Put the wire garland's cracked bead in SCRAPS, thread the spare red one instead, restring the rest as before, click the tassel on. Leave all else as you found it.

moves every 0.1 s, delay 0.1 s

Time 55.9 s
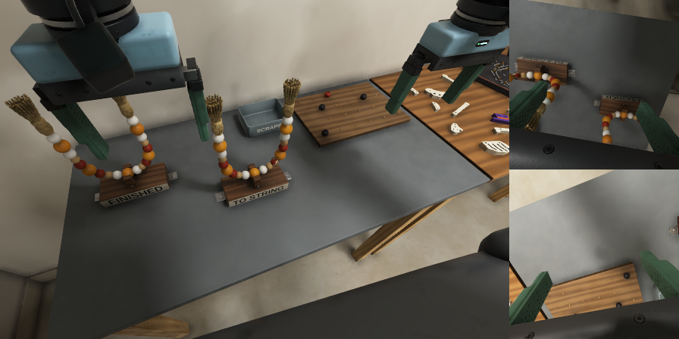C553 R573565334500600501403500475110e622502275 L467553297501600501403501474110e399512264

hold
B500498503
B500493512
B500486525
B501479536
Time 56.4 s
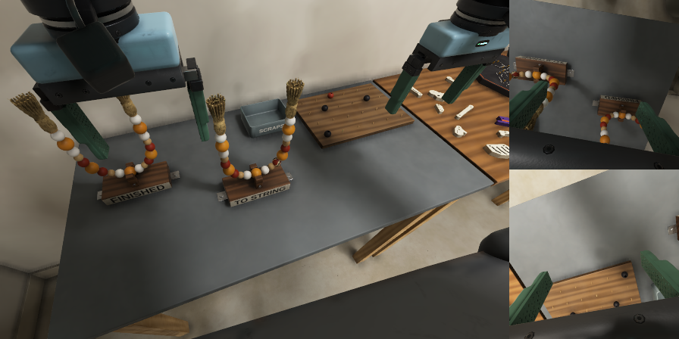C553 R573565334500600501403500475110e622502274 L467553297501600501403501474110e399512265

B502474545
B502470551
B502468556
B502467558
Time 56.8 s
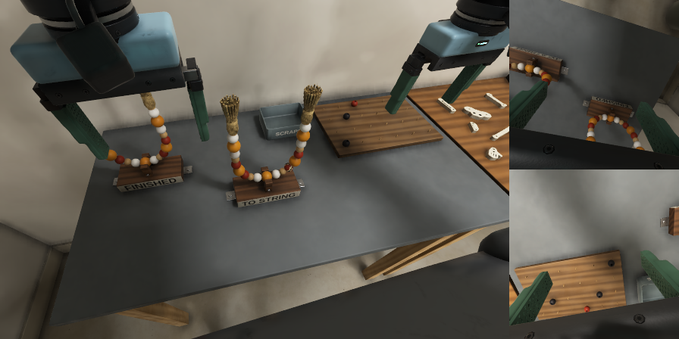C553 R573565334500600501403500475110e622502272 L467553297501600501403501474110e399512266

B502468555
B502470551
B501474545
B501480536
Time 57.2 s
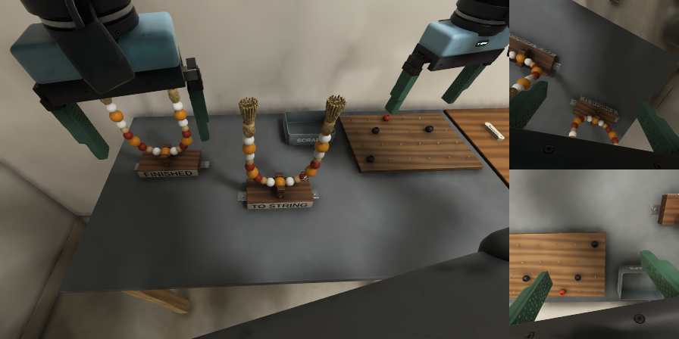C553 R573565334500600501403500475110e621502272 L467553297501600501403501474110e398512266

B501486525
B500493513
hold
hold
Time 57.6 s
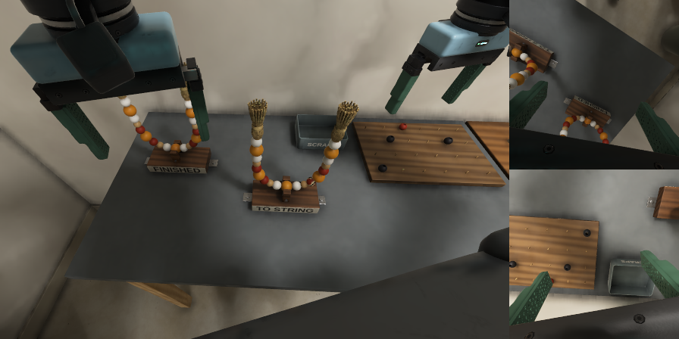C553 R573565334500600500403500475110e621502275 L467553297501600500403501474110e398512264

hold
hold
hold
R499500499499503501460 L503498501499498499460
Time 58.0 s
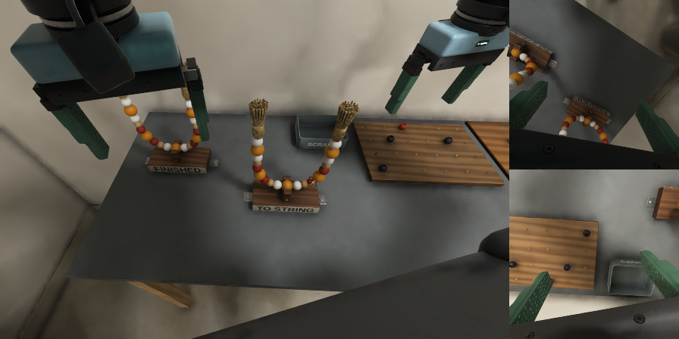C553 R573565334500600501403500475110e622502275 L467553297501600501403501474110e399512264

R497499497498506501460 L506495502498494497460
R496498495497510502460 L512491503496490496460
R494497493496515504460 L516488505495487494463
R494497493495517504460 L518487506494485493500
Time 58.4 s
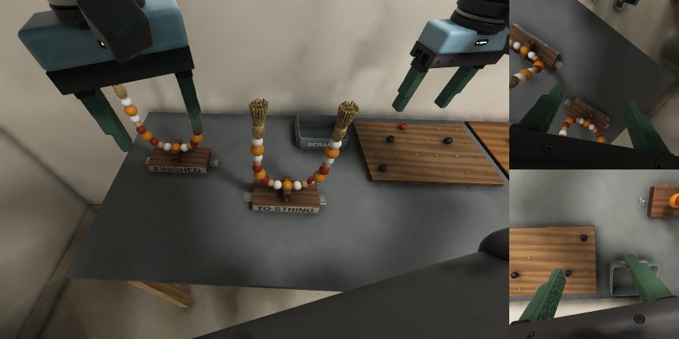C553 R572565333497600497401497487067e621502275 L471550298506600496407504463066e401511265

R493497493495517504500 L518487506494484493500
R493497492495517505500 L519488506494484493500
R493498492495517505500 L520489506494484493500
R494498492494517504500 L520491507494484493500
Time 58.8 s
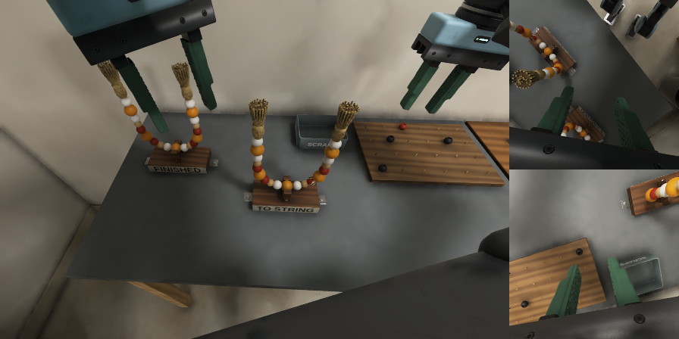C553 R569563329488599492402489514035e622502274 L479544301518598490420509441051e406510267

R493497493494517504500 L521492507494484492500
R493496493495517504500 L522494508494483492500e508499503
R493497492495518505500 L523497508494484493500e509498503
R493497492495518505500 L525500508495484493500
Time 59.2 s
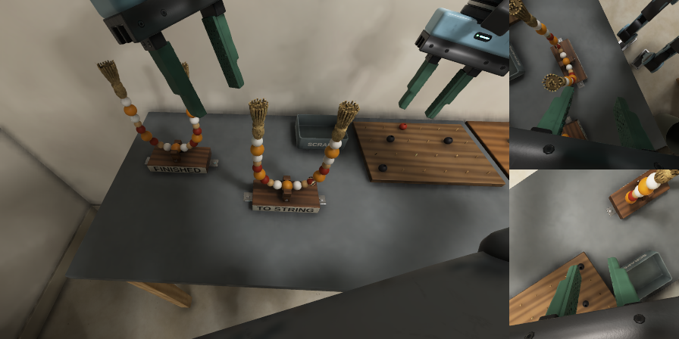C553 R566562326481597488408486537035e623502272 L488541304531594487436511424051e410510269

R494497493495517504500 L527503509495484493500
R493497493495517504500 L529508510494484492500
R493497493495517505500 L531513511494484492500
R493497493495517505500 L535519512494484493500
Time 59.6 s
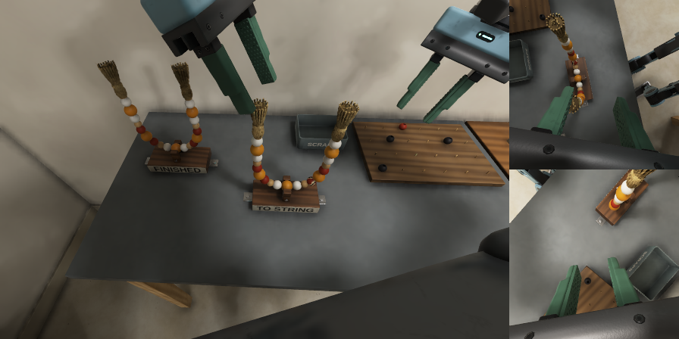C553 R562561323469594487425484564035e626503269 L501543309546588488460509409051e414512272

R494497494494517504500 L538524513494484493500
R494497493494517504500 L538527513494484493500e517513509
R494497493495517504500 L535525513495485493500
R494497493495517504500 L527519510497489494500
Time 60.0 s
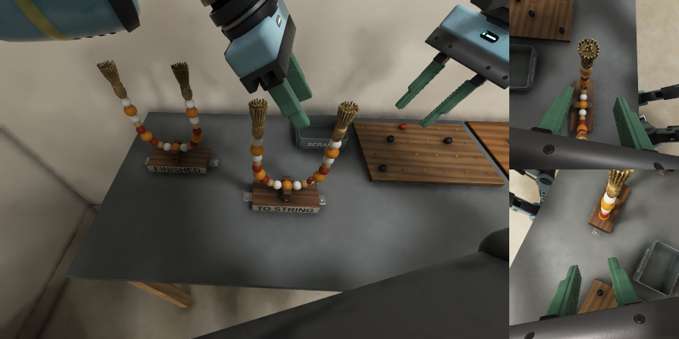C553 R560559320460591489446486583035e629504266 L518554315557582493484502401051e421518276

R493497493495517505500 L517512506498493496500
R493497494495517505500 L507506503
R494497494495517504500 L502502500500499500500
R494497493495517504500
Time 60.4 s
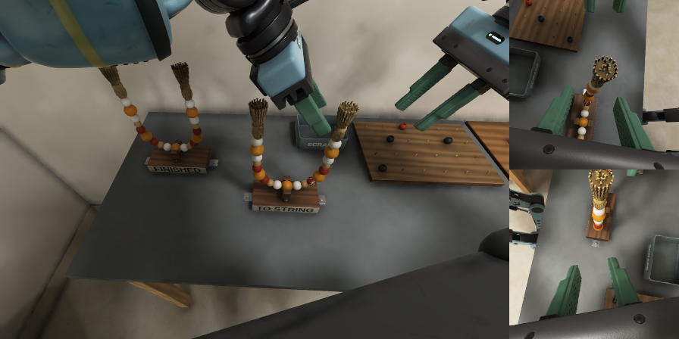C553 R557558317451587494471490595035e632507261 L524559317561579496493500400051e426522278

R494497493495517504500
R495497494495517504500
R495497494495516504500
R496498495496512503500
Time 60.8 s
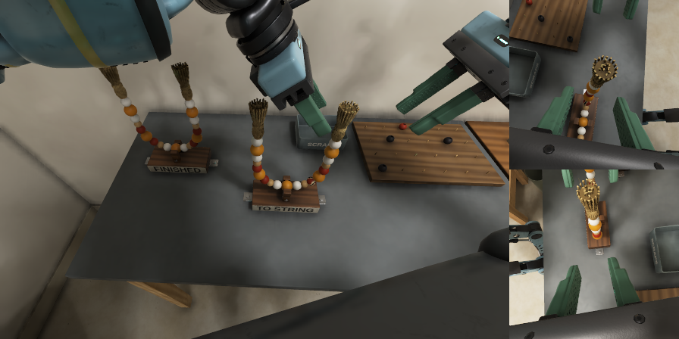C553 R554557314445583501497497600035e635509256 L524559317561579496493500400051e425522278

R497499497498507502500
R499499499499503501500
hold
hold
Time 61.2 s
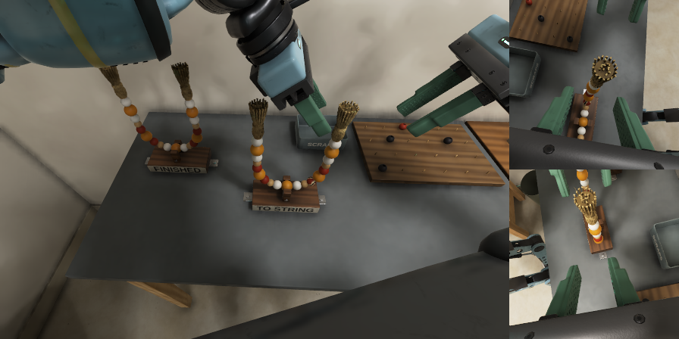C553 R553556313443582504506500600035e636509254 L524559317561579496493500400051e425522278

L505503499
L511508498
L516513498
L519515498
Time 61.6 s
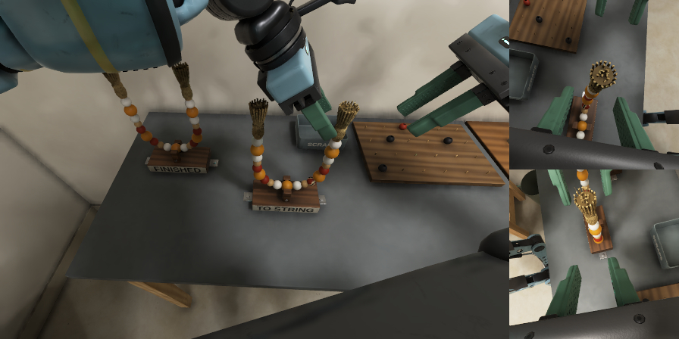C553 R553556313443582503506500600035e636509254 L527561317561579496493500400051e427523279

L517516498
L513514498
L507509499
L504505500
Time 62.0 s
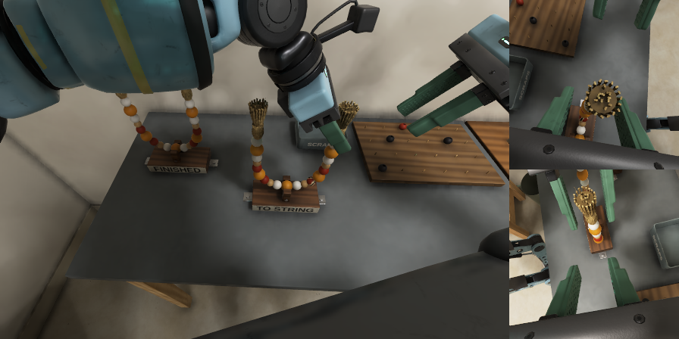C553 R553556313443582503506500600035e636509254 L534567316561579496493500400051e433526280

hold
hold
L500500500500500499460
L500500500500500499460
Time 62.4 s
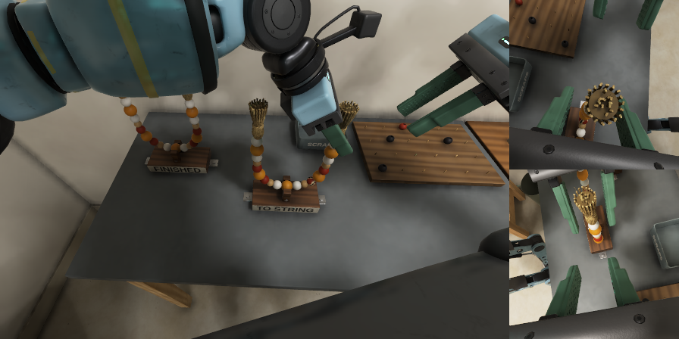C553 R553556313443582503506500600035e636509254 L535568316561579496493500400051e434527281

L499500500500500500460
L500500500500500500469
L500500500
hold
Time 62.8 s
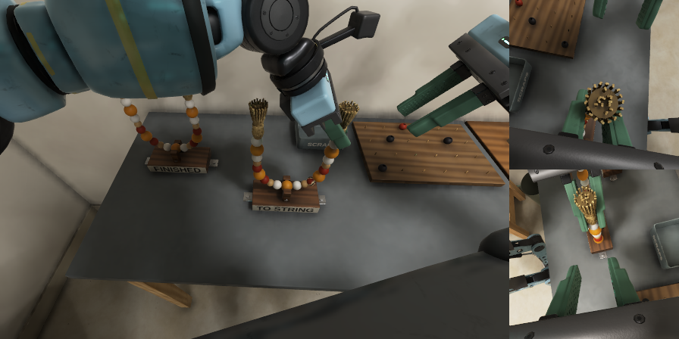C553 R553556313443582503506500600035e636509254 L535568316562579496493500400018e433527281

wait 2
L500495500e502492499
L500490500e502492499
L500486500e501491498
L499483500e501490498
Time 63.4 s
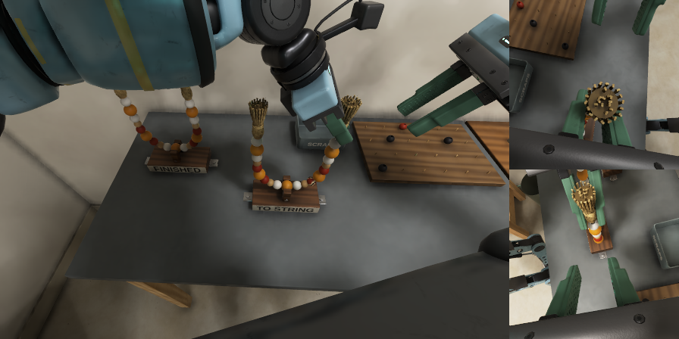C553 R553556313443582503506500600035e636509254 L535565316562578496493500400018e433525280

L495475500e498488497
L489468499
L474470496
L460476494
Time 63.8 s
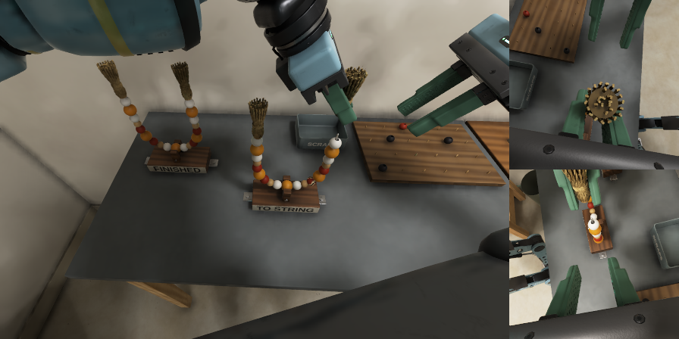C553 R553556313443582503506500600035e636509254 L531554315562579496493500400018e432519279

L452481493
R498501500 L451486492
R494505501 L450490492e458496484
R486511503 L450493492
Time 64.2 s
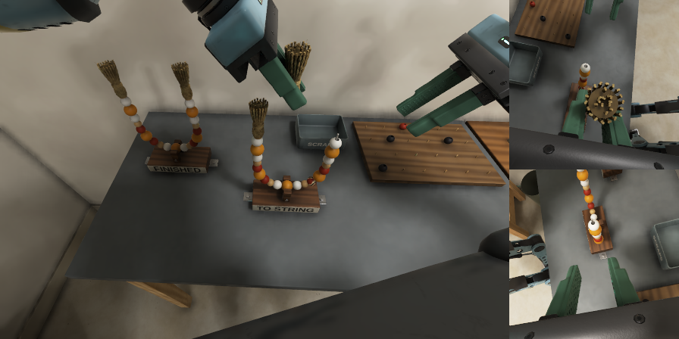C553 R553556313443582504506500600035e636509254 L510546312562578496494500400018e414517274

R475518505 L450494492
R468523506 L454497493
R473520505 L464498495
R482513503 L478499496
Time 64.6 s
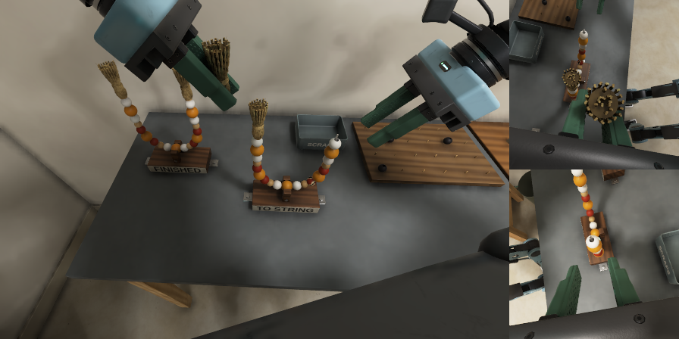C553 R542565315443582503506500600035e630504262 L489544309562578496494500400018e397518266

R492506501 L490499498
R498502500
hold
L501500500
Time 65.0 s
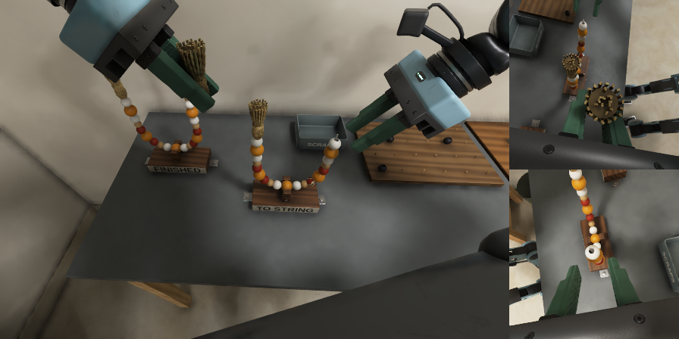C553 R538567315443582503506500600035e626501266 L485544308562578496493500400018e393519263

R499500500
R495502501
R490505501
R486508502
R484508502
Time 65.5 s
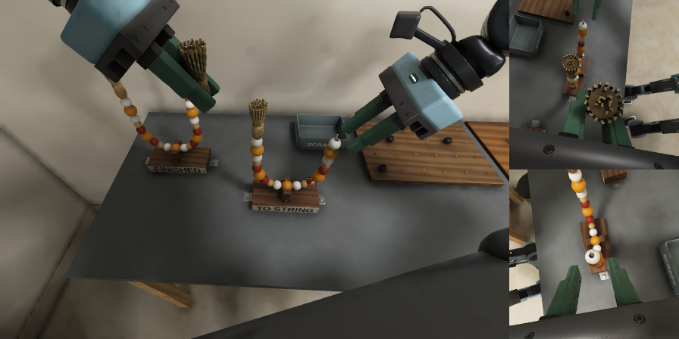C553 R536568316443582504506500600035e625500268 L485544308562579496493500400018e393519263

R488506501
R494503500
hold
hold
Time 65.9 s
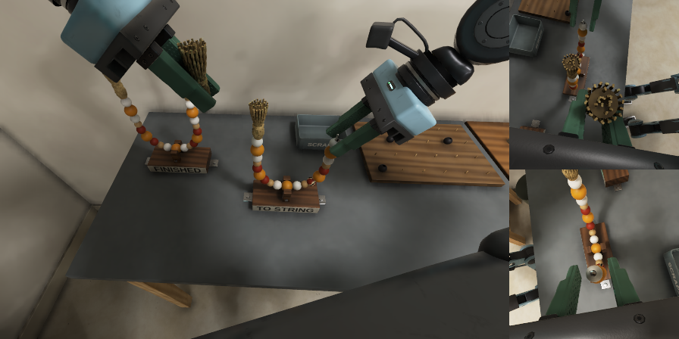C553 R531571316443582503506500600035e620498273 L485544308562579496493500400018e393519263

R500500501501501500483
hold
R500500500500500500500
hold
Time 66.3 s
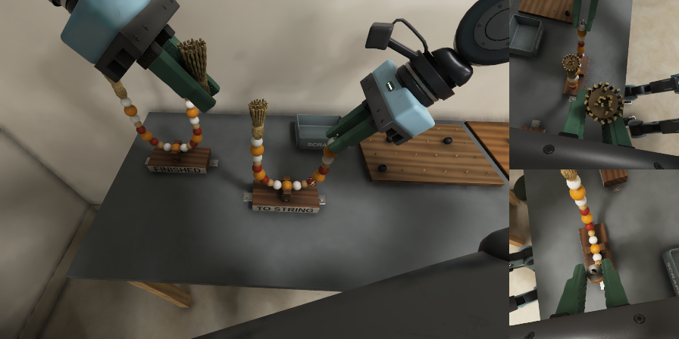C553 R531571316443582505507499600020e620497272 L485544308562578496493500400018e393519263

R500499500
R499492500
R498483500
R499476500
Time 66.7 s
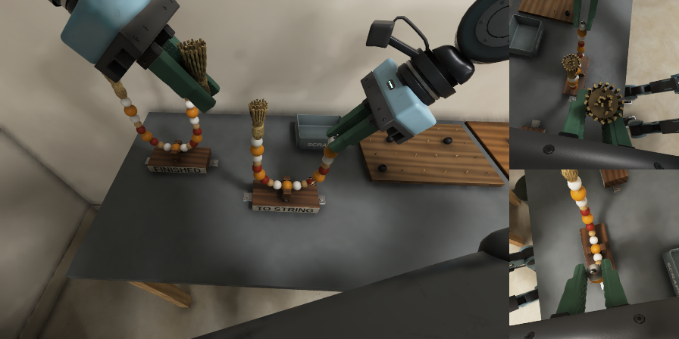C553 R530570316443582504507500600019e620497272 L485544308562578496493500400018e393519263

R501472501
R508471502
R517475504
R531493507
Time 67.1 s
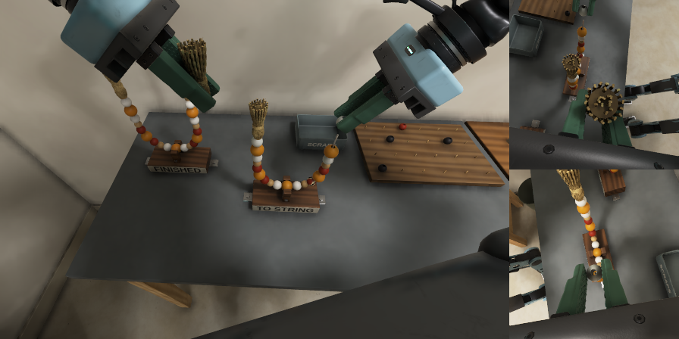C553 R532558317443582504507499600019e622496268 L485544308562578496493500400018e393519263

R543513510
R546526511
R544530511
R543531510
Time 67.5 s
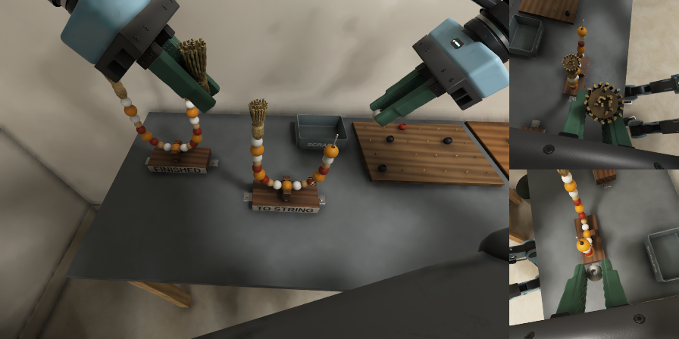C553 R548561321442582504507500600019e632507262 L485544308562578496493500400018e393519263

R544532510
R544532510e513533490
R543532510e509523490
R543532510e505511492
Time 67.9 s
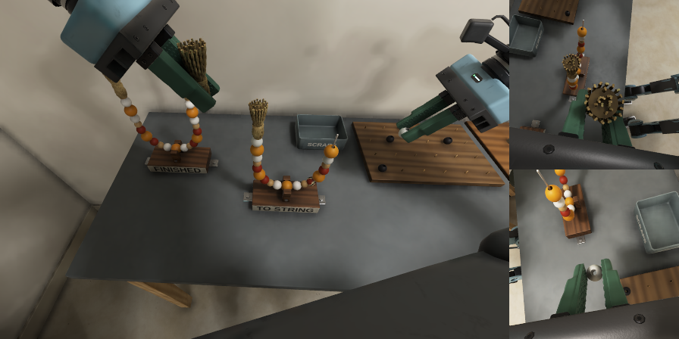C553 R568575325442581504507500600019e640524258 L485544308562578496493500400018e393519263

R544532510
R543532509
R542534509
R536537507 L500500500
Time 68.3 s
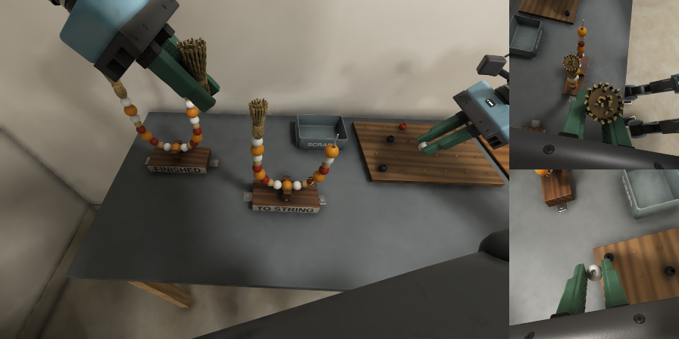C553 R586589329442582504507500600019e642528255 L485544308562578496493500400018e393519263

R529540504
R519533502
R510522500
R504510500
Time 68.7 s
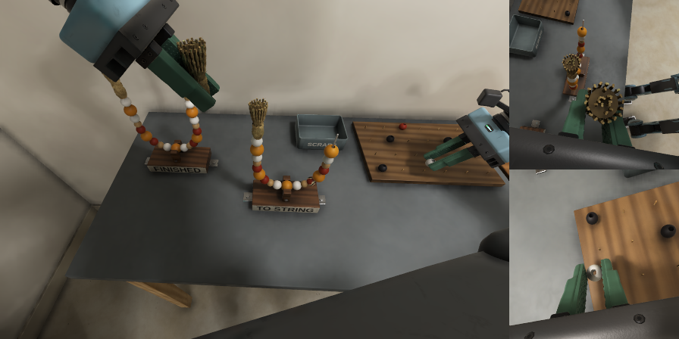C553 R599605332442581504507500600019e642536257 L485544308562579496493500400018e393519263

R501503500
hold
R500500500500500499500
hold
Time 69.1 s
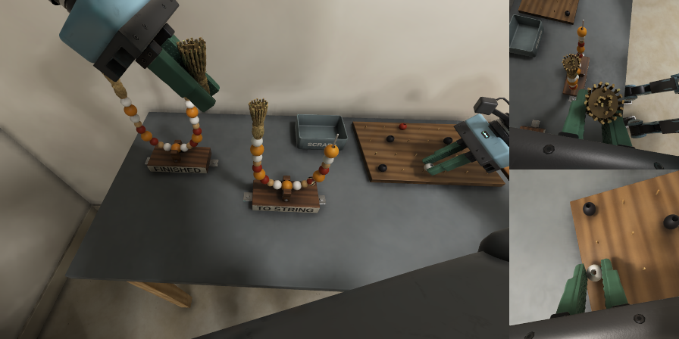C553 R600608332443582504507500600019e642537257 L485544308562578496493500400018e393519263

hold
R502502503
R504504506
R504507506
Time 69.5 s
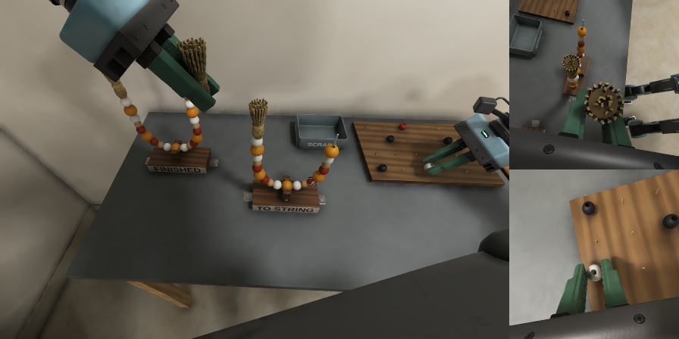C553 R601608332443582504507500600019e642538257 L485544308562578496493500400018e393519263

R504509505
R502509503
R501508501
R500505500
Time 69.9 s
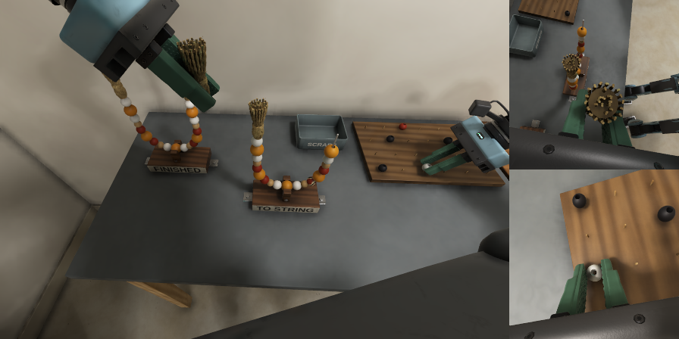C553 R602611334443582504507500600019e642544259 L485544308562578496493500400018e393519263

hold
R500501500
hold
hold
R500501500500500501513
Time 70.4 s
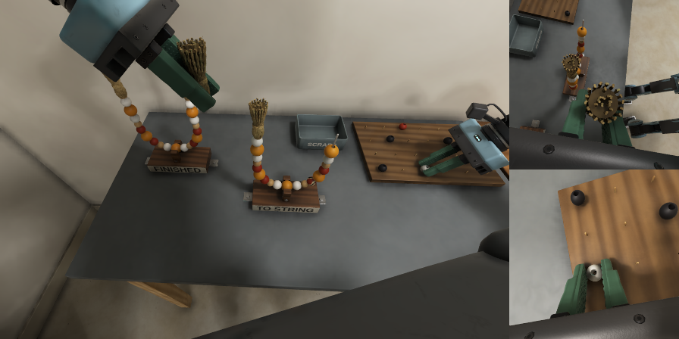C553 R602613334443582504507500600019e642545259 L485544308562578496493500400018e393519263

hold
R500501500500500500500
hold
R498496500
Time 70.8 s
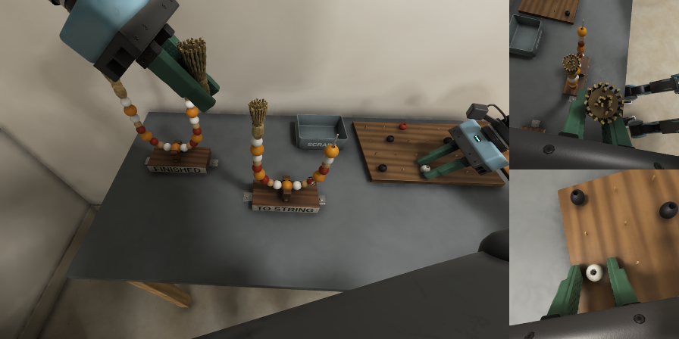C553 R602613334443582504507500600032e642545259 L485544308562578496493500400018e393519263

R497489500
R491479499500500500507
R483469498
R475466495
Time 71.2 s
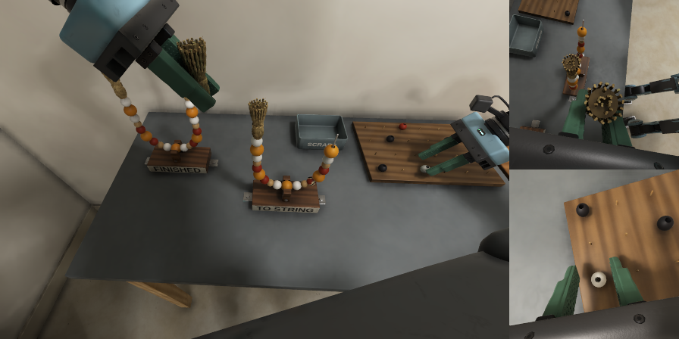C553 R599606334443582504507500600039e642542258 L485544308562579496493500400018e393519263

R467470491
R461473489
R459476488
R459477488
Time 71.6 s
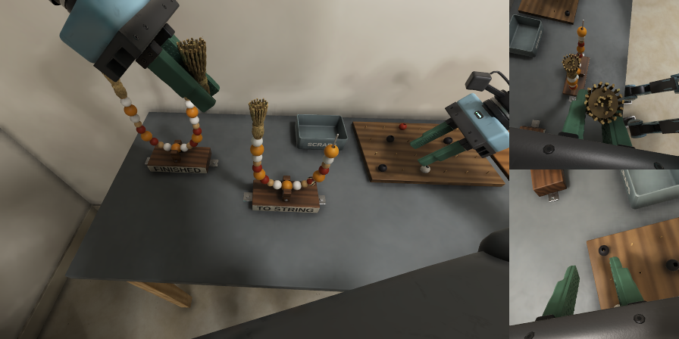C553 R584593330443582504507500600039e642534257 L485544308562579496493500400018e393519263

R459478488
R458478487
R458477487e495553515
R459477488e489562522
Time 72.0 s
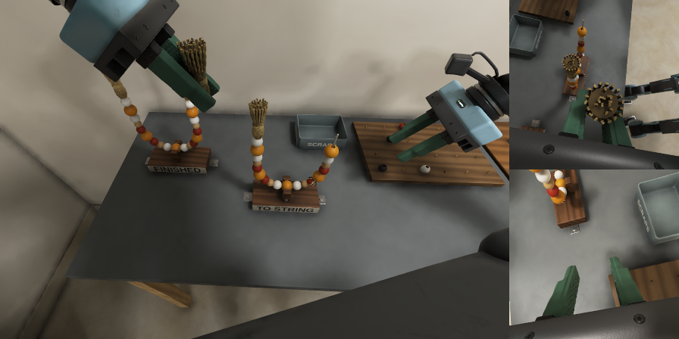C553 R566583324443582504507500600039e642538258 L485544308562579496493500400018e393519263

R459478489
R458480488
R458483487
R465488489
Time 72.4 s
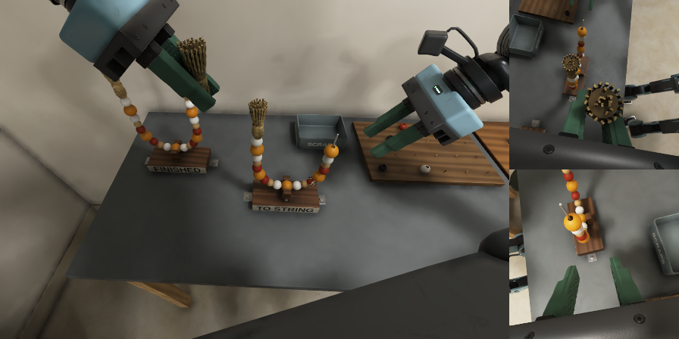C553 R547574319443582505507499600039e635560270 L485543308562579496493500400018e393519263

R476494493
R486497496
hold
hold
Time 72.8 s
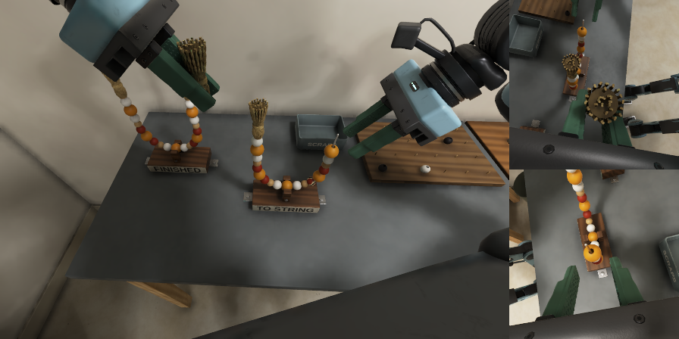C553 R538571316443582504507500600039e627565279 L485543308562579496493500400018e393519263

hold
R494504500
R488509501
R484511502
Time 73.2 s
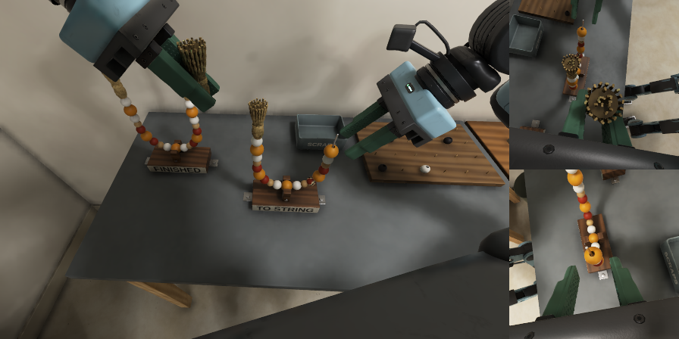C553 R536572316443582504507500600039e626566280 L485543308562579496493500400018e393519263

R484511502
R489508501
R494504500
R498502500500499501500
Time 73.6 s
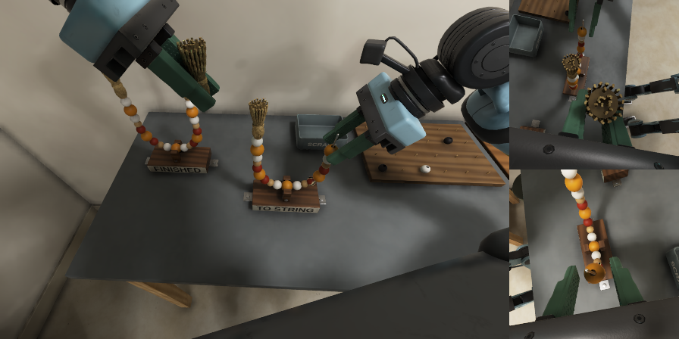C553 R531576316443582504507500600039e622570283 L485543308562578496493500400018e393519263

hold
R501500500500500500500
R500500500500500500483
hold
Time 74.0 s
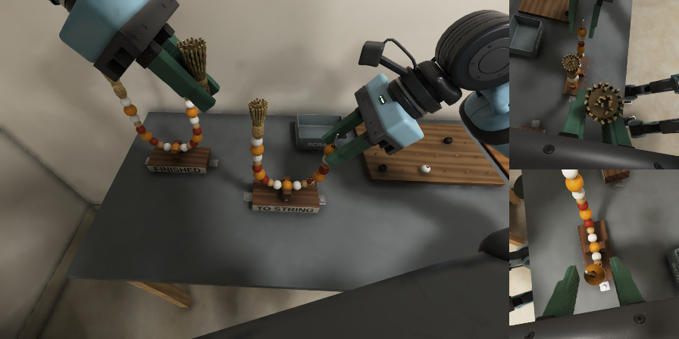C553 R530577316442582504506500600039e622570283 L485543308562578496493500400018e393519263

R500500500
hold
R500499500
R500492500
R499484500
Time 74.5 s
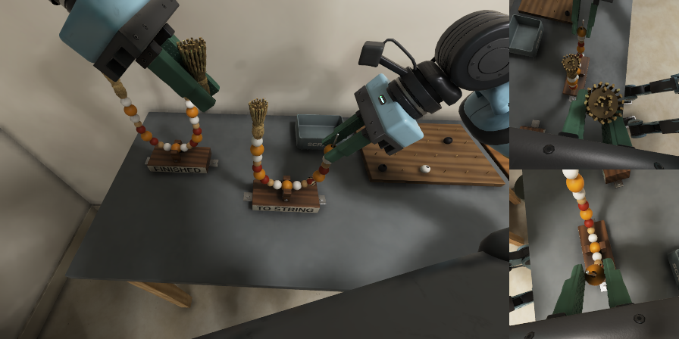C553 R530577316442582504506500600024e622570283 L485543308562578496493500400018e393519263

R499475500
R500468500
R500467500
R501471501
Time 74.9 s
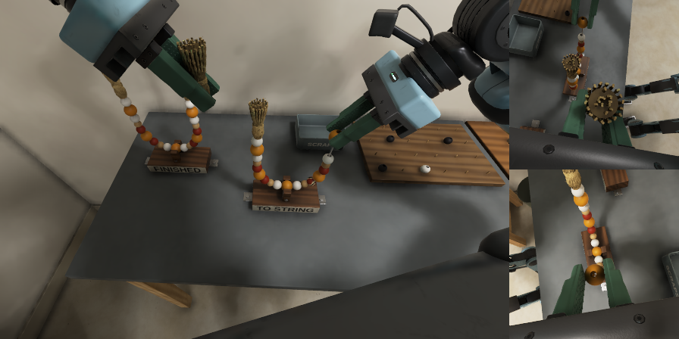C553 R530566316442582504506500600024e619566288 L485543308562579496493500400018e393519263

R510475505
R521481509
R532496514
R539512517
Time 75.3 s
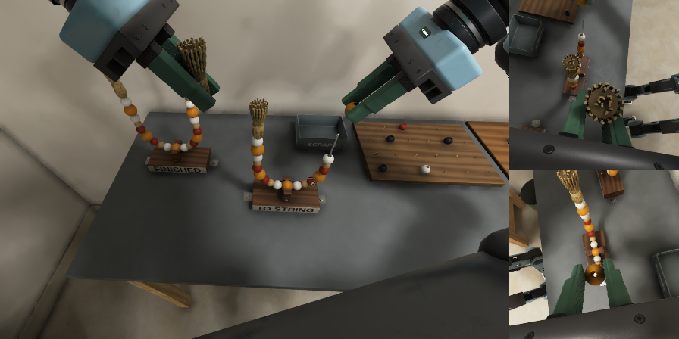C553 R535555318442582504506500600024e619561290 L485543308562578496493500400018e393519263

R540523518
R539526518
R539527518500501499500
R539527517
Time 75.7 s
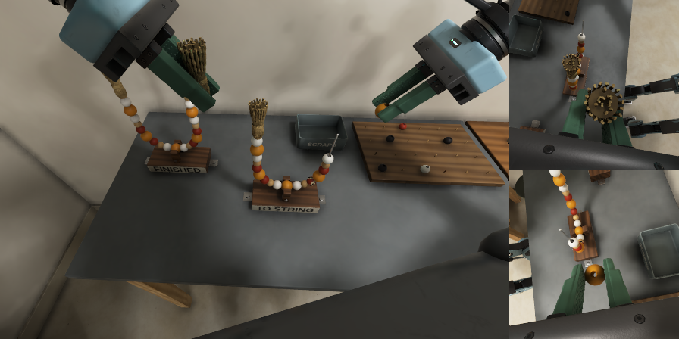C553 R552563326442581503506500600024e629561278 L485543308562578496493500400018e393519263

R539528517
R538527517
R538527517
R538527518
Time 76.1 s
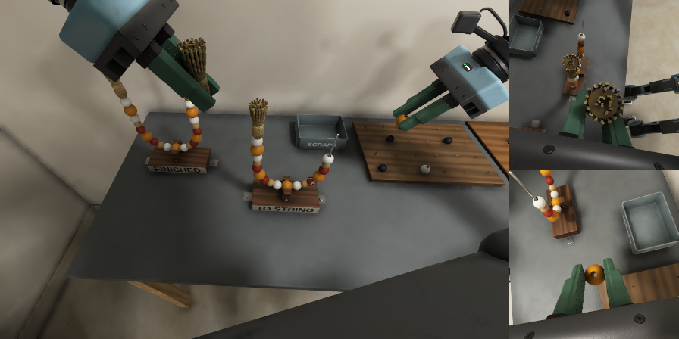C553 R569575334442582504507500600024e636558269 L485543308562578496493500400018e393519263

R539527518
R539527517
R538529516
R536530516501500499500
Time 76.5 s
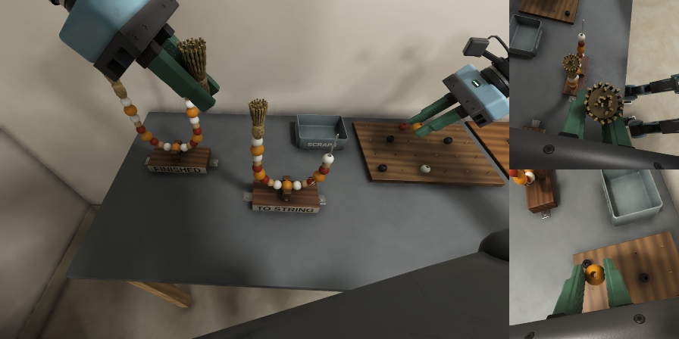C553 R586587342442581504507500600024e637559266 L485543308562578496493500400018e393519263

R531534512
R525536507
R516530503
R508520501
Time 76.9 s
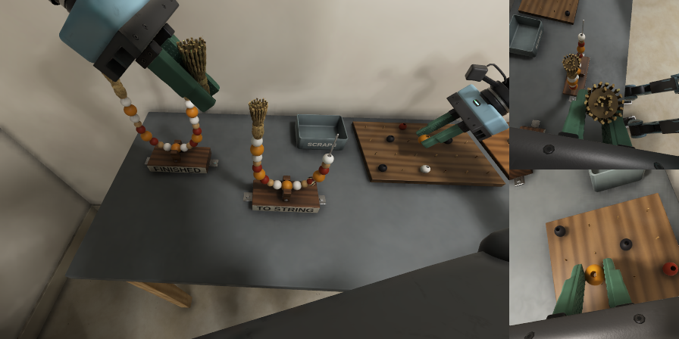C553 R600602347442582504506500600024e635564268 L485543308562578496493500400018e393519263

R503510501
hold
hold
hold
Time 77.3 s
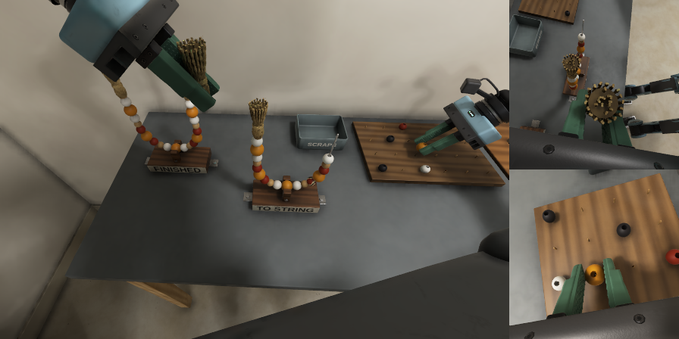C553 R602608347442582504507500600024e634566268 L485543308562578496493500400018e393519263

R499503499500500499500
R498506499
R499508499500500499500
R499509500
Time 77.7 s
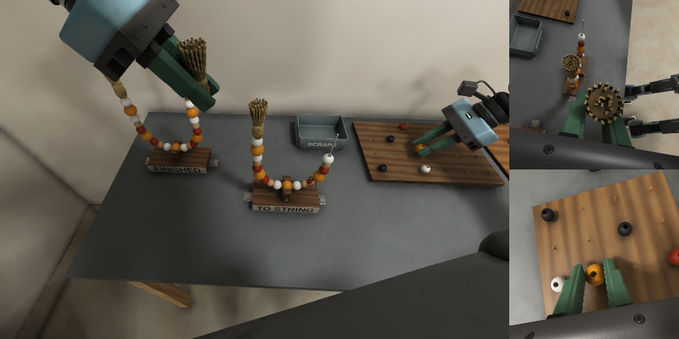C553 R602609347443582504507500600024e634566267 L485543308562578496493500400018e393519263

R499508500
R500507500
R500505500
R500503500499500500513
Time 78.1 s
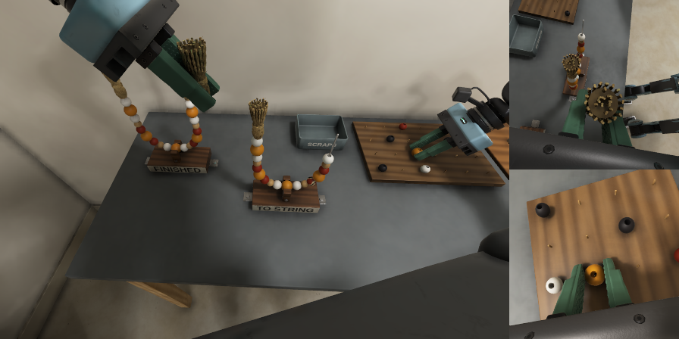C553 R602612347444583504507499600024e634568267 L485543308562578496493500400018e393519263

hold
R500501501500500500500
hold
R500498500
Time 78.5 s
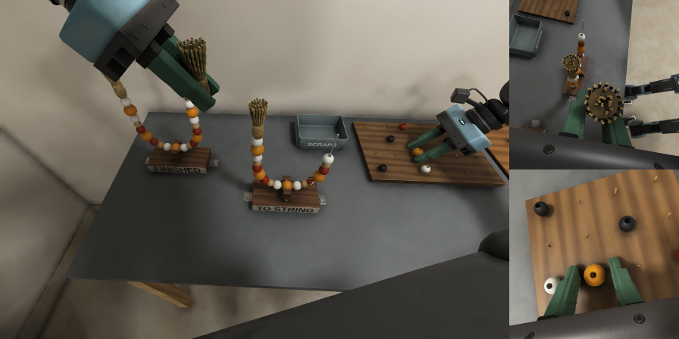C553 R602613347444583504507500600037e633568268 L485543308562578496493500400018e393519263

R498493500
R495485500
R487473497
R478466493
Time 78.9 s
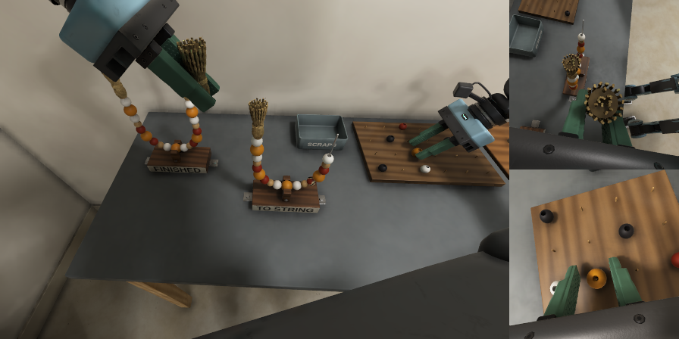C553 R600608347444583504507500600037e634567268 L485543308562579496493500400018e393519263

R469469487
R462475482
R459479479500500501500
R459480479
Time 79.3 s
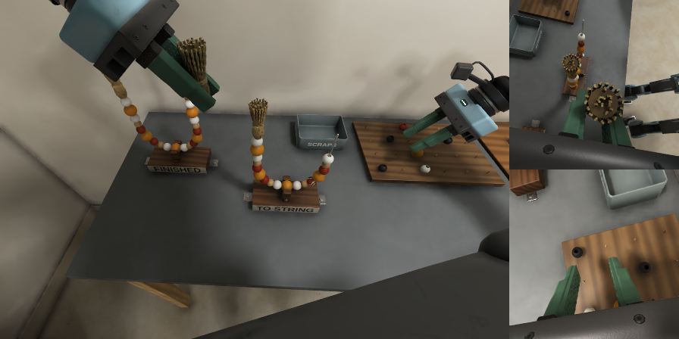C553 R586595341444583504507500600037e637561265 L485543308562578496493500400018e393519263

R459482479
R458481478
R458481478
R458482479
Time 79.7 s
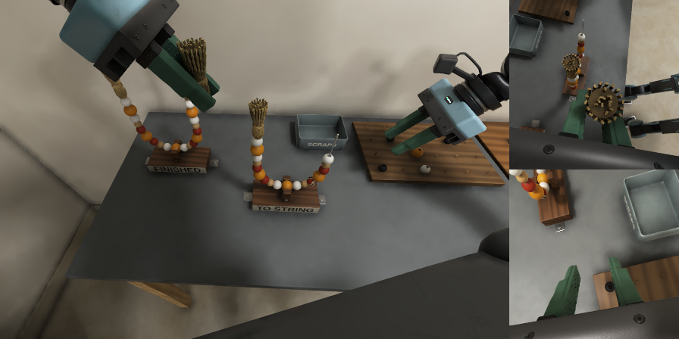C553 R568587331444583504507499600037e638558264 L485543308562579496493500400018e393519263

R458482479499499502500
R459482479499500502497
R459485479500500501500
R462488480
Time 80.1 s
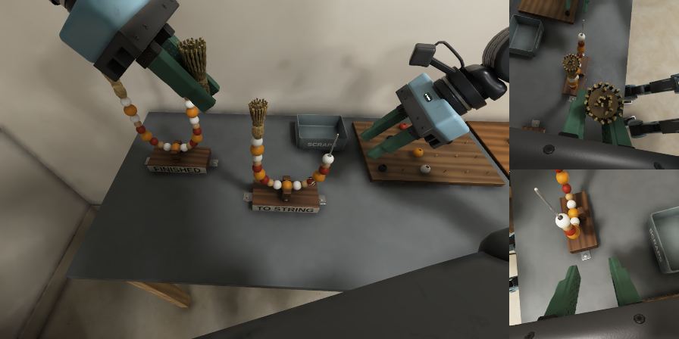C553 R549579322443582504507500600034e634563270 L485543308562579496493500400018e393519263

R470491485
R481495491
R491498496
hold
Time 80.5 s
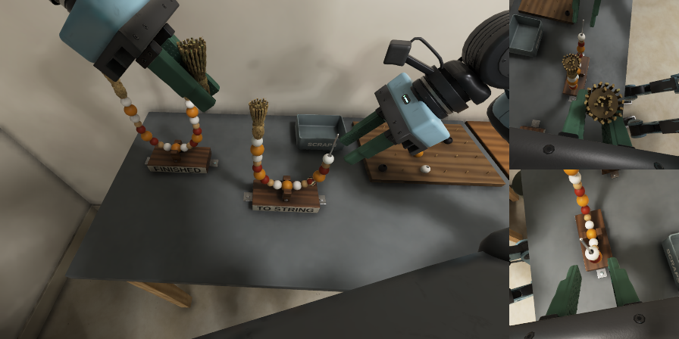C553 R538576316443582504507500600034e628567277 L485543308562579496493500400018e393519263

hold
R495504501
R489508501
R486511502
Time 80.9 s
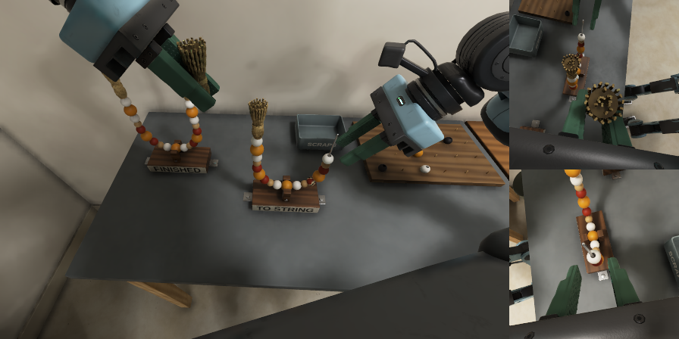C553 R536577316443582504507500600034e627568278 L485543308562579496493500400018e393519263

R485511502
R489508501
R494505500
R498502500
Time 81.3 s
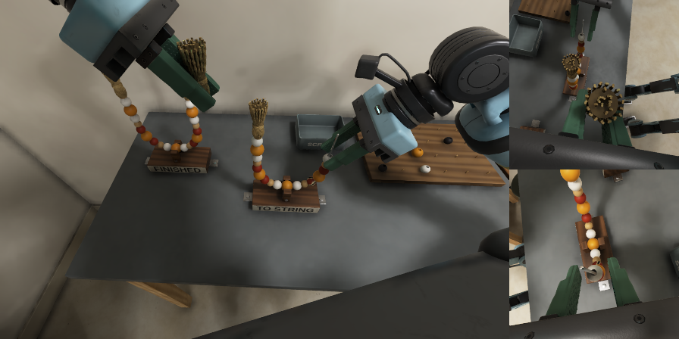C553 R531581316443582504507500600034e622572281 L485543308562578496493500400018e393519263

hold
R500500500500500500484
hold
hold
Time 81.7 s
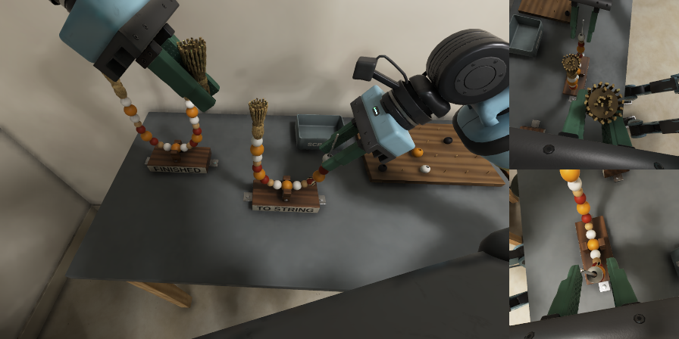C553 R530582316443582504507500600025e622573282 L485543308562578496493500400018e393519263

hold
R500499500
R499492500
R499483500
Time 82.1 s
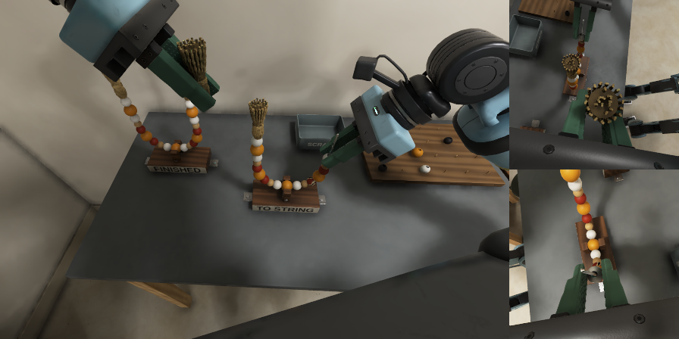C553 R530581316443582504507500600020e622573282 L485543308562578496493500400018e393519263

R500471500
R500462500
R500463500
R500469501
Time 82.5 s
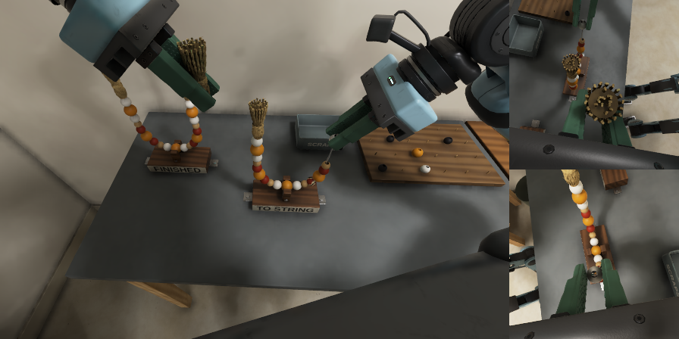C553 R530567316443582504507500600020e619569287 L485543308562579496493500400018e393519263

R503469502
R508471503e501480506
R523487507e519481488
R537507512e532490471
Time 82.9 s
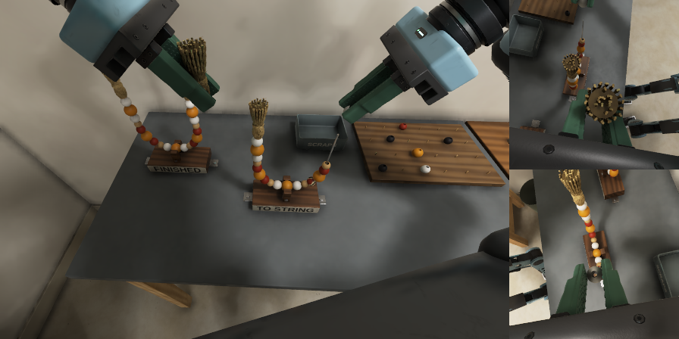C553 R533555317443582504506500600020e617561292 L485543308562578496493500400018e393519263

R542522513e532498464
R539530513e529497463
R536532513e526492465
R536533512e522488468
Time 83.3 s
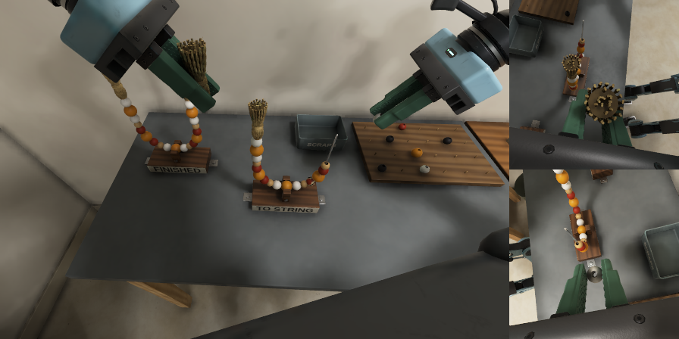C553 R548564323442582504506500600020e630559277 L485544308562578496493500400018e393519263

R537533512 Le500495498
R537533512
R537534512
R537534513
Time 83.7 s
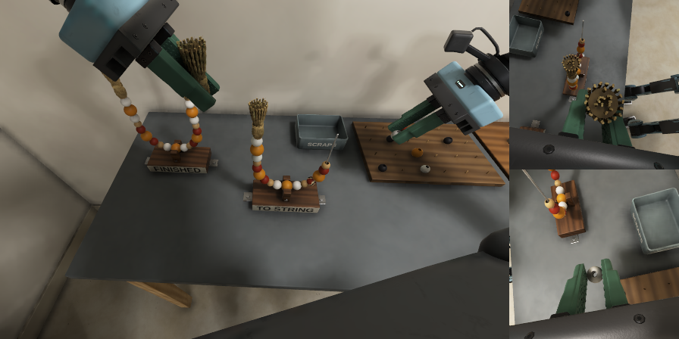C553 R567580329442582504506500600020e639551264 L485543308562578496493500400018e393518263

R536534512
R534536511
R530538508
R524539505
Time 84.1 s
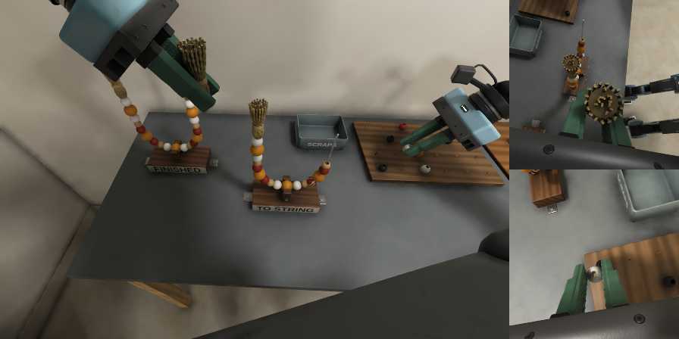C553 R582596334442582504506500600020e641546260 L485543308562578496493500400018e393518263

R516531502
R508521500
R503510499
hold
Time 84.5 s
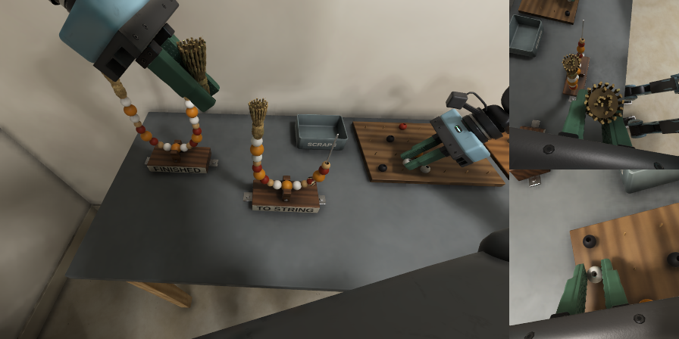C553 R588608335442582504506500600020e641548260 L485543308562578496493500400018e393518262

hold
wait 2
R501503501
R501506501
R500509500
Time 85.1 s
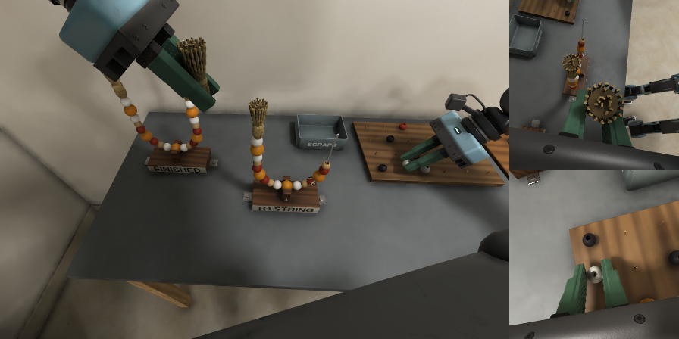C553 R589608335443582504506500600020e641549260 L485543308562578496493500400018e393518263

R500509500
R500508500
R500506500
R500504500
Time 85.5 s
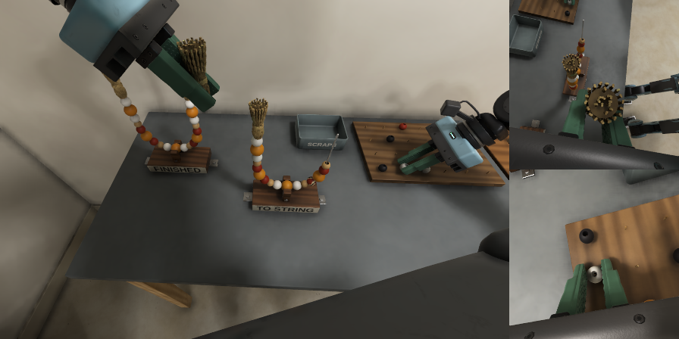C553 R589612335442582504506500600020e641551260 L485543308562578496493500400018e393518263

R500503500500500500513
hold
hold
hold
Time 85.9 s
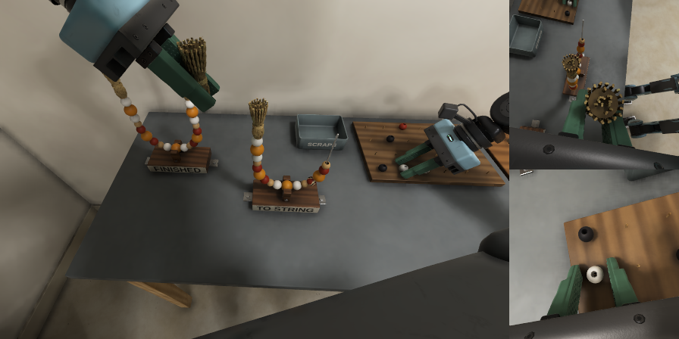C553 R589613335442582504506500600032e641552260 L485543308562578496493500400018e393518263

R500498500
R498492500
R494483500
R484471497
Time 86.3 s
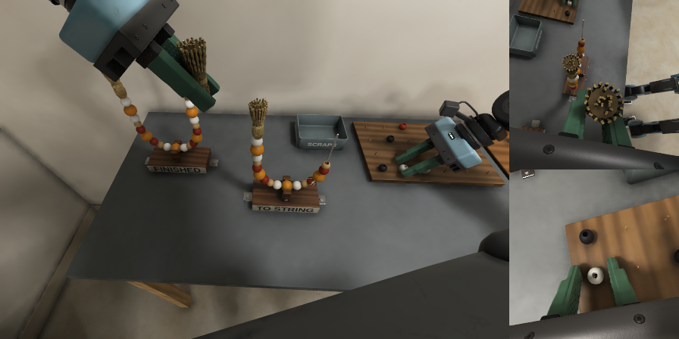C553 R588611335442582504506500600033e641551260 L485543308562578496493500400018e393518262

R475464494
R466466489
R459472485
R456476482
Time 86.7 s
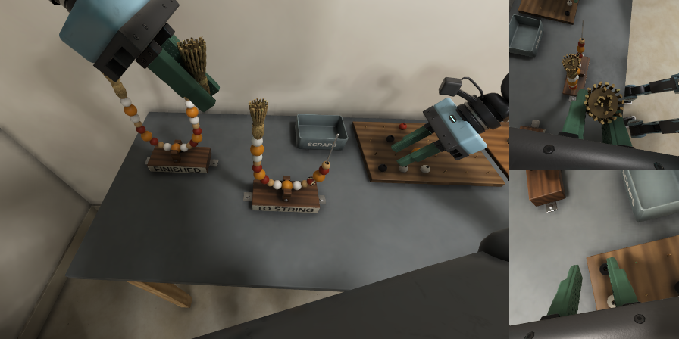C553 R576597331443582504506500600033e641547260 L485543308562578496493500400018e393518263

R455477482
R455477482
R455478482500500500497
R455480482
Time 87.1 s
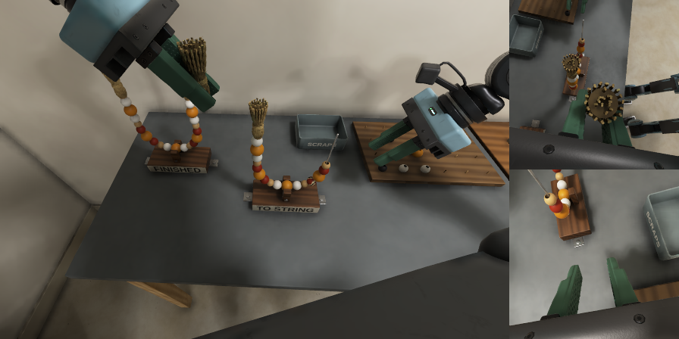C553 R556586323443582504507500600032e639553263 L485543308562579496493500400018e393518263

R456484483
R467489488
R478494492
R490498496
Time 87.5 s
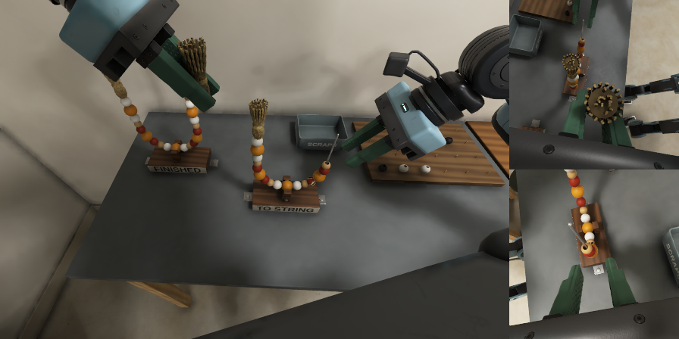C553 R539580317443582504507499600030e631564274 L485543308562578496493500400018e393518262

R497500499
hold
hold
R494504500
R489508500500500501500
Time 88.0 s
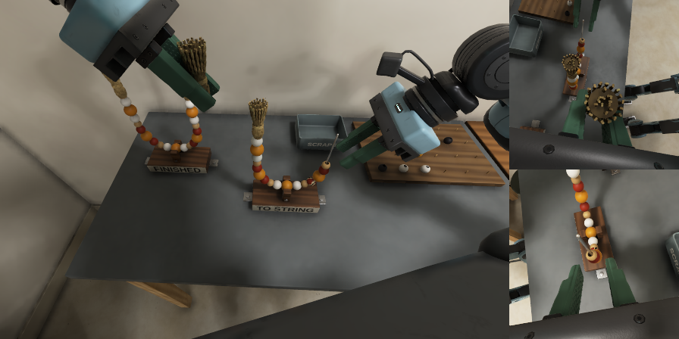C553 R538580316443582504507500600030e629566276 L485543308562578496493500400018e393518263

R485511500
R485511500
R488508500
R494505500
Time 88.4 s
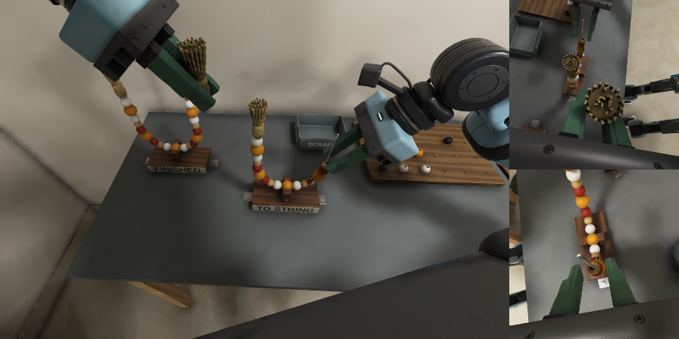C553 R532584316442582504507500600030e625570279 L485543308562579496493500400018e393518262

hold
R500500500
R500500500499500500485
hold
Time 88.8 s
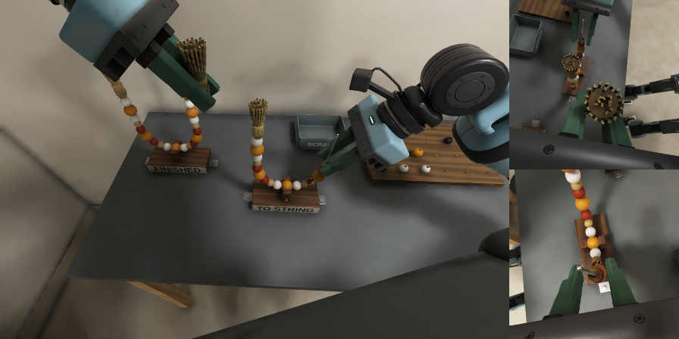C553 R530585316442582504507500600030e624571280 L485543308562578496493500400018e393518263

R500500500500500500500
hold
R500498500
R500492500
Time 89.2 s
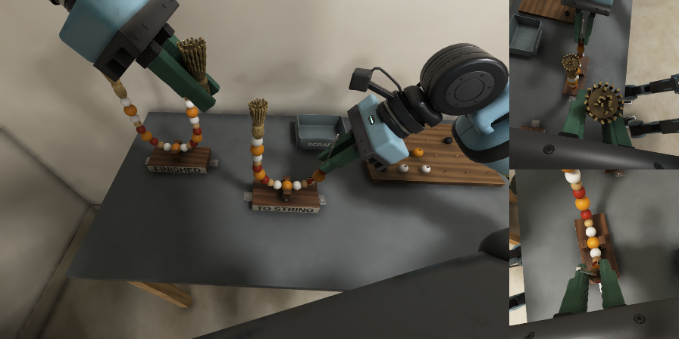C553 R530585316443582504507500600016e624572280 L485543308562578496493500400018e393518263

R499484501
R499472501
R500462501
R500460501
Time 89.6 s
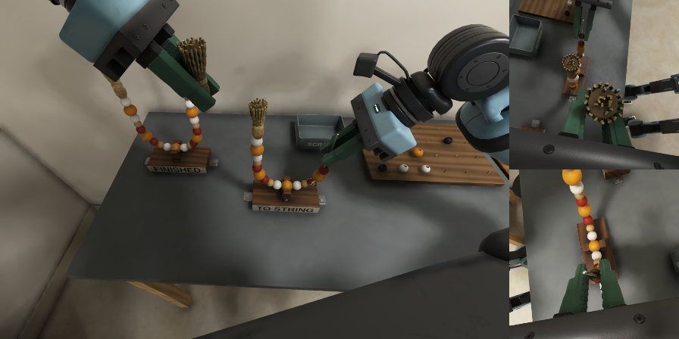C553 R530578316442582504507500600016e622570283 L485543308562578496493500400018e393518263

R500465500
R500468500
R502471502
R513479508
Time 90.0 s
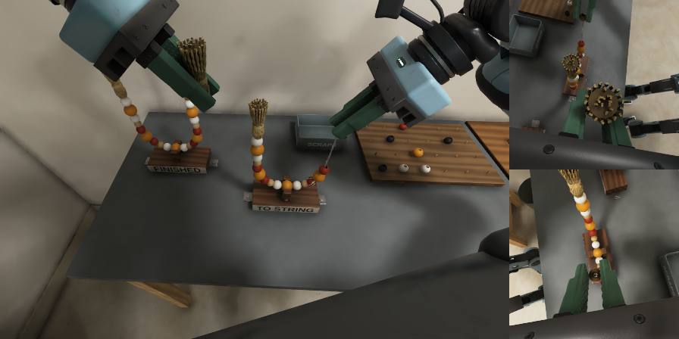C553 R530562316443582504507500600016e618564290 L485543308562579496493500400018e393518263

R526489514
R534505518
R536519520
R536527521
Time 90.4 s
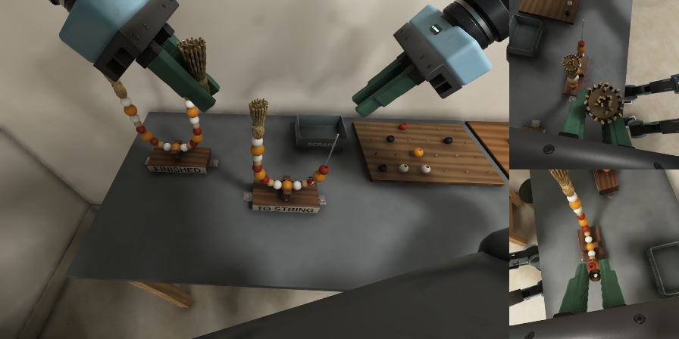C553 R540557322442582503506500600016e622561287 L485543308562578496493500400018e393518263

R535530520
R535531519
R535531519
R534530520
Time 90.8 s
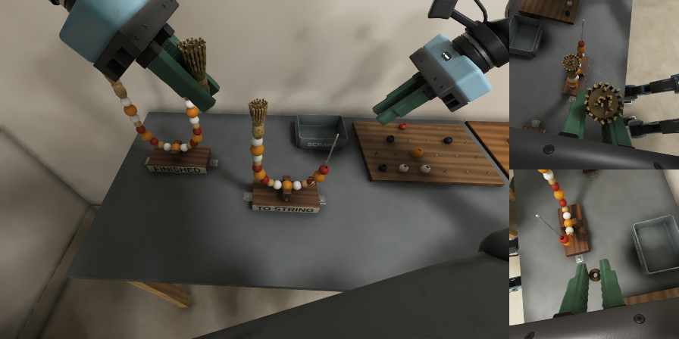C553 R556570331442582503506501600016e631561276 L485543308562578496493500400018e393518263

R534530520
R534531520
R535531519
R534531518
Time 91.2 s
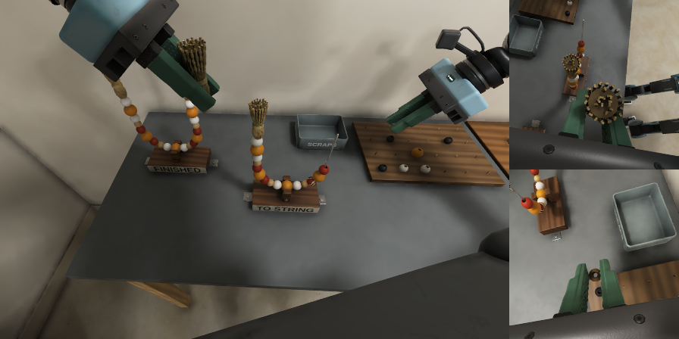C553 R571583340442581503506501600016e634562271 L485543308562578496493500400018e393518263

R532533517
R528537513
R522538508
R514530504
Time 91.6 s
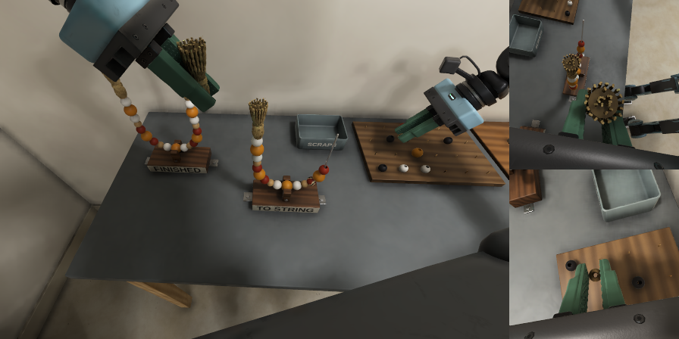C553 R585598347442581503506501600016e633565270 L485543308562578496493500400018e393518262

R507520501
R503510500
R501503500501500499500
hold
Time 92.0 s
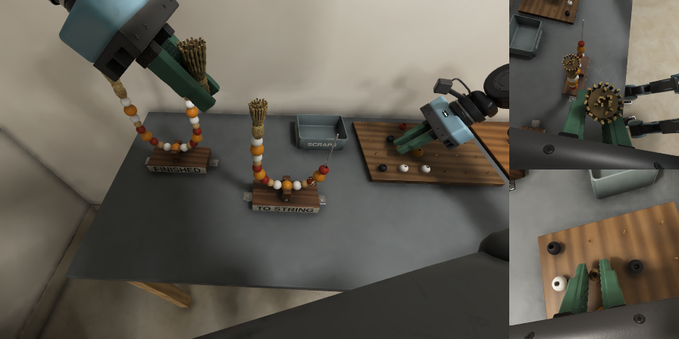C553 R589608348442581503506501600016e632568270 L485543308562578496493500400018e393518262

R500499500
hold
hold
R499503499
R499506499
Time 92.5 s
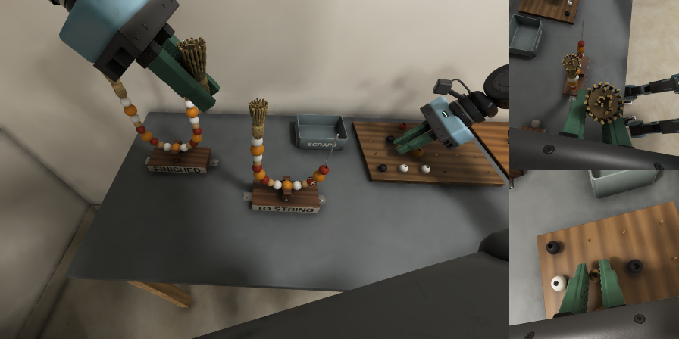C553 R589608348443582504506500600016e633568269 L485543308562578496493500400018e393518263

R500508499
R500508500
R500508500
R500507500
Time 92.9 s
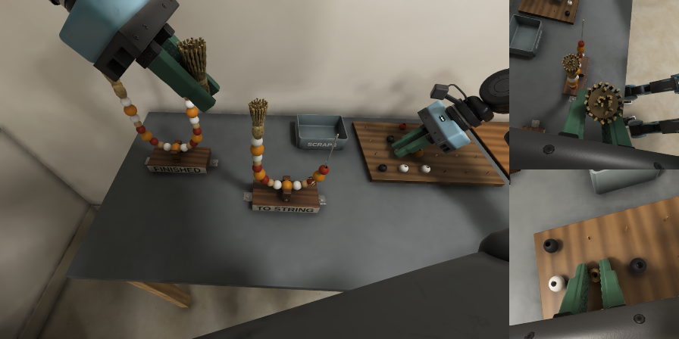C553 R589611347443582504506500600016e632569269 L485543308562578496493500400018e393518263

R500504500
R500502500499501500513
hold
R500501500500500500500
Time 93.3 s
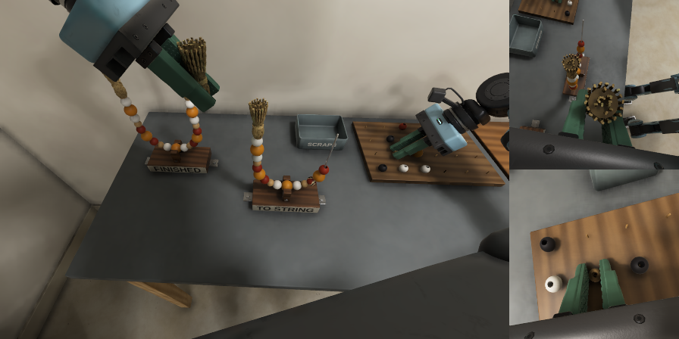C553 R589613347443582504507500600020e632570269 L485543308562578496493500400018e393518263

hold
R499499500
R498494500
R495486500500500500505
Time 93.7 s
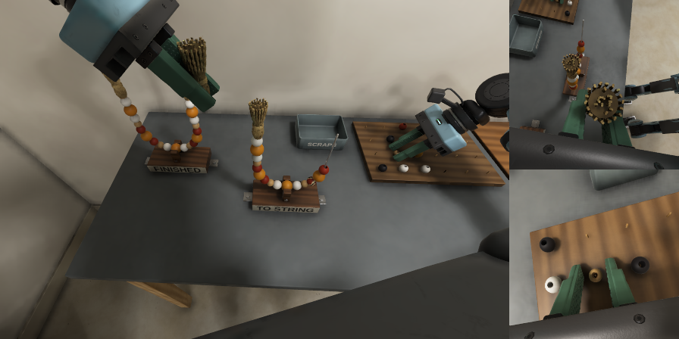C553 R589613347443582504507500600029e632570269 L485543308562578496493500400018e393518263

R488474497
R479467492500500501500
R471470484
R465478479500500501500
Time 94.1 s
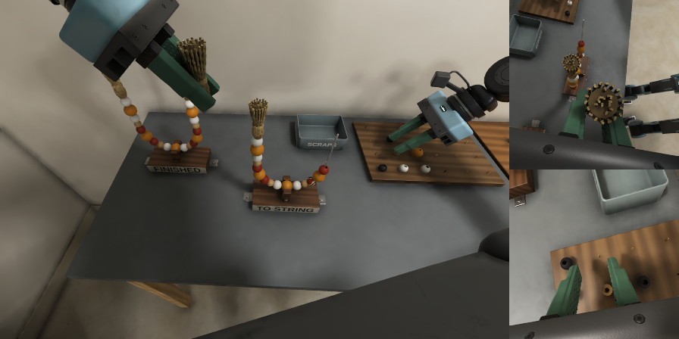C553 R582601345442582504507500600034e633567269 L485543308562578496493500400018e393518263

R463482476500500502500
R462484475
R461484474500499502500
R461485474
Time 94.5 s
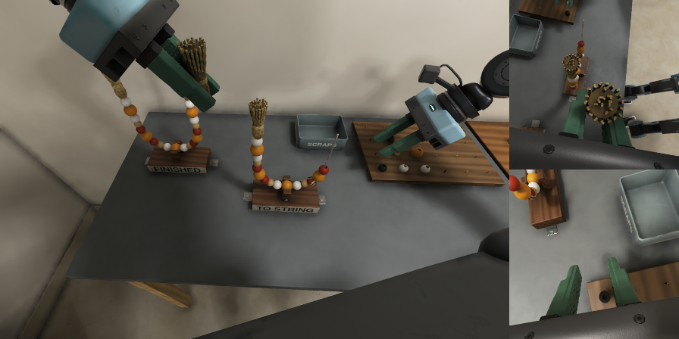C553 R565593334441581504507500600034e636563266 L485543308562578496493500400018e393518263

R462485475500500502500
R461485475
R461487475
R464489477499500501500
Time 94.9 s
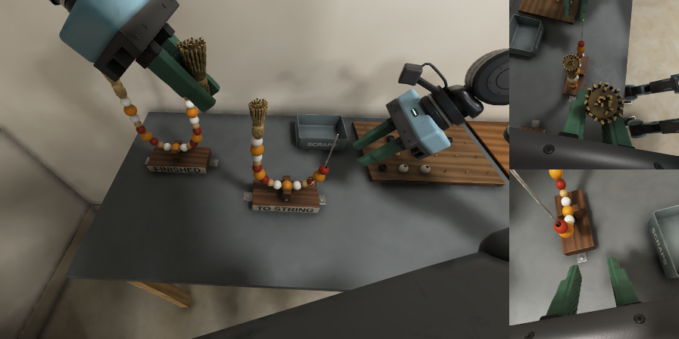C553 R548587323440580504507500600034e635563268 L485543308562579496493500400018e393518263

R473493483
R483496489
R493498495500500501500
R498500499
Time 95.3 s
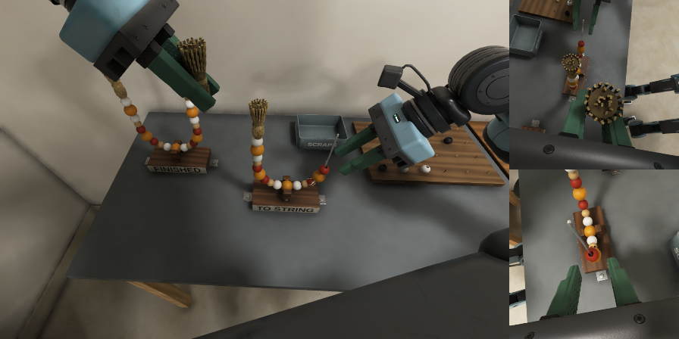C553 R538584316439579504507500600034e631568272 L485543308562578496493500400018e393518263

hold
hold
R495504501
R489508501
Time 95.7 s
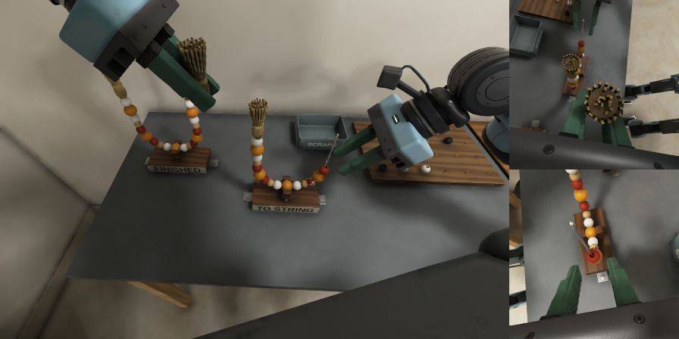C553 R537584316439579504507500600034e631568272 L485543308562578496493500400018e393518263

R486510501500499500500
R485511501
R489508501
R494504500
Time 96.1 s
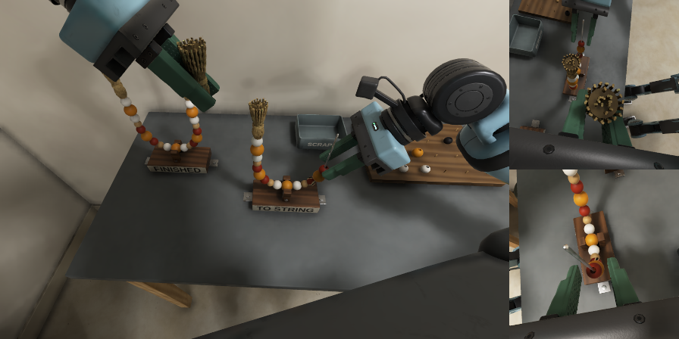C553 R531589316439579503506501600034e626573276 L485543308562579496493500400018e393518262

hold
hold
R500500500500500500484
hold
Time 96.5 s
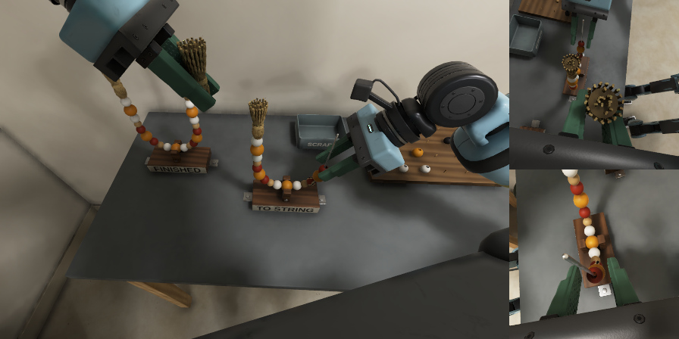C553 R530589316439579504506500600033e625574277 L485543308562578496493500400018e393518263

hold
hold
R500499500
R500492500
R499482500500500499500
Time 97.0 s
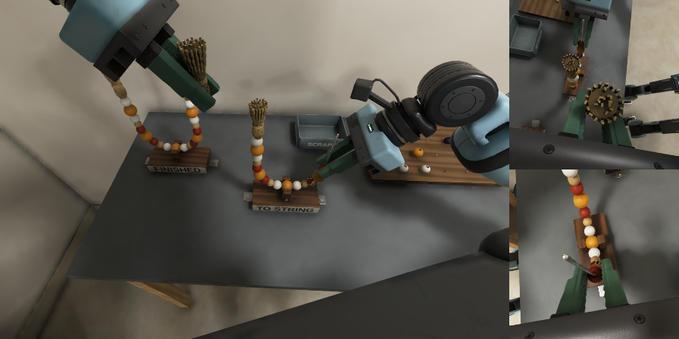C553 R530589316439579503506501600019e625574277 L485543308562578496493500400018e393518263

R499469500500500498500
R500459500500500497500
R500456500500500497500
R500458500500500498500
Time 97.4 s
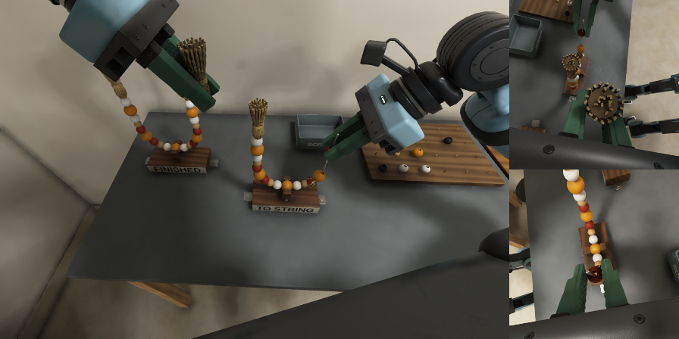C553 R530574316441581504506500600019e622570283 L485543308562579496493500400018e393518263

R500464501
R501469502
R509475507
R519482514
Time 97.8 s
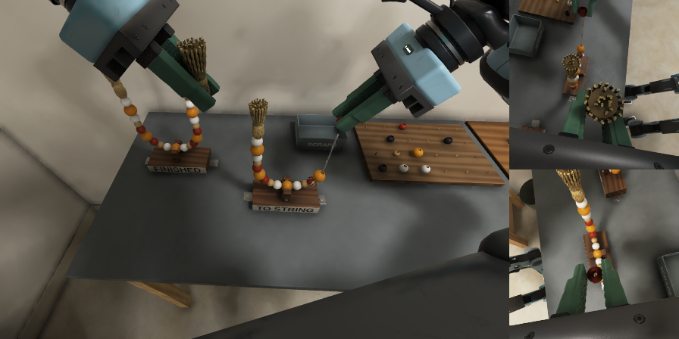C553 R531558317442582504506500600019e617564291 L485543308562578496493500400018e393518263

R528501520
R534520524
R535532525500500499500
R532535524
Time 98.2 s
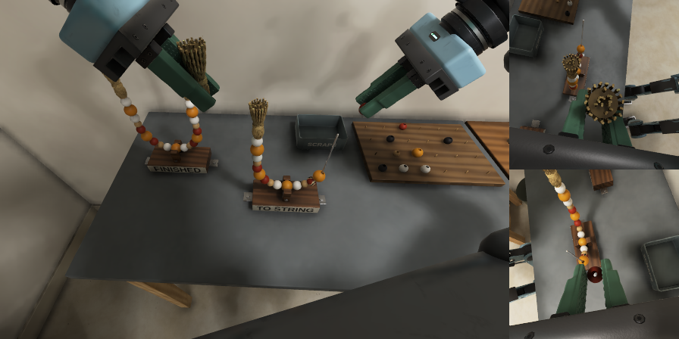C553 R544561326442582503506500600019e622563286 L485543308562578496493500400018e393518263

R530537523
R531537523
R531536523
R531537523
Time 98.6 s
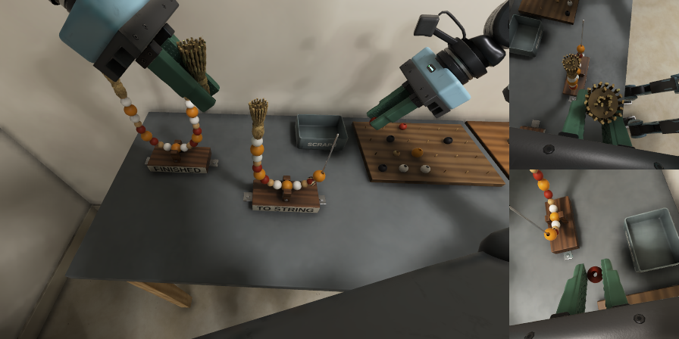C553 R557577336443582503506500600019e628565278 L485543308562578496493500400018e393518262

R530538522
R530538521
R527541516
R521541510
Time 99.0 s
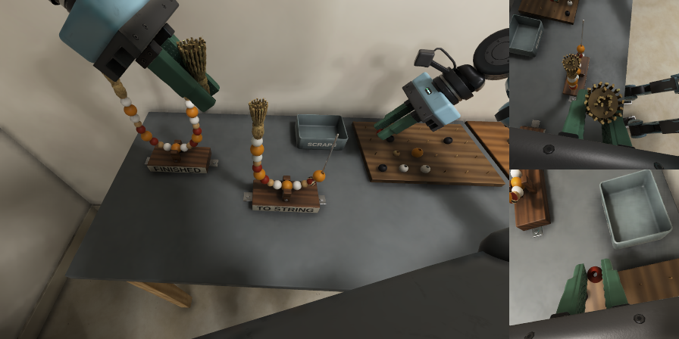C553 R571595346442582503506500600019e629568274 L485543308562578496493500400018e393518262

R513533505
R507522502
R503511500
R501503500
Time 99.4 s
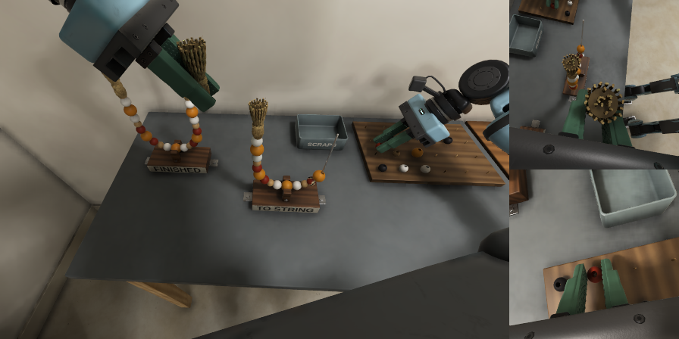C553 R576607348442582503506500600019e629572273 L485543308562578496493500400018e393518262

hold
hold
R500503500
R500507500
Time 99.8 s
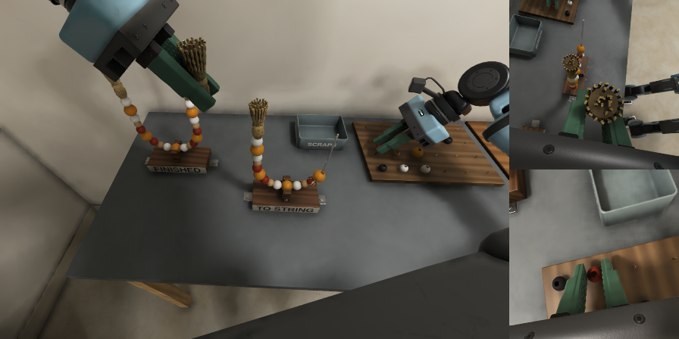C553 R576608348443582503506500600019e629572272 L485543308562578496493500400018e393518262

R500509500
R500509500
R500508500
R500507500
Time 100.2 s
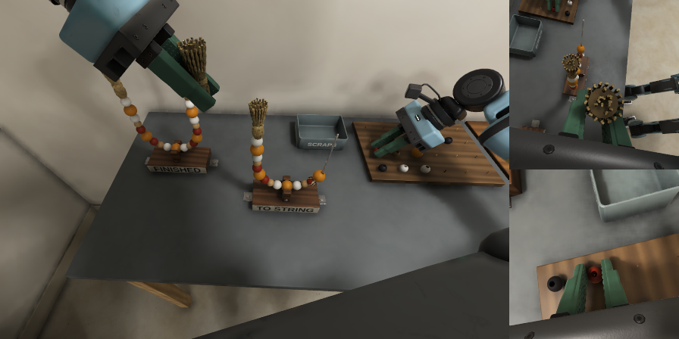C553 R576612348443582503506500600019e629573272 L485543308562578496493500400018e393518263

R500504500
R500503500500500500513
R500503500
hold
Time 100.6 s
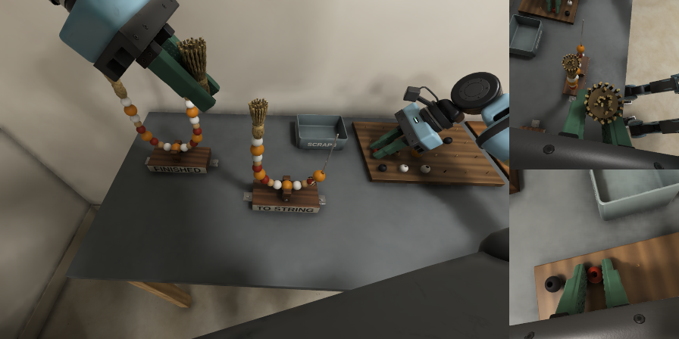C553 R576613348442582503506500600028e629574272 L485543308562578496493500400018e393518263

hold
R500499500
R498493500
R496485499500500501507
R489475495500501504500
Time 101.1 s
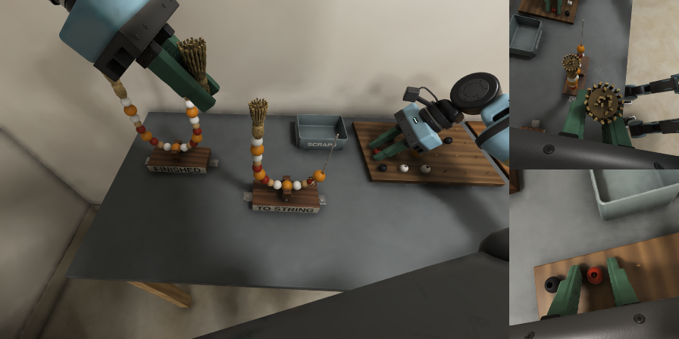C553 R576612348442582503506500600033e628574272 L485543308562578496493500400018e393518262

R480468489500500507500e508489495
R472472480501500509500e510490490
R467480473501500510500
R464486469500500511500
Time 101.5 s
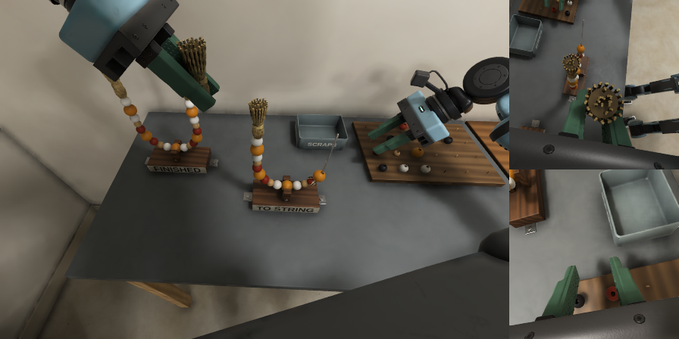C553 R568600343435576504507500600040e632570270 L485543308562578496493500400018e393518262

R464489469500500511500
R464489468500500511500
R464489468500500511500
R465490470500500509500
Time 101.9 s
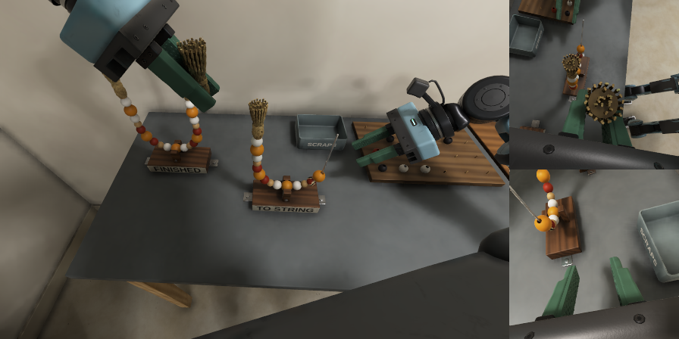C553 R552595329424565505507501600040e636569262 L485544308562578496493500400018e393518263

R467491472500500508500
R475494479501500506500
R485497487500499504500
R493498494500499502500
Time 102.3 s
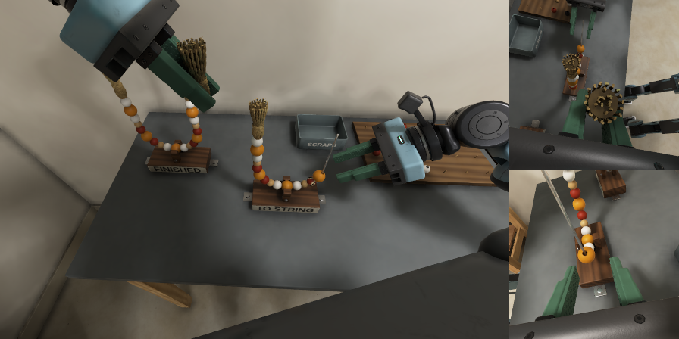C553 R538591317417556506507500600040e637569259 L485544308562578496493500400018e393518263

hold
hold
hold
R495503501
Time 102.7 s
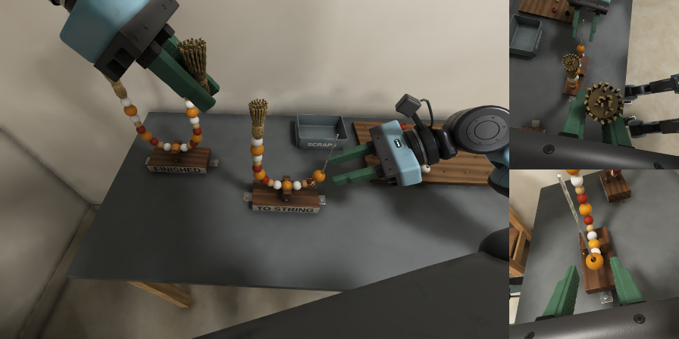C553 R536591316416554505506501600040e637570259 L485544308562578496493500400018e393518263

R490506501
R486508501
R485508501
R489505501
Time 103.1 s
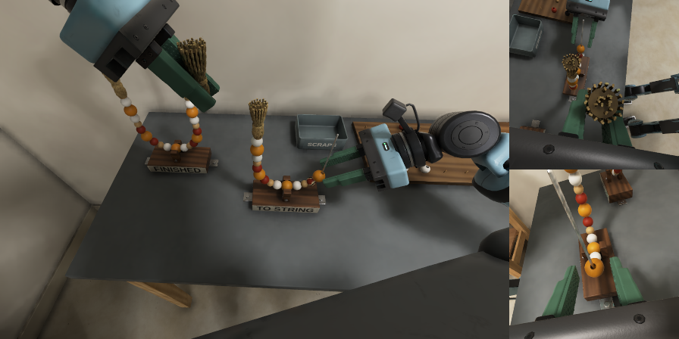C553 R531594316416554505506501600040e634574261 L485544308562579496493500400018e393518263

R495503500
R498502500
hold
hold
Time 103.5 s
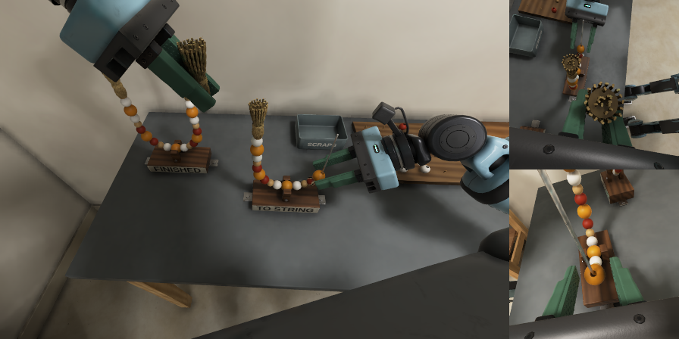C553 R529595316416554505506501600040e632577263 L485544308562578496493500400018e393518263

R500500500500500500483
hold
hold
hold
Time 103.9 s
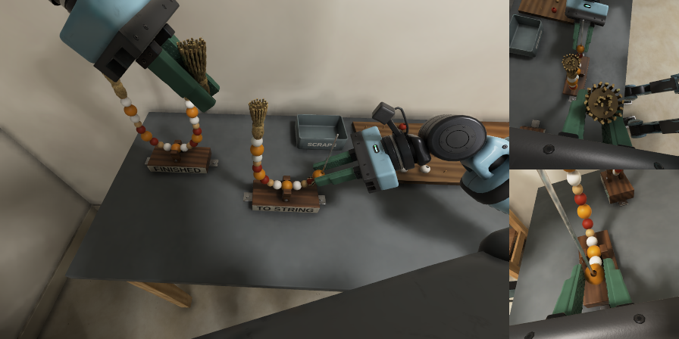C553 R529595316416554505506501600025e632577263 L485544308562578496493500400018e393518263

R500499500500500499500
R500498500500500497500
R501497500500500494500
R501495499499500488500
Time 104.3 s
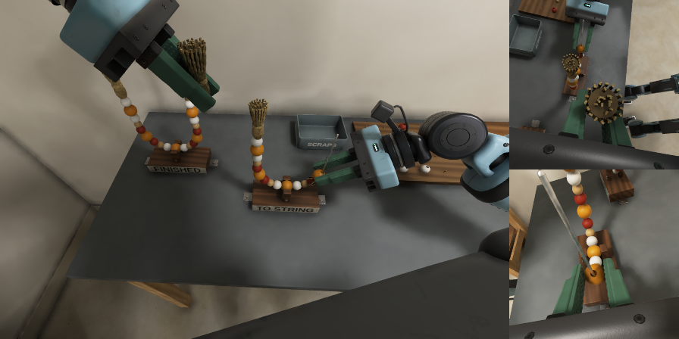C553 R529594316418557505506500600025e632576264 L485544308562578496493500400018e393518263

R501492499499500484500
R502490500499500482500
R502488501499500482500
R501477501499500486500
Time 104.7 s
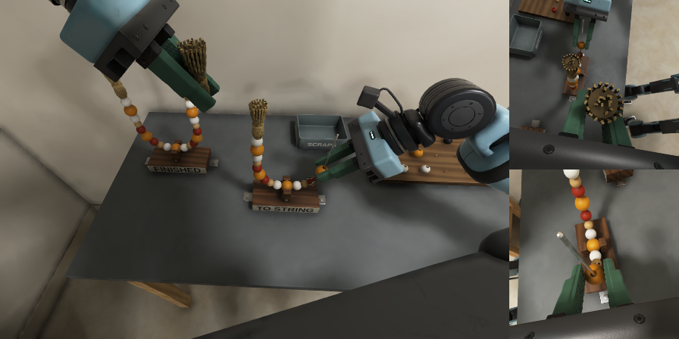C553 R530590316434575504507500600025e629573272 L485544308562579496493500400018e393518263

R501465500499500492500
R500457500500500497500
R500453500
R500458500
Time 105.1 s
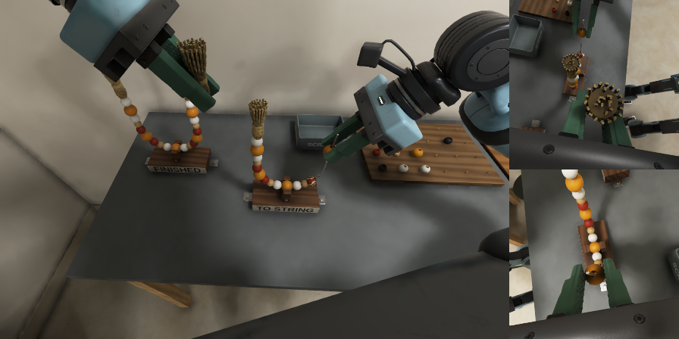C553 R530574316443582504507500600024e622569283 L485544308562579496493500400018e393518263

R500464501
R500466502
R503469504
R516484516
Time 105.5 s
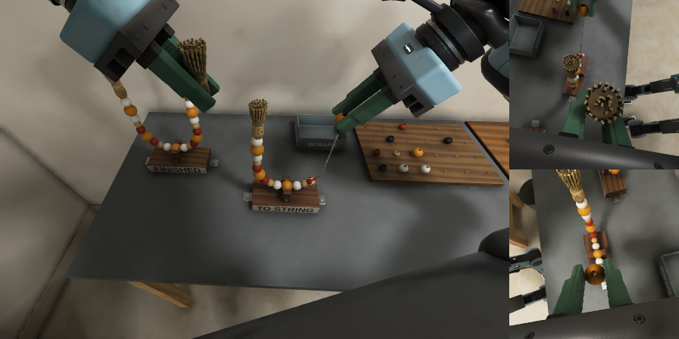C553 R530558317443582504507500600024e617563291 L485544308562578496493500400018e393518263

R529501528
R533518533
R531528532
R530532531
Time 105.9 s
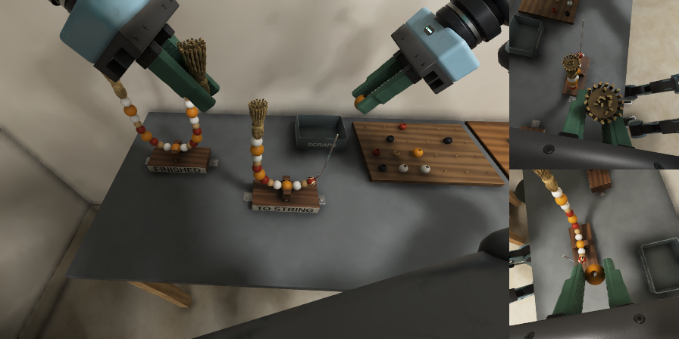C553 R542560329442582503506501600024e620562288 L485544308562578496493500400018e393518262

R530533530
R530534530
R530533530
R529533530
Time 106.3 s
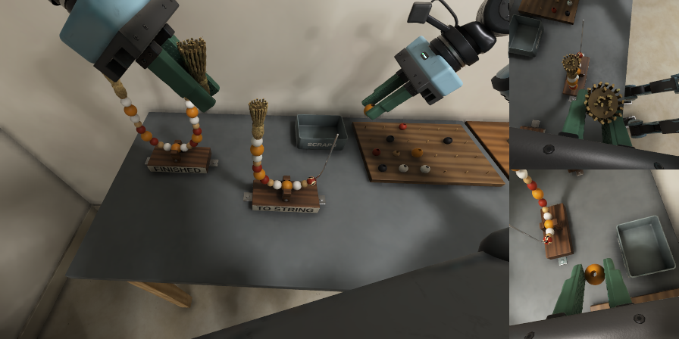C553 R556575342442581503506501600024e624565283 L485544308562578496493500400018e393518263

R529534530
R529534529501500499500
R529535528
R525538523
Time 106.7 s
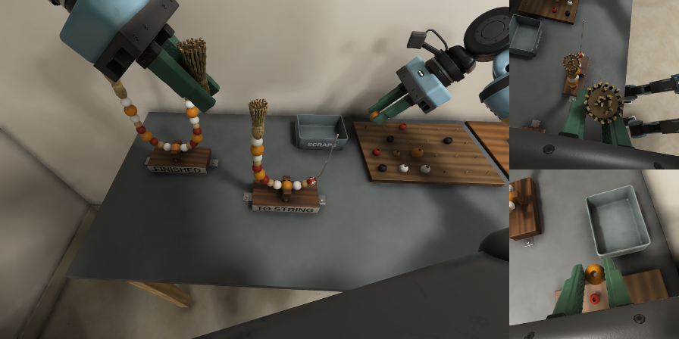C553 R569590355442582503506500600024e623569283 L485544308562578496493500400018e393518262

R521541516
R513534508
R507522502
R503511500
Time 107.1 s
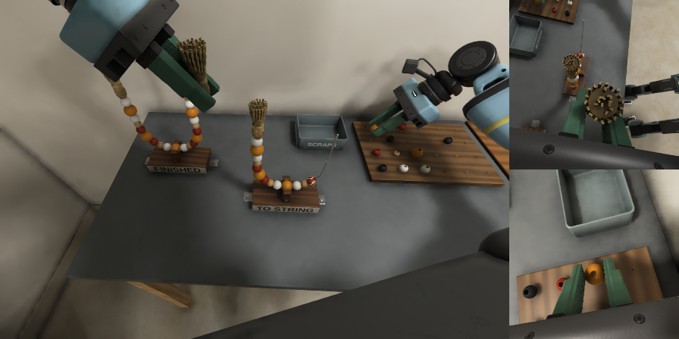C553 R576606361442582503506500600024e620573284 L485544308562579496493500400018e393518262

R501503500500501499500
hold
hold
hold
hold
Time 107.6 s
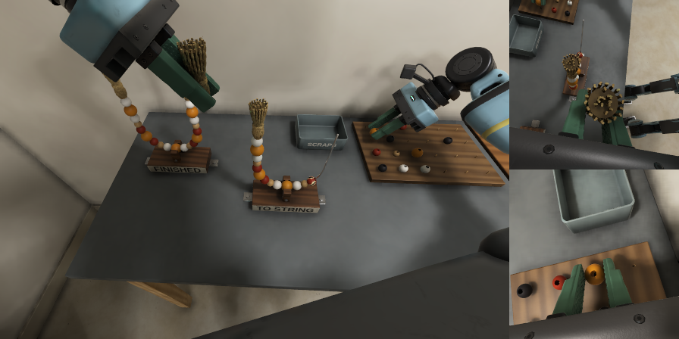C553 R577608361443582504507500600024e620573283 L485544308562578496493500400018e393518263

R499504500
R499508499
R499510499500500501500
R499509500
R500509500
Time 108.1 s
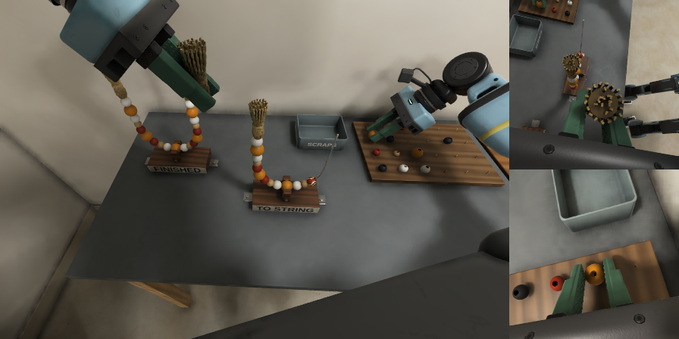C553 R577610361443582504507500600024e620575283 L485544308562578496493500400018e393518263

R500508500
R500505500
R500505500500500499512
hold
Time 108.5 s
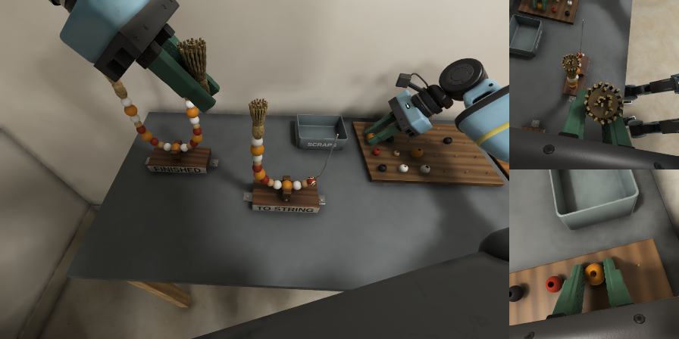C553 R577613361442581504507500600025e620576283 L485544308562578496493500400018e393518263

hold
hold
R500500500
R499495500500499501500
R496486499500500502500
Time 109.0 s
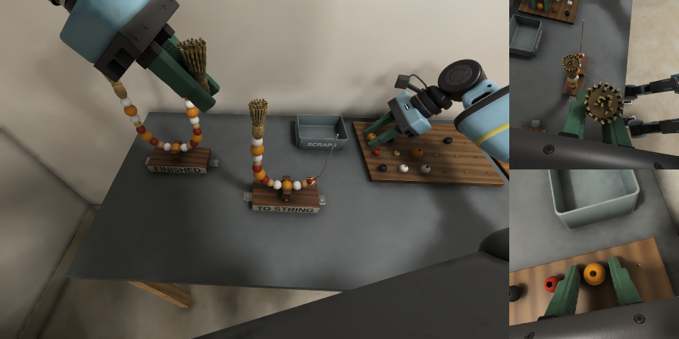C553 R576613361443582504507500600037e620576282 L485544308562578496493500400018e393518263

R489475494500500504500
R482469487500500506500
R475476477500500507500e515496485
R470486468500500508500
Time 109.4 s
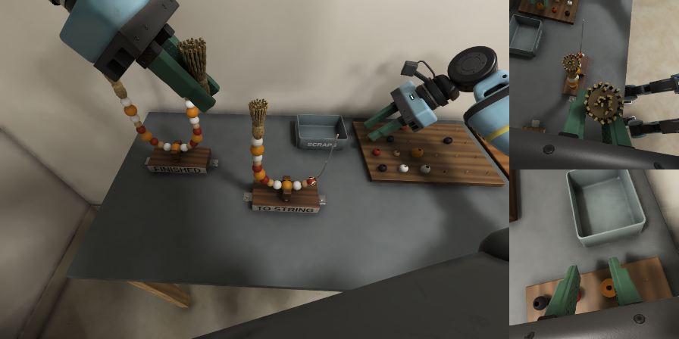C553 R570602357437577504507500600037e621574281 L485544308562578496493500400018e393518263

R468493464500500509500
R467494464501500509500
R467495464500500509500
R468495464500500509500
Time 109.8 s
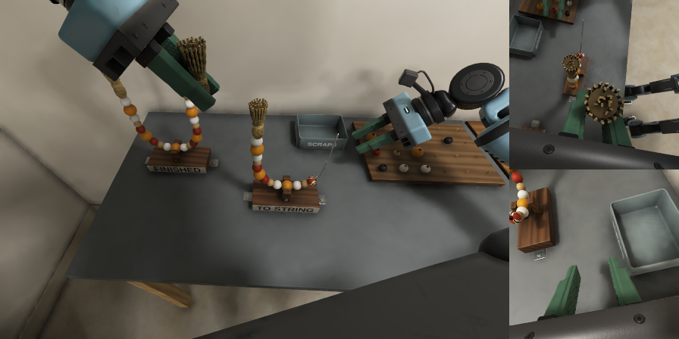C553 R556599341428569505507500600037e629574271 L485543308562578496493500400018e393518262

R467495463500499508500
R468495464500499508497
R469495466500500508500
R471495468500500507500
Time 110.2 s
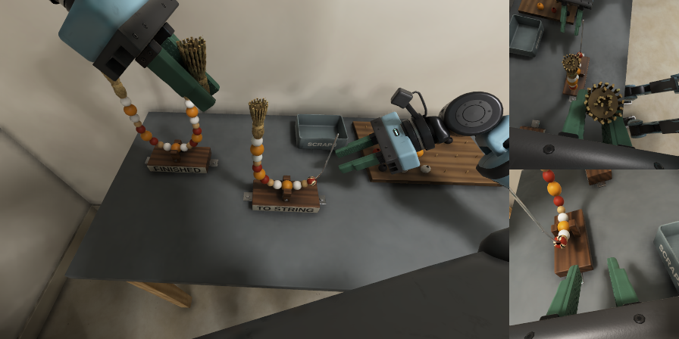C553 R542597325420560505506501600034e634573263 L485543308562578496493500400018e393518262

R478495476500500505500
R487497486500500503500
R494499494
hold
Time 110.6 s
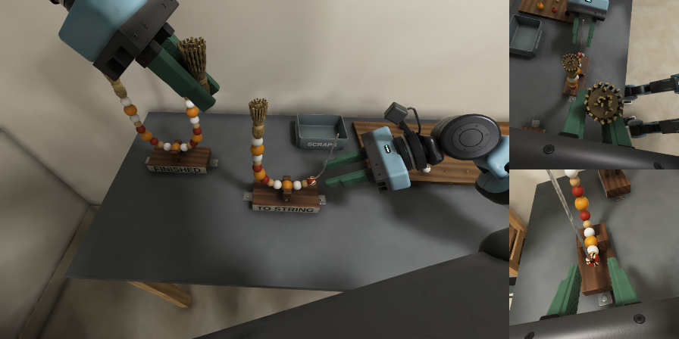C553 R534595316417555505507501600034e635573260 L485543308562578496493500400018e393518263

R500500500
hold
R499500500
R495503500
R490506501
R486507502
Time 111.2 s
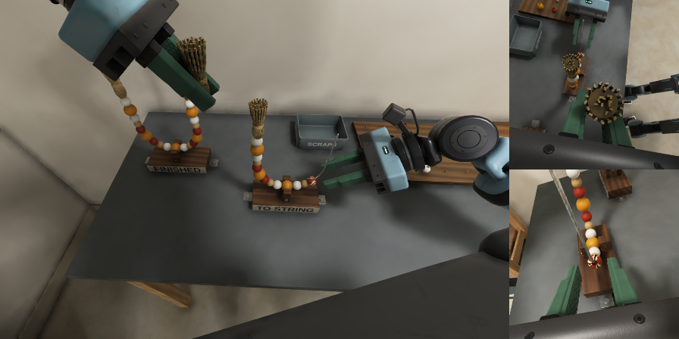C553 R533595316416555505507501600034e634575260 L485543308562578496493500400018e393518263

R485508501
R490506501
R495503501501500501500
R498501500
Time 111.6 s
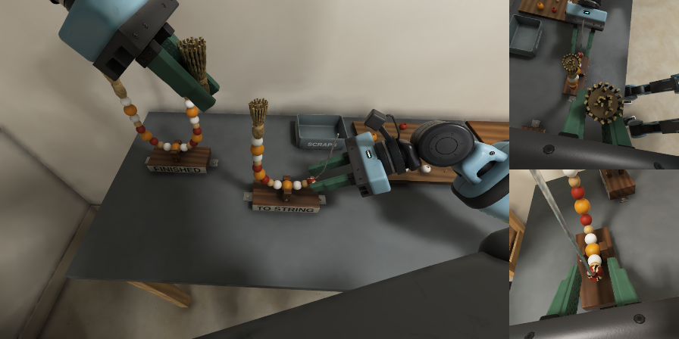C553 R527598316416555505506501600034e630580263 L485543308562579496493500400018e393518262

R499500500500500500500
hold
R500500500500500500484
hold
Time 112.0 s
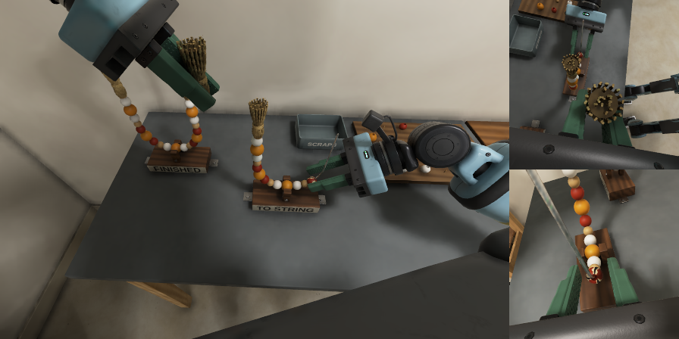C553 R526599317416554505506500600034e630580263 L485543308562578496493500400018e393518262

hold
hold
R501499500
R503494499
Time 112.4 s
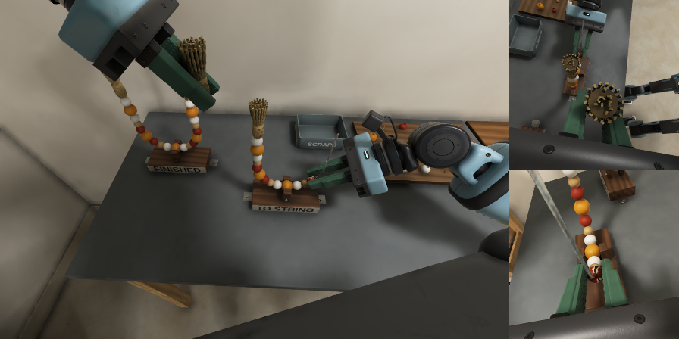C553 R526599317416554505506500600020e630580263 L485543308562578496493500400018e393518262

R506489499500500499500
R507487500500500495500
R506488500499500491500
R503489499499499486500
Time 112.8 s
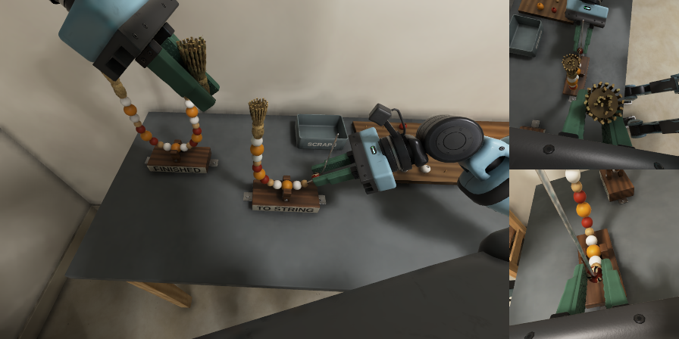C553 R528596316417556505507500600020e632577264 L485543308562578496493500400018e393518262

R502490500499499483500
R502490501499500482500
R502487500499500483500
R501474500499500488500
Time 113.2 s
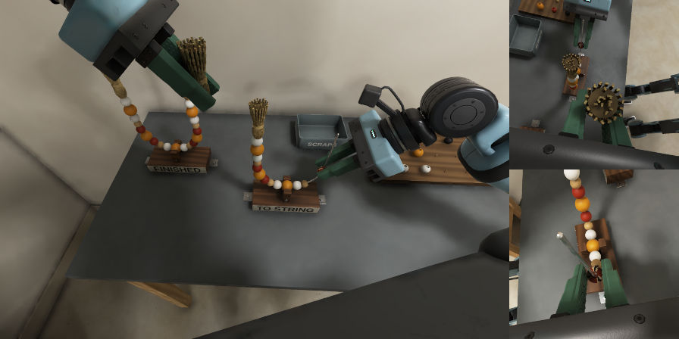C553 R530590316434575504506500600019e628573274 L485543308562579496493500400018e393518262

R500461500500500495500
R500456500
R500455500500500500500
R499461500
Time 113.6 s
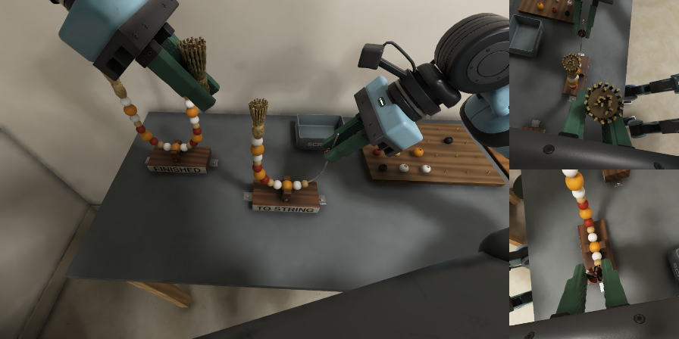C553 R530575316442582504506500600019e622569284 L485543308562579496493500400018e393518263

R499467501
R500468504
R502470509500500499500
R505487525500500498500
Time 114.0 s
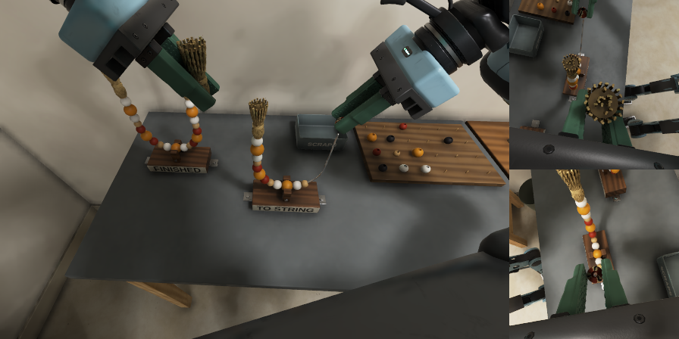C553 R530558317442582504506500600019e617563291 L485543308562578496493500400018e393518263

R507507540500500497500
R509522545500500497500
R509529544500500497500
R509533542500500496500
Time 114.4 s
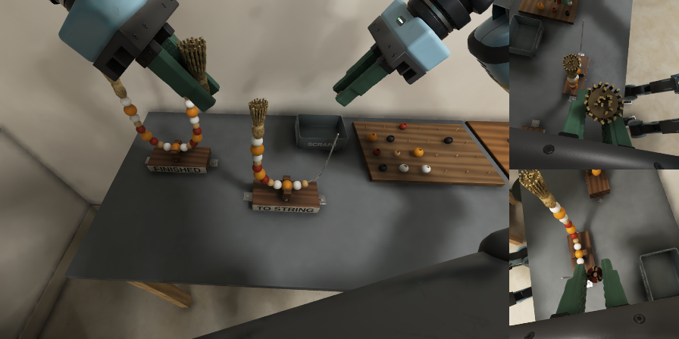C553 R533559331446584503506500600019e612562295 L485543308562579496493500400018e393518262

R508533541500500496500
R508533542501500496500
R508533542501500496500
R508534541501501496500
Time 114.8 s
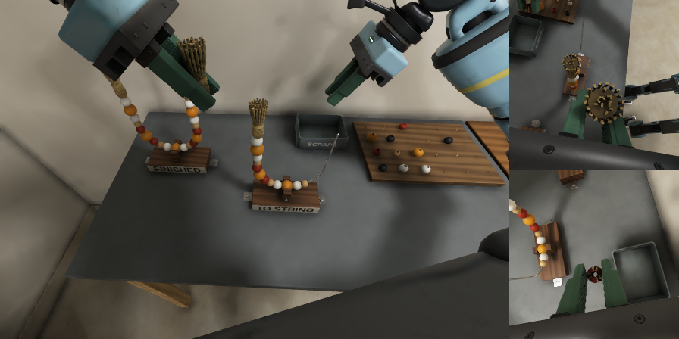C553 R537573350450587502506501600019e607565298 L485543308562579496493500400018e393518262

R508535539501501496500
R507540532500500496500
R506542522500500497500
R504534512501500498500
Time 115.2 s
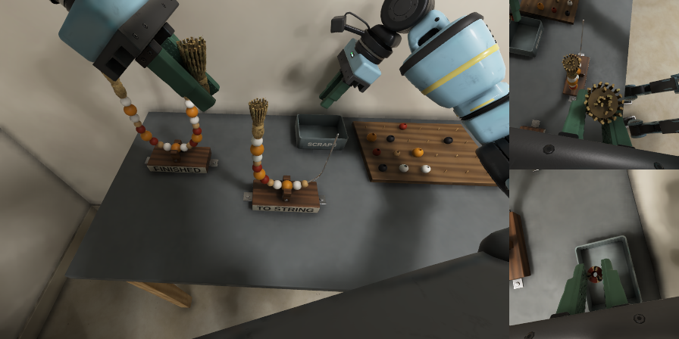C553 R539586365455589502506501600019e599567302 L485543308562579496493500400018e393518262

R502524504501501498500
R501511501
R500504500
hold
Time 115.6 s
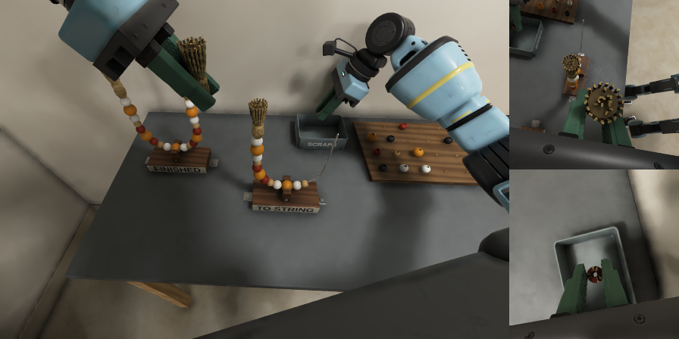C553 R541599369458591502507500600019e598570301 L485543308562578496493500400018e393518262

hold
R499507498
R499515496
R499521496e504506495
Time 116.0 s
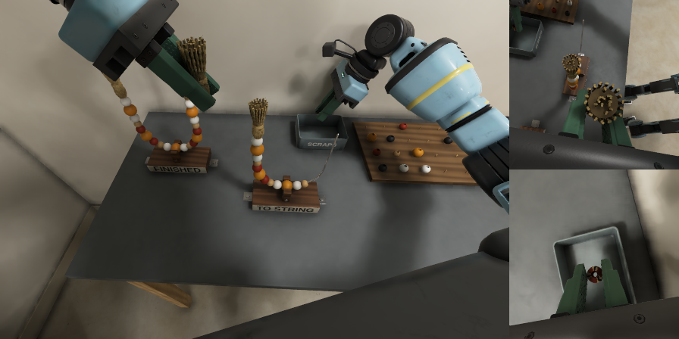C553 R541601369458591503507500600019e598571301 L485543308562578496493500400018e393518262

R499524497
R500524499
R500521500
R500515500
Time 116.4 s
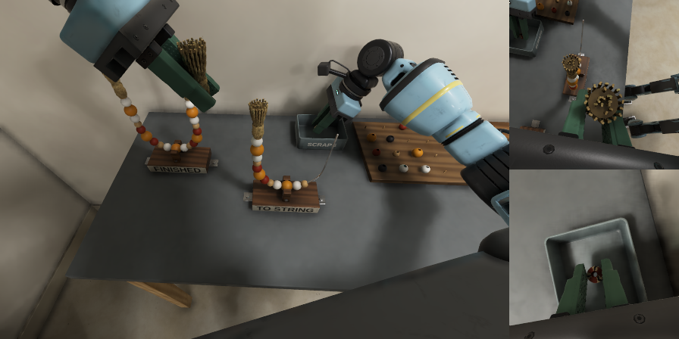C553 R540611368458591503507500600019e599575299 L485544308562578496493500400018e393518263

R500511500
R500506500
R500502500500500500513
hold
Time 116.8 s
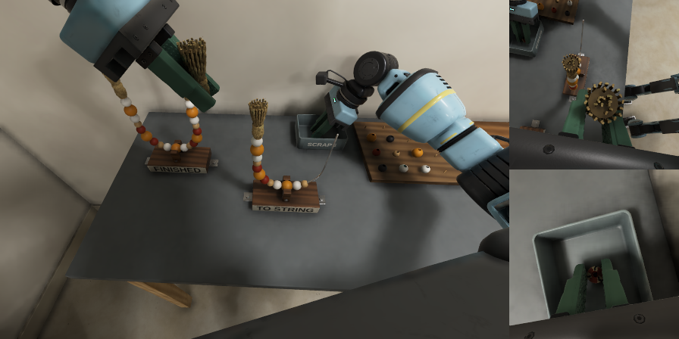C553 R540616368458590503507500600020e599577298 L485544308562578496493500400018e393518263

hold
hold
R500499500
R500492500
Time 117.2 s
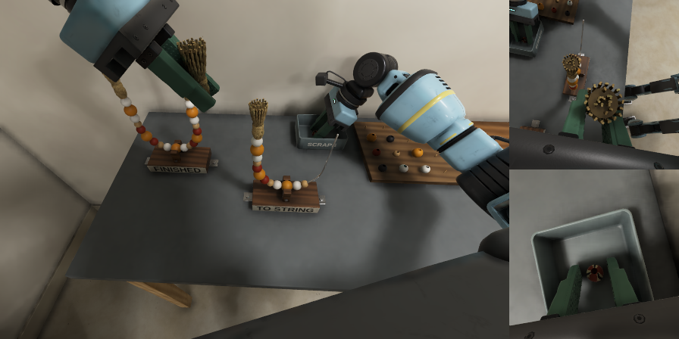C553 R540616368458591503507500600033e599577298 L485544308562578496493500400018e393518262

R500483500
R500469500
R503459500
R518462502500502501500
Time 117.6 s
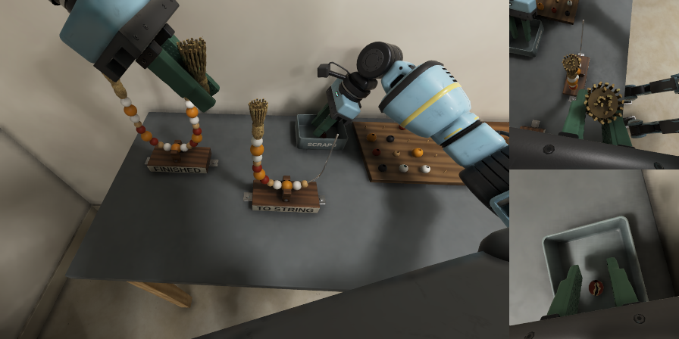C553 R540609368458591503507500600033e599574299 L485544308562578496493500400018e393518262

R534474503501505503500
R545487504501507504500
R549497504501508504500e528494484
R551500505501508504500
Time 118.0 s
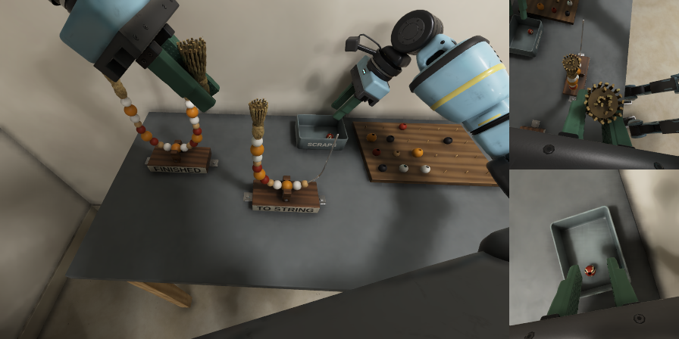C553 R553596369455589507513499599033e606570297 L485544308562578496493500400018e393518263

R551501504501508504500
R552501504501509504500
R551501505501508504500
R551501505501508503500
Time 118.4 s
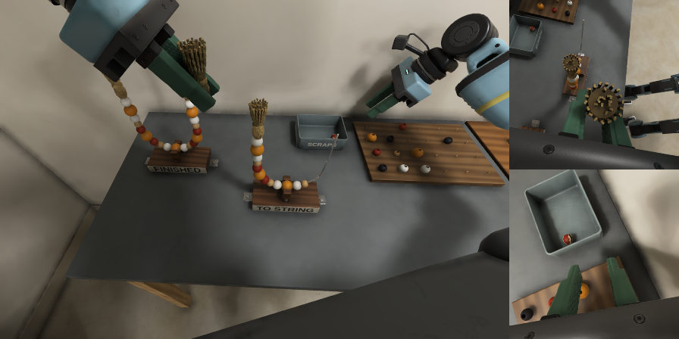C553 R576597371450586514526499597033e617568289 L485544308562578496493500400018e393518263

R550503504501508503500
R545512504501507503500
R536521503500506503500
R521523502
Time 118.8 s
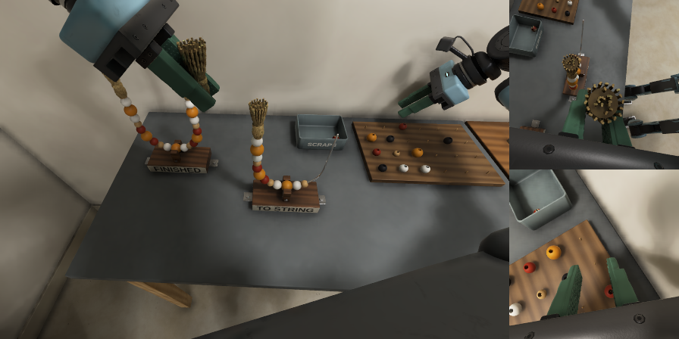C553 R595598373448583521536499593033e622566285 L485543308562578496493500400018e393518263

R508519501500501500500
R501511500
hold
hold
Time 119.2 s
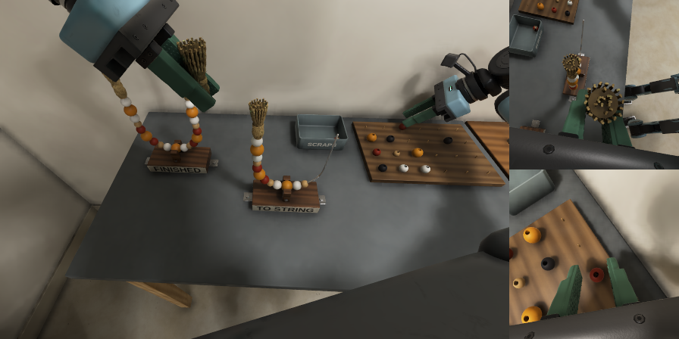C553 R603607373447582523540500592033e622568285 L485544308562578496493500400018e393518262

hold
hold
hold
hold
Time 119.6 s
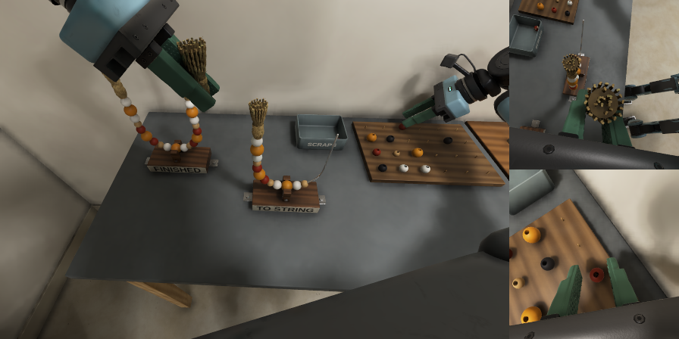C553 R603607373447582523540500592033e622568285 L485544308562578496493500400018e393518262

hold
hold
hold
hold
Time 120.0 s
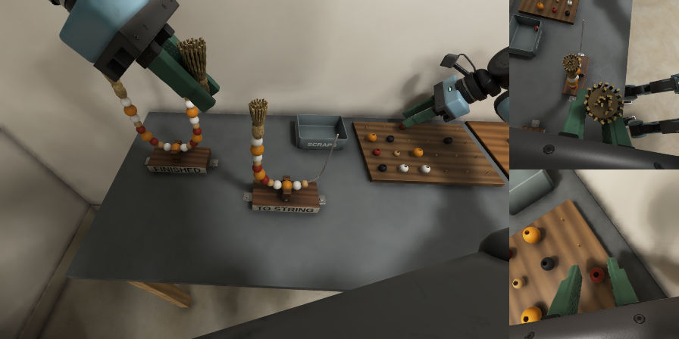C553 R603607373447582523540500592033e622568285 L485544308562578496493500400018e393518263

hold
hold
hold
R500504500
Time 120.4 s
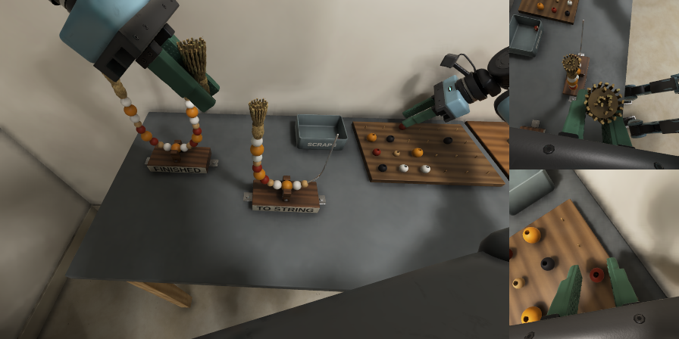C553 R603607373447582523540500592033e622568285 L485544308562578496493500400018e393518263

R500509500
R500511500
R500511500
R500509500
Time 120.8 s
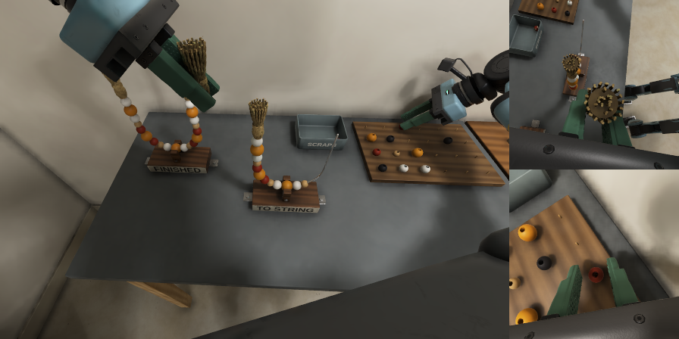C553 R603610373447582523540500592033e621569284 L485544308562578496493500400018e393518263

R500505500
R500502500
hold
R500500500501500500486
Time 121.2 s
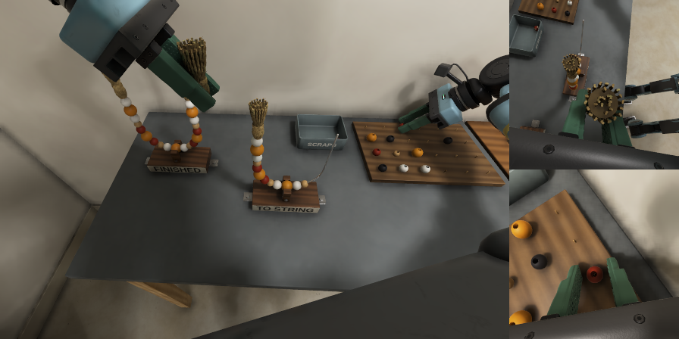C553 R603613373447582523540500592033e621570284 L485544308562578496493500400018e393518263

hold
hold
hold
R500499500
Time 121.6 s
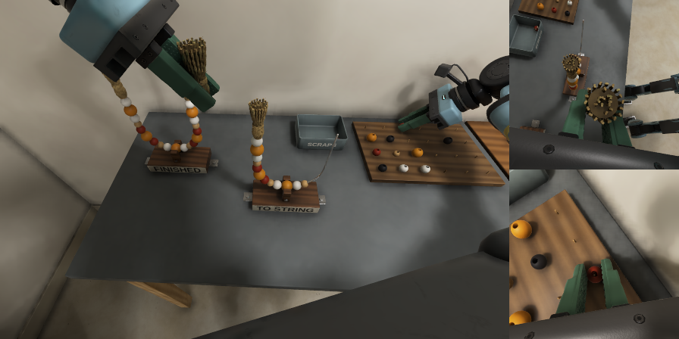C553 R603613374447582523540499592020e621570284 L485544308562578496493500400018e393518263

R500493500
R500486500
R499479501e504489502
R495473500500499500500
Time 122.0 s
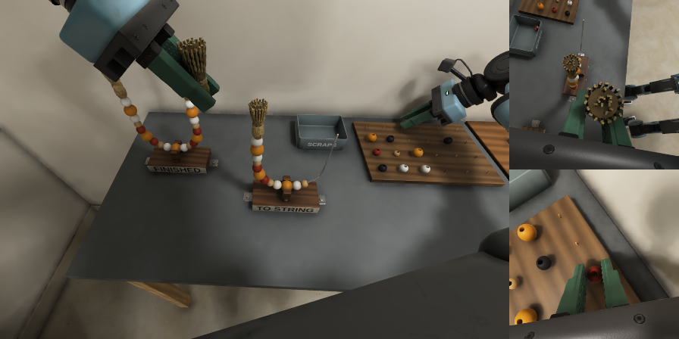C553 R603608373447582523540500592020e621569284 L485544308562578496493500400018e393518263

R487466494499497500500
R479462487499495500500
R471466480500495500500
R465473473500495500500
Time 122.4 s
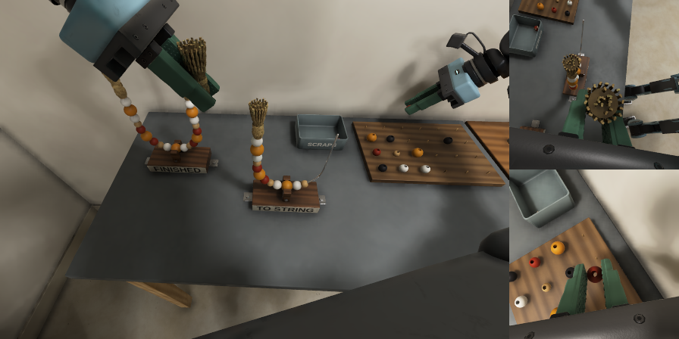C553 R596593370446582520535500594020e624564283 L485543308562578496493500400018e393518262

R462477470500495501500
R462477470500495501500
R462478469499495501500
R462478470499495501500
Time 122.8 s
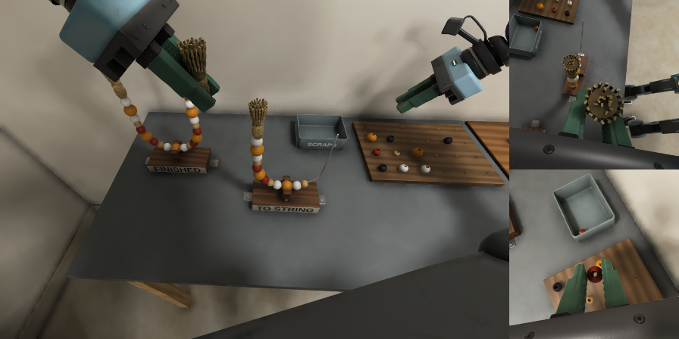C553 R580583357445582517529499596020e630562277 L485543308562578496493500400018e393518263

R462477470500495501500
R463477470500495500500e502493500
R463477470500495500500
R463478470499495501500
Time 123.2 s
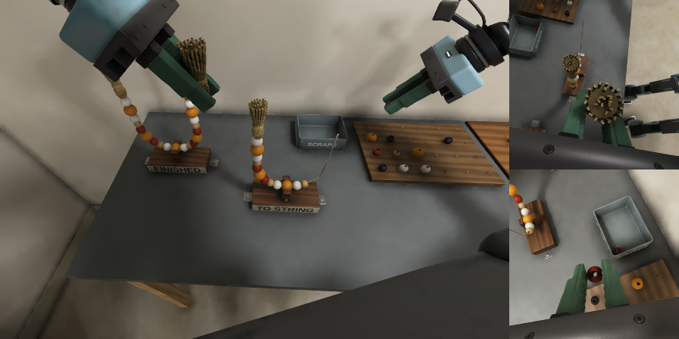C553 R564572343445582513522499598020e631559276 L485543308562579496493500400018e393518263

R462477470499495501500
R462477470500495501500
R462478470500495501500
R462480470499495500500
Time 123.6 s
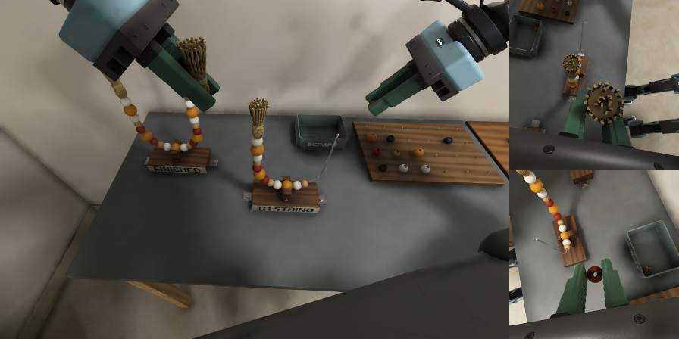C553 R547562330443582509515499599020e628559281 L485543308562579496493500400018e393518263

R462486470499495500500
R464494472500495500500
R477506482500496500500
R491513492
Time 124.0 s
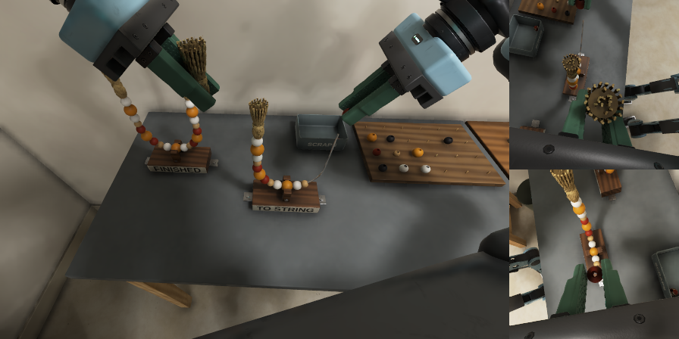C553 R531558317443582505507499600020e619560290 L485543308562578496493500400018e393518263

R498510497
R500503500500500501500
hold
hold
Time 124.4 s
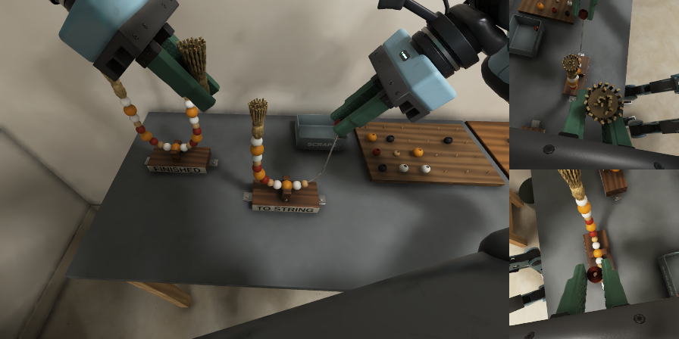C553 R530561316443582504507500600020e619562290 L485543308562578496493500400018e393518262

R500502500
R500504500
R500506500
R500507500
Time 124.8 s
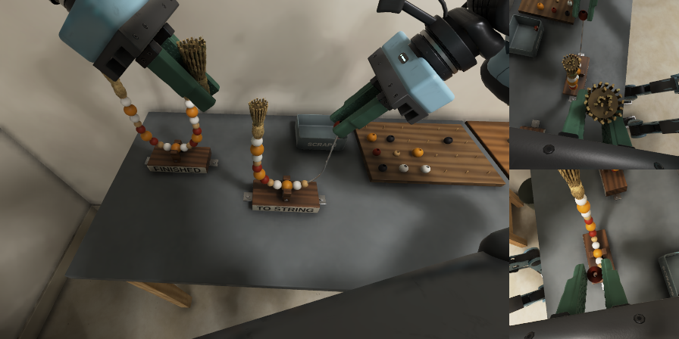C553 R530562316443582504507500600020e619562289 L485543308562578496493500400018e393518262

R500507500
R500506500
hold
R500501500
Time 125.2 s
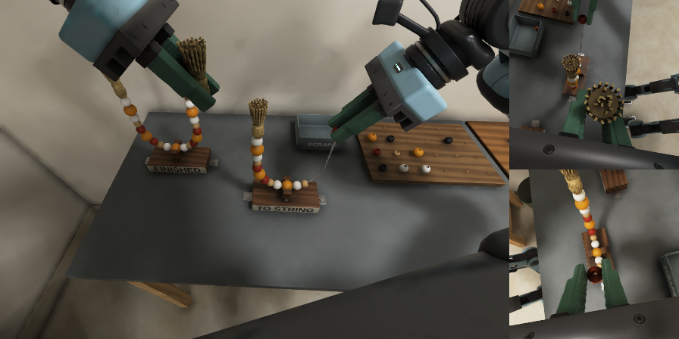C553 R530565316443582504507500600020e620563288 L485543308562578496493500400018e393518263

hold
hold
R500508500
R500517500
R500529500
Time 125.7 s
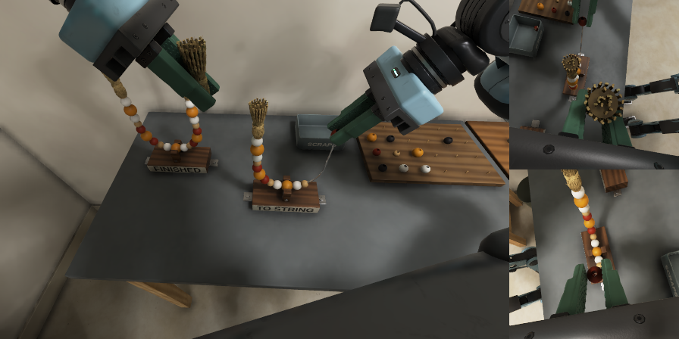C553 R530568316443582504507500600020e621564287 L485543308562578496493500400018e393518263

R500538500
R500541499
R500538499500500502500
R500529500500500508500
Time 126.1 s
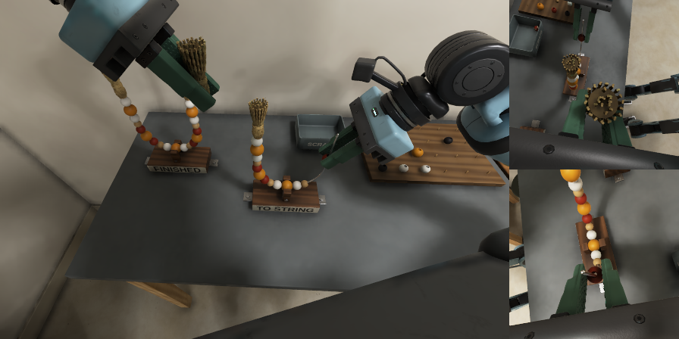C553 R530584316442582504506500600020e624569281 L485543308562578496493500400018e393518262

R500518500501500514500
R499510500501500517500
R498508500501500517500
R497509501501501516500
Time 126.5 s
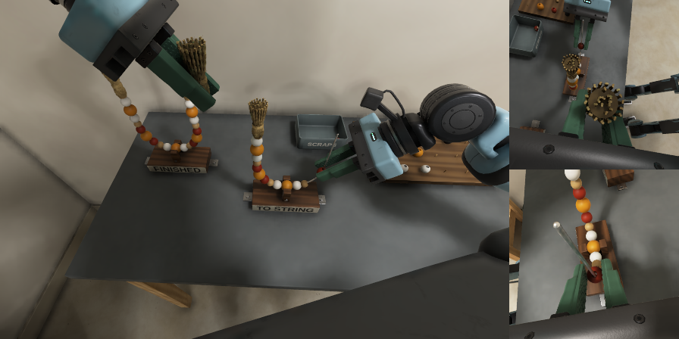C553 R529592316426567504506501600020e631570271 L485543308562578496493500400018e393518263

R496511501501501514500
R495512500501500508500
R493511500500500503514
R495507500
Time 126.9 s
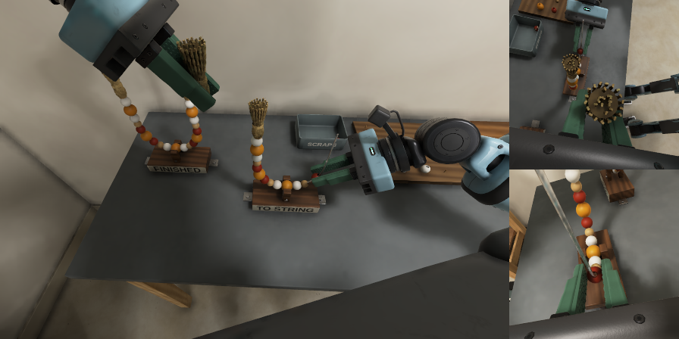C553 R527597316416554505506500600020e633573264 L485543308562578496493500400018e393518263

hold
hold
R501499500
R507497500
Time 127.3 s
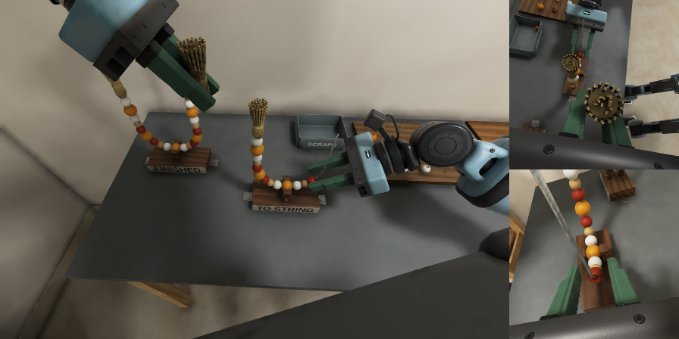C553 R527598316416554505507501600034e632575264 L485543308562578496493500400018e393518263

R516495501500500499506
R526496510500500498500
R534497521500500496500
R536499530500500494500
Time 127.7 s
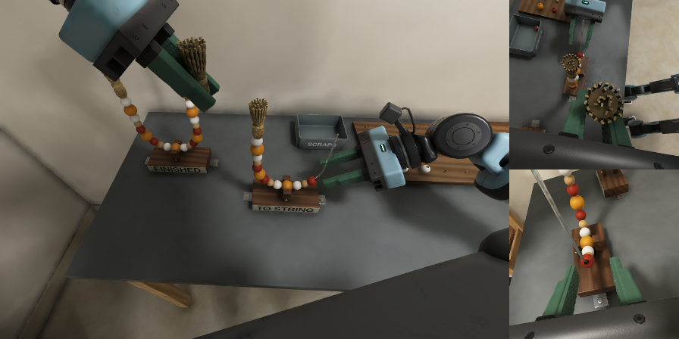C553 R536596320417556505507500600040e635569262 L485543308562578496493500400018e393518263

R535500536500500492500
R535500539499500491500
R534499539499500491500
R534498538500500491500
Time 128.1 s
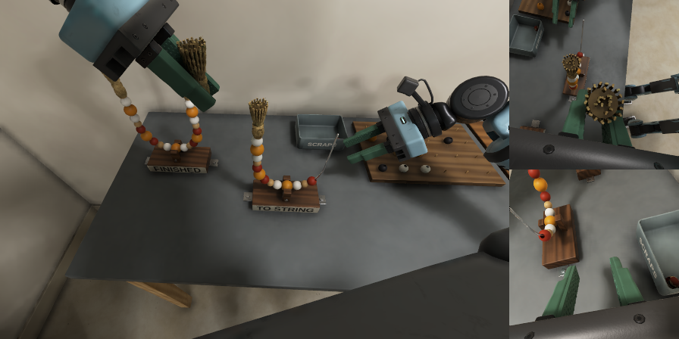C553 R551596335424565505507501600040e634568266 L485543308562579496493500400018e393518262

R534498539500500490500
R534499539500500490500
R534502538500500491500
R531513531500500491500
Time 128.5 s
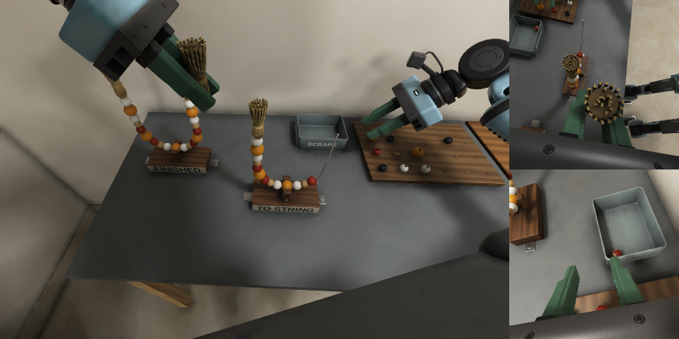C553 R566595352434575504506500600040e627570277 L485543308562579496493500400018e393518262

R527524524500501491500
R518526514500501494500
R508520505500500496500
R503512500
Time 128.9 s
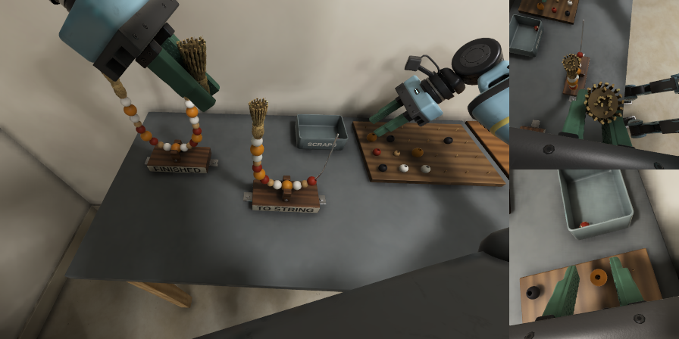C553 R576604361442581504507500600040e621570283 L485543308562579496493500400018e393518262

hold
R500500500
hold
hold
R500505500
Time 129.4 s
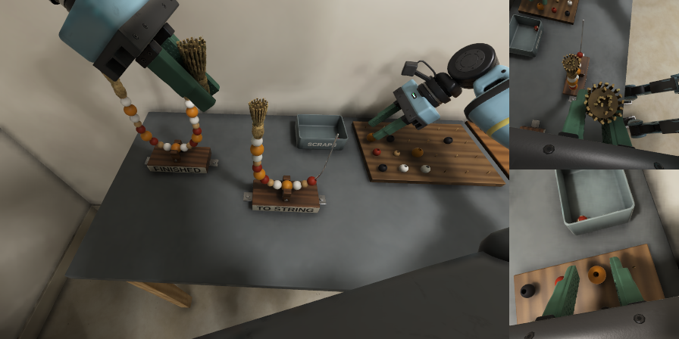C553 R577606361443582504506500600040e621571283 L485543308562578496493500400018e393518262

R500510500
R500513500
R500513500
R500510500
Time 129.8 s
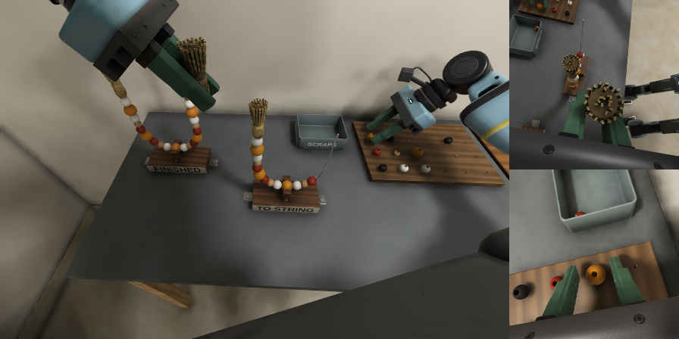C553 R577610361443582504506500600040e621572283 L485543308562578496493500400018e393518262

R500505500
hold
hold
R500500500500500500483
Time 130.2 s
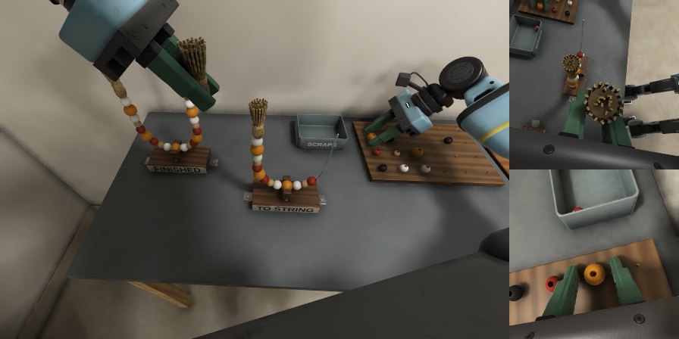C553 R577612361443582504506500600040e620573283 L485543308562578496493500400018e393518263

hold
hold
hold
R500499500
R500493500
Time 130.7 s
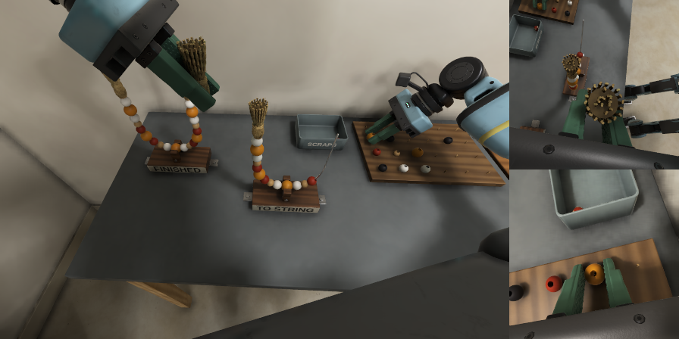C553 R577612361443582504506500600024e620574283 L485543308562578496493500400018e393518262

R499486500
R498479500e503490501
R496474499
R489466495
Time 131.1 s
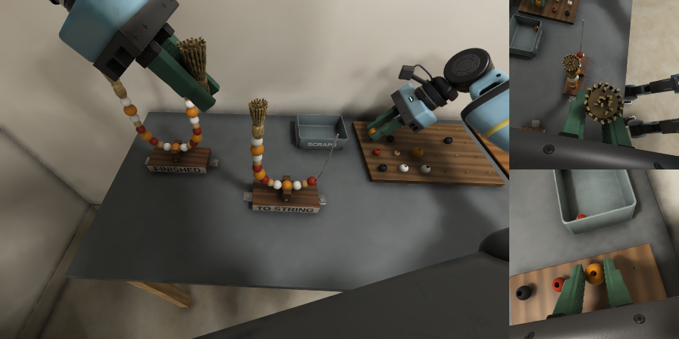C553 R576607361443582504506500600024e621571283 L485543308562578496493500400018e393518263

R481461488
R476460480
R472465473500500501500
R471469471
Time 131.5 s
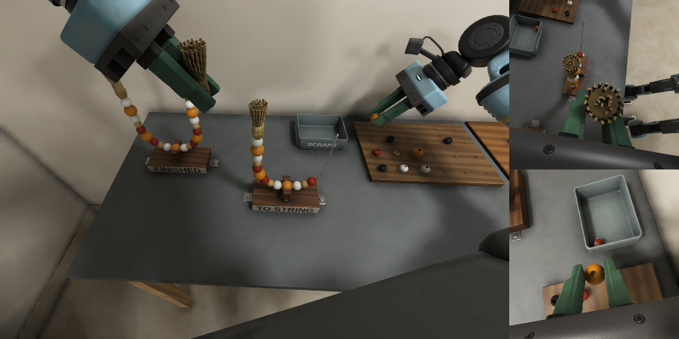C553 R569590356443582504507500600024e623567283 L485544308562578496493500400018e393518263

R471470470
R470469470
R470469469
R470469470
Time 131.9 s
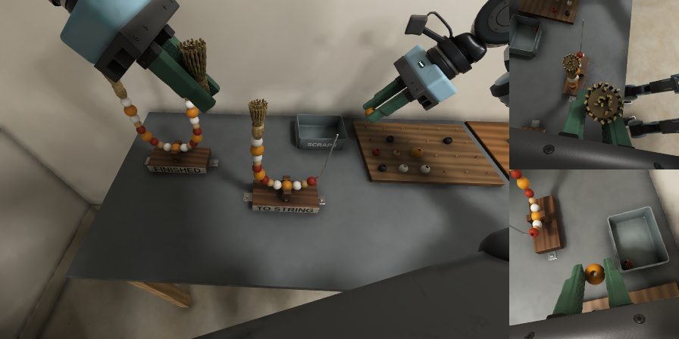C553 R556577343443582504507499600024e626564281 L485544308562578496493500400018e393518263

R470469470
R470470470
R470473469
R468481468e489494514
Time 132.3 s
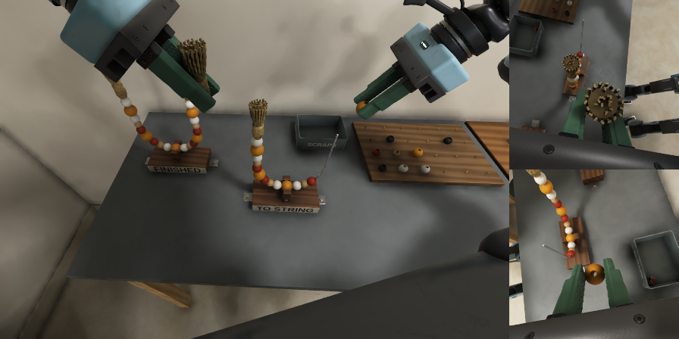C553 R543563329443582505507499600024e623561285 L485544308562578496493500400018e393518263

R469491469
R480503480
R491511492
R498510498
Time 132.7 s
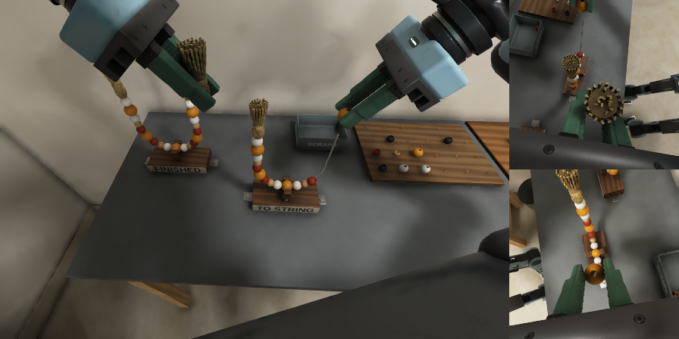C553 R531558317443582505507499600024e619560290 L485543308562578496493500400018e393518263

hold
hold
hold
R500503501
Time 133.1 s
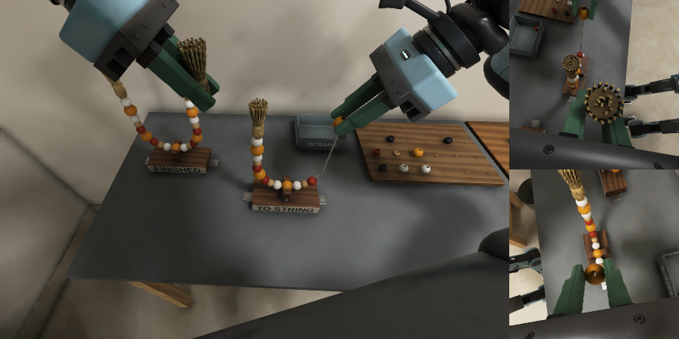C553 R530561316443582504507499600024e620561289 L485543308562578496493500400018e393518263

R500505501499500500500
R500507500
R500510500
R501519500
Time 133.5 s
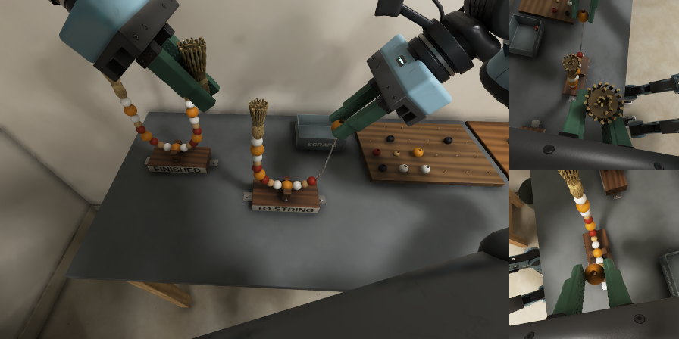C553 R530564316443582504507500600025e620562289 L485543308562578496493500400018e393518262

R500527500
R500536500
R500541500
R500541499500500502500
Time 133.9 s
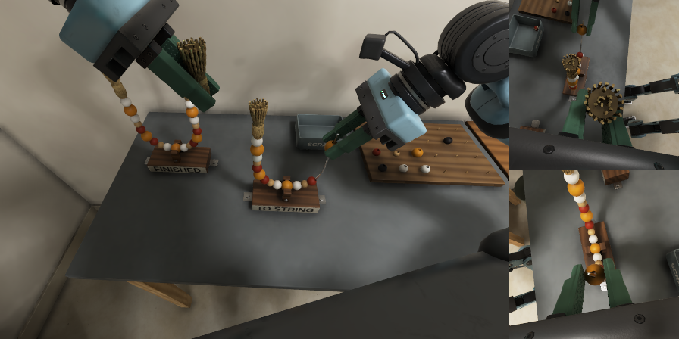C553 R530577316443582504507500600025e623566284 L485543308562578496493500400018e393518262

R500536499501500505500
R500525500501500510500
R499515500501500515500
R498510500501500518500
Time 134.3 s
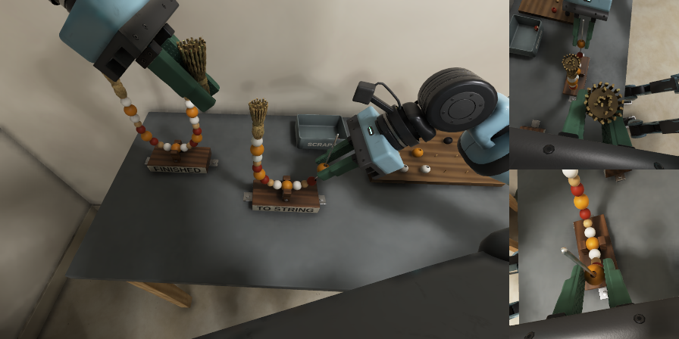C553 R530591316434575504507500600024e628570275 L485543308562578496493500400018e393518262

R498508500501500517500
R498506500501500513500
R499503501500500508514
R499501501500500504500
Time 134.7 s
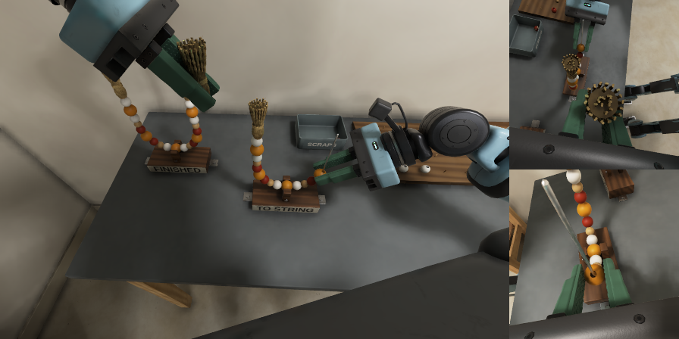C553 R529594316419558505506500600025e634570266 L485543308562578496493500400018e393518263

hold
hold
R501499499
R508497499500500501500
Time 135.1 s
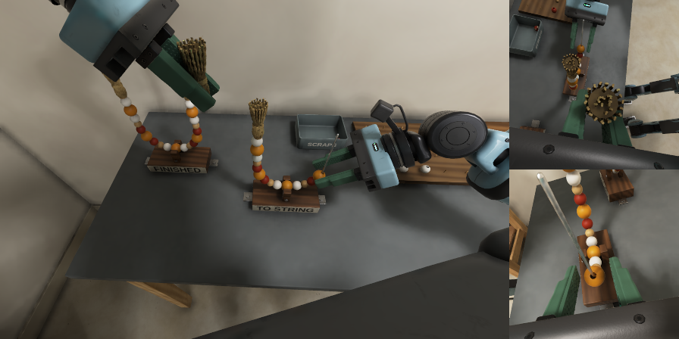C553 R529594316418556505506500600038e634570265 L485543308562578496493500400018e393518263

R516494501500500501496
R528495508500500499500
R537497517500500497500
R540501526499500494500
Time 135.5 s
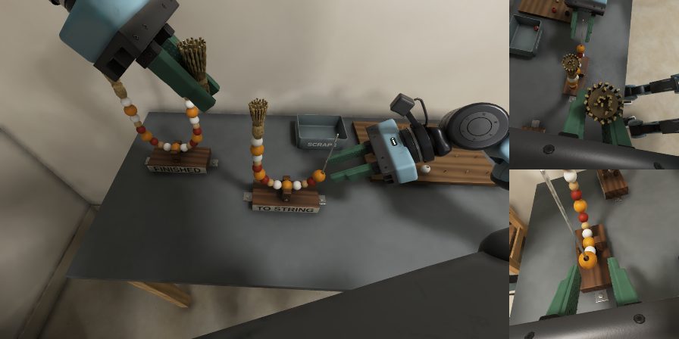C553 R538592319418557505506500600034e638563262 L485543308562578496493500400018e393518263

R540505532499500491500
R540506535500500489500
R539505536500500488500
R539505535499500488500
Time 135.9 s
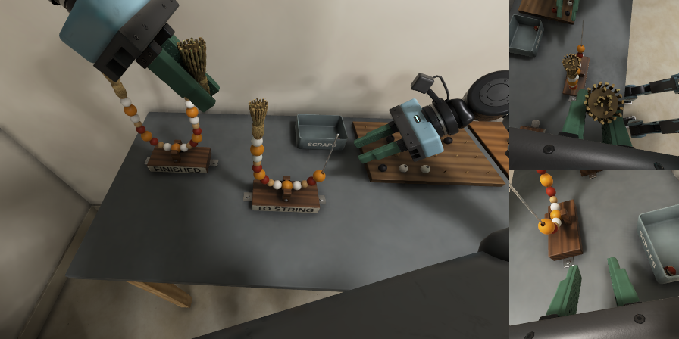C553 R556594333426567504506500600034e637562264 L485543308562578496493500400018e393518262

R539508534499500488500
R536518529500500488500
R530528521500501490500
R519528511500501493500
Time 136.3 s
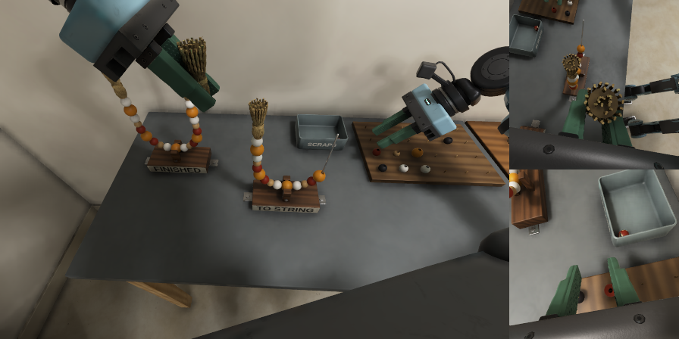C553 R572599346438579503506500600034e632566271 L485543308562579496493500400018e393518262

R509521504500500496500
R503512501
hold
hold
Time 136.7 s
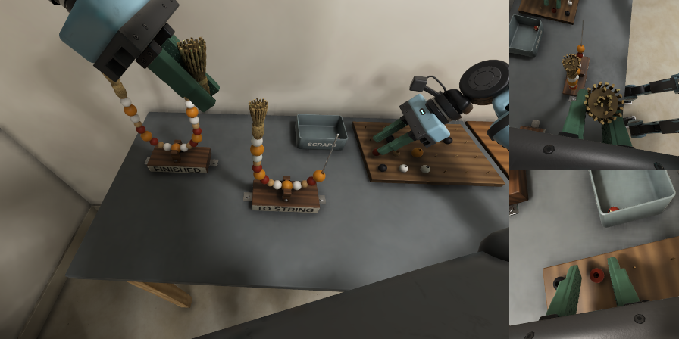C553 R576607348442581503506500600034e630569273 L485543308562578496493500400018e393518262

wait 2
R500504500
R500508500500500499500
R500511500
R500512500
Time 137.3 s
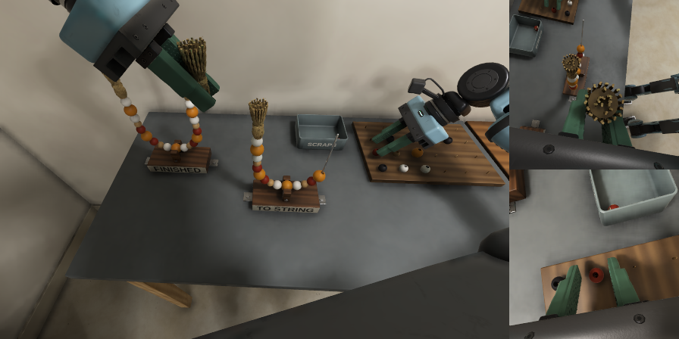C553 R576609348443582503506500600034e630569273 L485543308562578496493500400018e393518263

R500509500
R500505500
hold
hold
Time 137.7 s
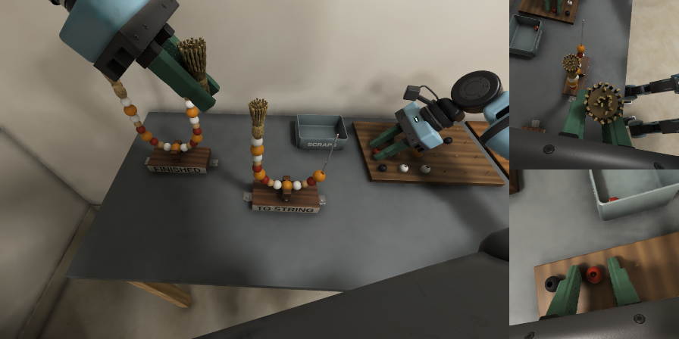C553 R576612348443582503506500600034e630571272 L485543308562578496493500400018e393518263

R500500500501500500484
hold
R500500500500500500500
hold
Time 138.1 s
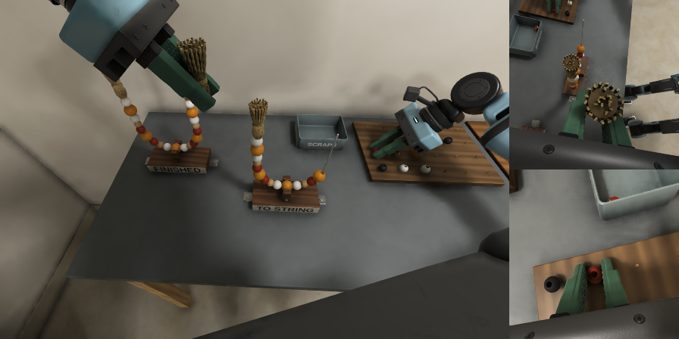C553 R576613348443582504506499600020e630571272 L485543308562578496493500400018e393518263

R500499500
R500494500
R500487500
R498481500
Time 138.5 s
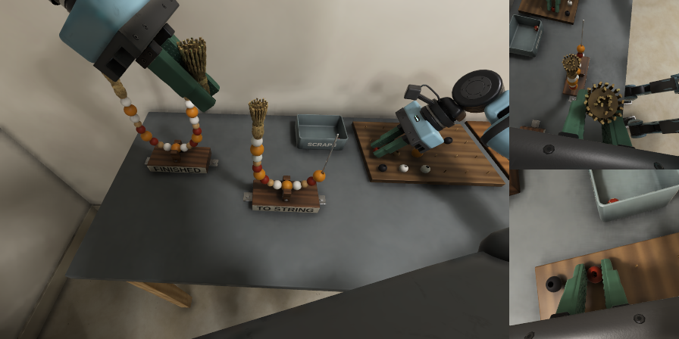C553 R576611348443582504506500600020e630570272 L485543308562578496493500400018e393518263

R496476500
R490469497
R484462493
R477461487
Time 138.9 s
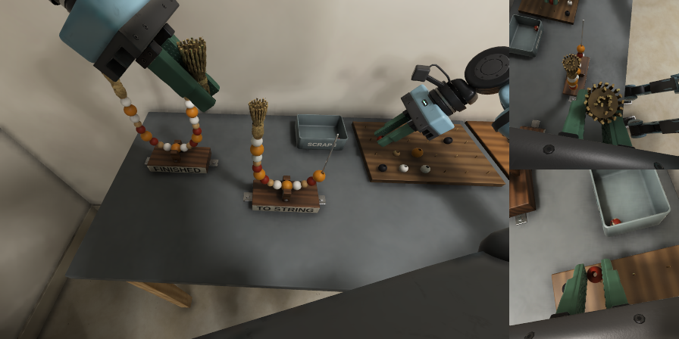C553 R573599347443582504506500600020e630567273 L485543308562578496493500400018e393518262

R473463483
R471467480e501490503
R470468478
R470468477499500501500
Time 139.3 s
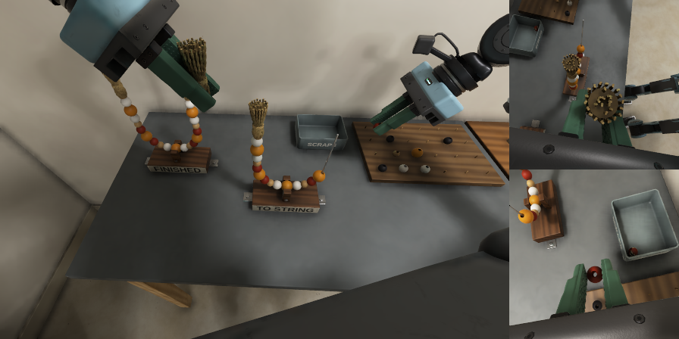C553 R561583339443582504507499600020e631563275 L485544308562578496493500400018e393518263

R471468478
R471468479
R470468478
R469469477
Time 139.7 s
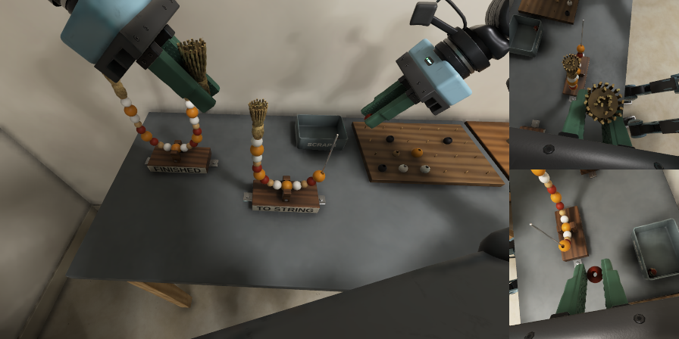C553 R548569330443582504507500600020e628562279 L485544308562579496493500400018e393518263

R468472477
R467481476
R468492477
R479505485
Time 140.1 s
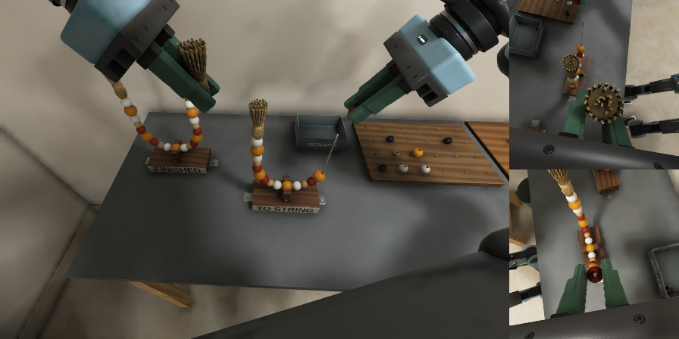C553 R534558319443582504507500600020e621561288 L485544308562579496493500400018e393518263

R492512494
R499509499
hold
hold
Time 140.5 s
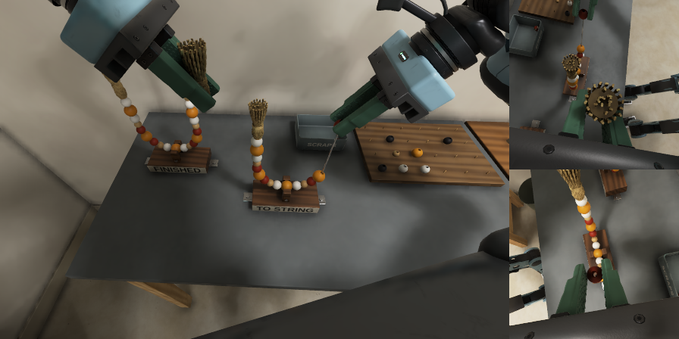C553 R530562316443582504507500600020e619562290 L485544308562578496493500400018e393518263

R500500500
R500501500
R500502500
R500504500
R500507500
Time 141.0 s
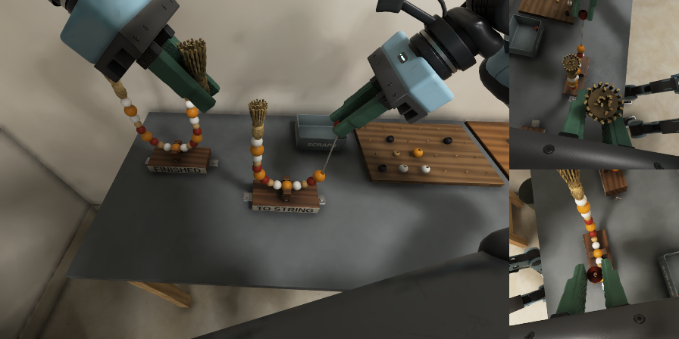C553 R530562316443582504507500600020e619563289 L485544308562578496493500400018e393518263

R500509500
R500512500
R500518500
R500527500500500501500
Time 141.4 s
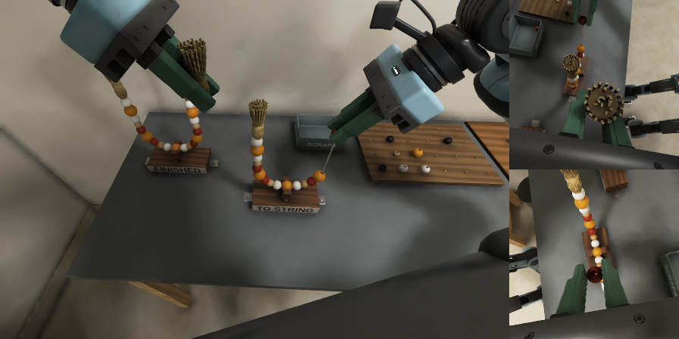C553 R530567316443582504507500600020e620564288 L485544308562578496493500400018e393518263

R500536500
R500539500500500501500
R500536499501500502500
R500528499
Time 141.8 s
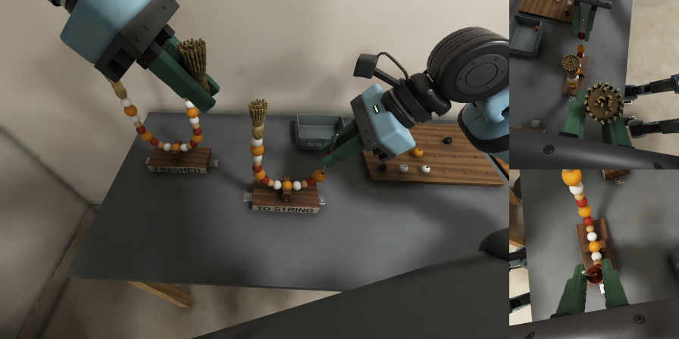C553 R530583316441581504507500600020e624569282 L485544308562578496493500400018e393518263

R500518500500500500514
R500509500
hold
hold
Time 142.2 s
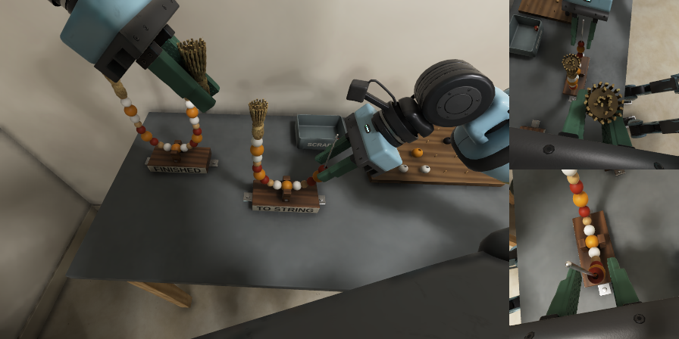C553 R530590316441581504507500600034e626571278 L485544308562578496493500400018e393518263

R501499500
R507495500500500501500
R515491501500500502497
R528490505
R538493511
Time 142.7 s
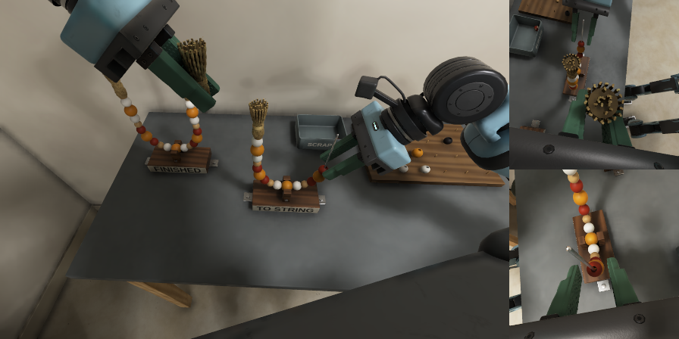C553 R533588316440580504507500600031e629568275 L485544308562578496493500400018e393518263

R542500520
R543507526
R543511528500500499500
R543512529
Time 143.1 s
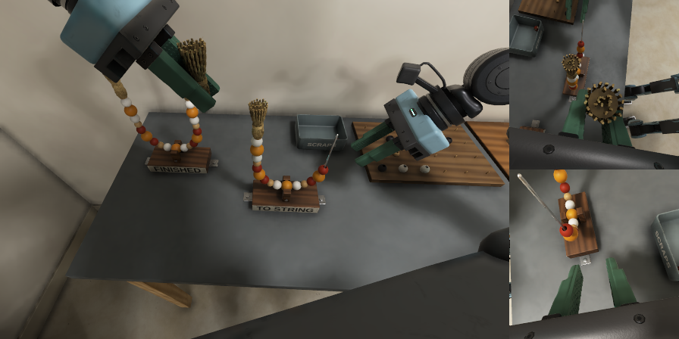C553 R551587325439579504507500600031e636559267 L485544308562578496493500400018e393518263

R543511529500500498500
R543512528500500498500
R543513528500500498500
R542515527
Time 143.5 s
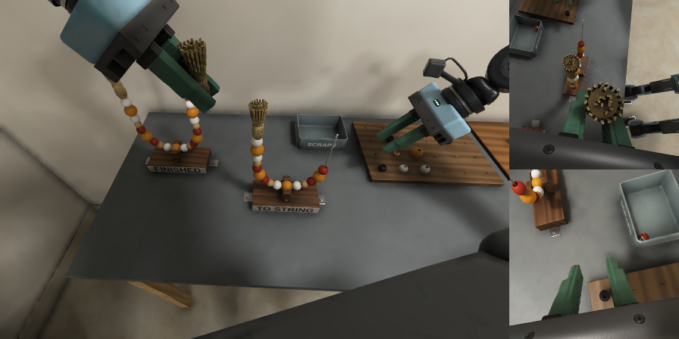C553 R570592337441580504506500600031e637559266 L485544308562578496493500400018e393518263

R537523522501500498500
R530531516
R519529508
R510521503500501499500
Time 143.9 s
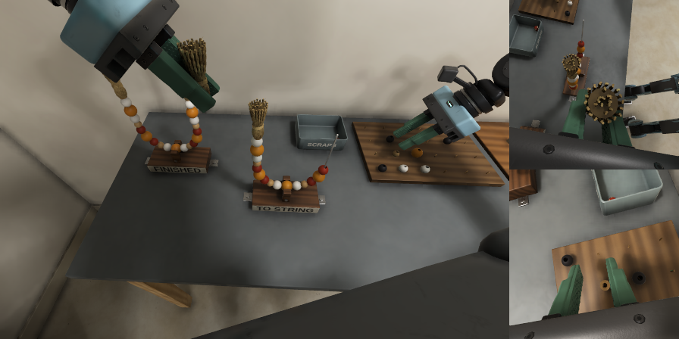C553 R587602347442581504506500600031e634564269 L485544308562578496493500400018e393518263

R503511500
R500503500500500499500
hold
hold
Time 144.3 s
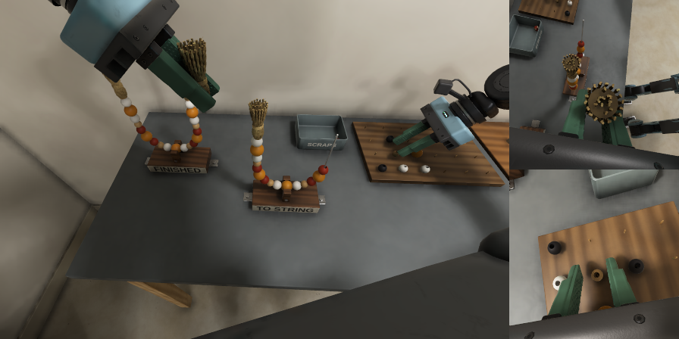C553 R589608348443582504507500600031e634565269 L485544308562578496493500400018e393518263

R500504500
R500507500
R500510500
R500510500
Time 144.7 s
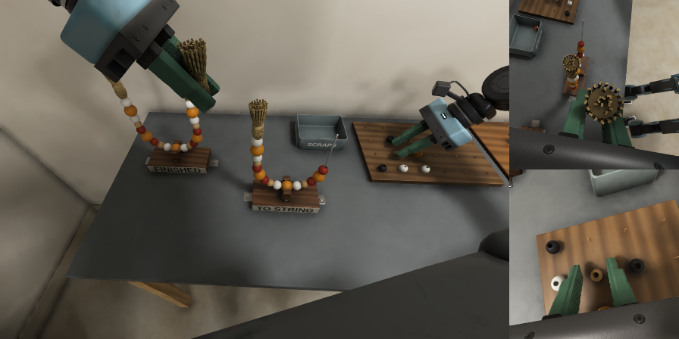C553 R589610348443582504506500600031e633566269 L485544308562578496493500400018e393518263

R500508500
R500505500
hold
hold
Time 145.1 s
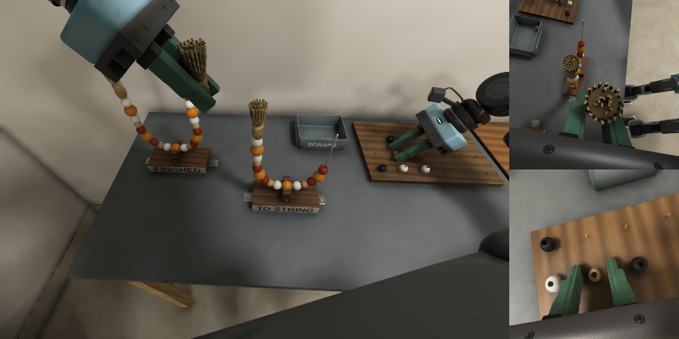C553 R589613348443582504506500600031e633567269 L485544308562578496493500400018e393518263

R500500500500500500484
hold
hold
hold
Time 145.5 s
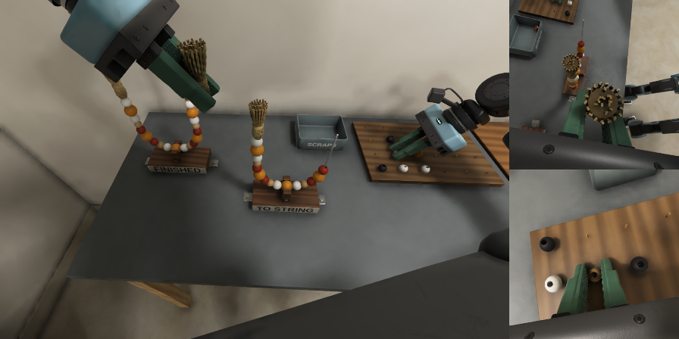C553 R589613348443582504506500600016e633567269 L485544308562578496493500400018e393518263

R500499500
R500493500
R500486500
R497479500
R493473500e503488502
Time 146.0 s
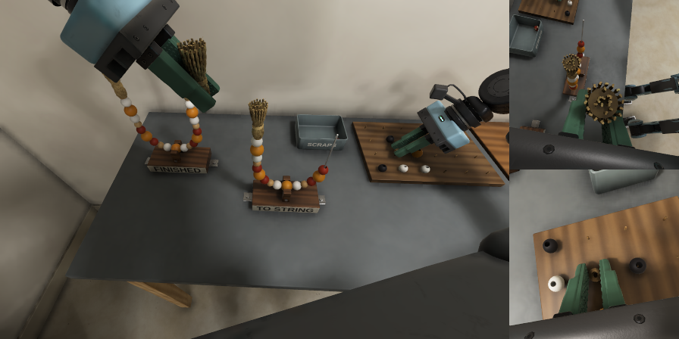C553 R589610348443582504507500600016e633566269 L485544308562578496493500400018e393518263

R486465496
R477460491
R469461486
R465466482
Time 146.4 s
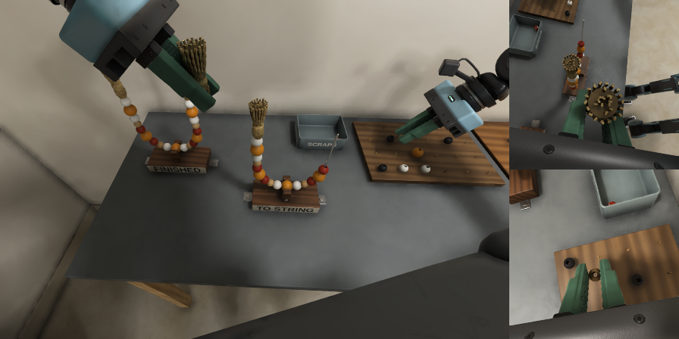C553 R583595346443582504507499600016e635561270 L485543308562578496493500400018e393518263

R464469480
R462469479499500501500
R462469479
R462470479
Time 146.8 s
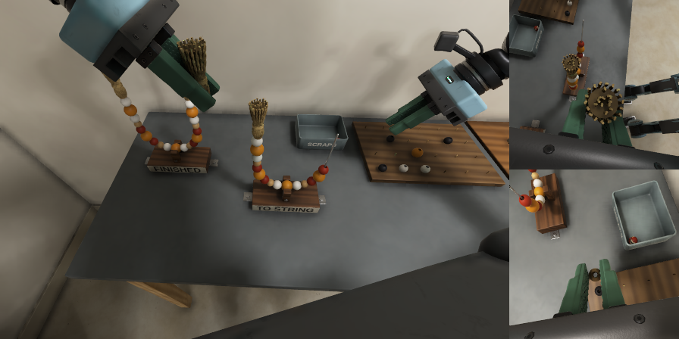C553 R567580337443582504507500600016e635558271 L485543308562579496493500400018e393518263

R462470479
R462469479
R462470479
R462473479
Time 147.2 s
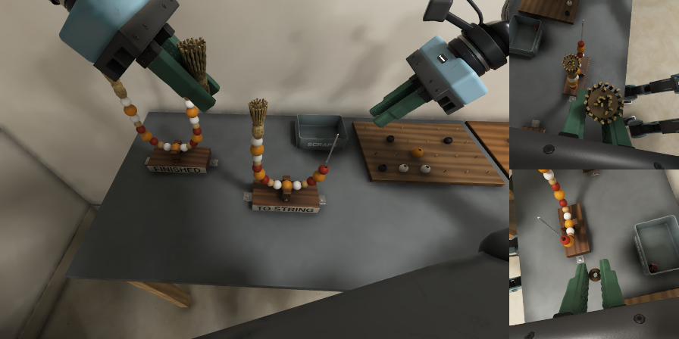C553 R550567327443582504507500600016e630560278 L485543308562579496493500400018e393518263

R460480478
R460490478
R474504486
R489512494
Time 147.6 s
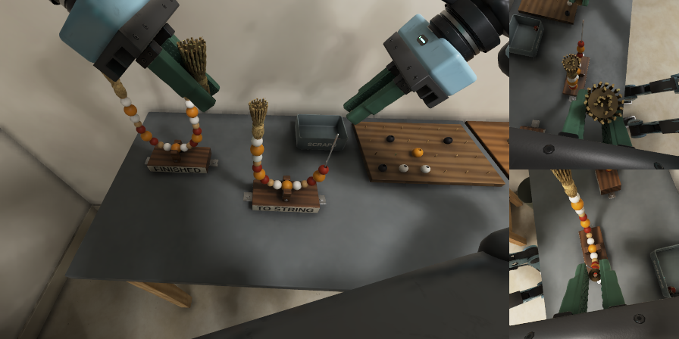C553 R533558318443582504507500600016e620560290 L485543308562579496493500400018e393518263

R498510498
hold
hold
hold
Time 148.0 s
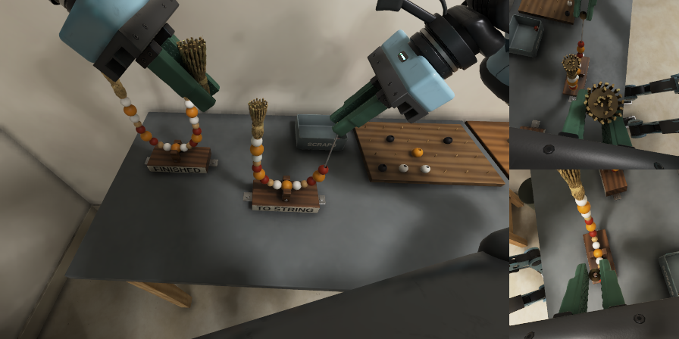C553 R530562316443582504507500600016e619562290 L485543308562578496493500400018e393518263

R500503501
R500505501
R500507500
R500510500
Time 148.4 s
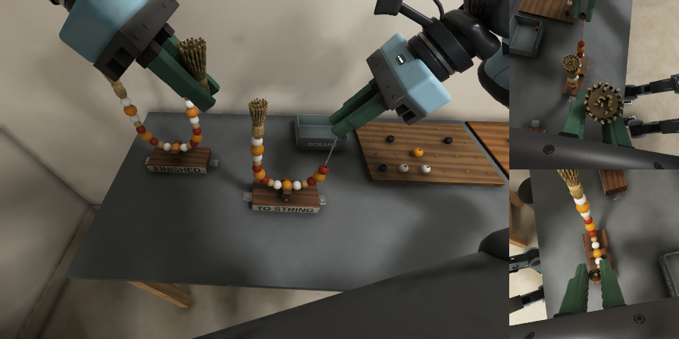C553 R530563316443582504507500600016e619563289 L485543308562578496493500400018e393518262

R500517500
R500526500
R500535500
R500538500
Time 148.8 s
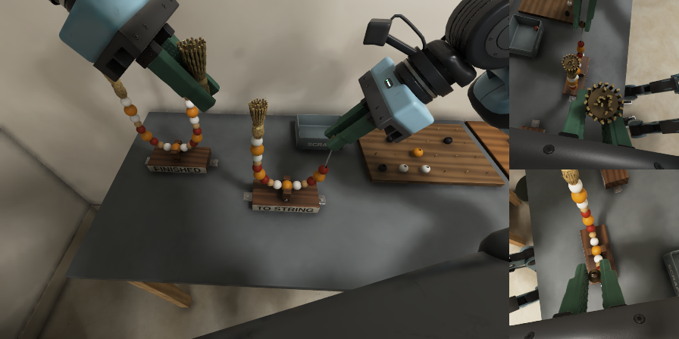C553 R530572316443582504507500600016e621565286 L485543308562578496493500400018e393518263

R501531500
R501522499500500500513
R500511500
R500503500
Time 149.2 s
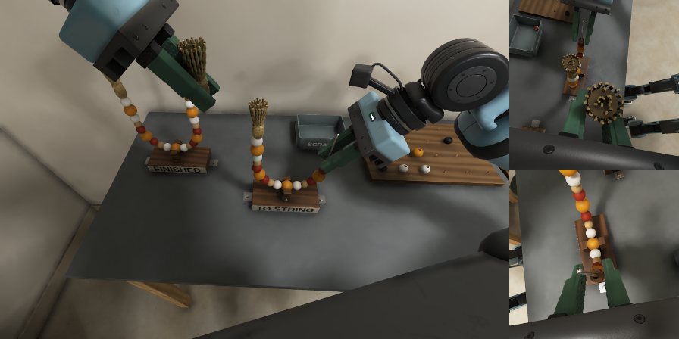C553 R530585316443582504507500600029e624569281 L485543308562578496493500400018e393518263

hold
R501499500
R506496500
R514492500500500500505
R525491502
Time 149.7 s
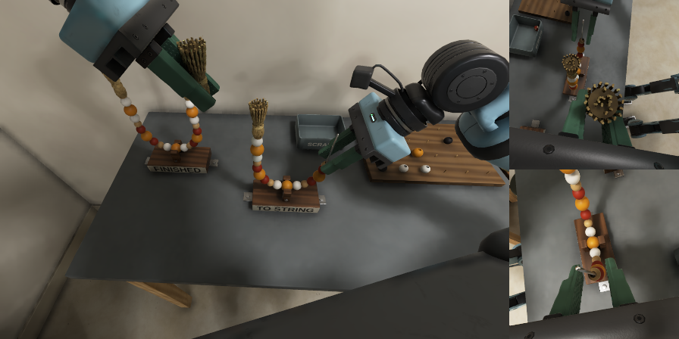C553 R531584316443582504507500600029e625569280 L485543308562578496493500400018e393518262

R536492506
R542500511
R544509516
R545514518
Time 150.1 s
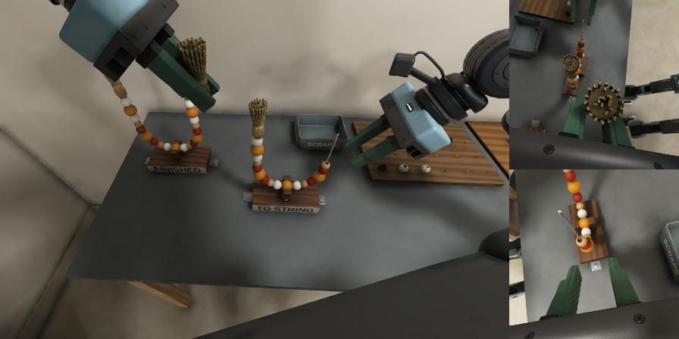C553 R545582319443582504507500600034e634560271 L485543308562578496493500400018e393518263

R544515518
R545516518
R545517518
R543518517
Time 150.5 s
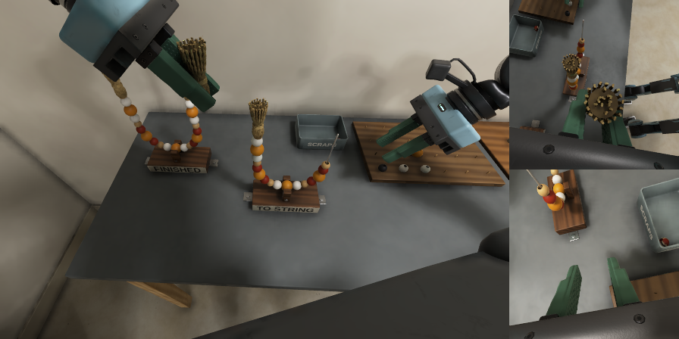C553 R565588327443582503506500600034e641548261 L485543308562578496493500400018e393518263

R542520516
R537527512
R529533508
R518528504
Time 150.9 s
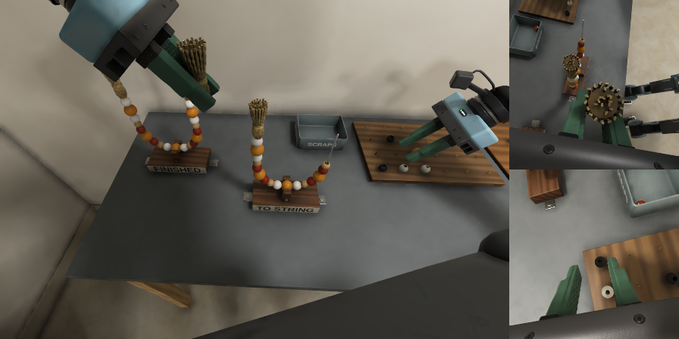C553 R583598334442582503506500600034e641545260 L485543308562578496493500400018e393518262

R508519501
R503510500
hold
hold
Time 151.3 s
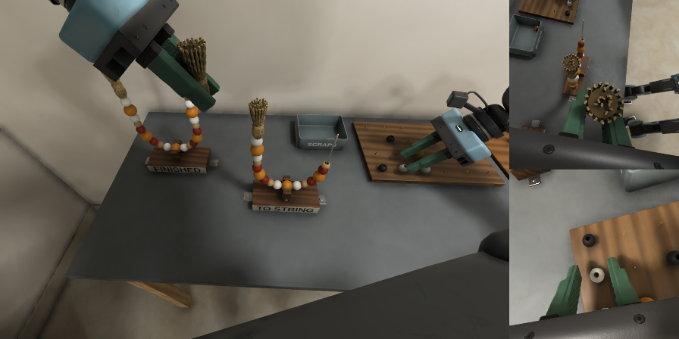C553 R589607335442582503506500600034e641548260 L485543308562578496493500400018e393518262

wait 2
R500504500
R500509500
R500512500
R500511500501500500500
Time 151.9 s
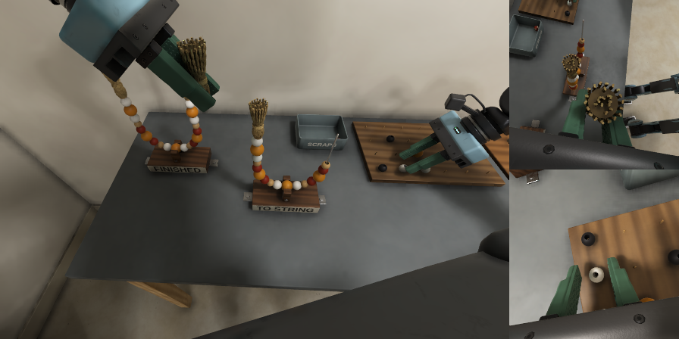C553 R589609335443582503506500600034e641549260 L485543308562578496493500400018e393518263

R500508500
R500505500
hold
hold
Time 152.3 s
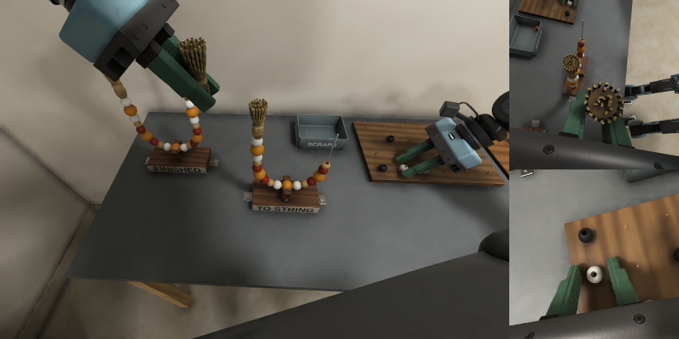C553 R589612335443582504506500600034e641551260 L485543308562578496493500400018e393518263

R500500500500500500484
hold
hold
hold
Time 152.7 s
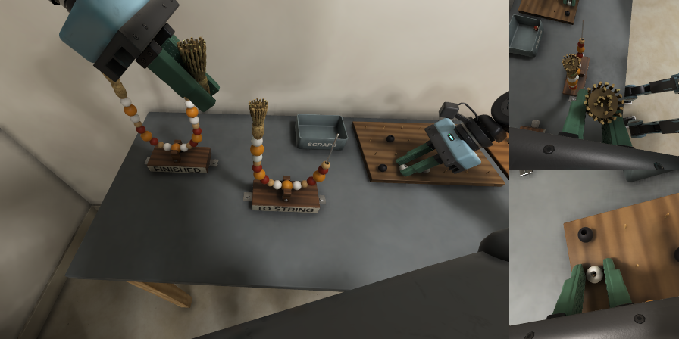C553 R589613335443582504506500600020e641551260 L485543308562578496493500400018e393518263

R500499500
R500493500
R500486500
R498480500
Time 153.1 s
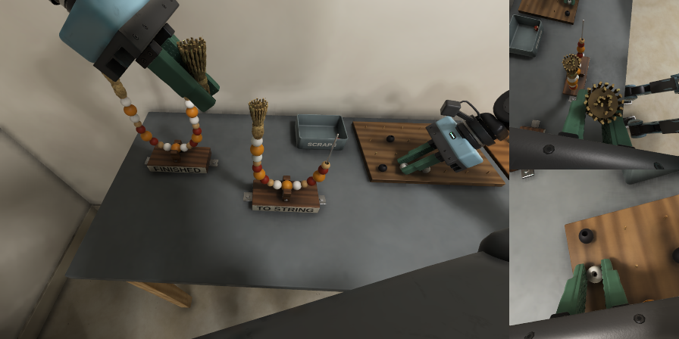C553 R589611335443582504506500600019e641550260 L485543308562578496493500400018e393518262

R494475499
R486468498
R478462496
R471462493
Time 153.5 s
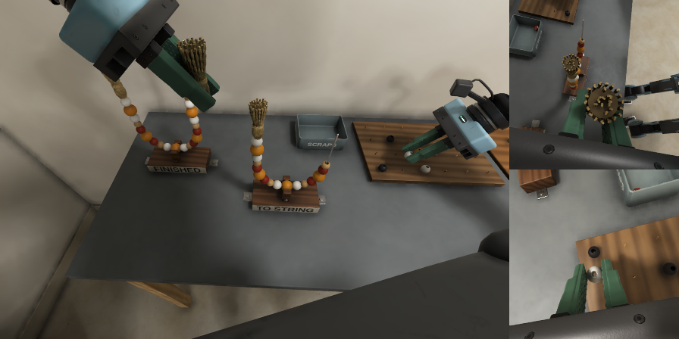C553 R584598334443582504506499600019e641546259 L485543308562579496493500400018e393518263

R467465490
R463467488e497509507
R462468487e494515512
R462468487e491521517
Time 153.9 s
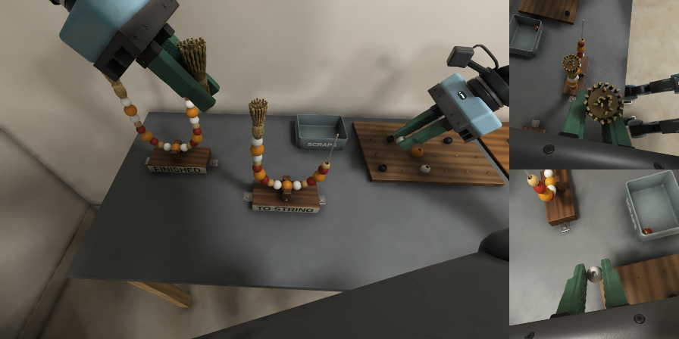C553 R569583330443582504507499600019e641547261 L485544308562579496493500400018e393518263

R462469488e486523524
R462469488e482520529
R462469487
R462470487
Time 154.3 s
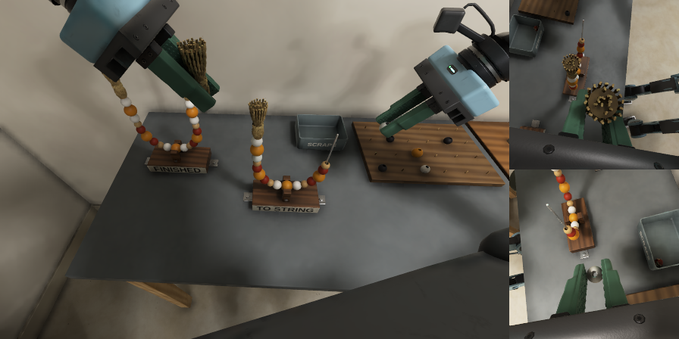C553 R552568324443582504506499600019e635556271 L485544308562579496493500400018e393518263

R461472487
R459480487
R460492487
R473504491
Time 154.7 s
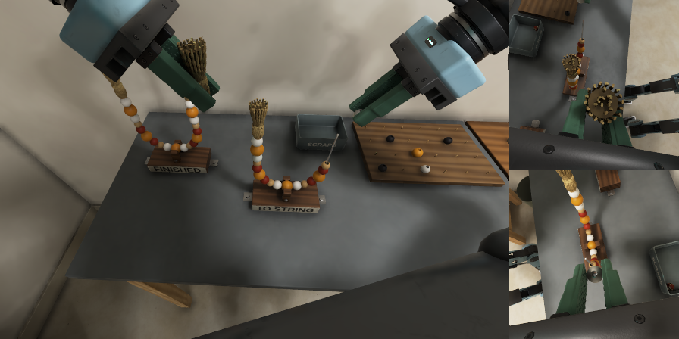C553 R535558318443582504507499600019e623560286 L485544308562579496493500400018e393518263

R490512496
R499510499
hold
hold
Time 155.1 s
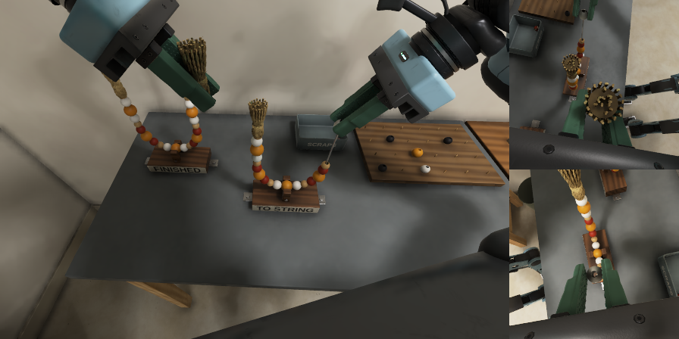C553 R530562316443582504507499600019e619562290 L485543308562579496493500400018e393518263

hold
R500502500
R500504500499500500500
R500507500
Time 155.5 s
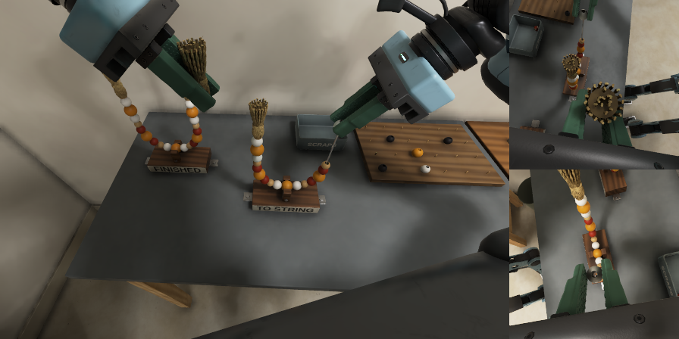C553 R530562316443582504507500600019e619562289 L485544308562578496493500400018e393518263

R500509500
R500514500
R500519500
R500528500
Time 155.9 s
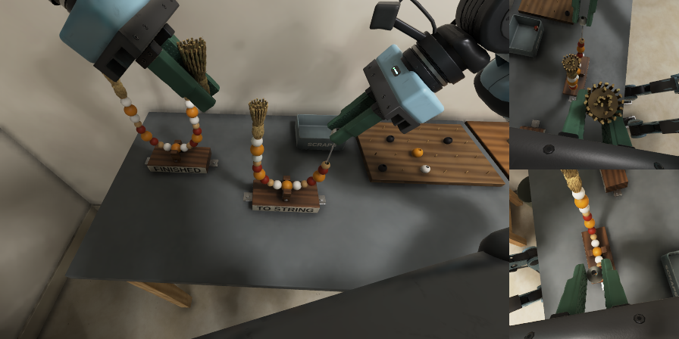C553 R530567316443582503507500600020e620564288 L485544308562578496493500400018e393518263

R500533500
R500528500
R500519499500500500514
R500510499
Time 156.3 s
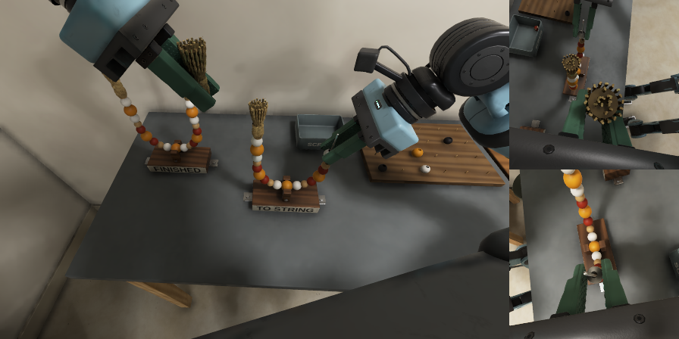C553 R530580316443582504507500600021e623568283 L485544308562578496493500400018e393518262

R500503500
hold
R501499500
R507495500
R516491500500500500506
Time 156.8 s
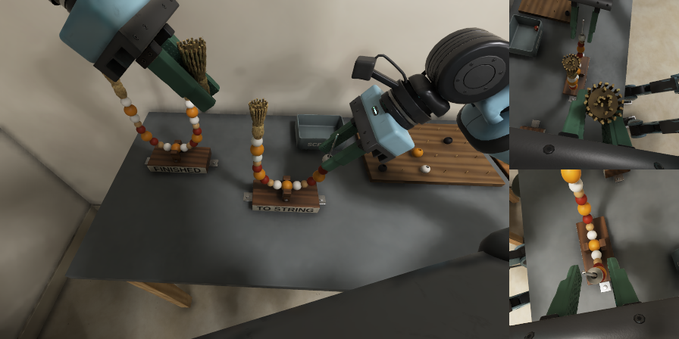C553 R530581316443582504507500600033e624568282 L485544308562578496493500400018e393518263

R528491504
R539494510
R544501516
R545509521
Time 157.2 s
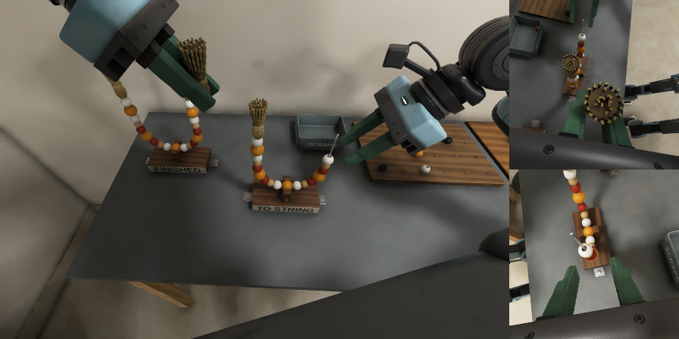C553 R542578318443582504507500600039e632562274 L485543308562578496493500400018e393518263

R545513523
R546514524
R545515524
R545515524
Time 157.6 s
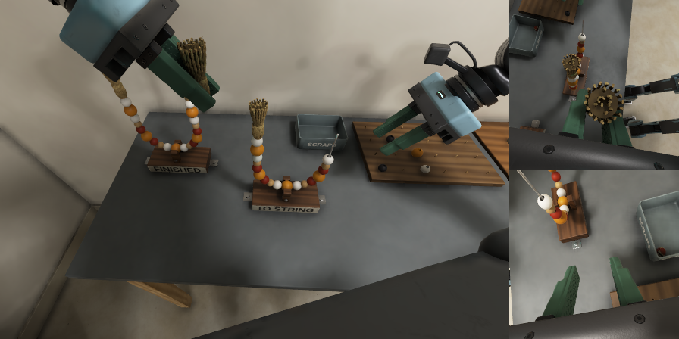C553 R562583328442582503506501600039e638553265 L485544308562578496493500400018e393518263

R545515523
R546515523501500499500
R545516523
R543518522
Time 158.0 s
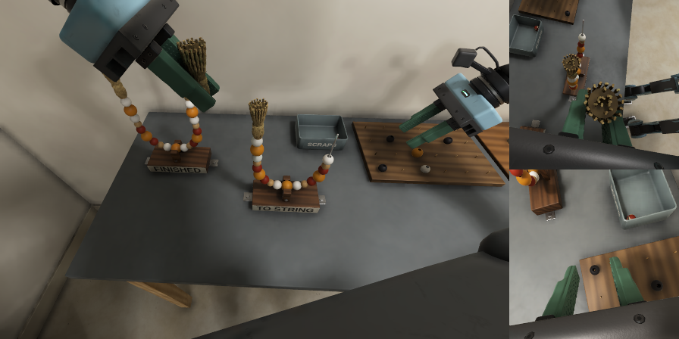C553 R582589339442582503506500600039e639553264 L485544308562578496493500400018e393518263

R538526518
R532533513
R520530506
R509521502
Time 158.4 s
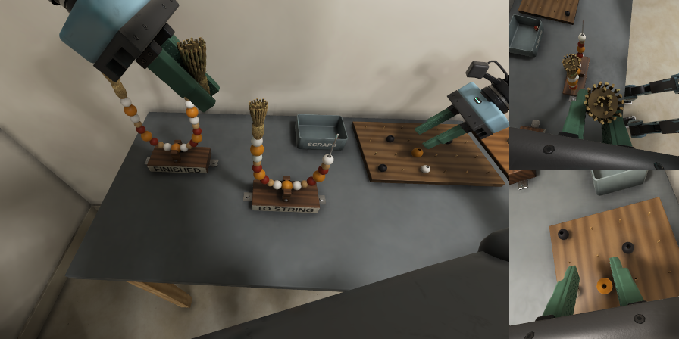C553 R599600347442582503506500600039e636560268 L485544308562578496493500400018e393518262

R503511500
hold
hold
hold
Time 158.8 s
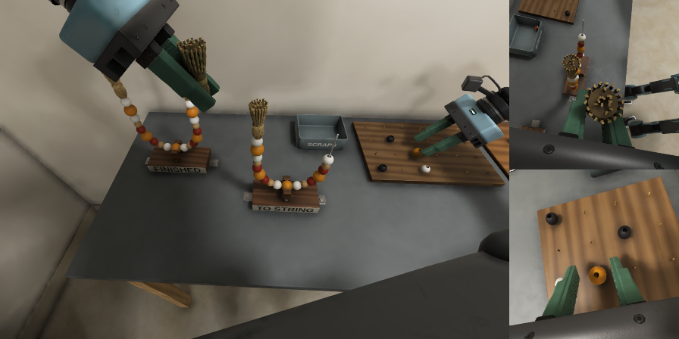C553 R602606347443582504506500600039e635562268 L485543308562578496493500400018e393518263

hold
R500505501
R500510501
R500513500
R501513500
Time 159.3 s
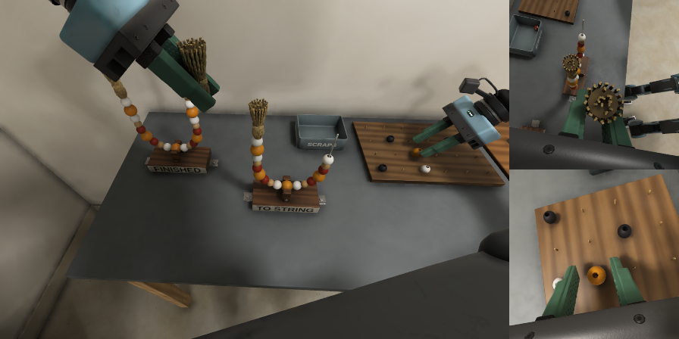C553 R602608347443582504506500600039e635563268 L485544308562578496493500400018e393518263

R500509500
R500505500
R500502500
hold
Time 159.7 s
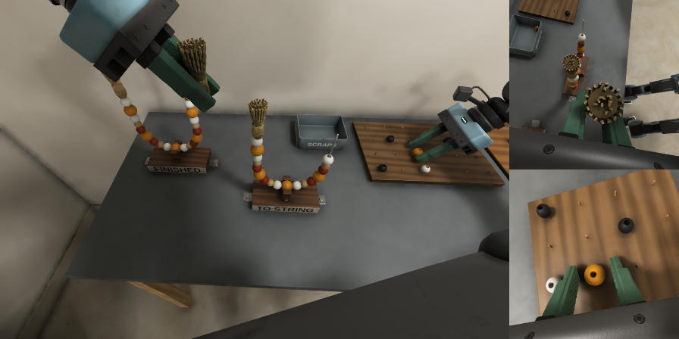C553 R602612347443582504506500600039e635564268 L485544308562578496493500400018e393518263

R500500500500500500483
hold
hold
hold
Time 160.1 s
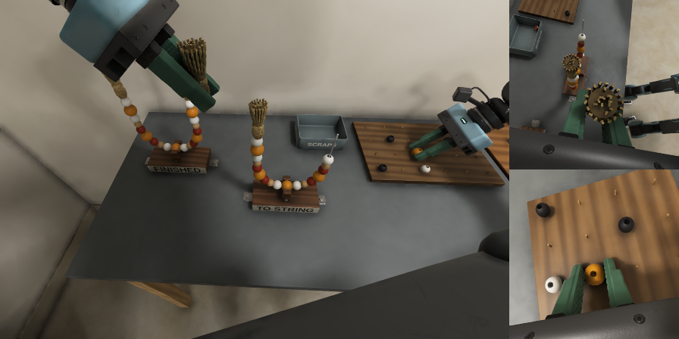C553 R602612347443582504506500600024e635564268 L485544308562578496493500400018e393518263

R500499500
R500493500
R499486500
R498479500e503489500
R494474500
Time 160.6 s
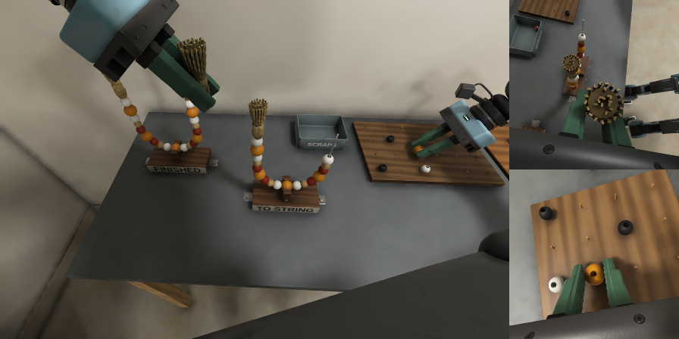C553 R602609347443582504506500600024e635563268 L485544308562578496493500400018e393518263

R485467497
R476463493
R468464489
R462469484
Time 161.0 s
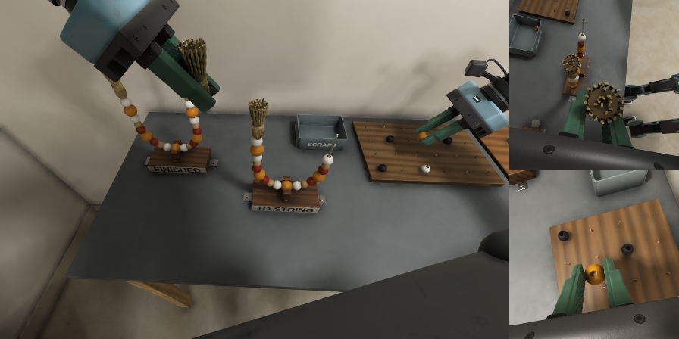C553 R596596346443582504506500600024e637558267 L485544308562579496493500400018e393518263

R460473482
R460473482
R459474482
R459474482
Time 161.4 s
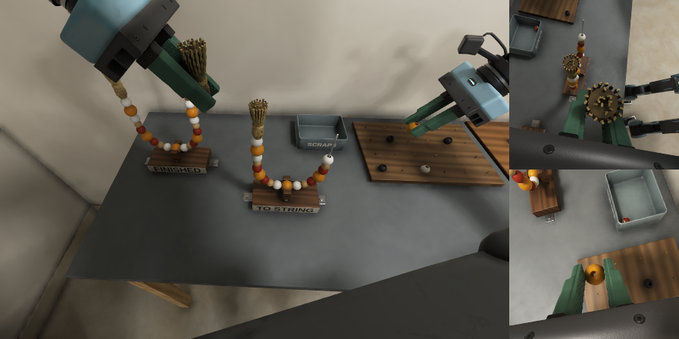C553 R578582338443582504506500600024e638554266 L485544308562578496493500400018e393518263

R459474482
R459474482500500501500
R459473481
R459473482
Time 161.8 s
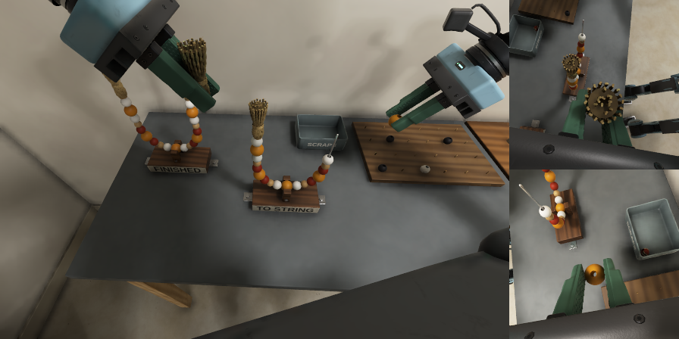C553 R560571330443582504507500600024e635557271 L485544308562579496493500400018e393518263

R459474482
R458477482
R457484481
R459493482
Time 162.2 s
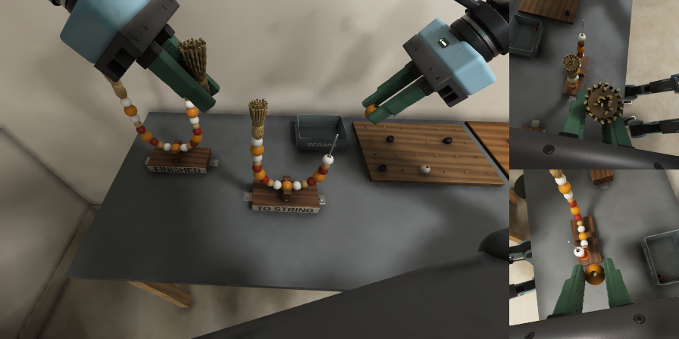C553 R542560322443582504507499600024e625560284 L485544308562579496493500400018e393518263

R474505488
R490512495
R498510499
R500504500
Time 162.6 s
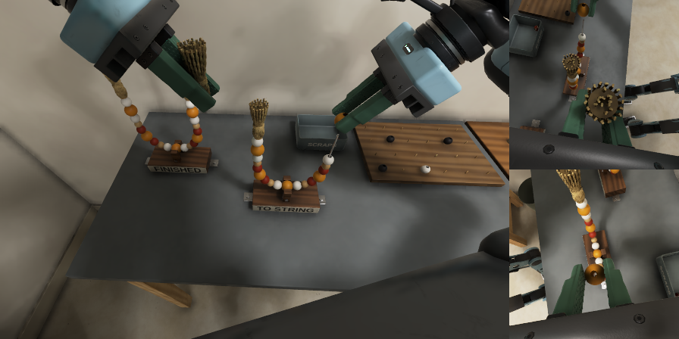C553 R530560316443582504507500600024e619562290 L485544308562578496493500400018e393518263

hold
hold
R501502500
R501505500
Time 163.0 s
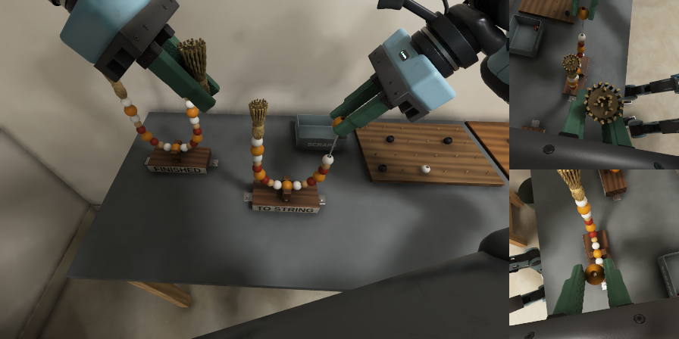C553 R530561316443582504507500600024e619562290 L485544308562578496493500400018e393518263

R500508500
R500511500
R500519500
R500527500
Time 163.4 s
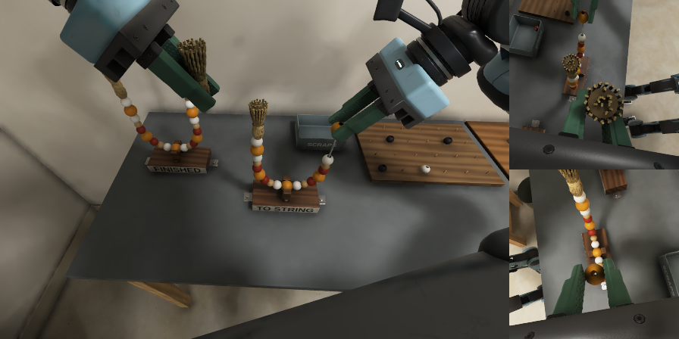C553 R530565316443582504507500600024e620563288 L485544308562578496493500400018e393518263

R500527500
R500521500499500500514
R500511500
R500503500
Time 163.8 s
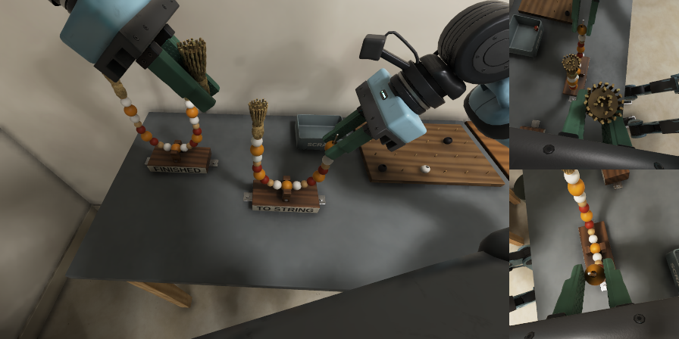C553 R530576316443582503507500600028e623567284 L485544308562578496493500400018e393518263

hold
R501499500
R507496500
R515492500500500500496
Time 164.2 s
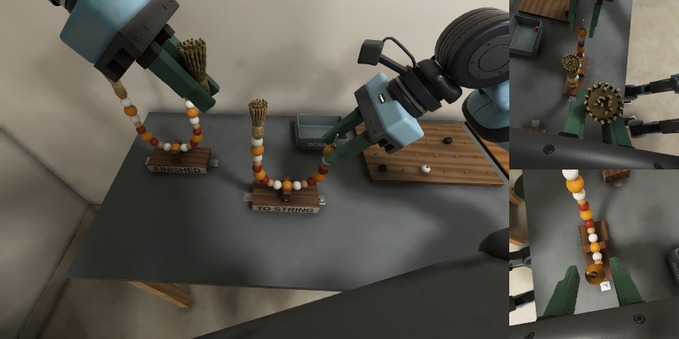C553 R530576316443582503506501600038e623567284 L485544308562578496493500400018e393518263

R527491501
R538493504
R545502509
R547512513e528468463
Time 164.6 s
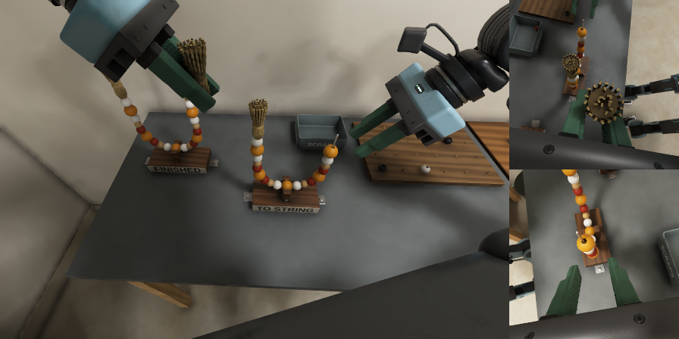C553 R544573318443582503507500600034e631561276 L485544308562578496493500400018e393518263

R546518514
R546519514
R546520514
R546520514
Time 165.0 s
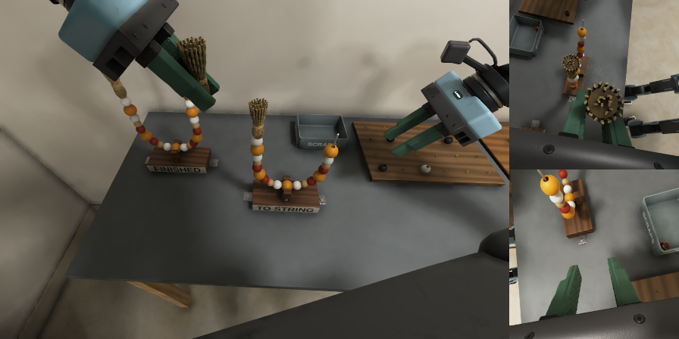C553 R565580324442582503506501600034e641546261 L485543308562578496493500400018e393518263

R546520514
R546521514
R545522514501500499500
R543523513
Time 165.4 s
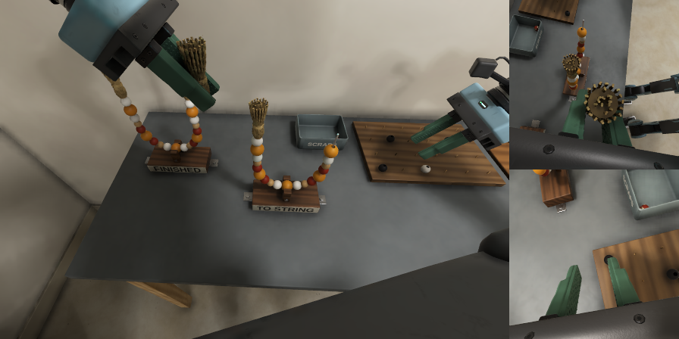C553 R585590330442582503506501600034e642536256 L485543308562578496493500400018e393518262

R538530509
R530535506
R519529503
R509520501
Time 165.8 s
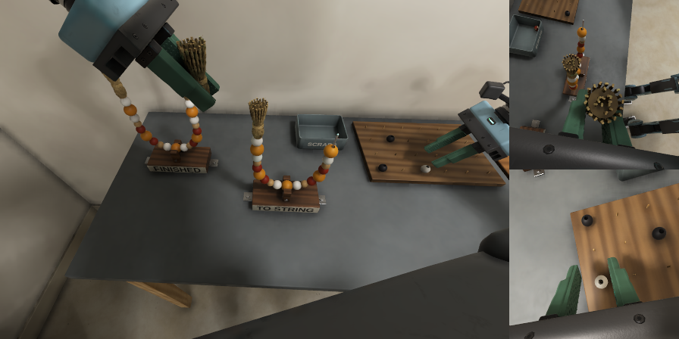C553 R600603334442582504506500600034e642539257 L485543308562578496493500400018e393518262

R503511500
hold
hold
hold
hold
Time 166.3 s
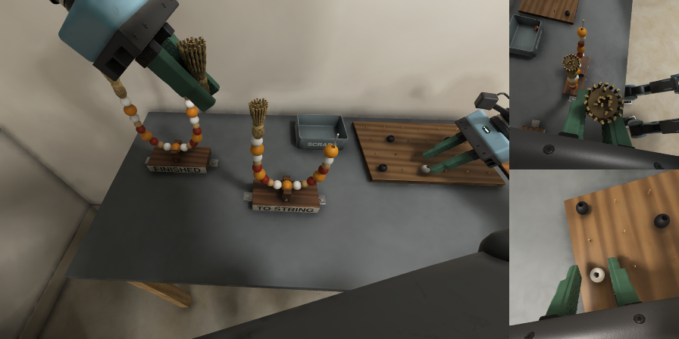C553 R602607334443582504506500600034e642542258 L485543308562578496493500400018e393518262

R500504500
R500508500
R500511500
R500511500
R500509500
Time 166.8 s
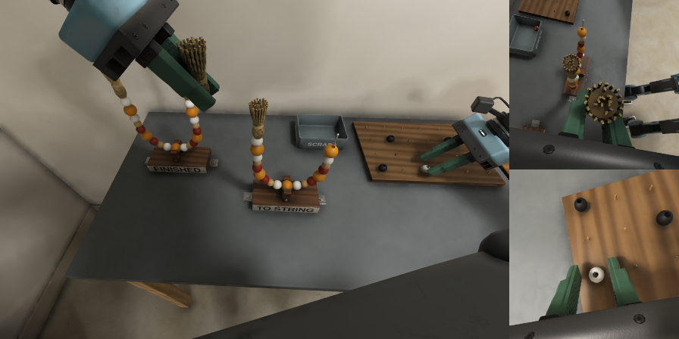C553 R602610334443582504506500600034e642543258 L485543308562578496493500400018e393518262

R500505500
hold
R500501500
R500500500500501500484
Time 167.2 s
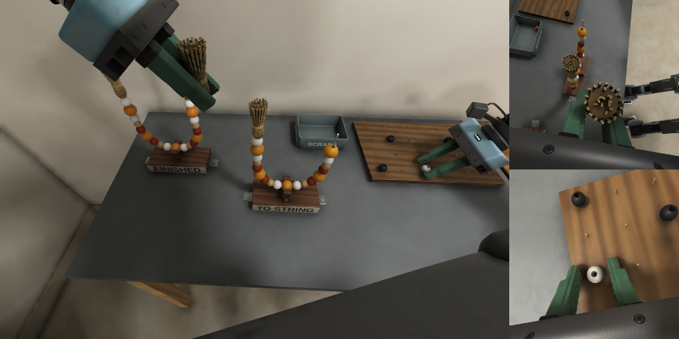C553 R602612334443582504506500600034e642545259 L485543308562578496493500400018e393518262

hold
R500500500
hold
R500499500
R500494500
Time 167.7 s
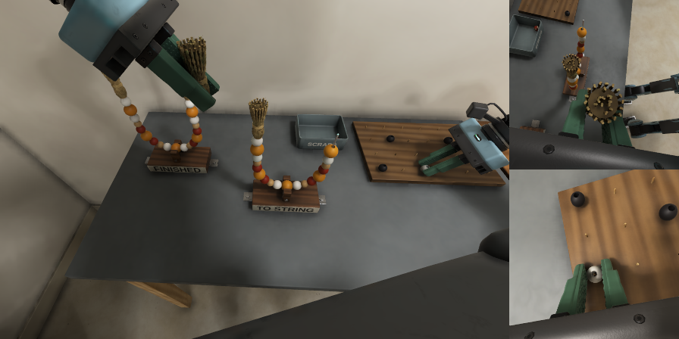C553 R602612334443582504507500600020e642544259 L485543308562578496493500400018e393518263

R500487500
R498481500
R494475500
R486468499
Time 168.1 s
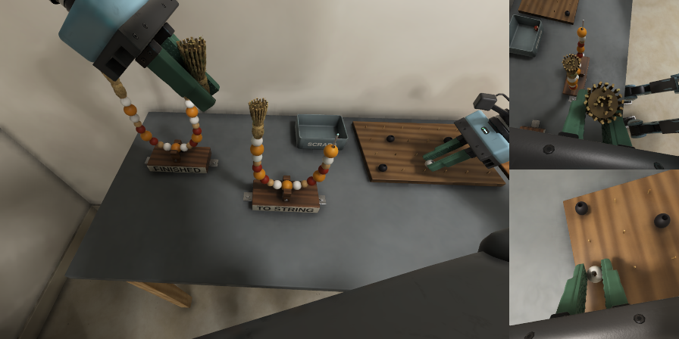C553 R601606334443582504507500600020e642541258 L485543308562578496493500400018e393518262

R478463497
R469464495
R463469492
R460471490
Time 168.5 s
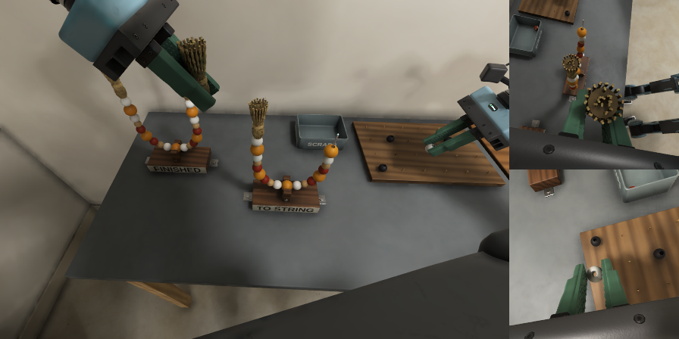C553 R590591332443582504507500600020e642536256 L485543308562578496493500400018e393518263

R459472489
R458473489499499501500
R458473489
R460474490e492535520
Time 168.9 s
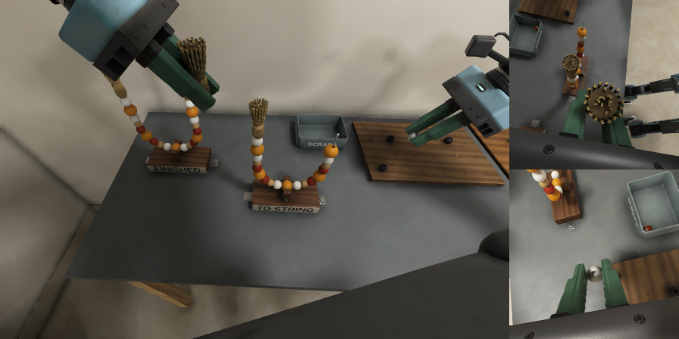C553 R572578327443582503507500600020e642540258 L485543308562579496493500400018e393518263

R459473490
R458472490
R458474489
R458475489
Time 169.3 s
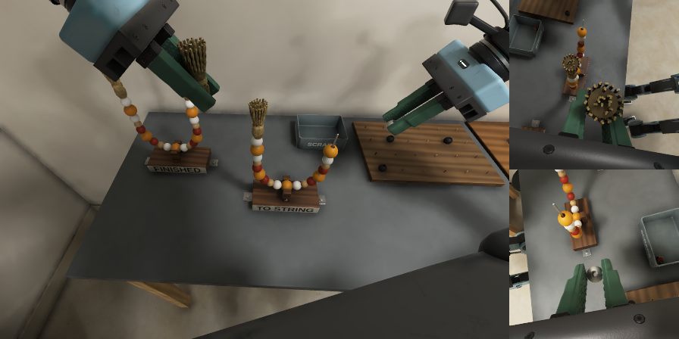C553 R554566323443582504507500600020e636555270 L485543308562579496493500400018e393518263

R458477489
R457484489
R459494490
R473505493
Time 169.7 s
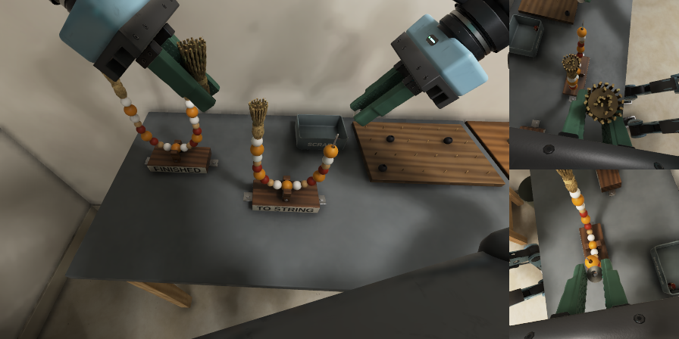C553 R535558318443582504507500600020e623560287 L485543308562579496493500400018e393518263

R490512497
R499509499
hold
hold
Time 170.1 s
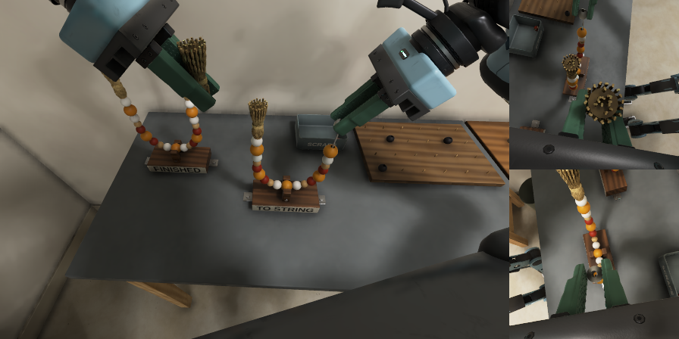C553 R530561316443582503507500600020e618562290 L485543308562579496493500400018e393518263

R500502500
R500505500
R500507500
R500508500
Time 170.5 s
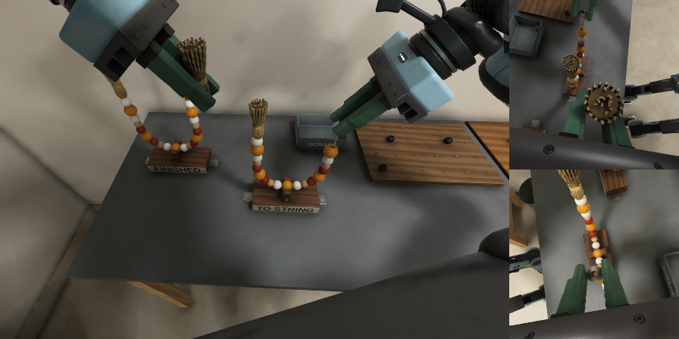C553 R530562316443582503507500600020e619563290 L485543308562578496493500400018e393518263

R500510500
R500513500
R500515500
R500514500501500500514
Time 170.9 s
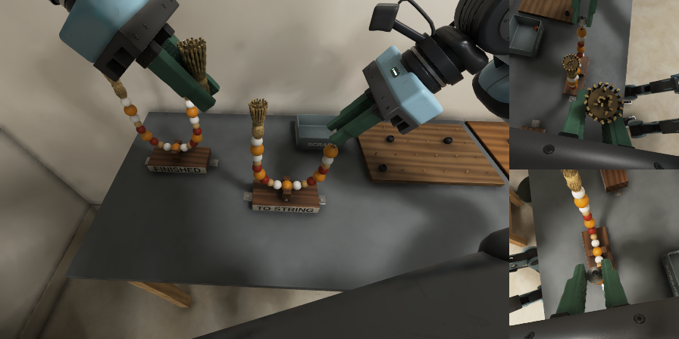C553 R530567316443582503507501600020e620564288 L485543308562578496493500400018e393518263

R500509501
R501503500500500500500
hold
R501499500 L501500500
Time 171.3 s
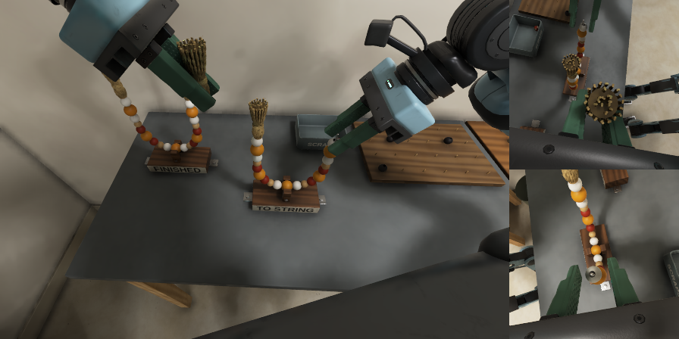C553 R530571316443582504507500600034e621566286 L485543308562578496493500400018e393518262

R505496500 L507501501
R512492500 L516503503
R522486498 L530506505
R530482497 L541508506
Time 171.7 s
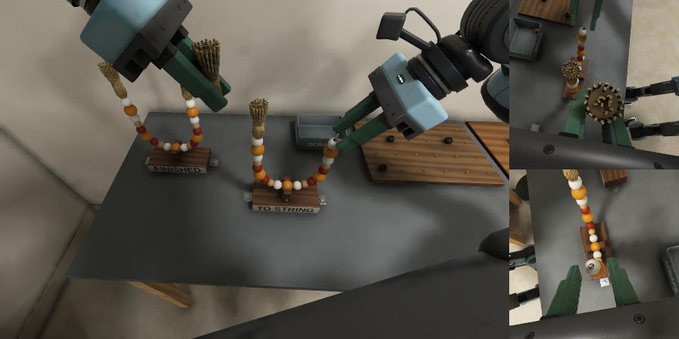C553 R534568316443582504507500600034e623564284 L490544309562579496493500400018e395518264

R537480495 L547509507
R540480493 L548508508
R539480493 L549509507e542496516
R537482494 L549509507501499500500
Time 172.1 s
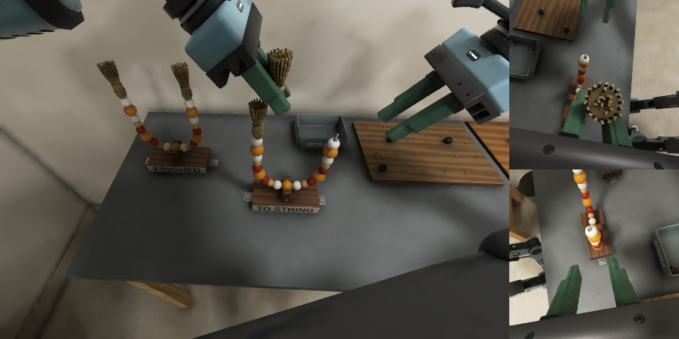C553 R550559314443582504507500600034e634555273 L511548312562579495493499400018e410518273

R527487495 L547510508
R516491497 L544512507
R507496499 L533519506500500500500
L521526504
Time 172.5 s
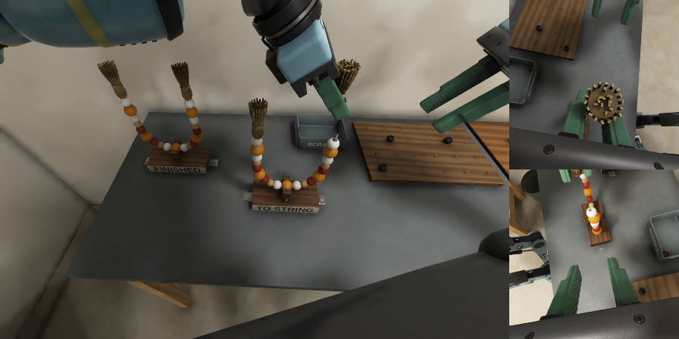C553 R561554312443582504506500600034e641541260 L531553315561579496494500400018e429518278

L509524502
L502518500
R500500500 L499510500
L500503500
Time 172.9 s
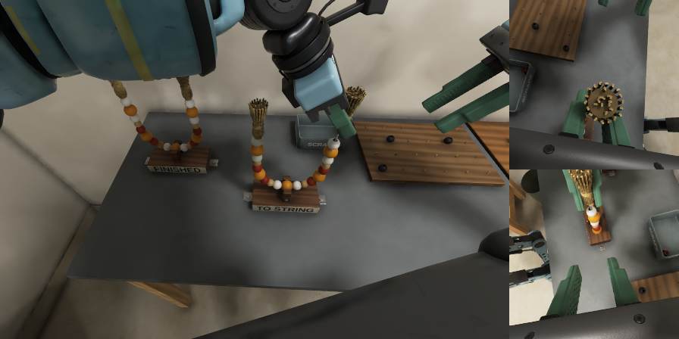C553 R561554312443582504506500600034e642540259 L535563316561579496494500400018e434524280

hold
hold
L499503500
L499506499e499499500
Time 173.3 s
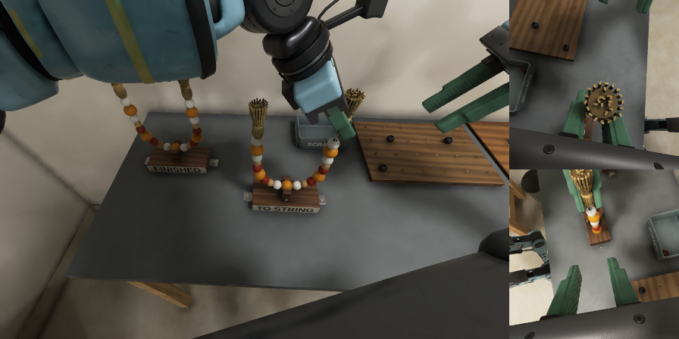C553 R561554312443582504506500600034e642540259 L535563316561579496494500400018e434524280

L500509500
L500509500
L500510500
L500510500
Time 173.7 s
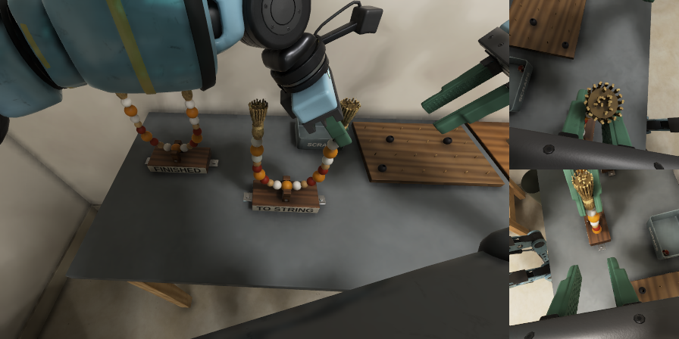C553 R561554312443582504506500600034e642539259 L535567316561579496494500400018e434525280

L500510500
L500510500
L500508500
L500505500
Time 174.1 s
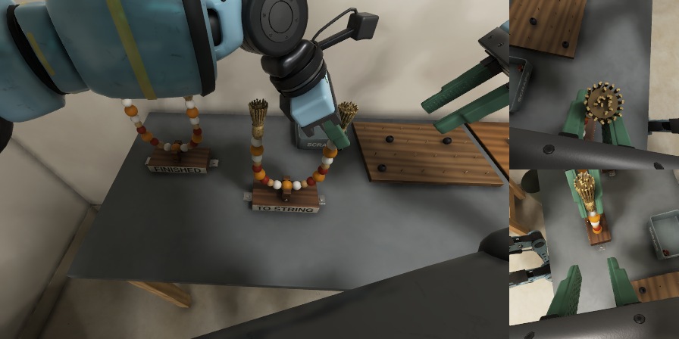C553 R561554312443582504506500600034e642540259 L535569316562578496494500400018e433527281

L500502500
L500499500
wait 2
L500499500500500500532
hold
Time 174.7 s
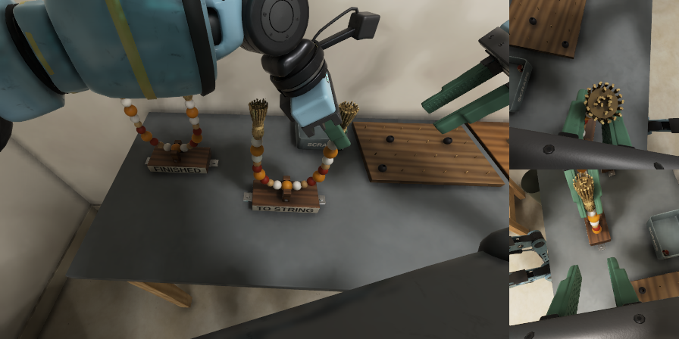C553 R561554312443582504506500600034e642539259 L535568316562579496494500400018e433527281

hold
hold
L500500500
hold
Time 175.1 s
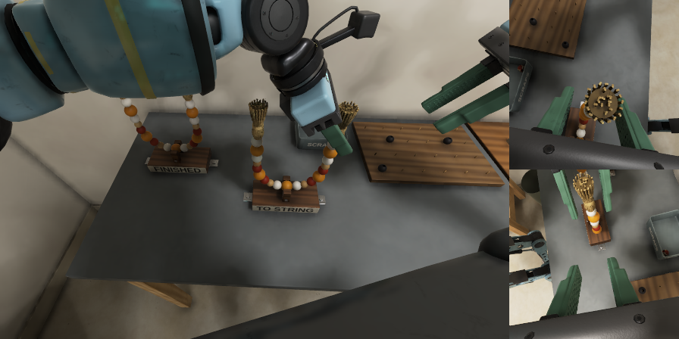C553 R561554312443582504506500600034e642539259 L535568316562578496494500400050e433527281

L497497500
L493491500
L485482501
L477472501
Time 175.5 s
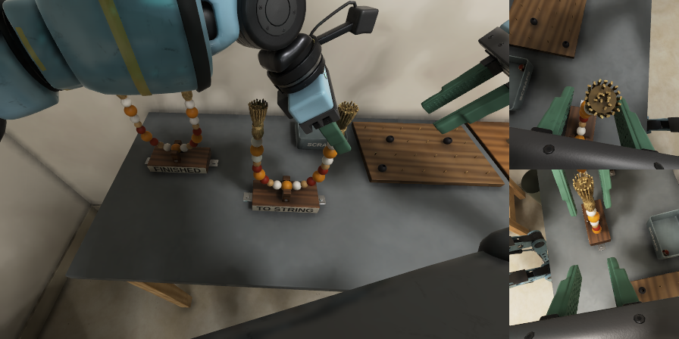C553 R561554312443582504506500600034e642539259 L533566316562579496494500400050e432526280

L469467500e475482491
L463469496
L459471493
L459473492
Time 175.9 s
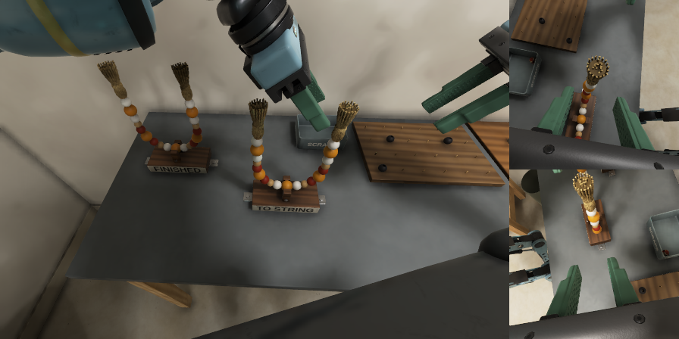C553 R561554312443582504506500600034e642540259 L520553315562579497494500400050e421519277

L459474492
L458475491e469490483
L458474491
L459475492
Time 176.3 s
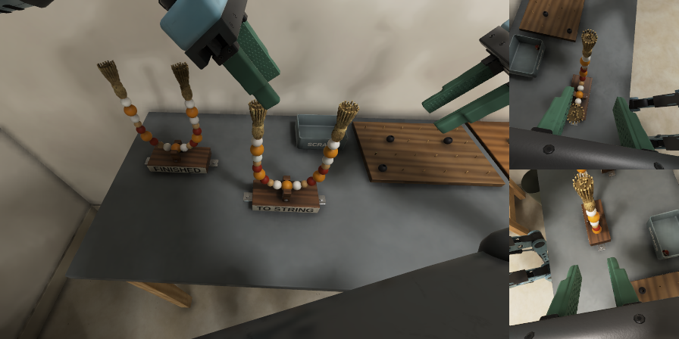C553 R561554312443582504506500600034e642540259 L501541311562578497494500400050e406515270

L467480493
L478486495
L488492498
L496497500
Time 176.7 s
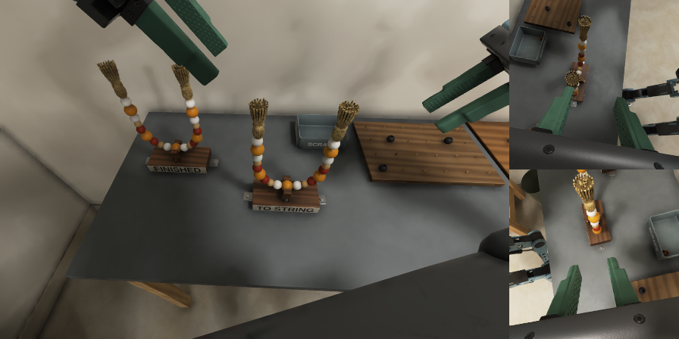C553 R561554312443582504506500600034e642540259 L487532308562578497494501400050e397513263

L499500500
hold
hold
hold
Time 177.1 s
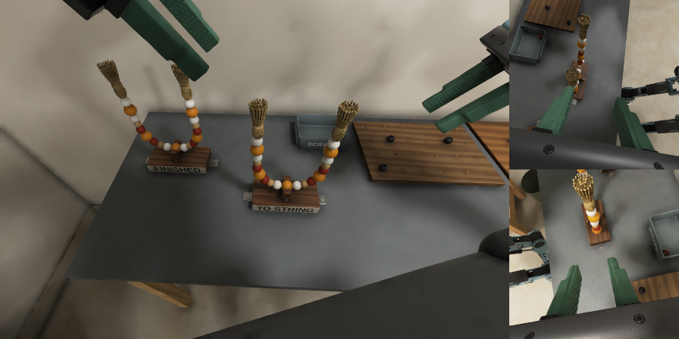C553 R561554312443582504506500600034e642540259 L486531308562579496494500400050e396513263

hold
hold
hold
hold
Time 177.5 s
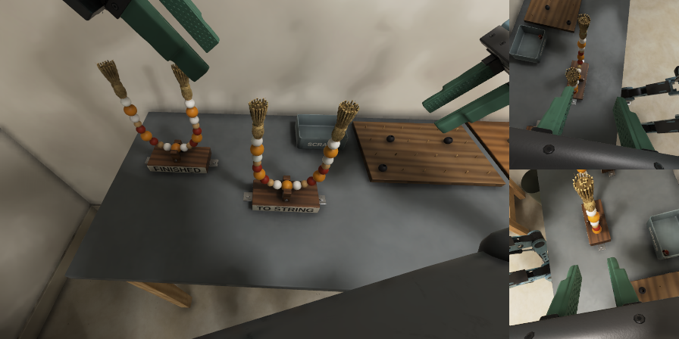C553 R561554312443582504506500600034e642540259 L486531308562579496494500400050e396513263

hold
hold
hold
hold
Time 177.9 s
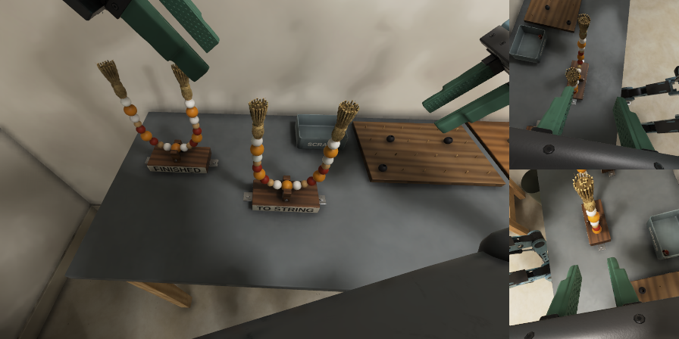C553 R561554312443582504506500600034e642540259 L486531308562579496494500400050e396513263

done
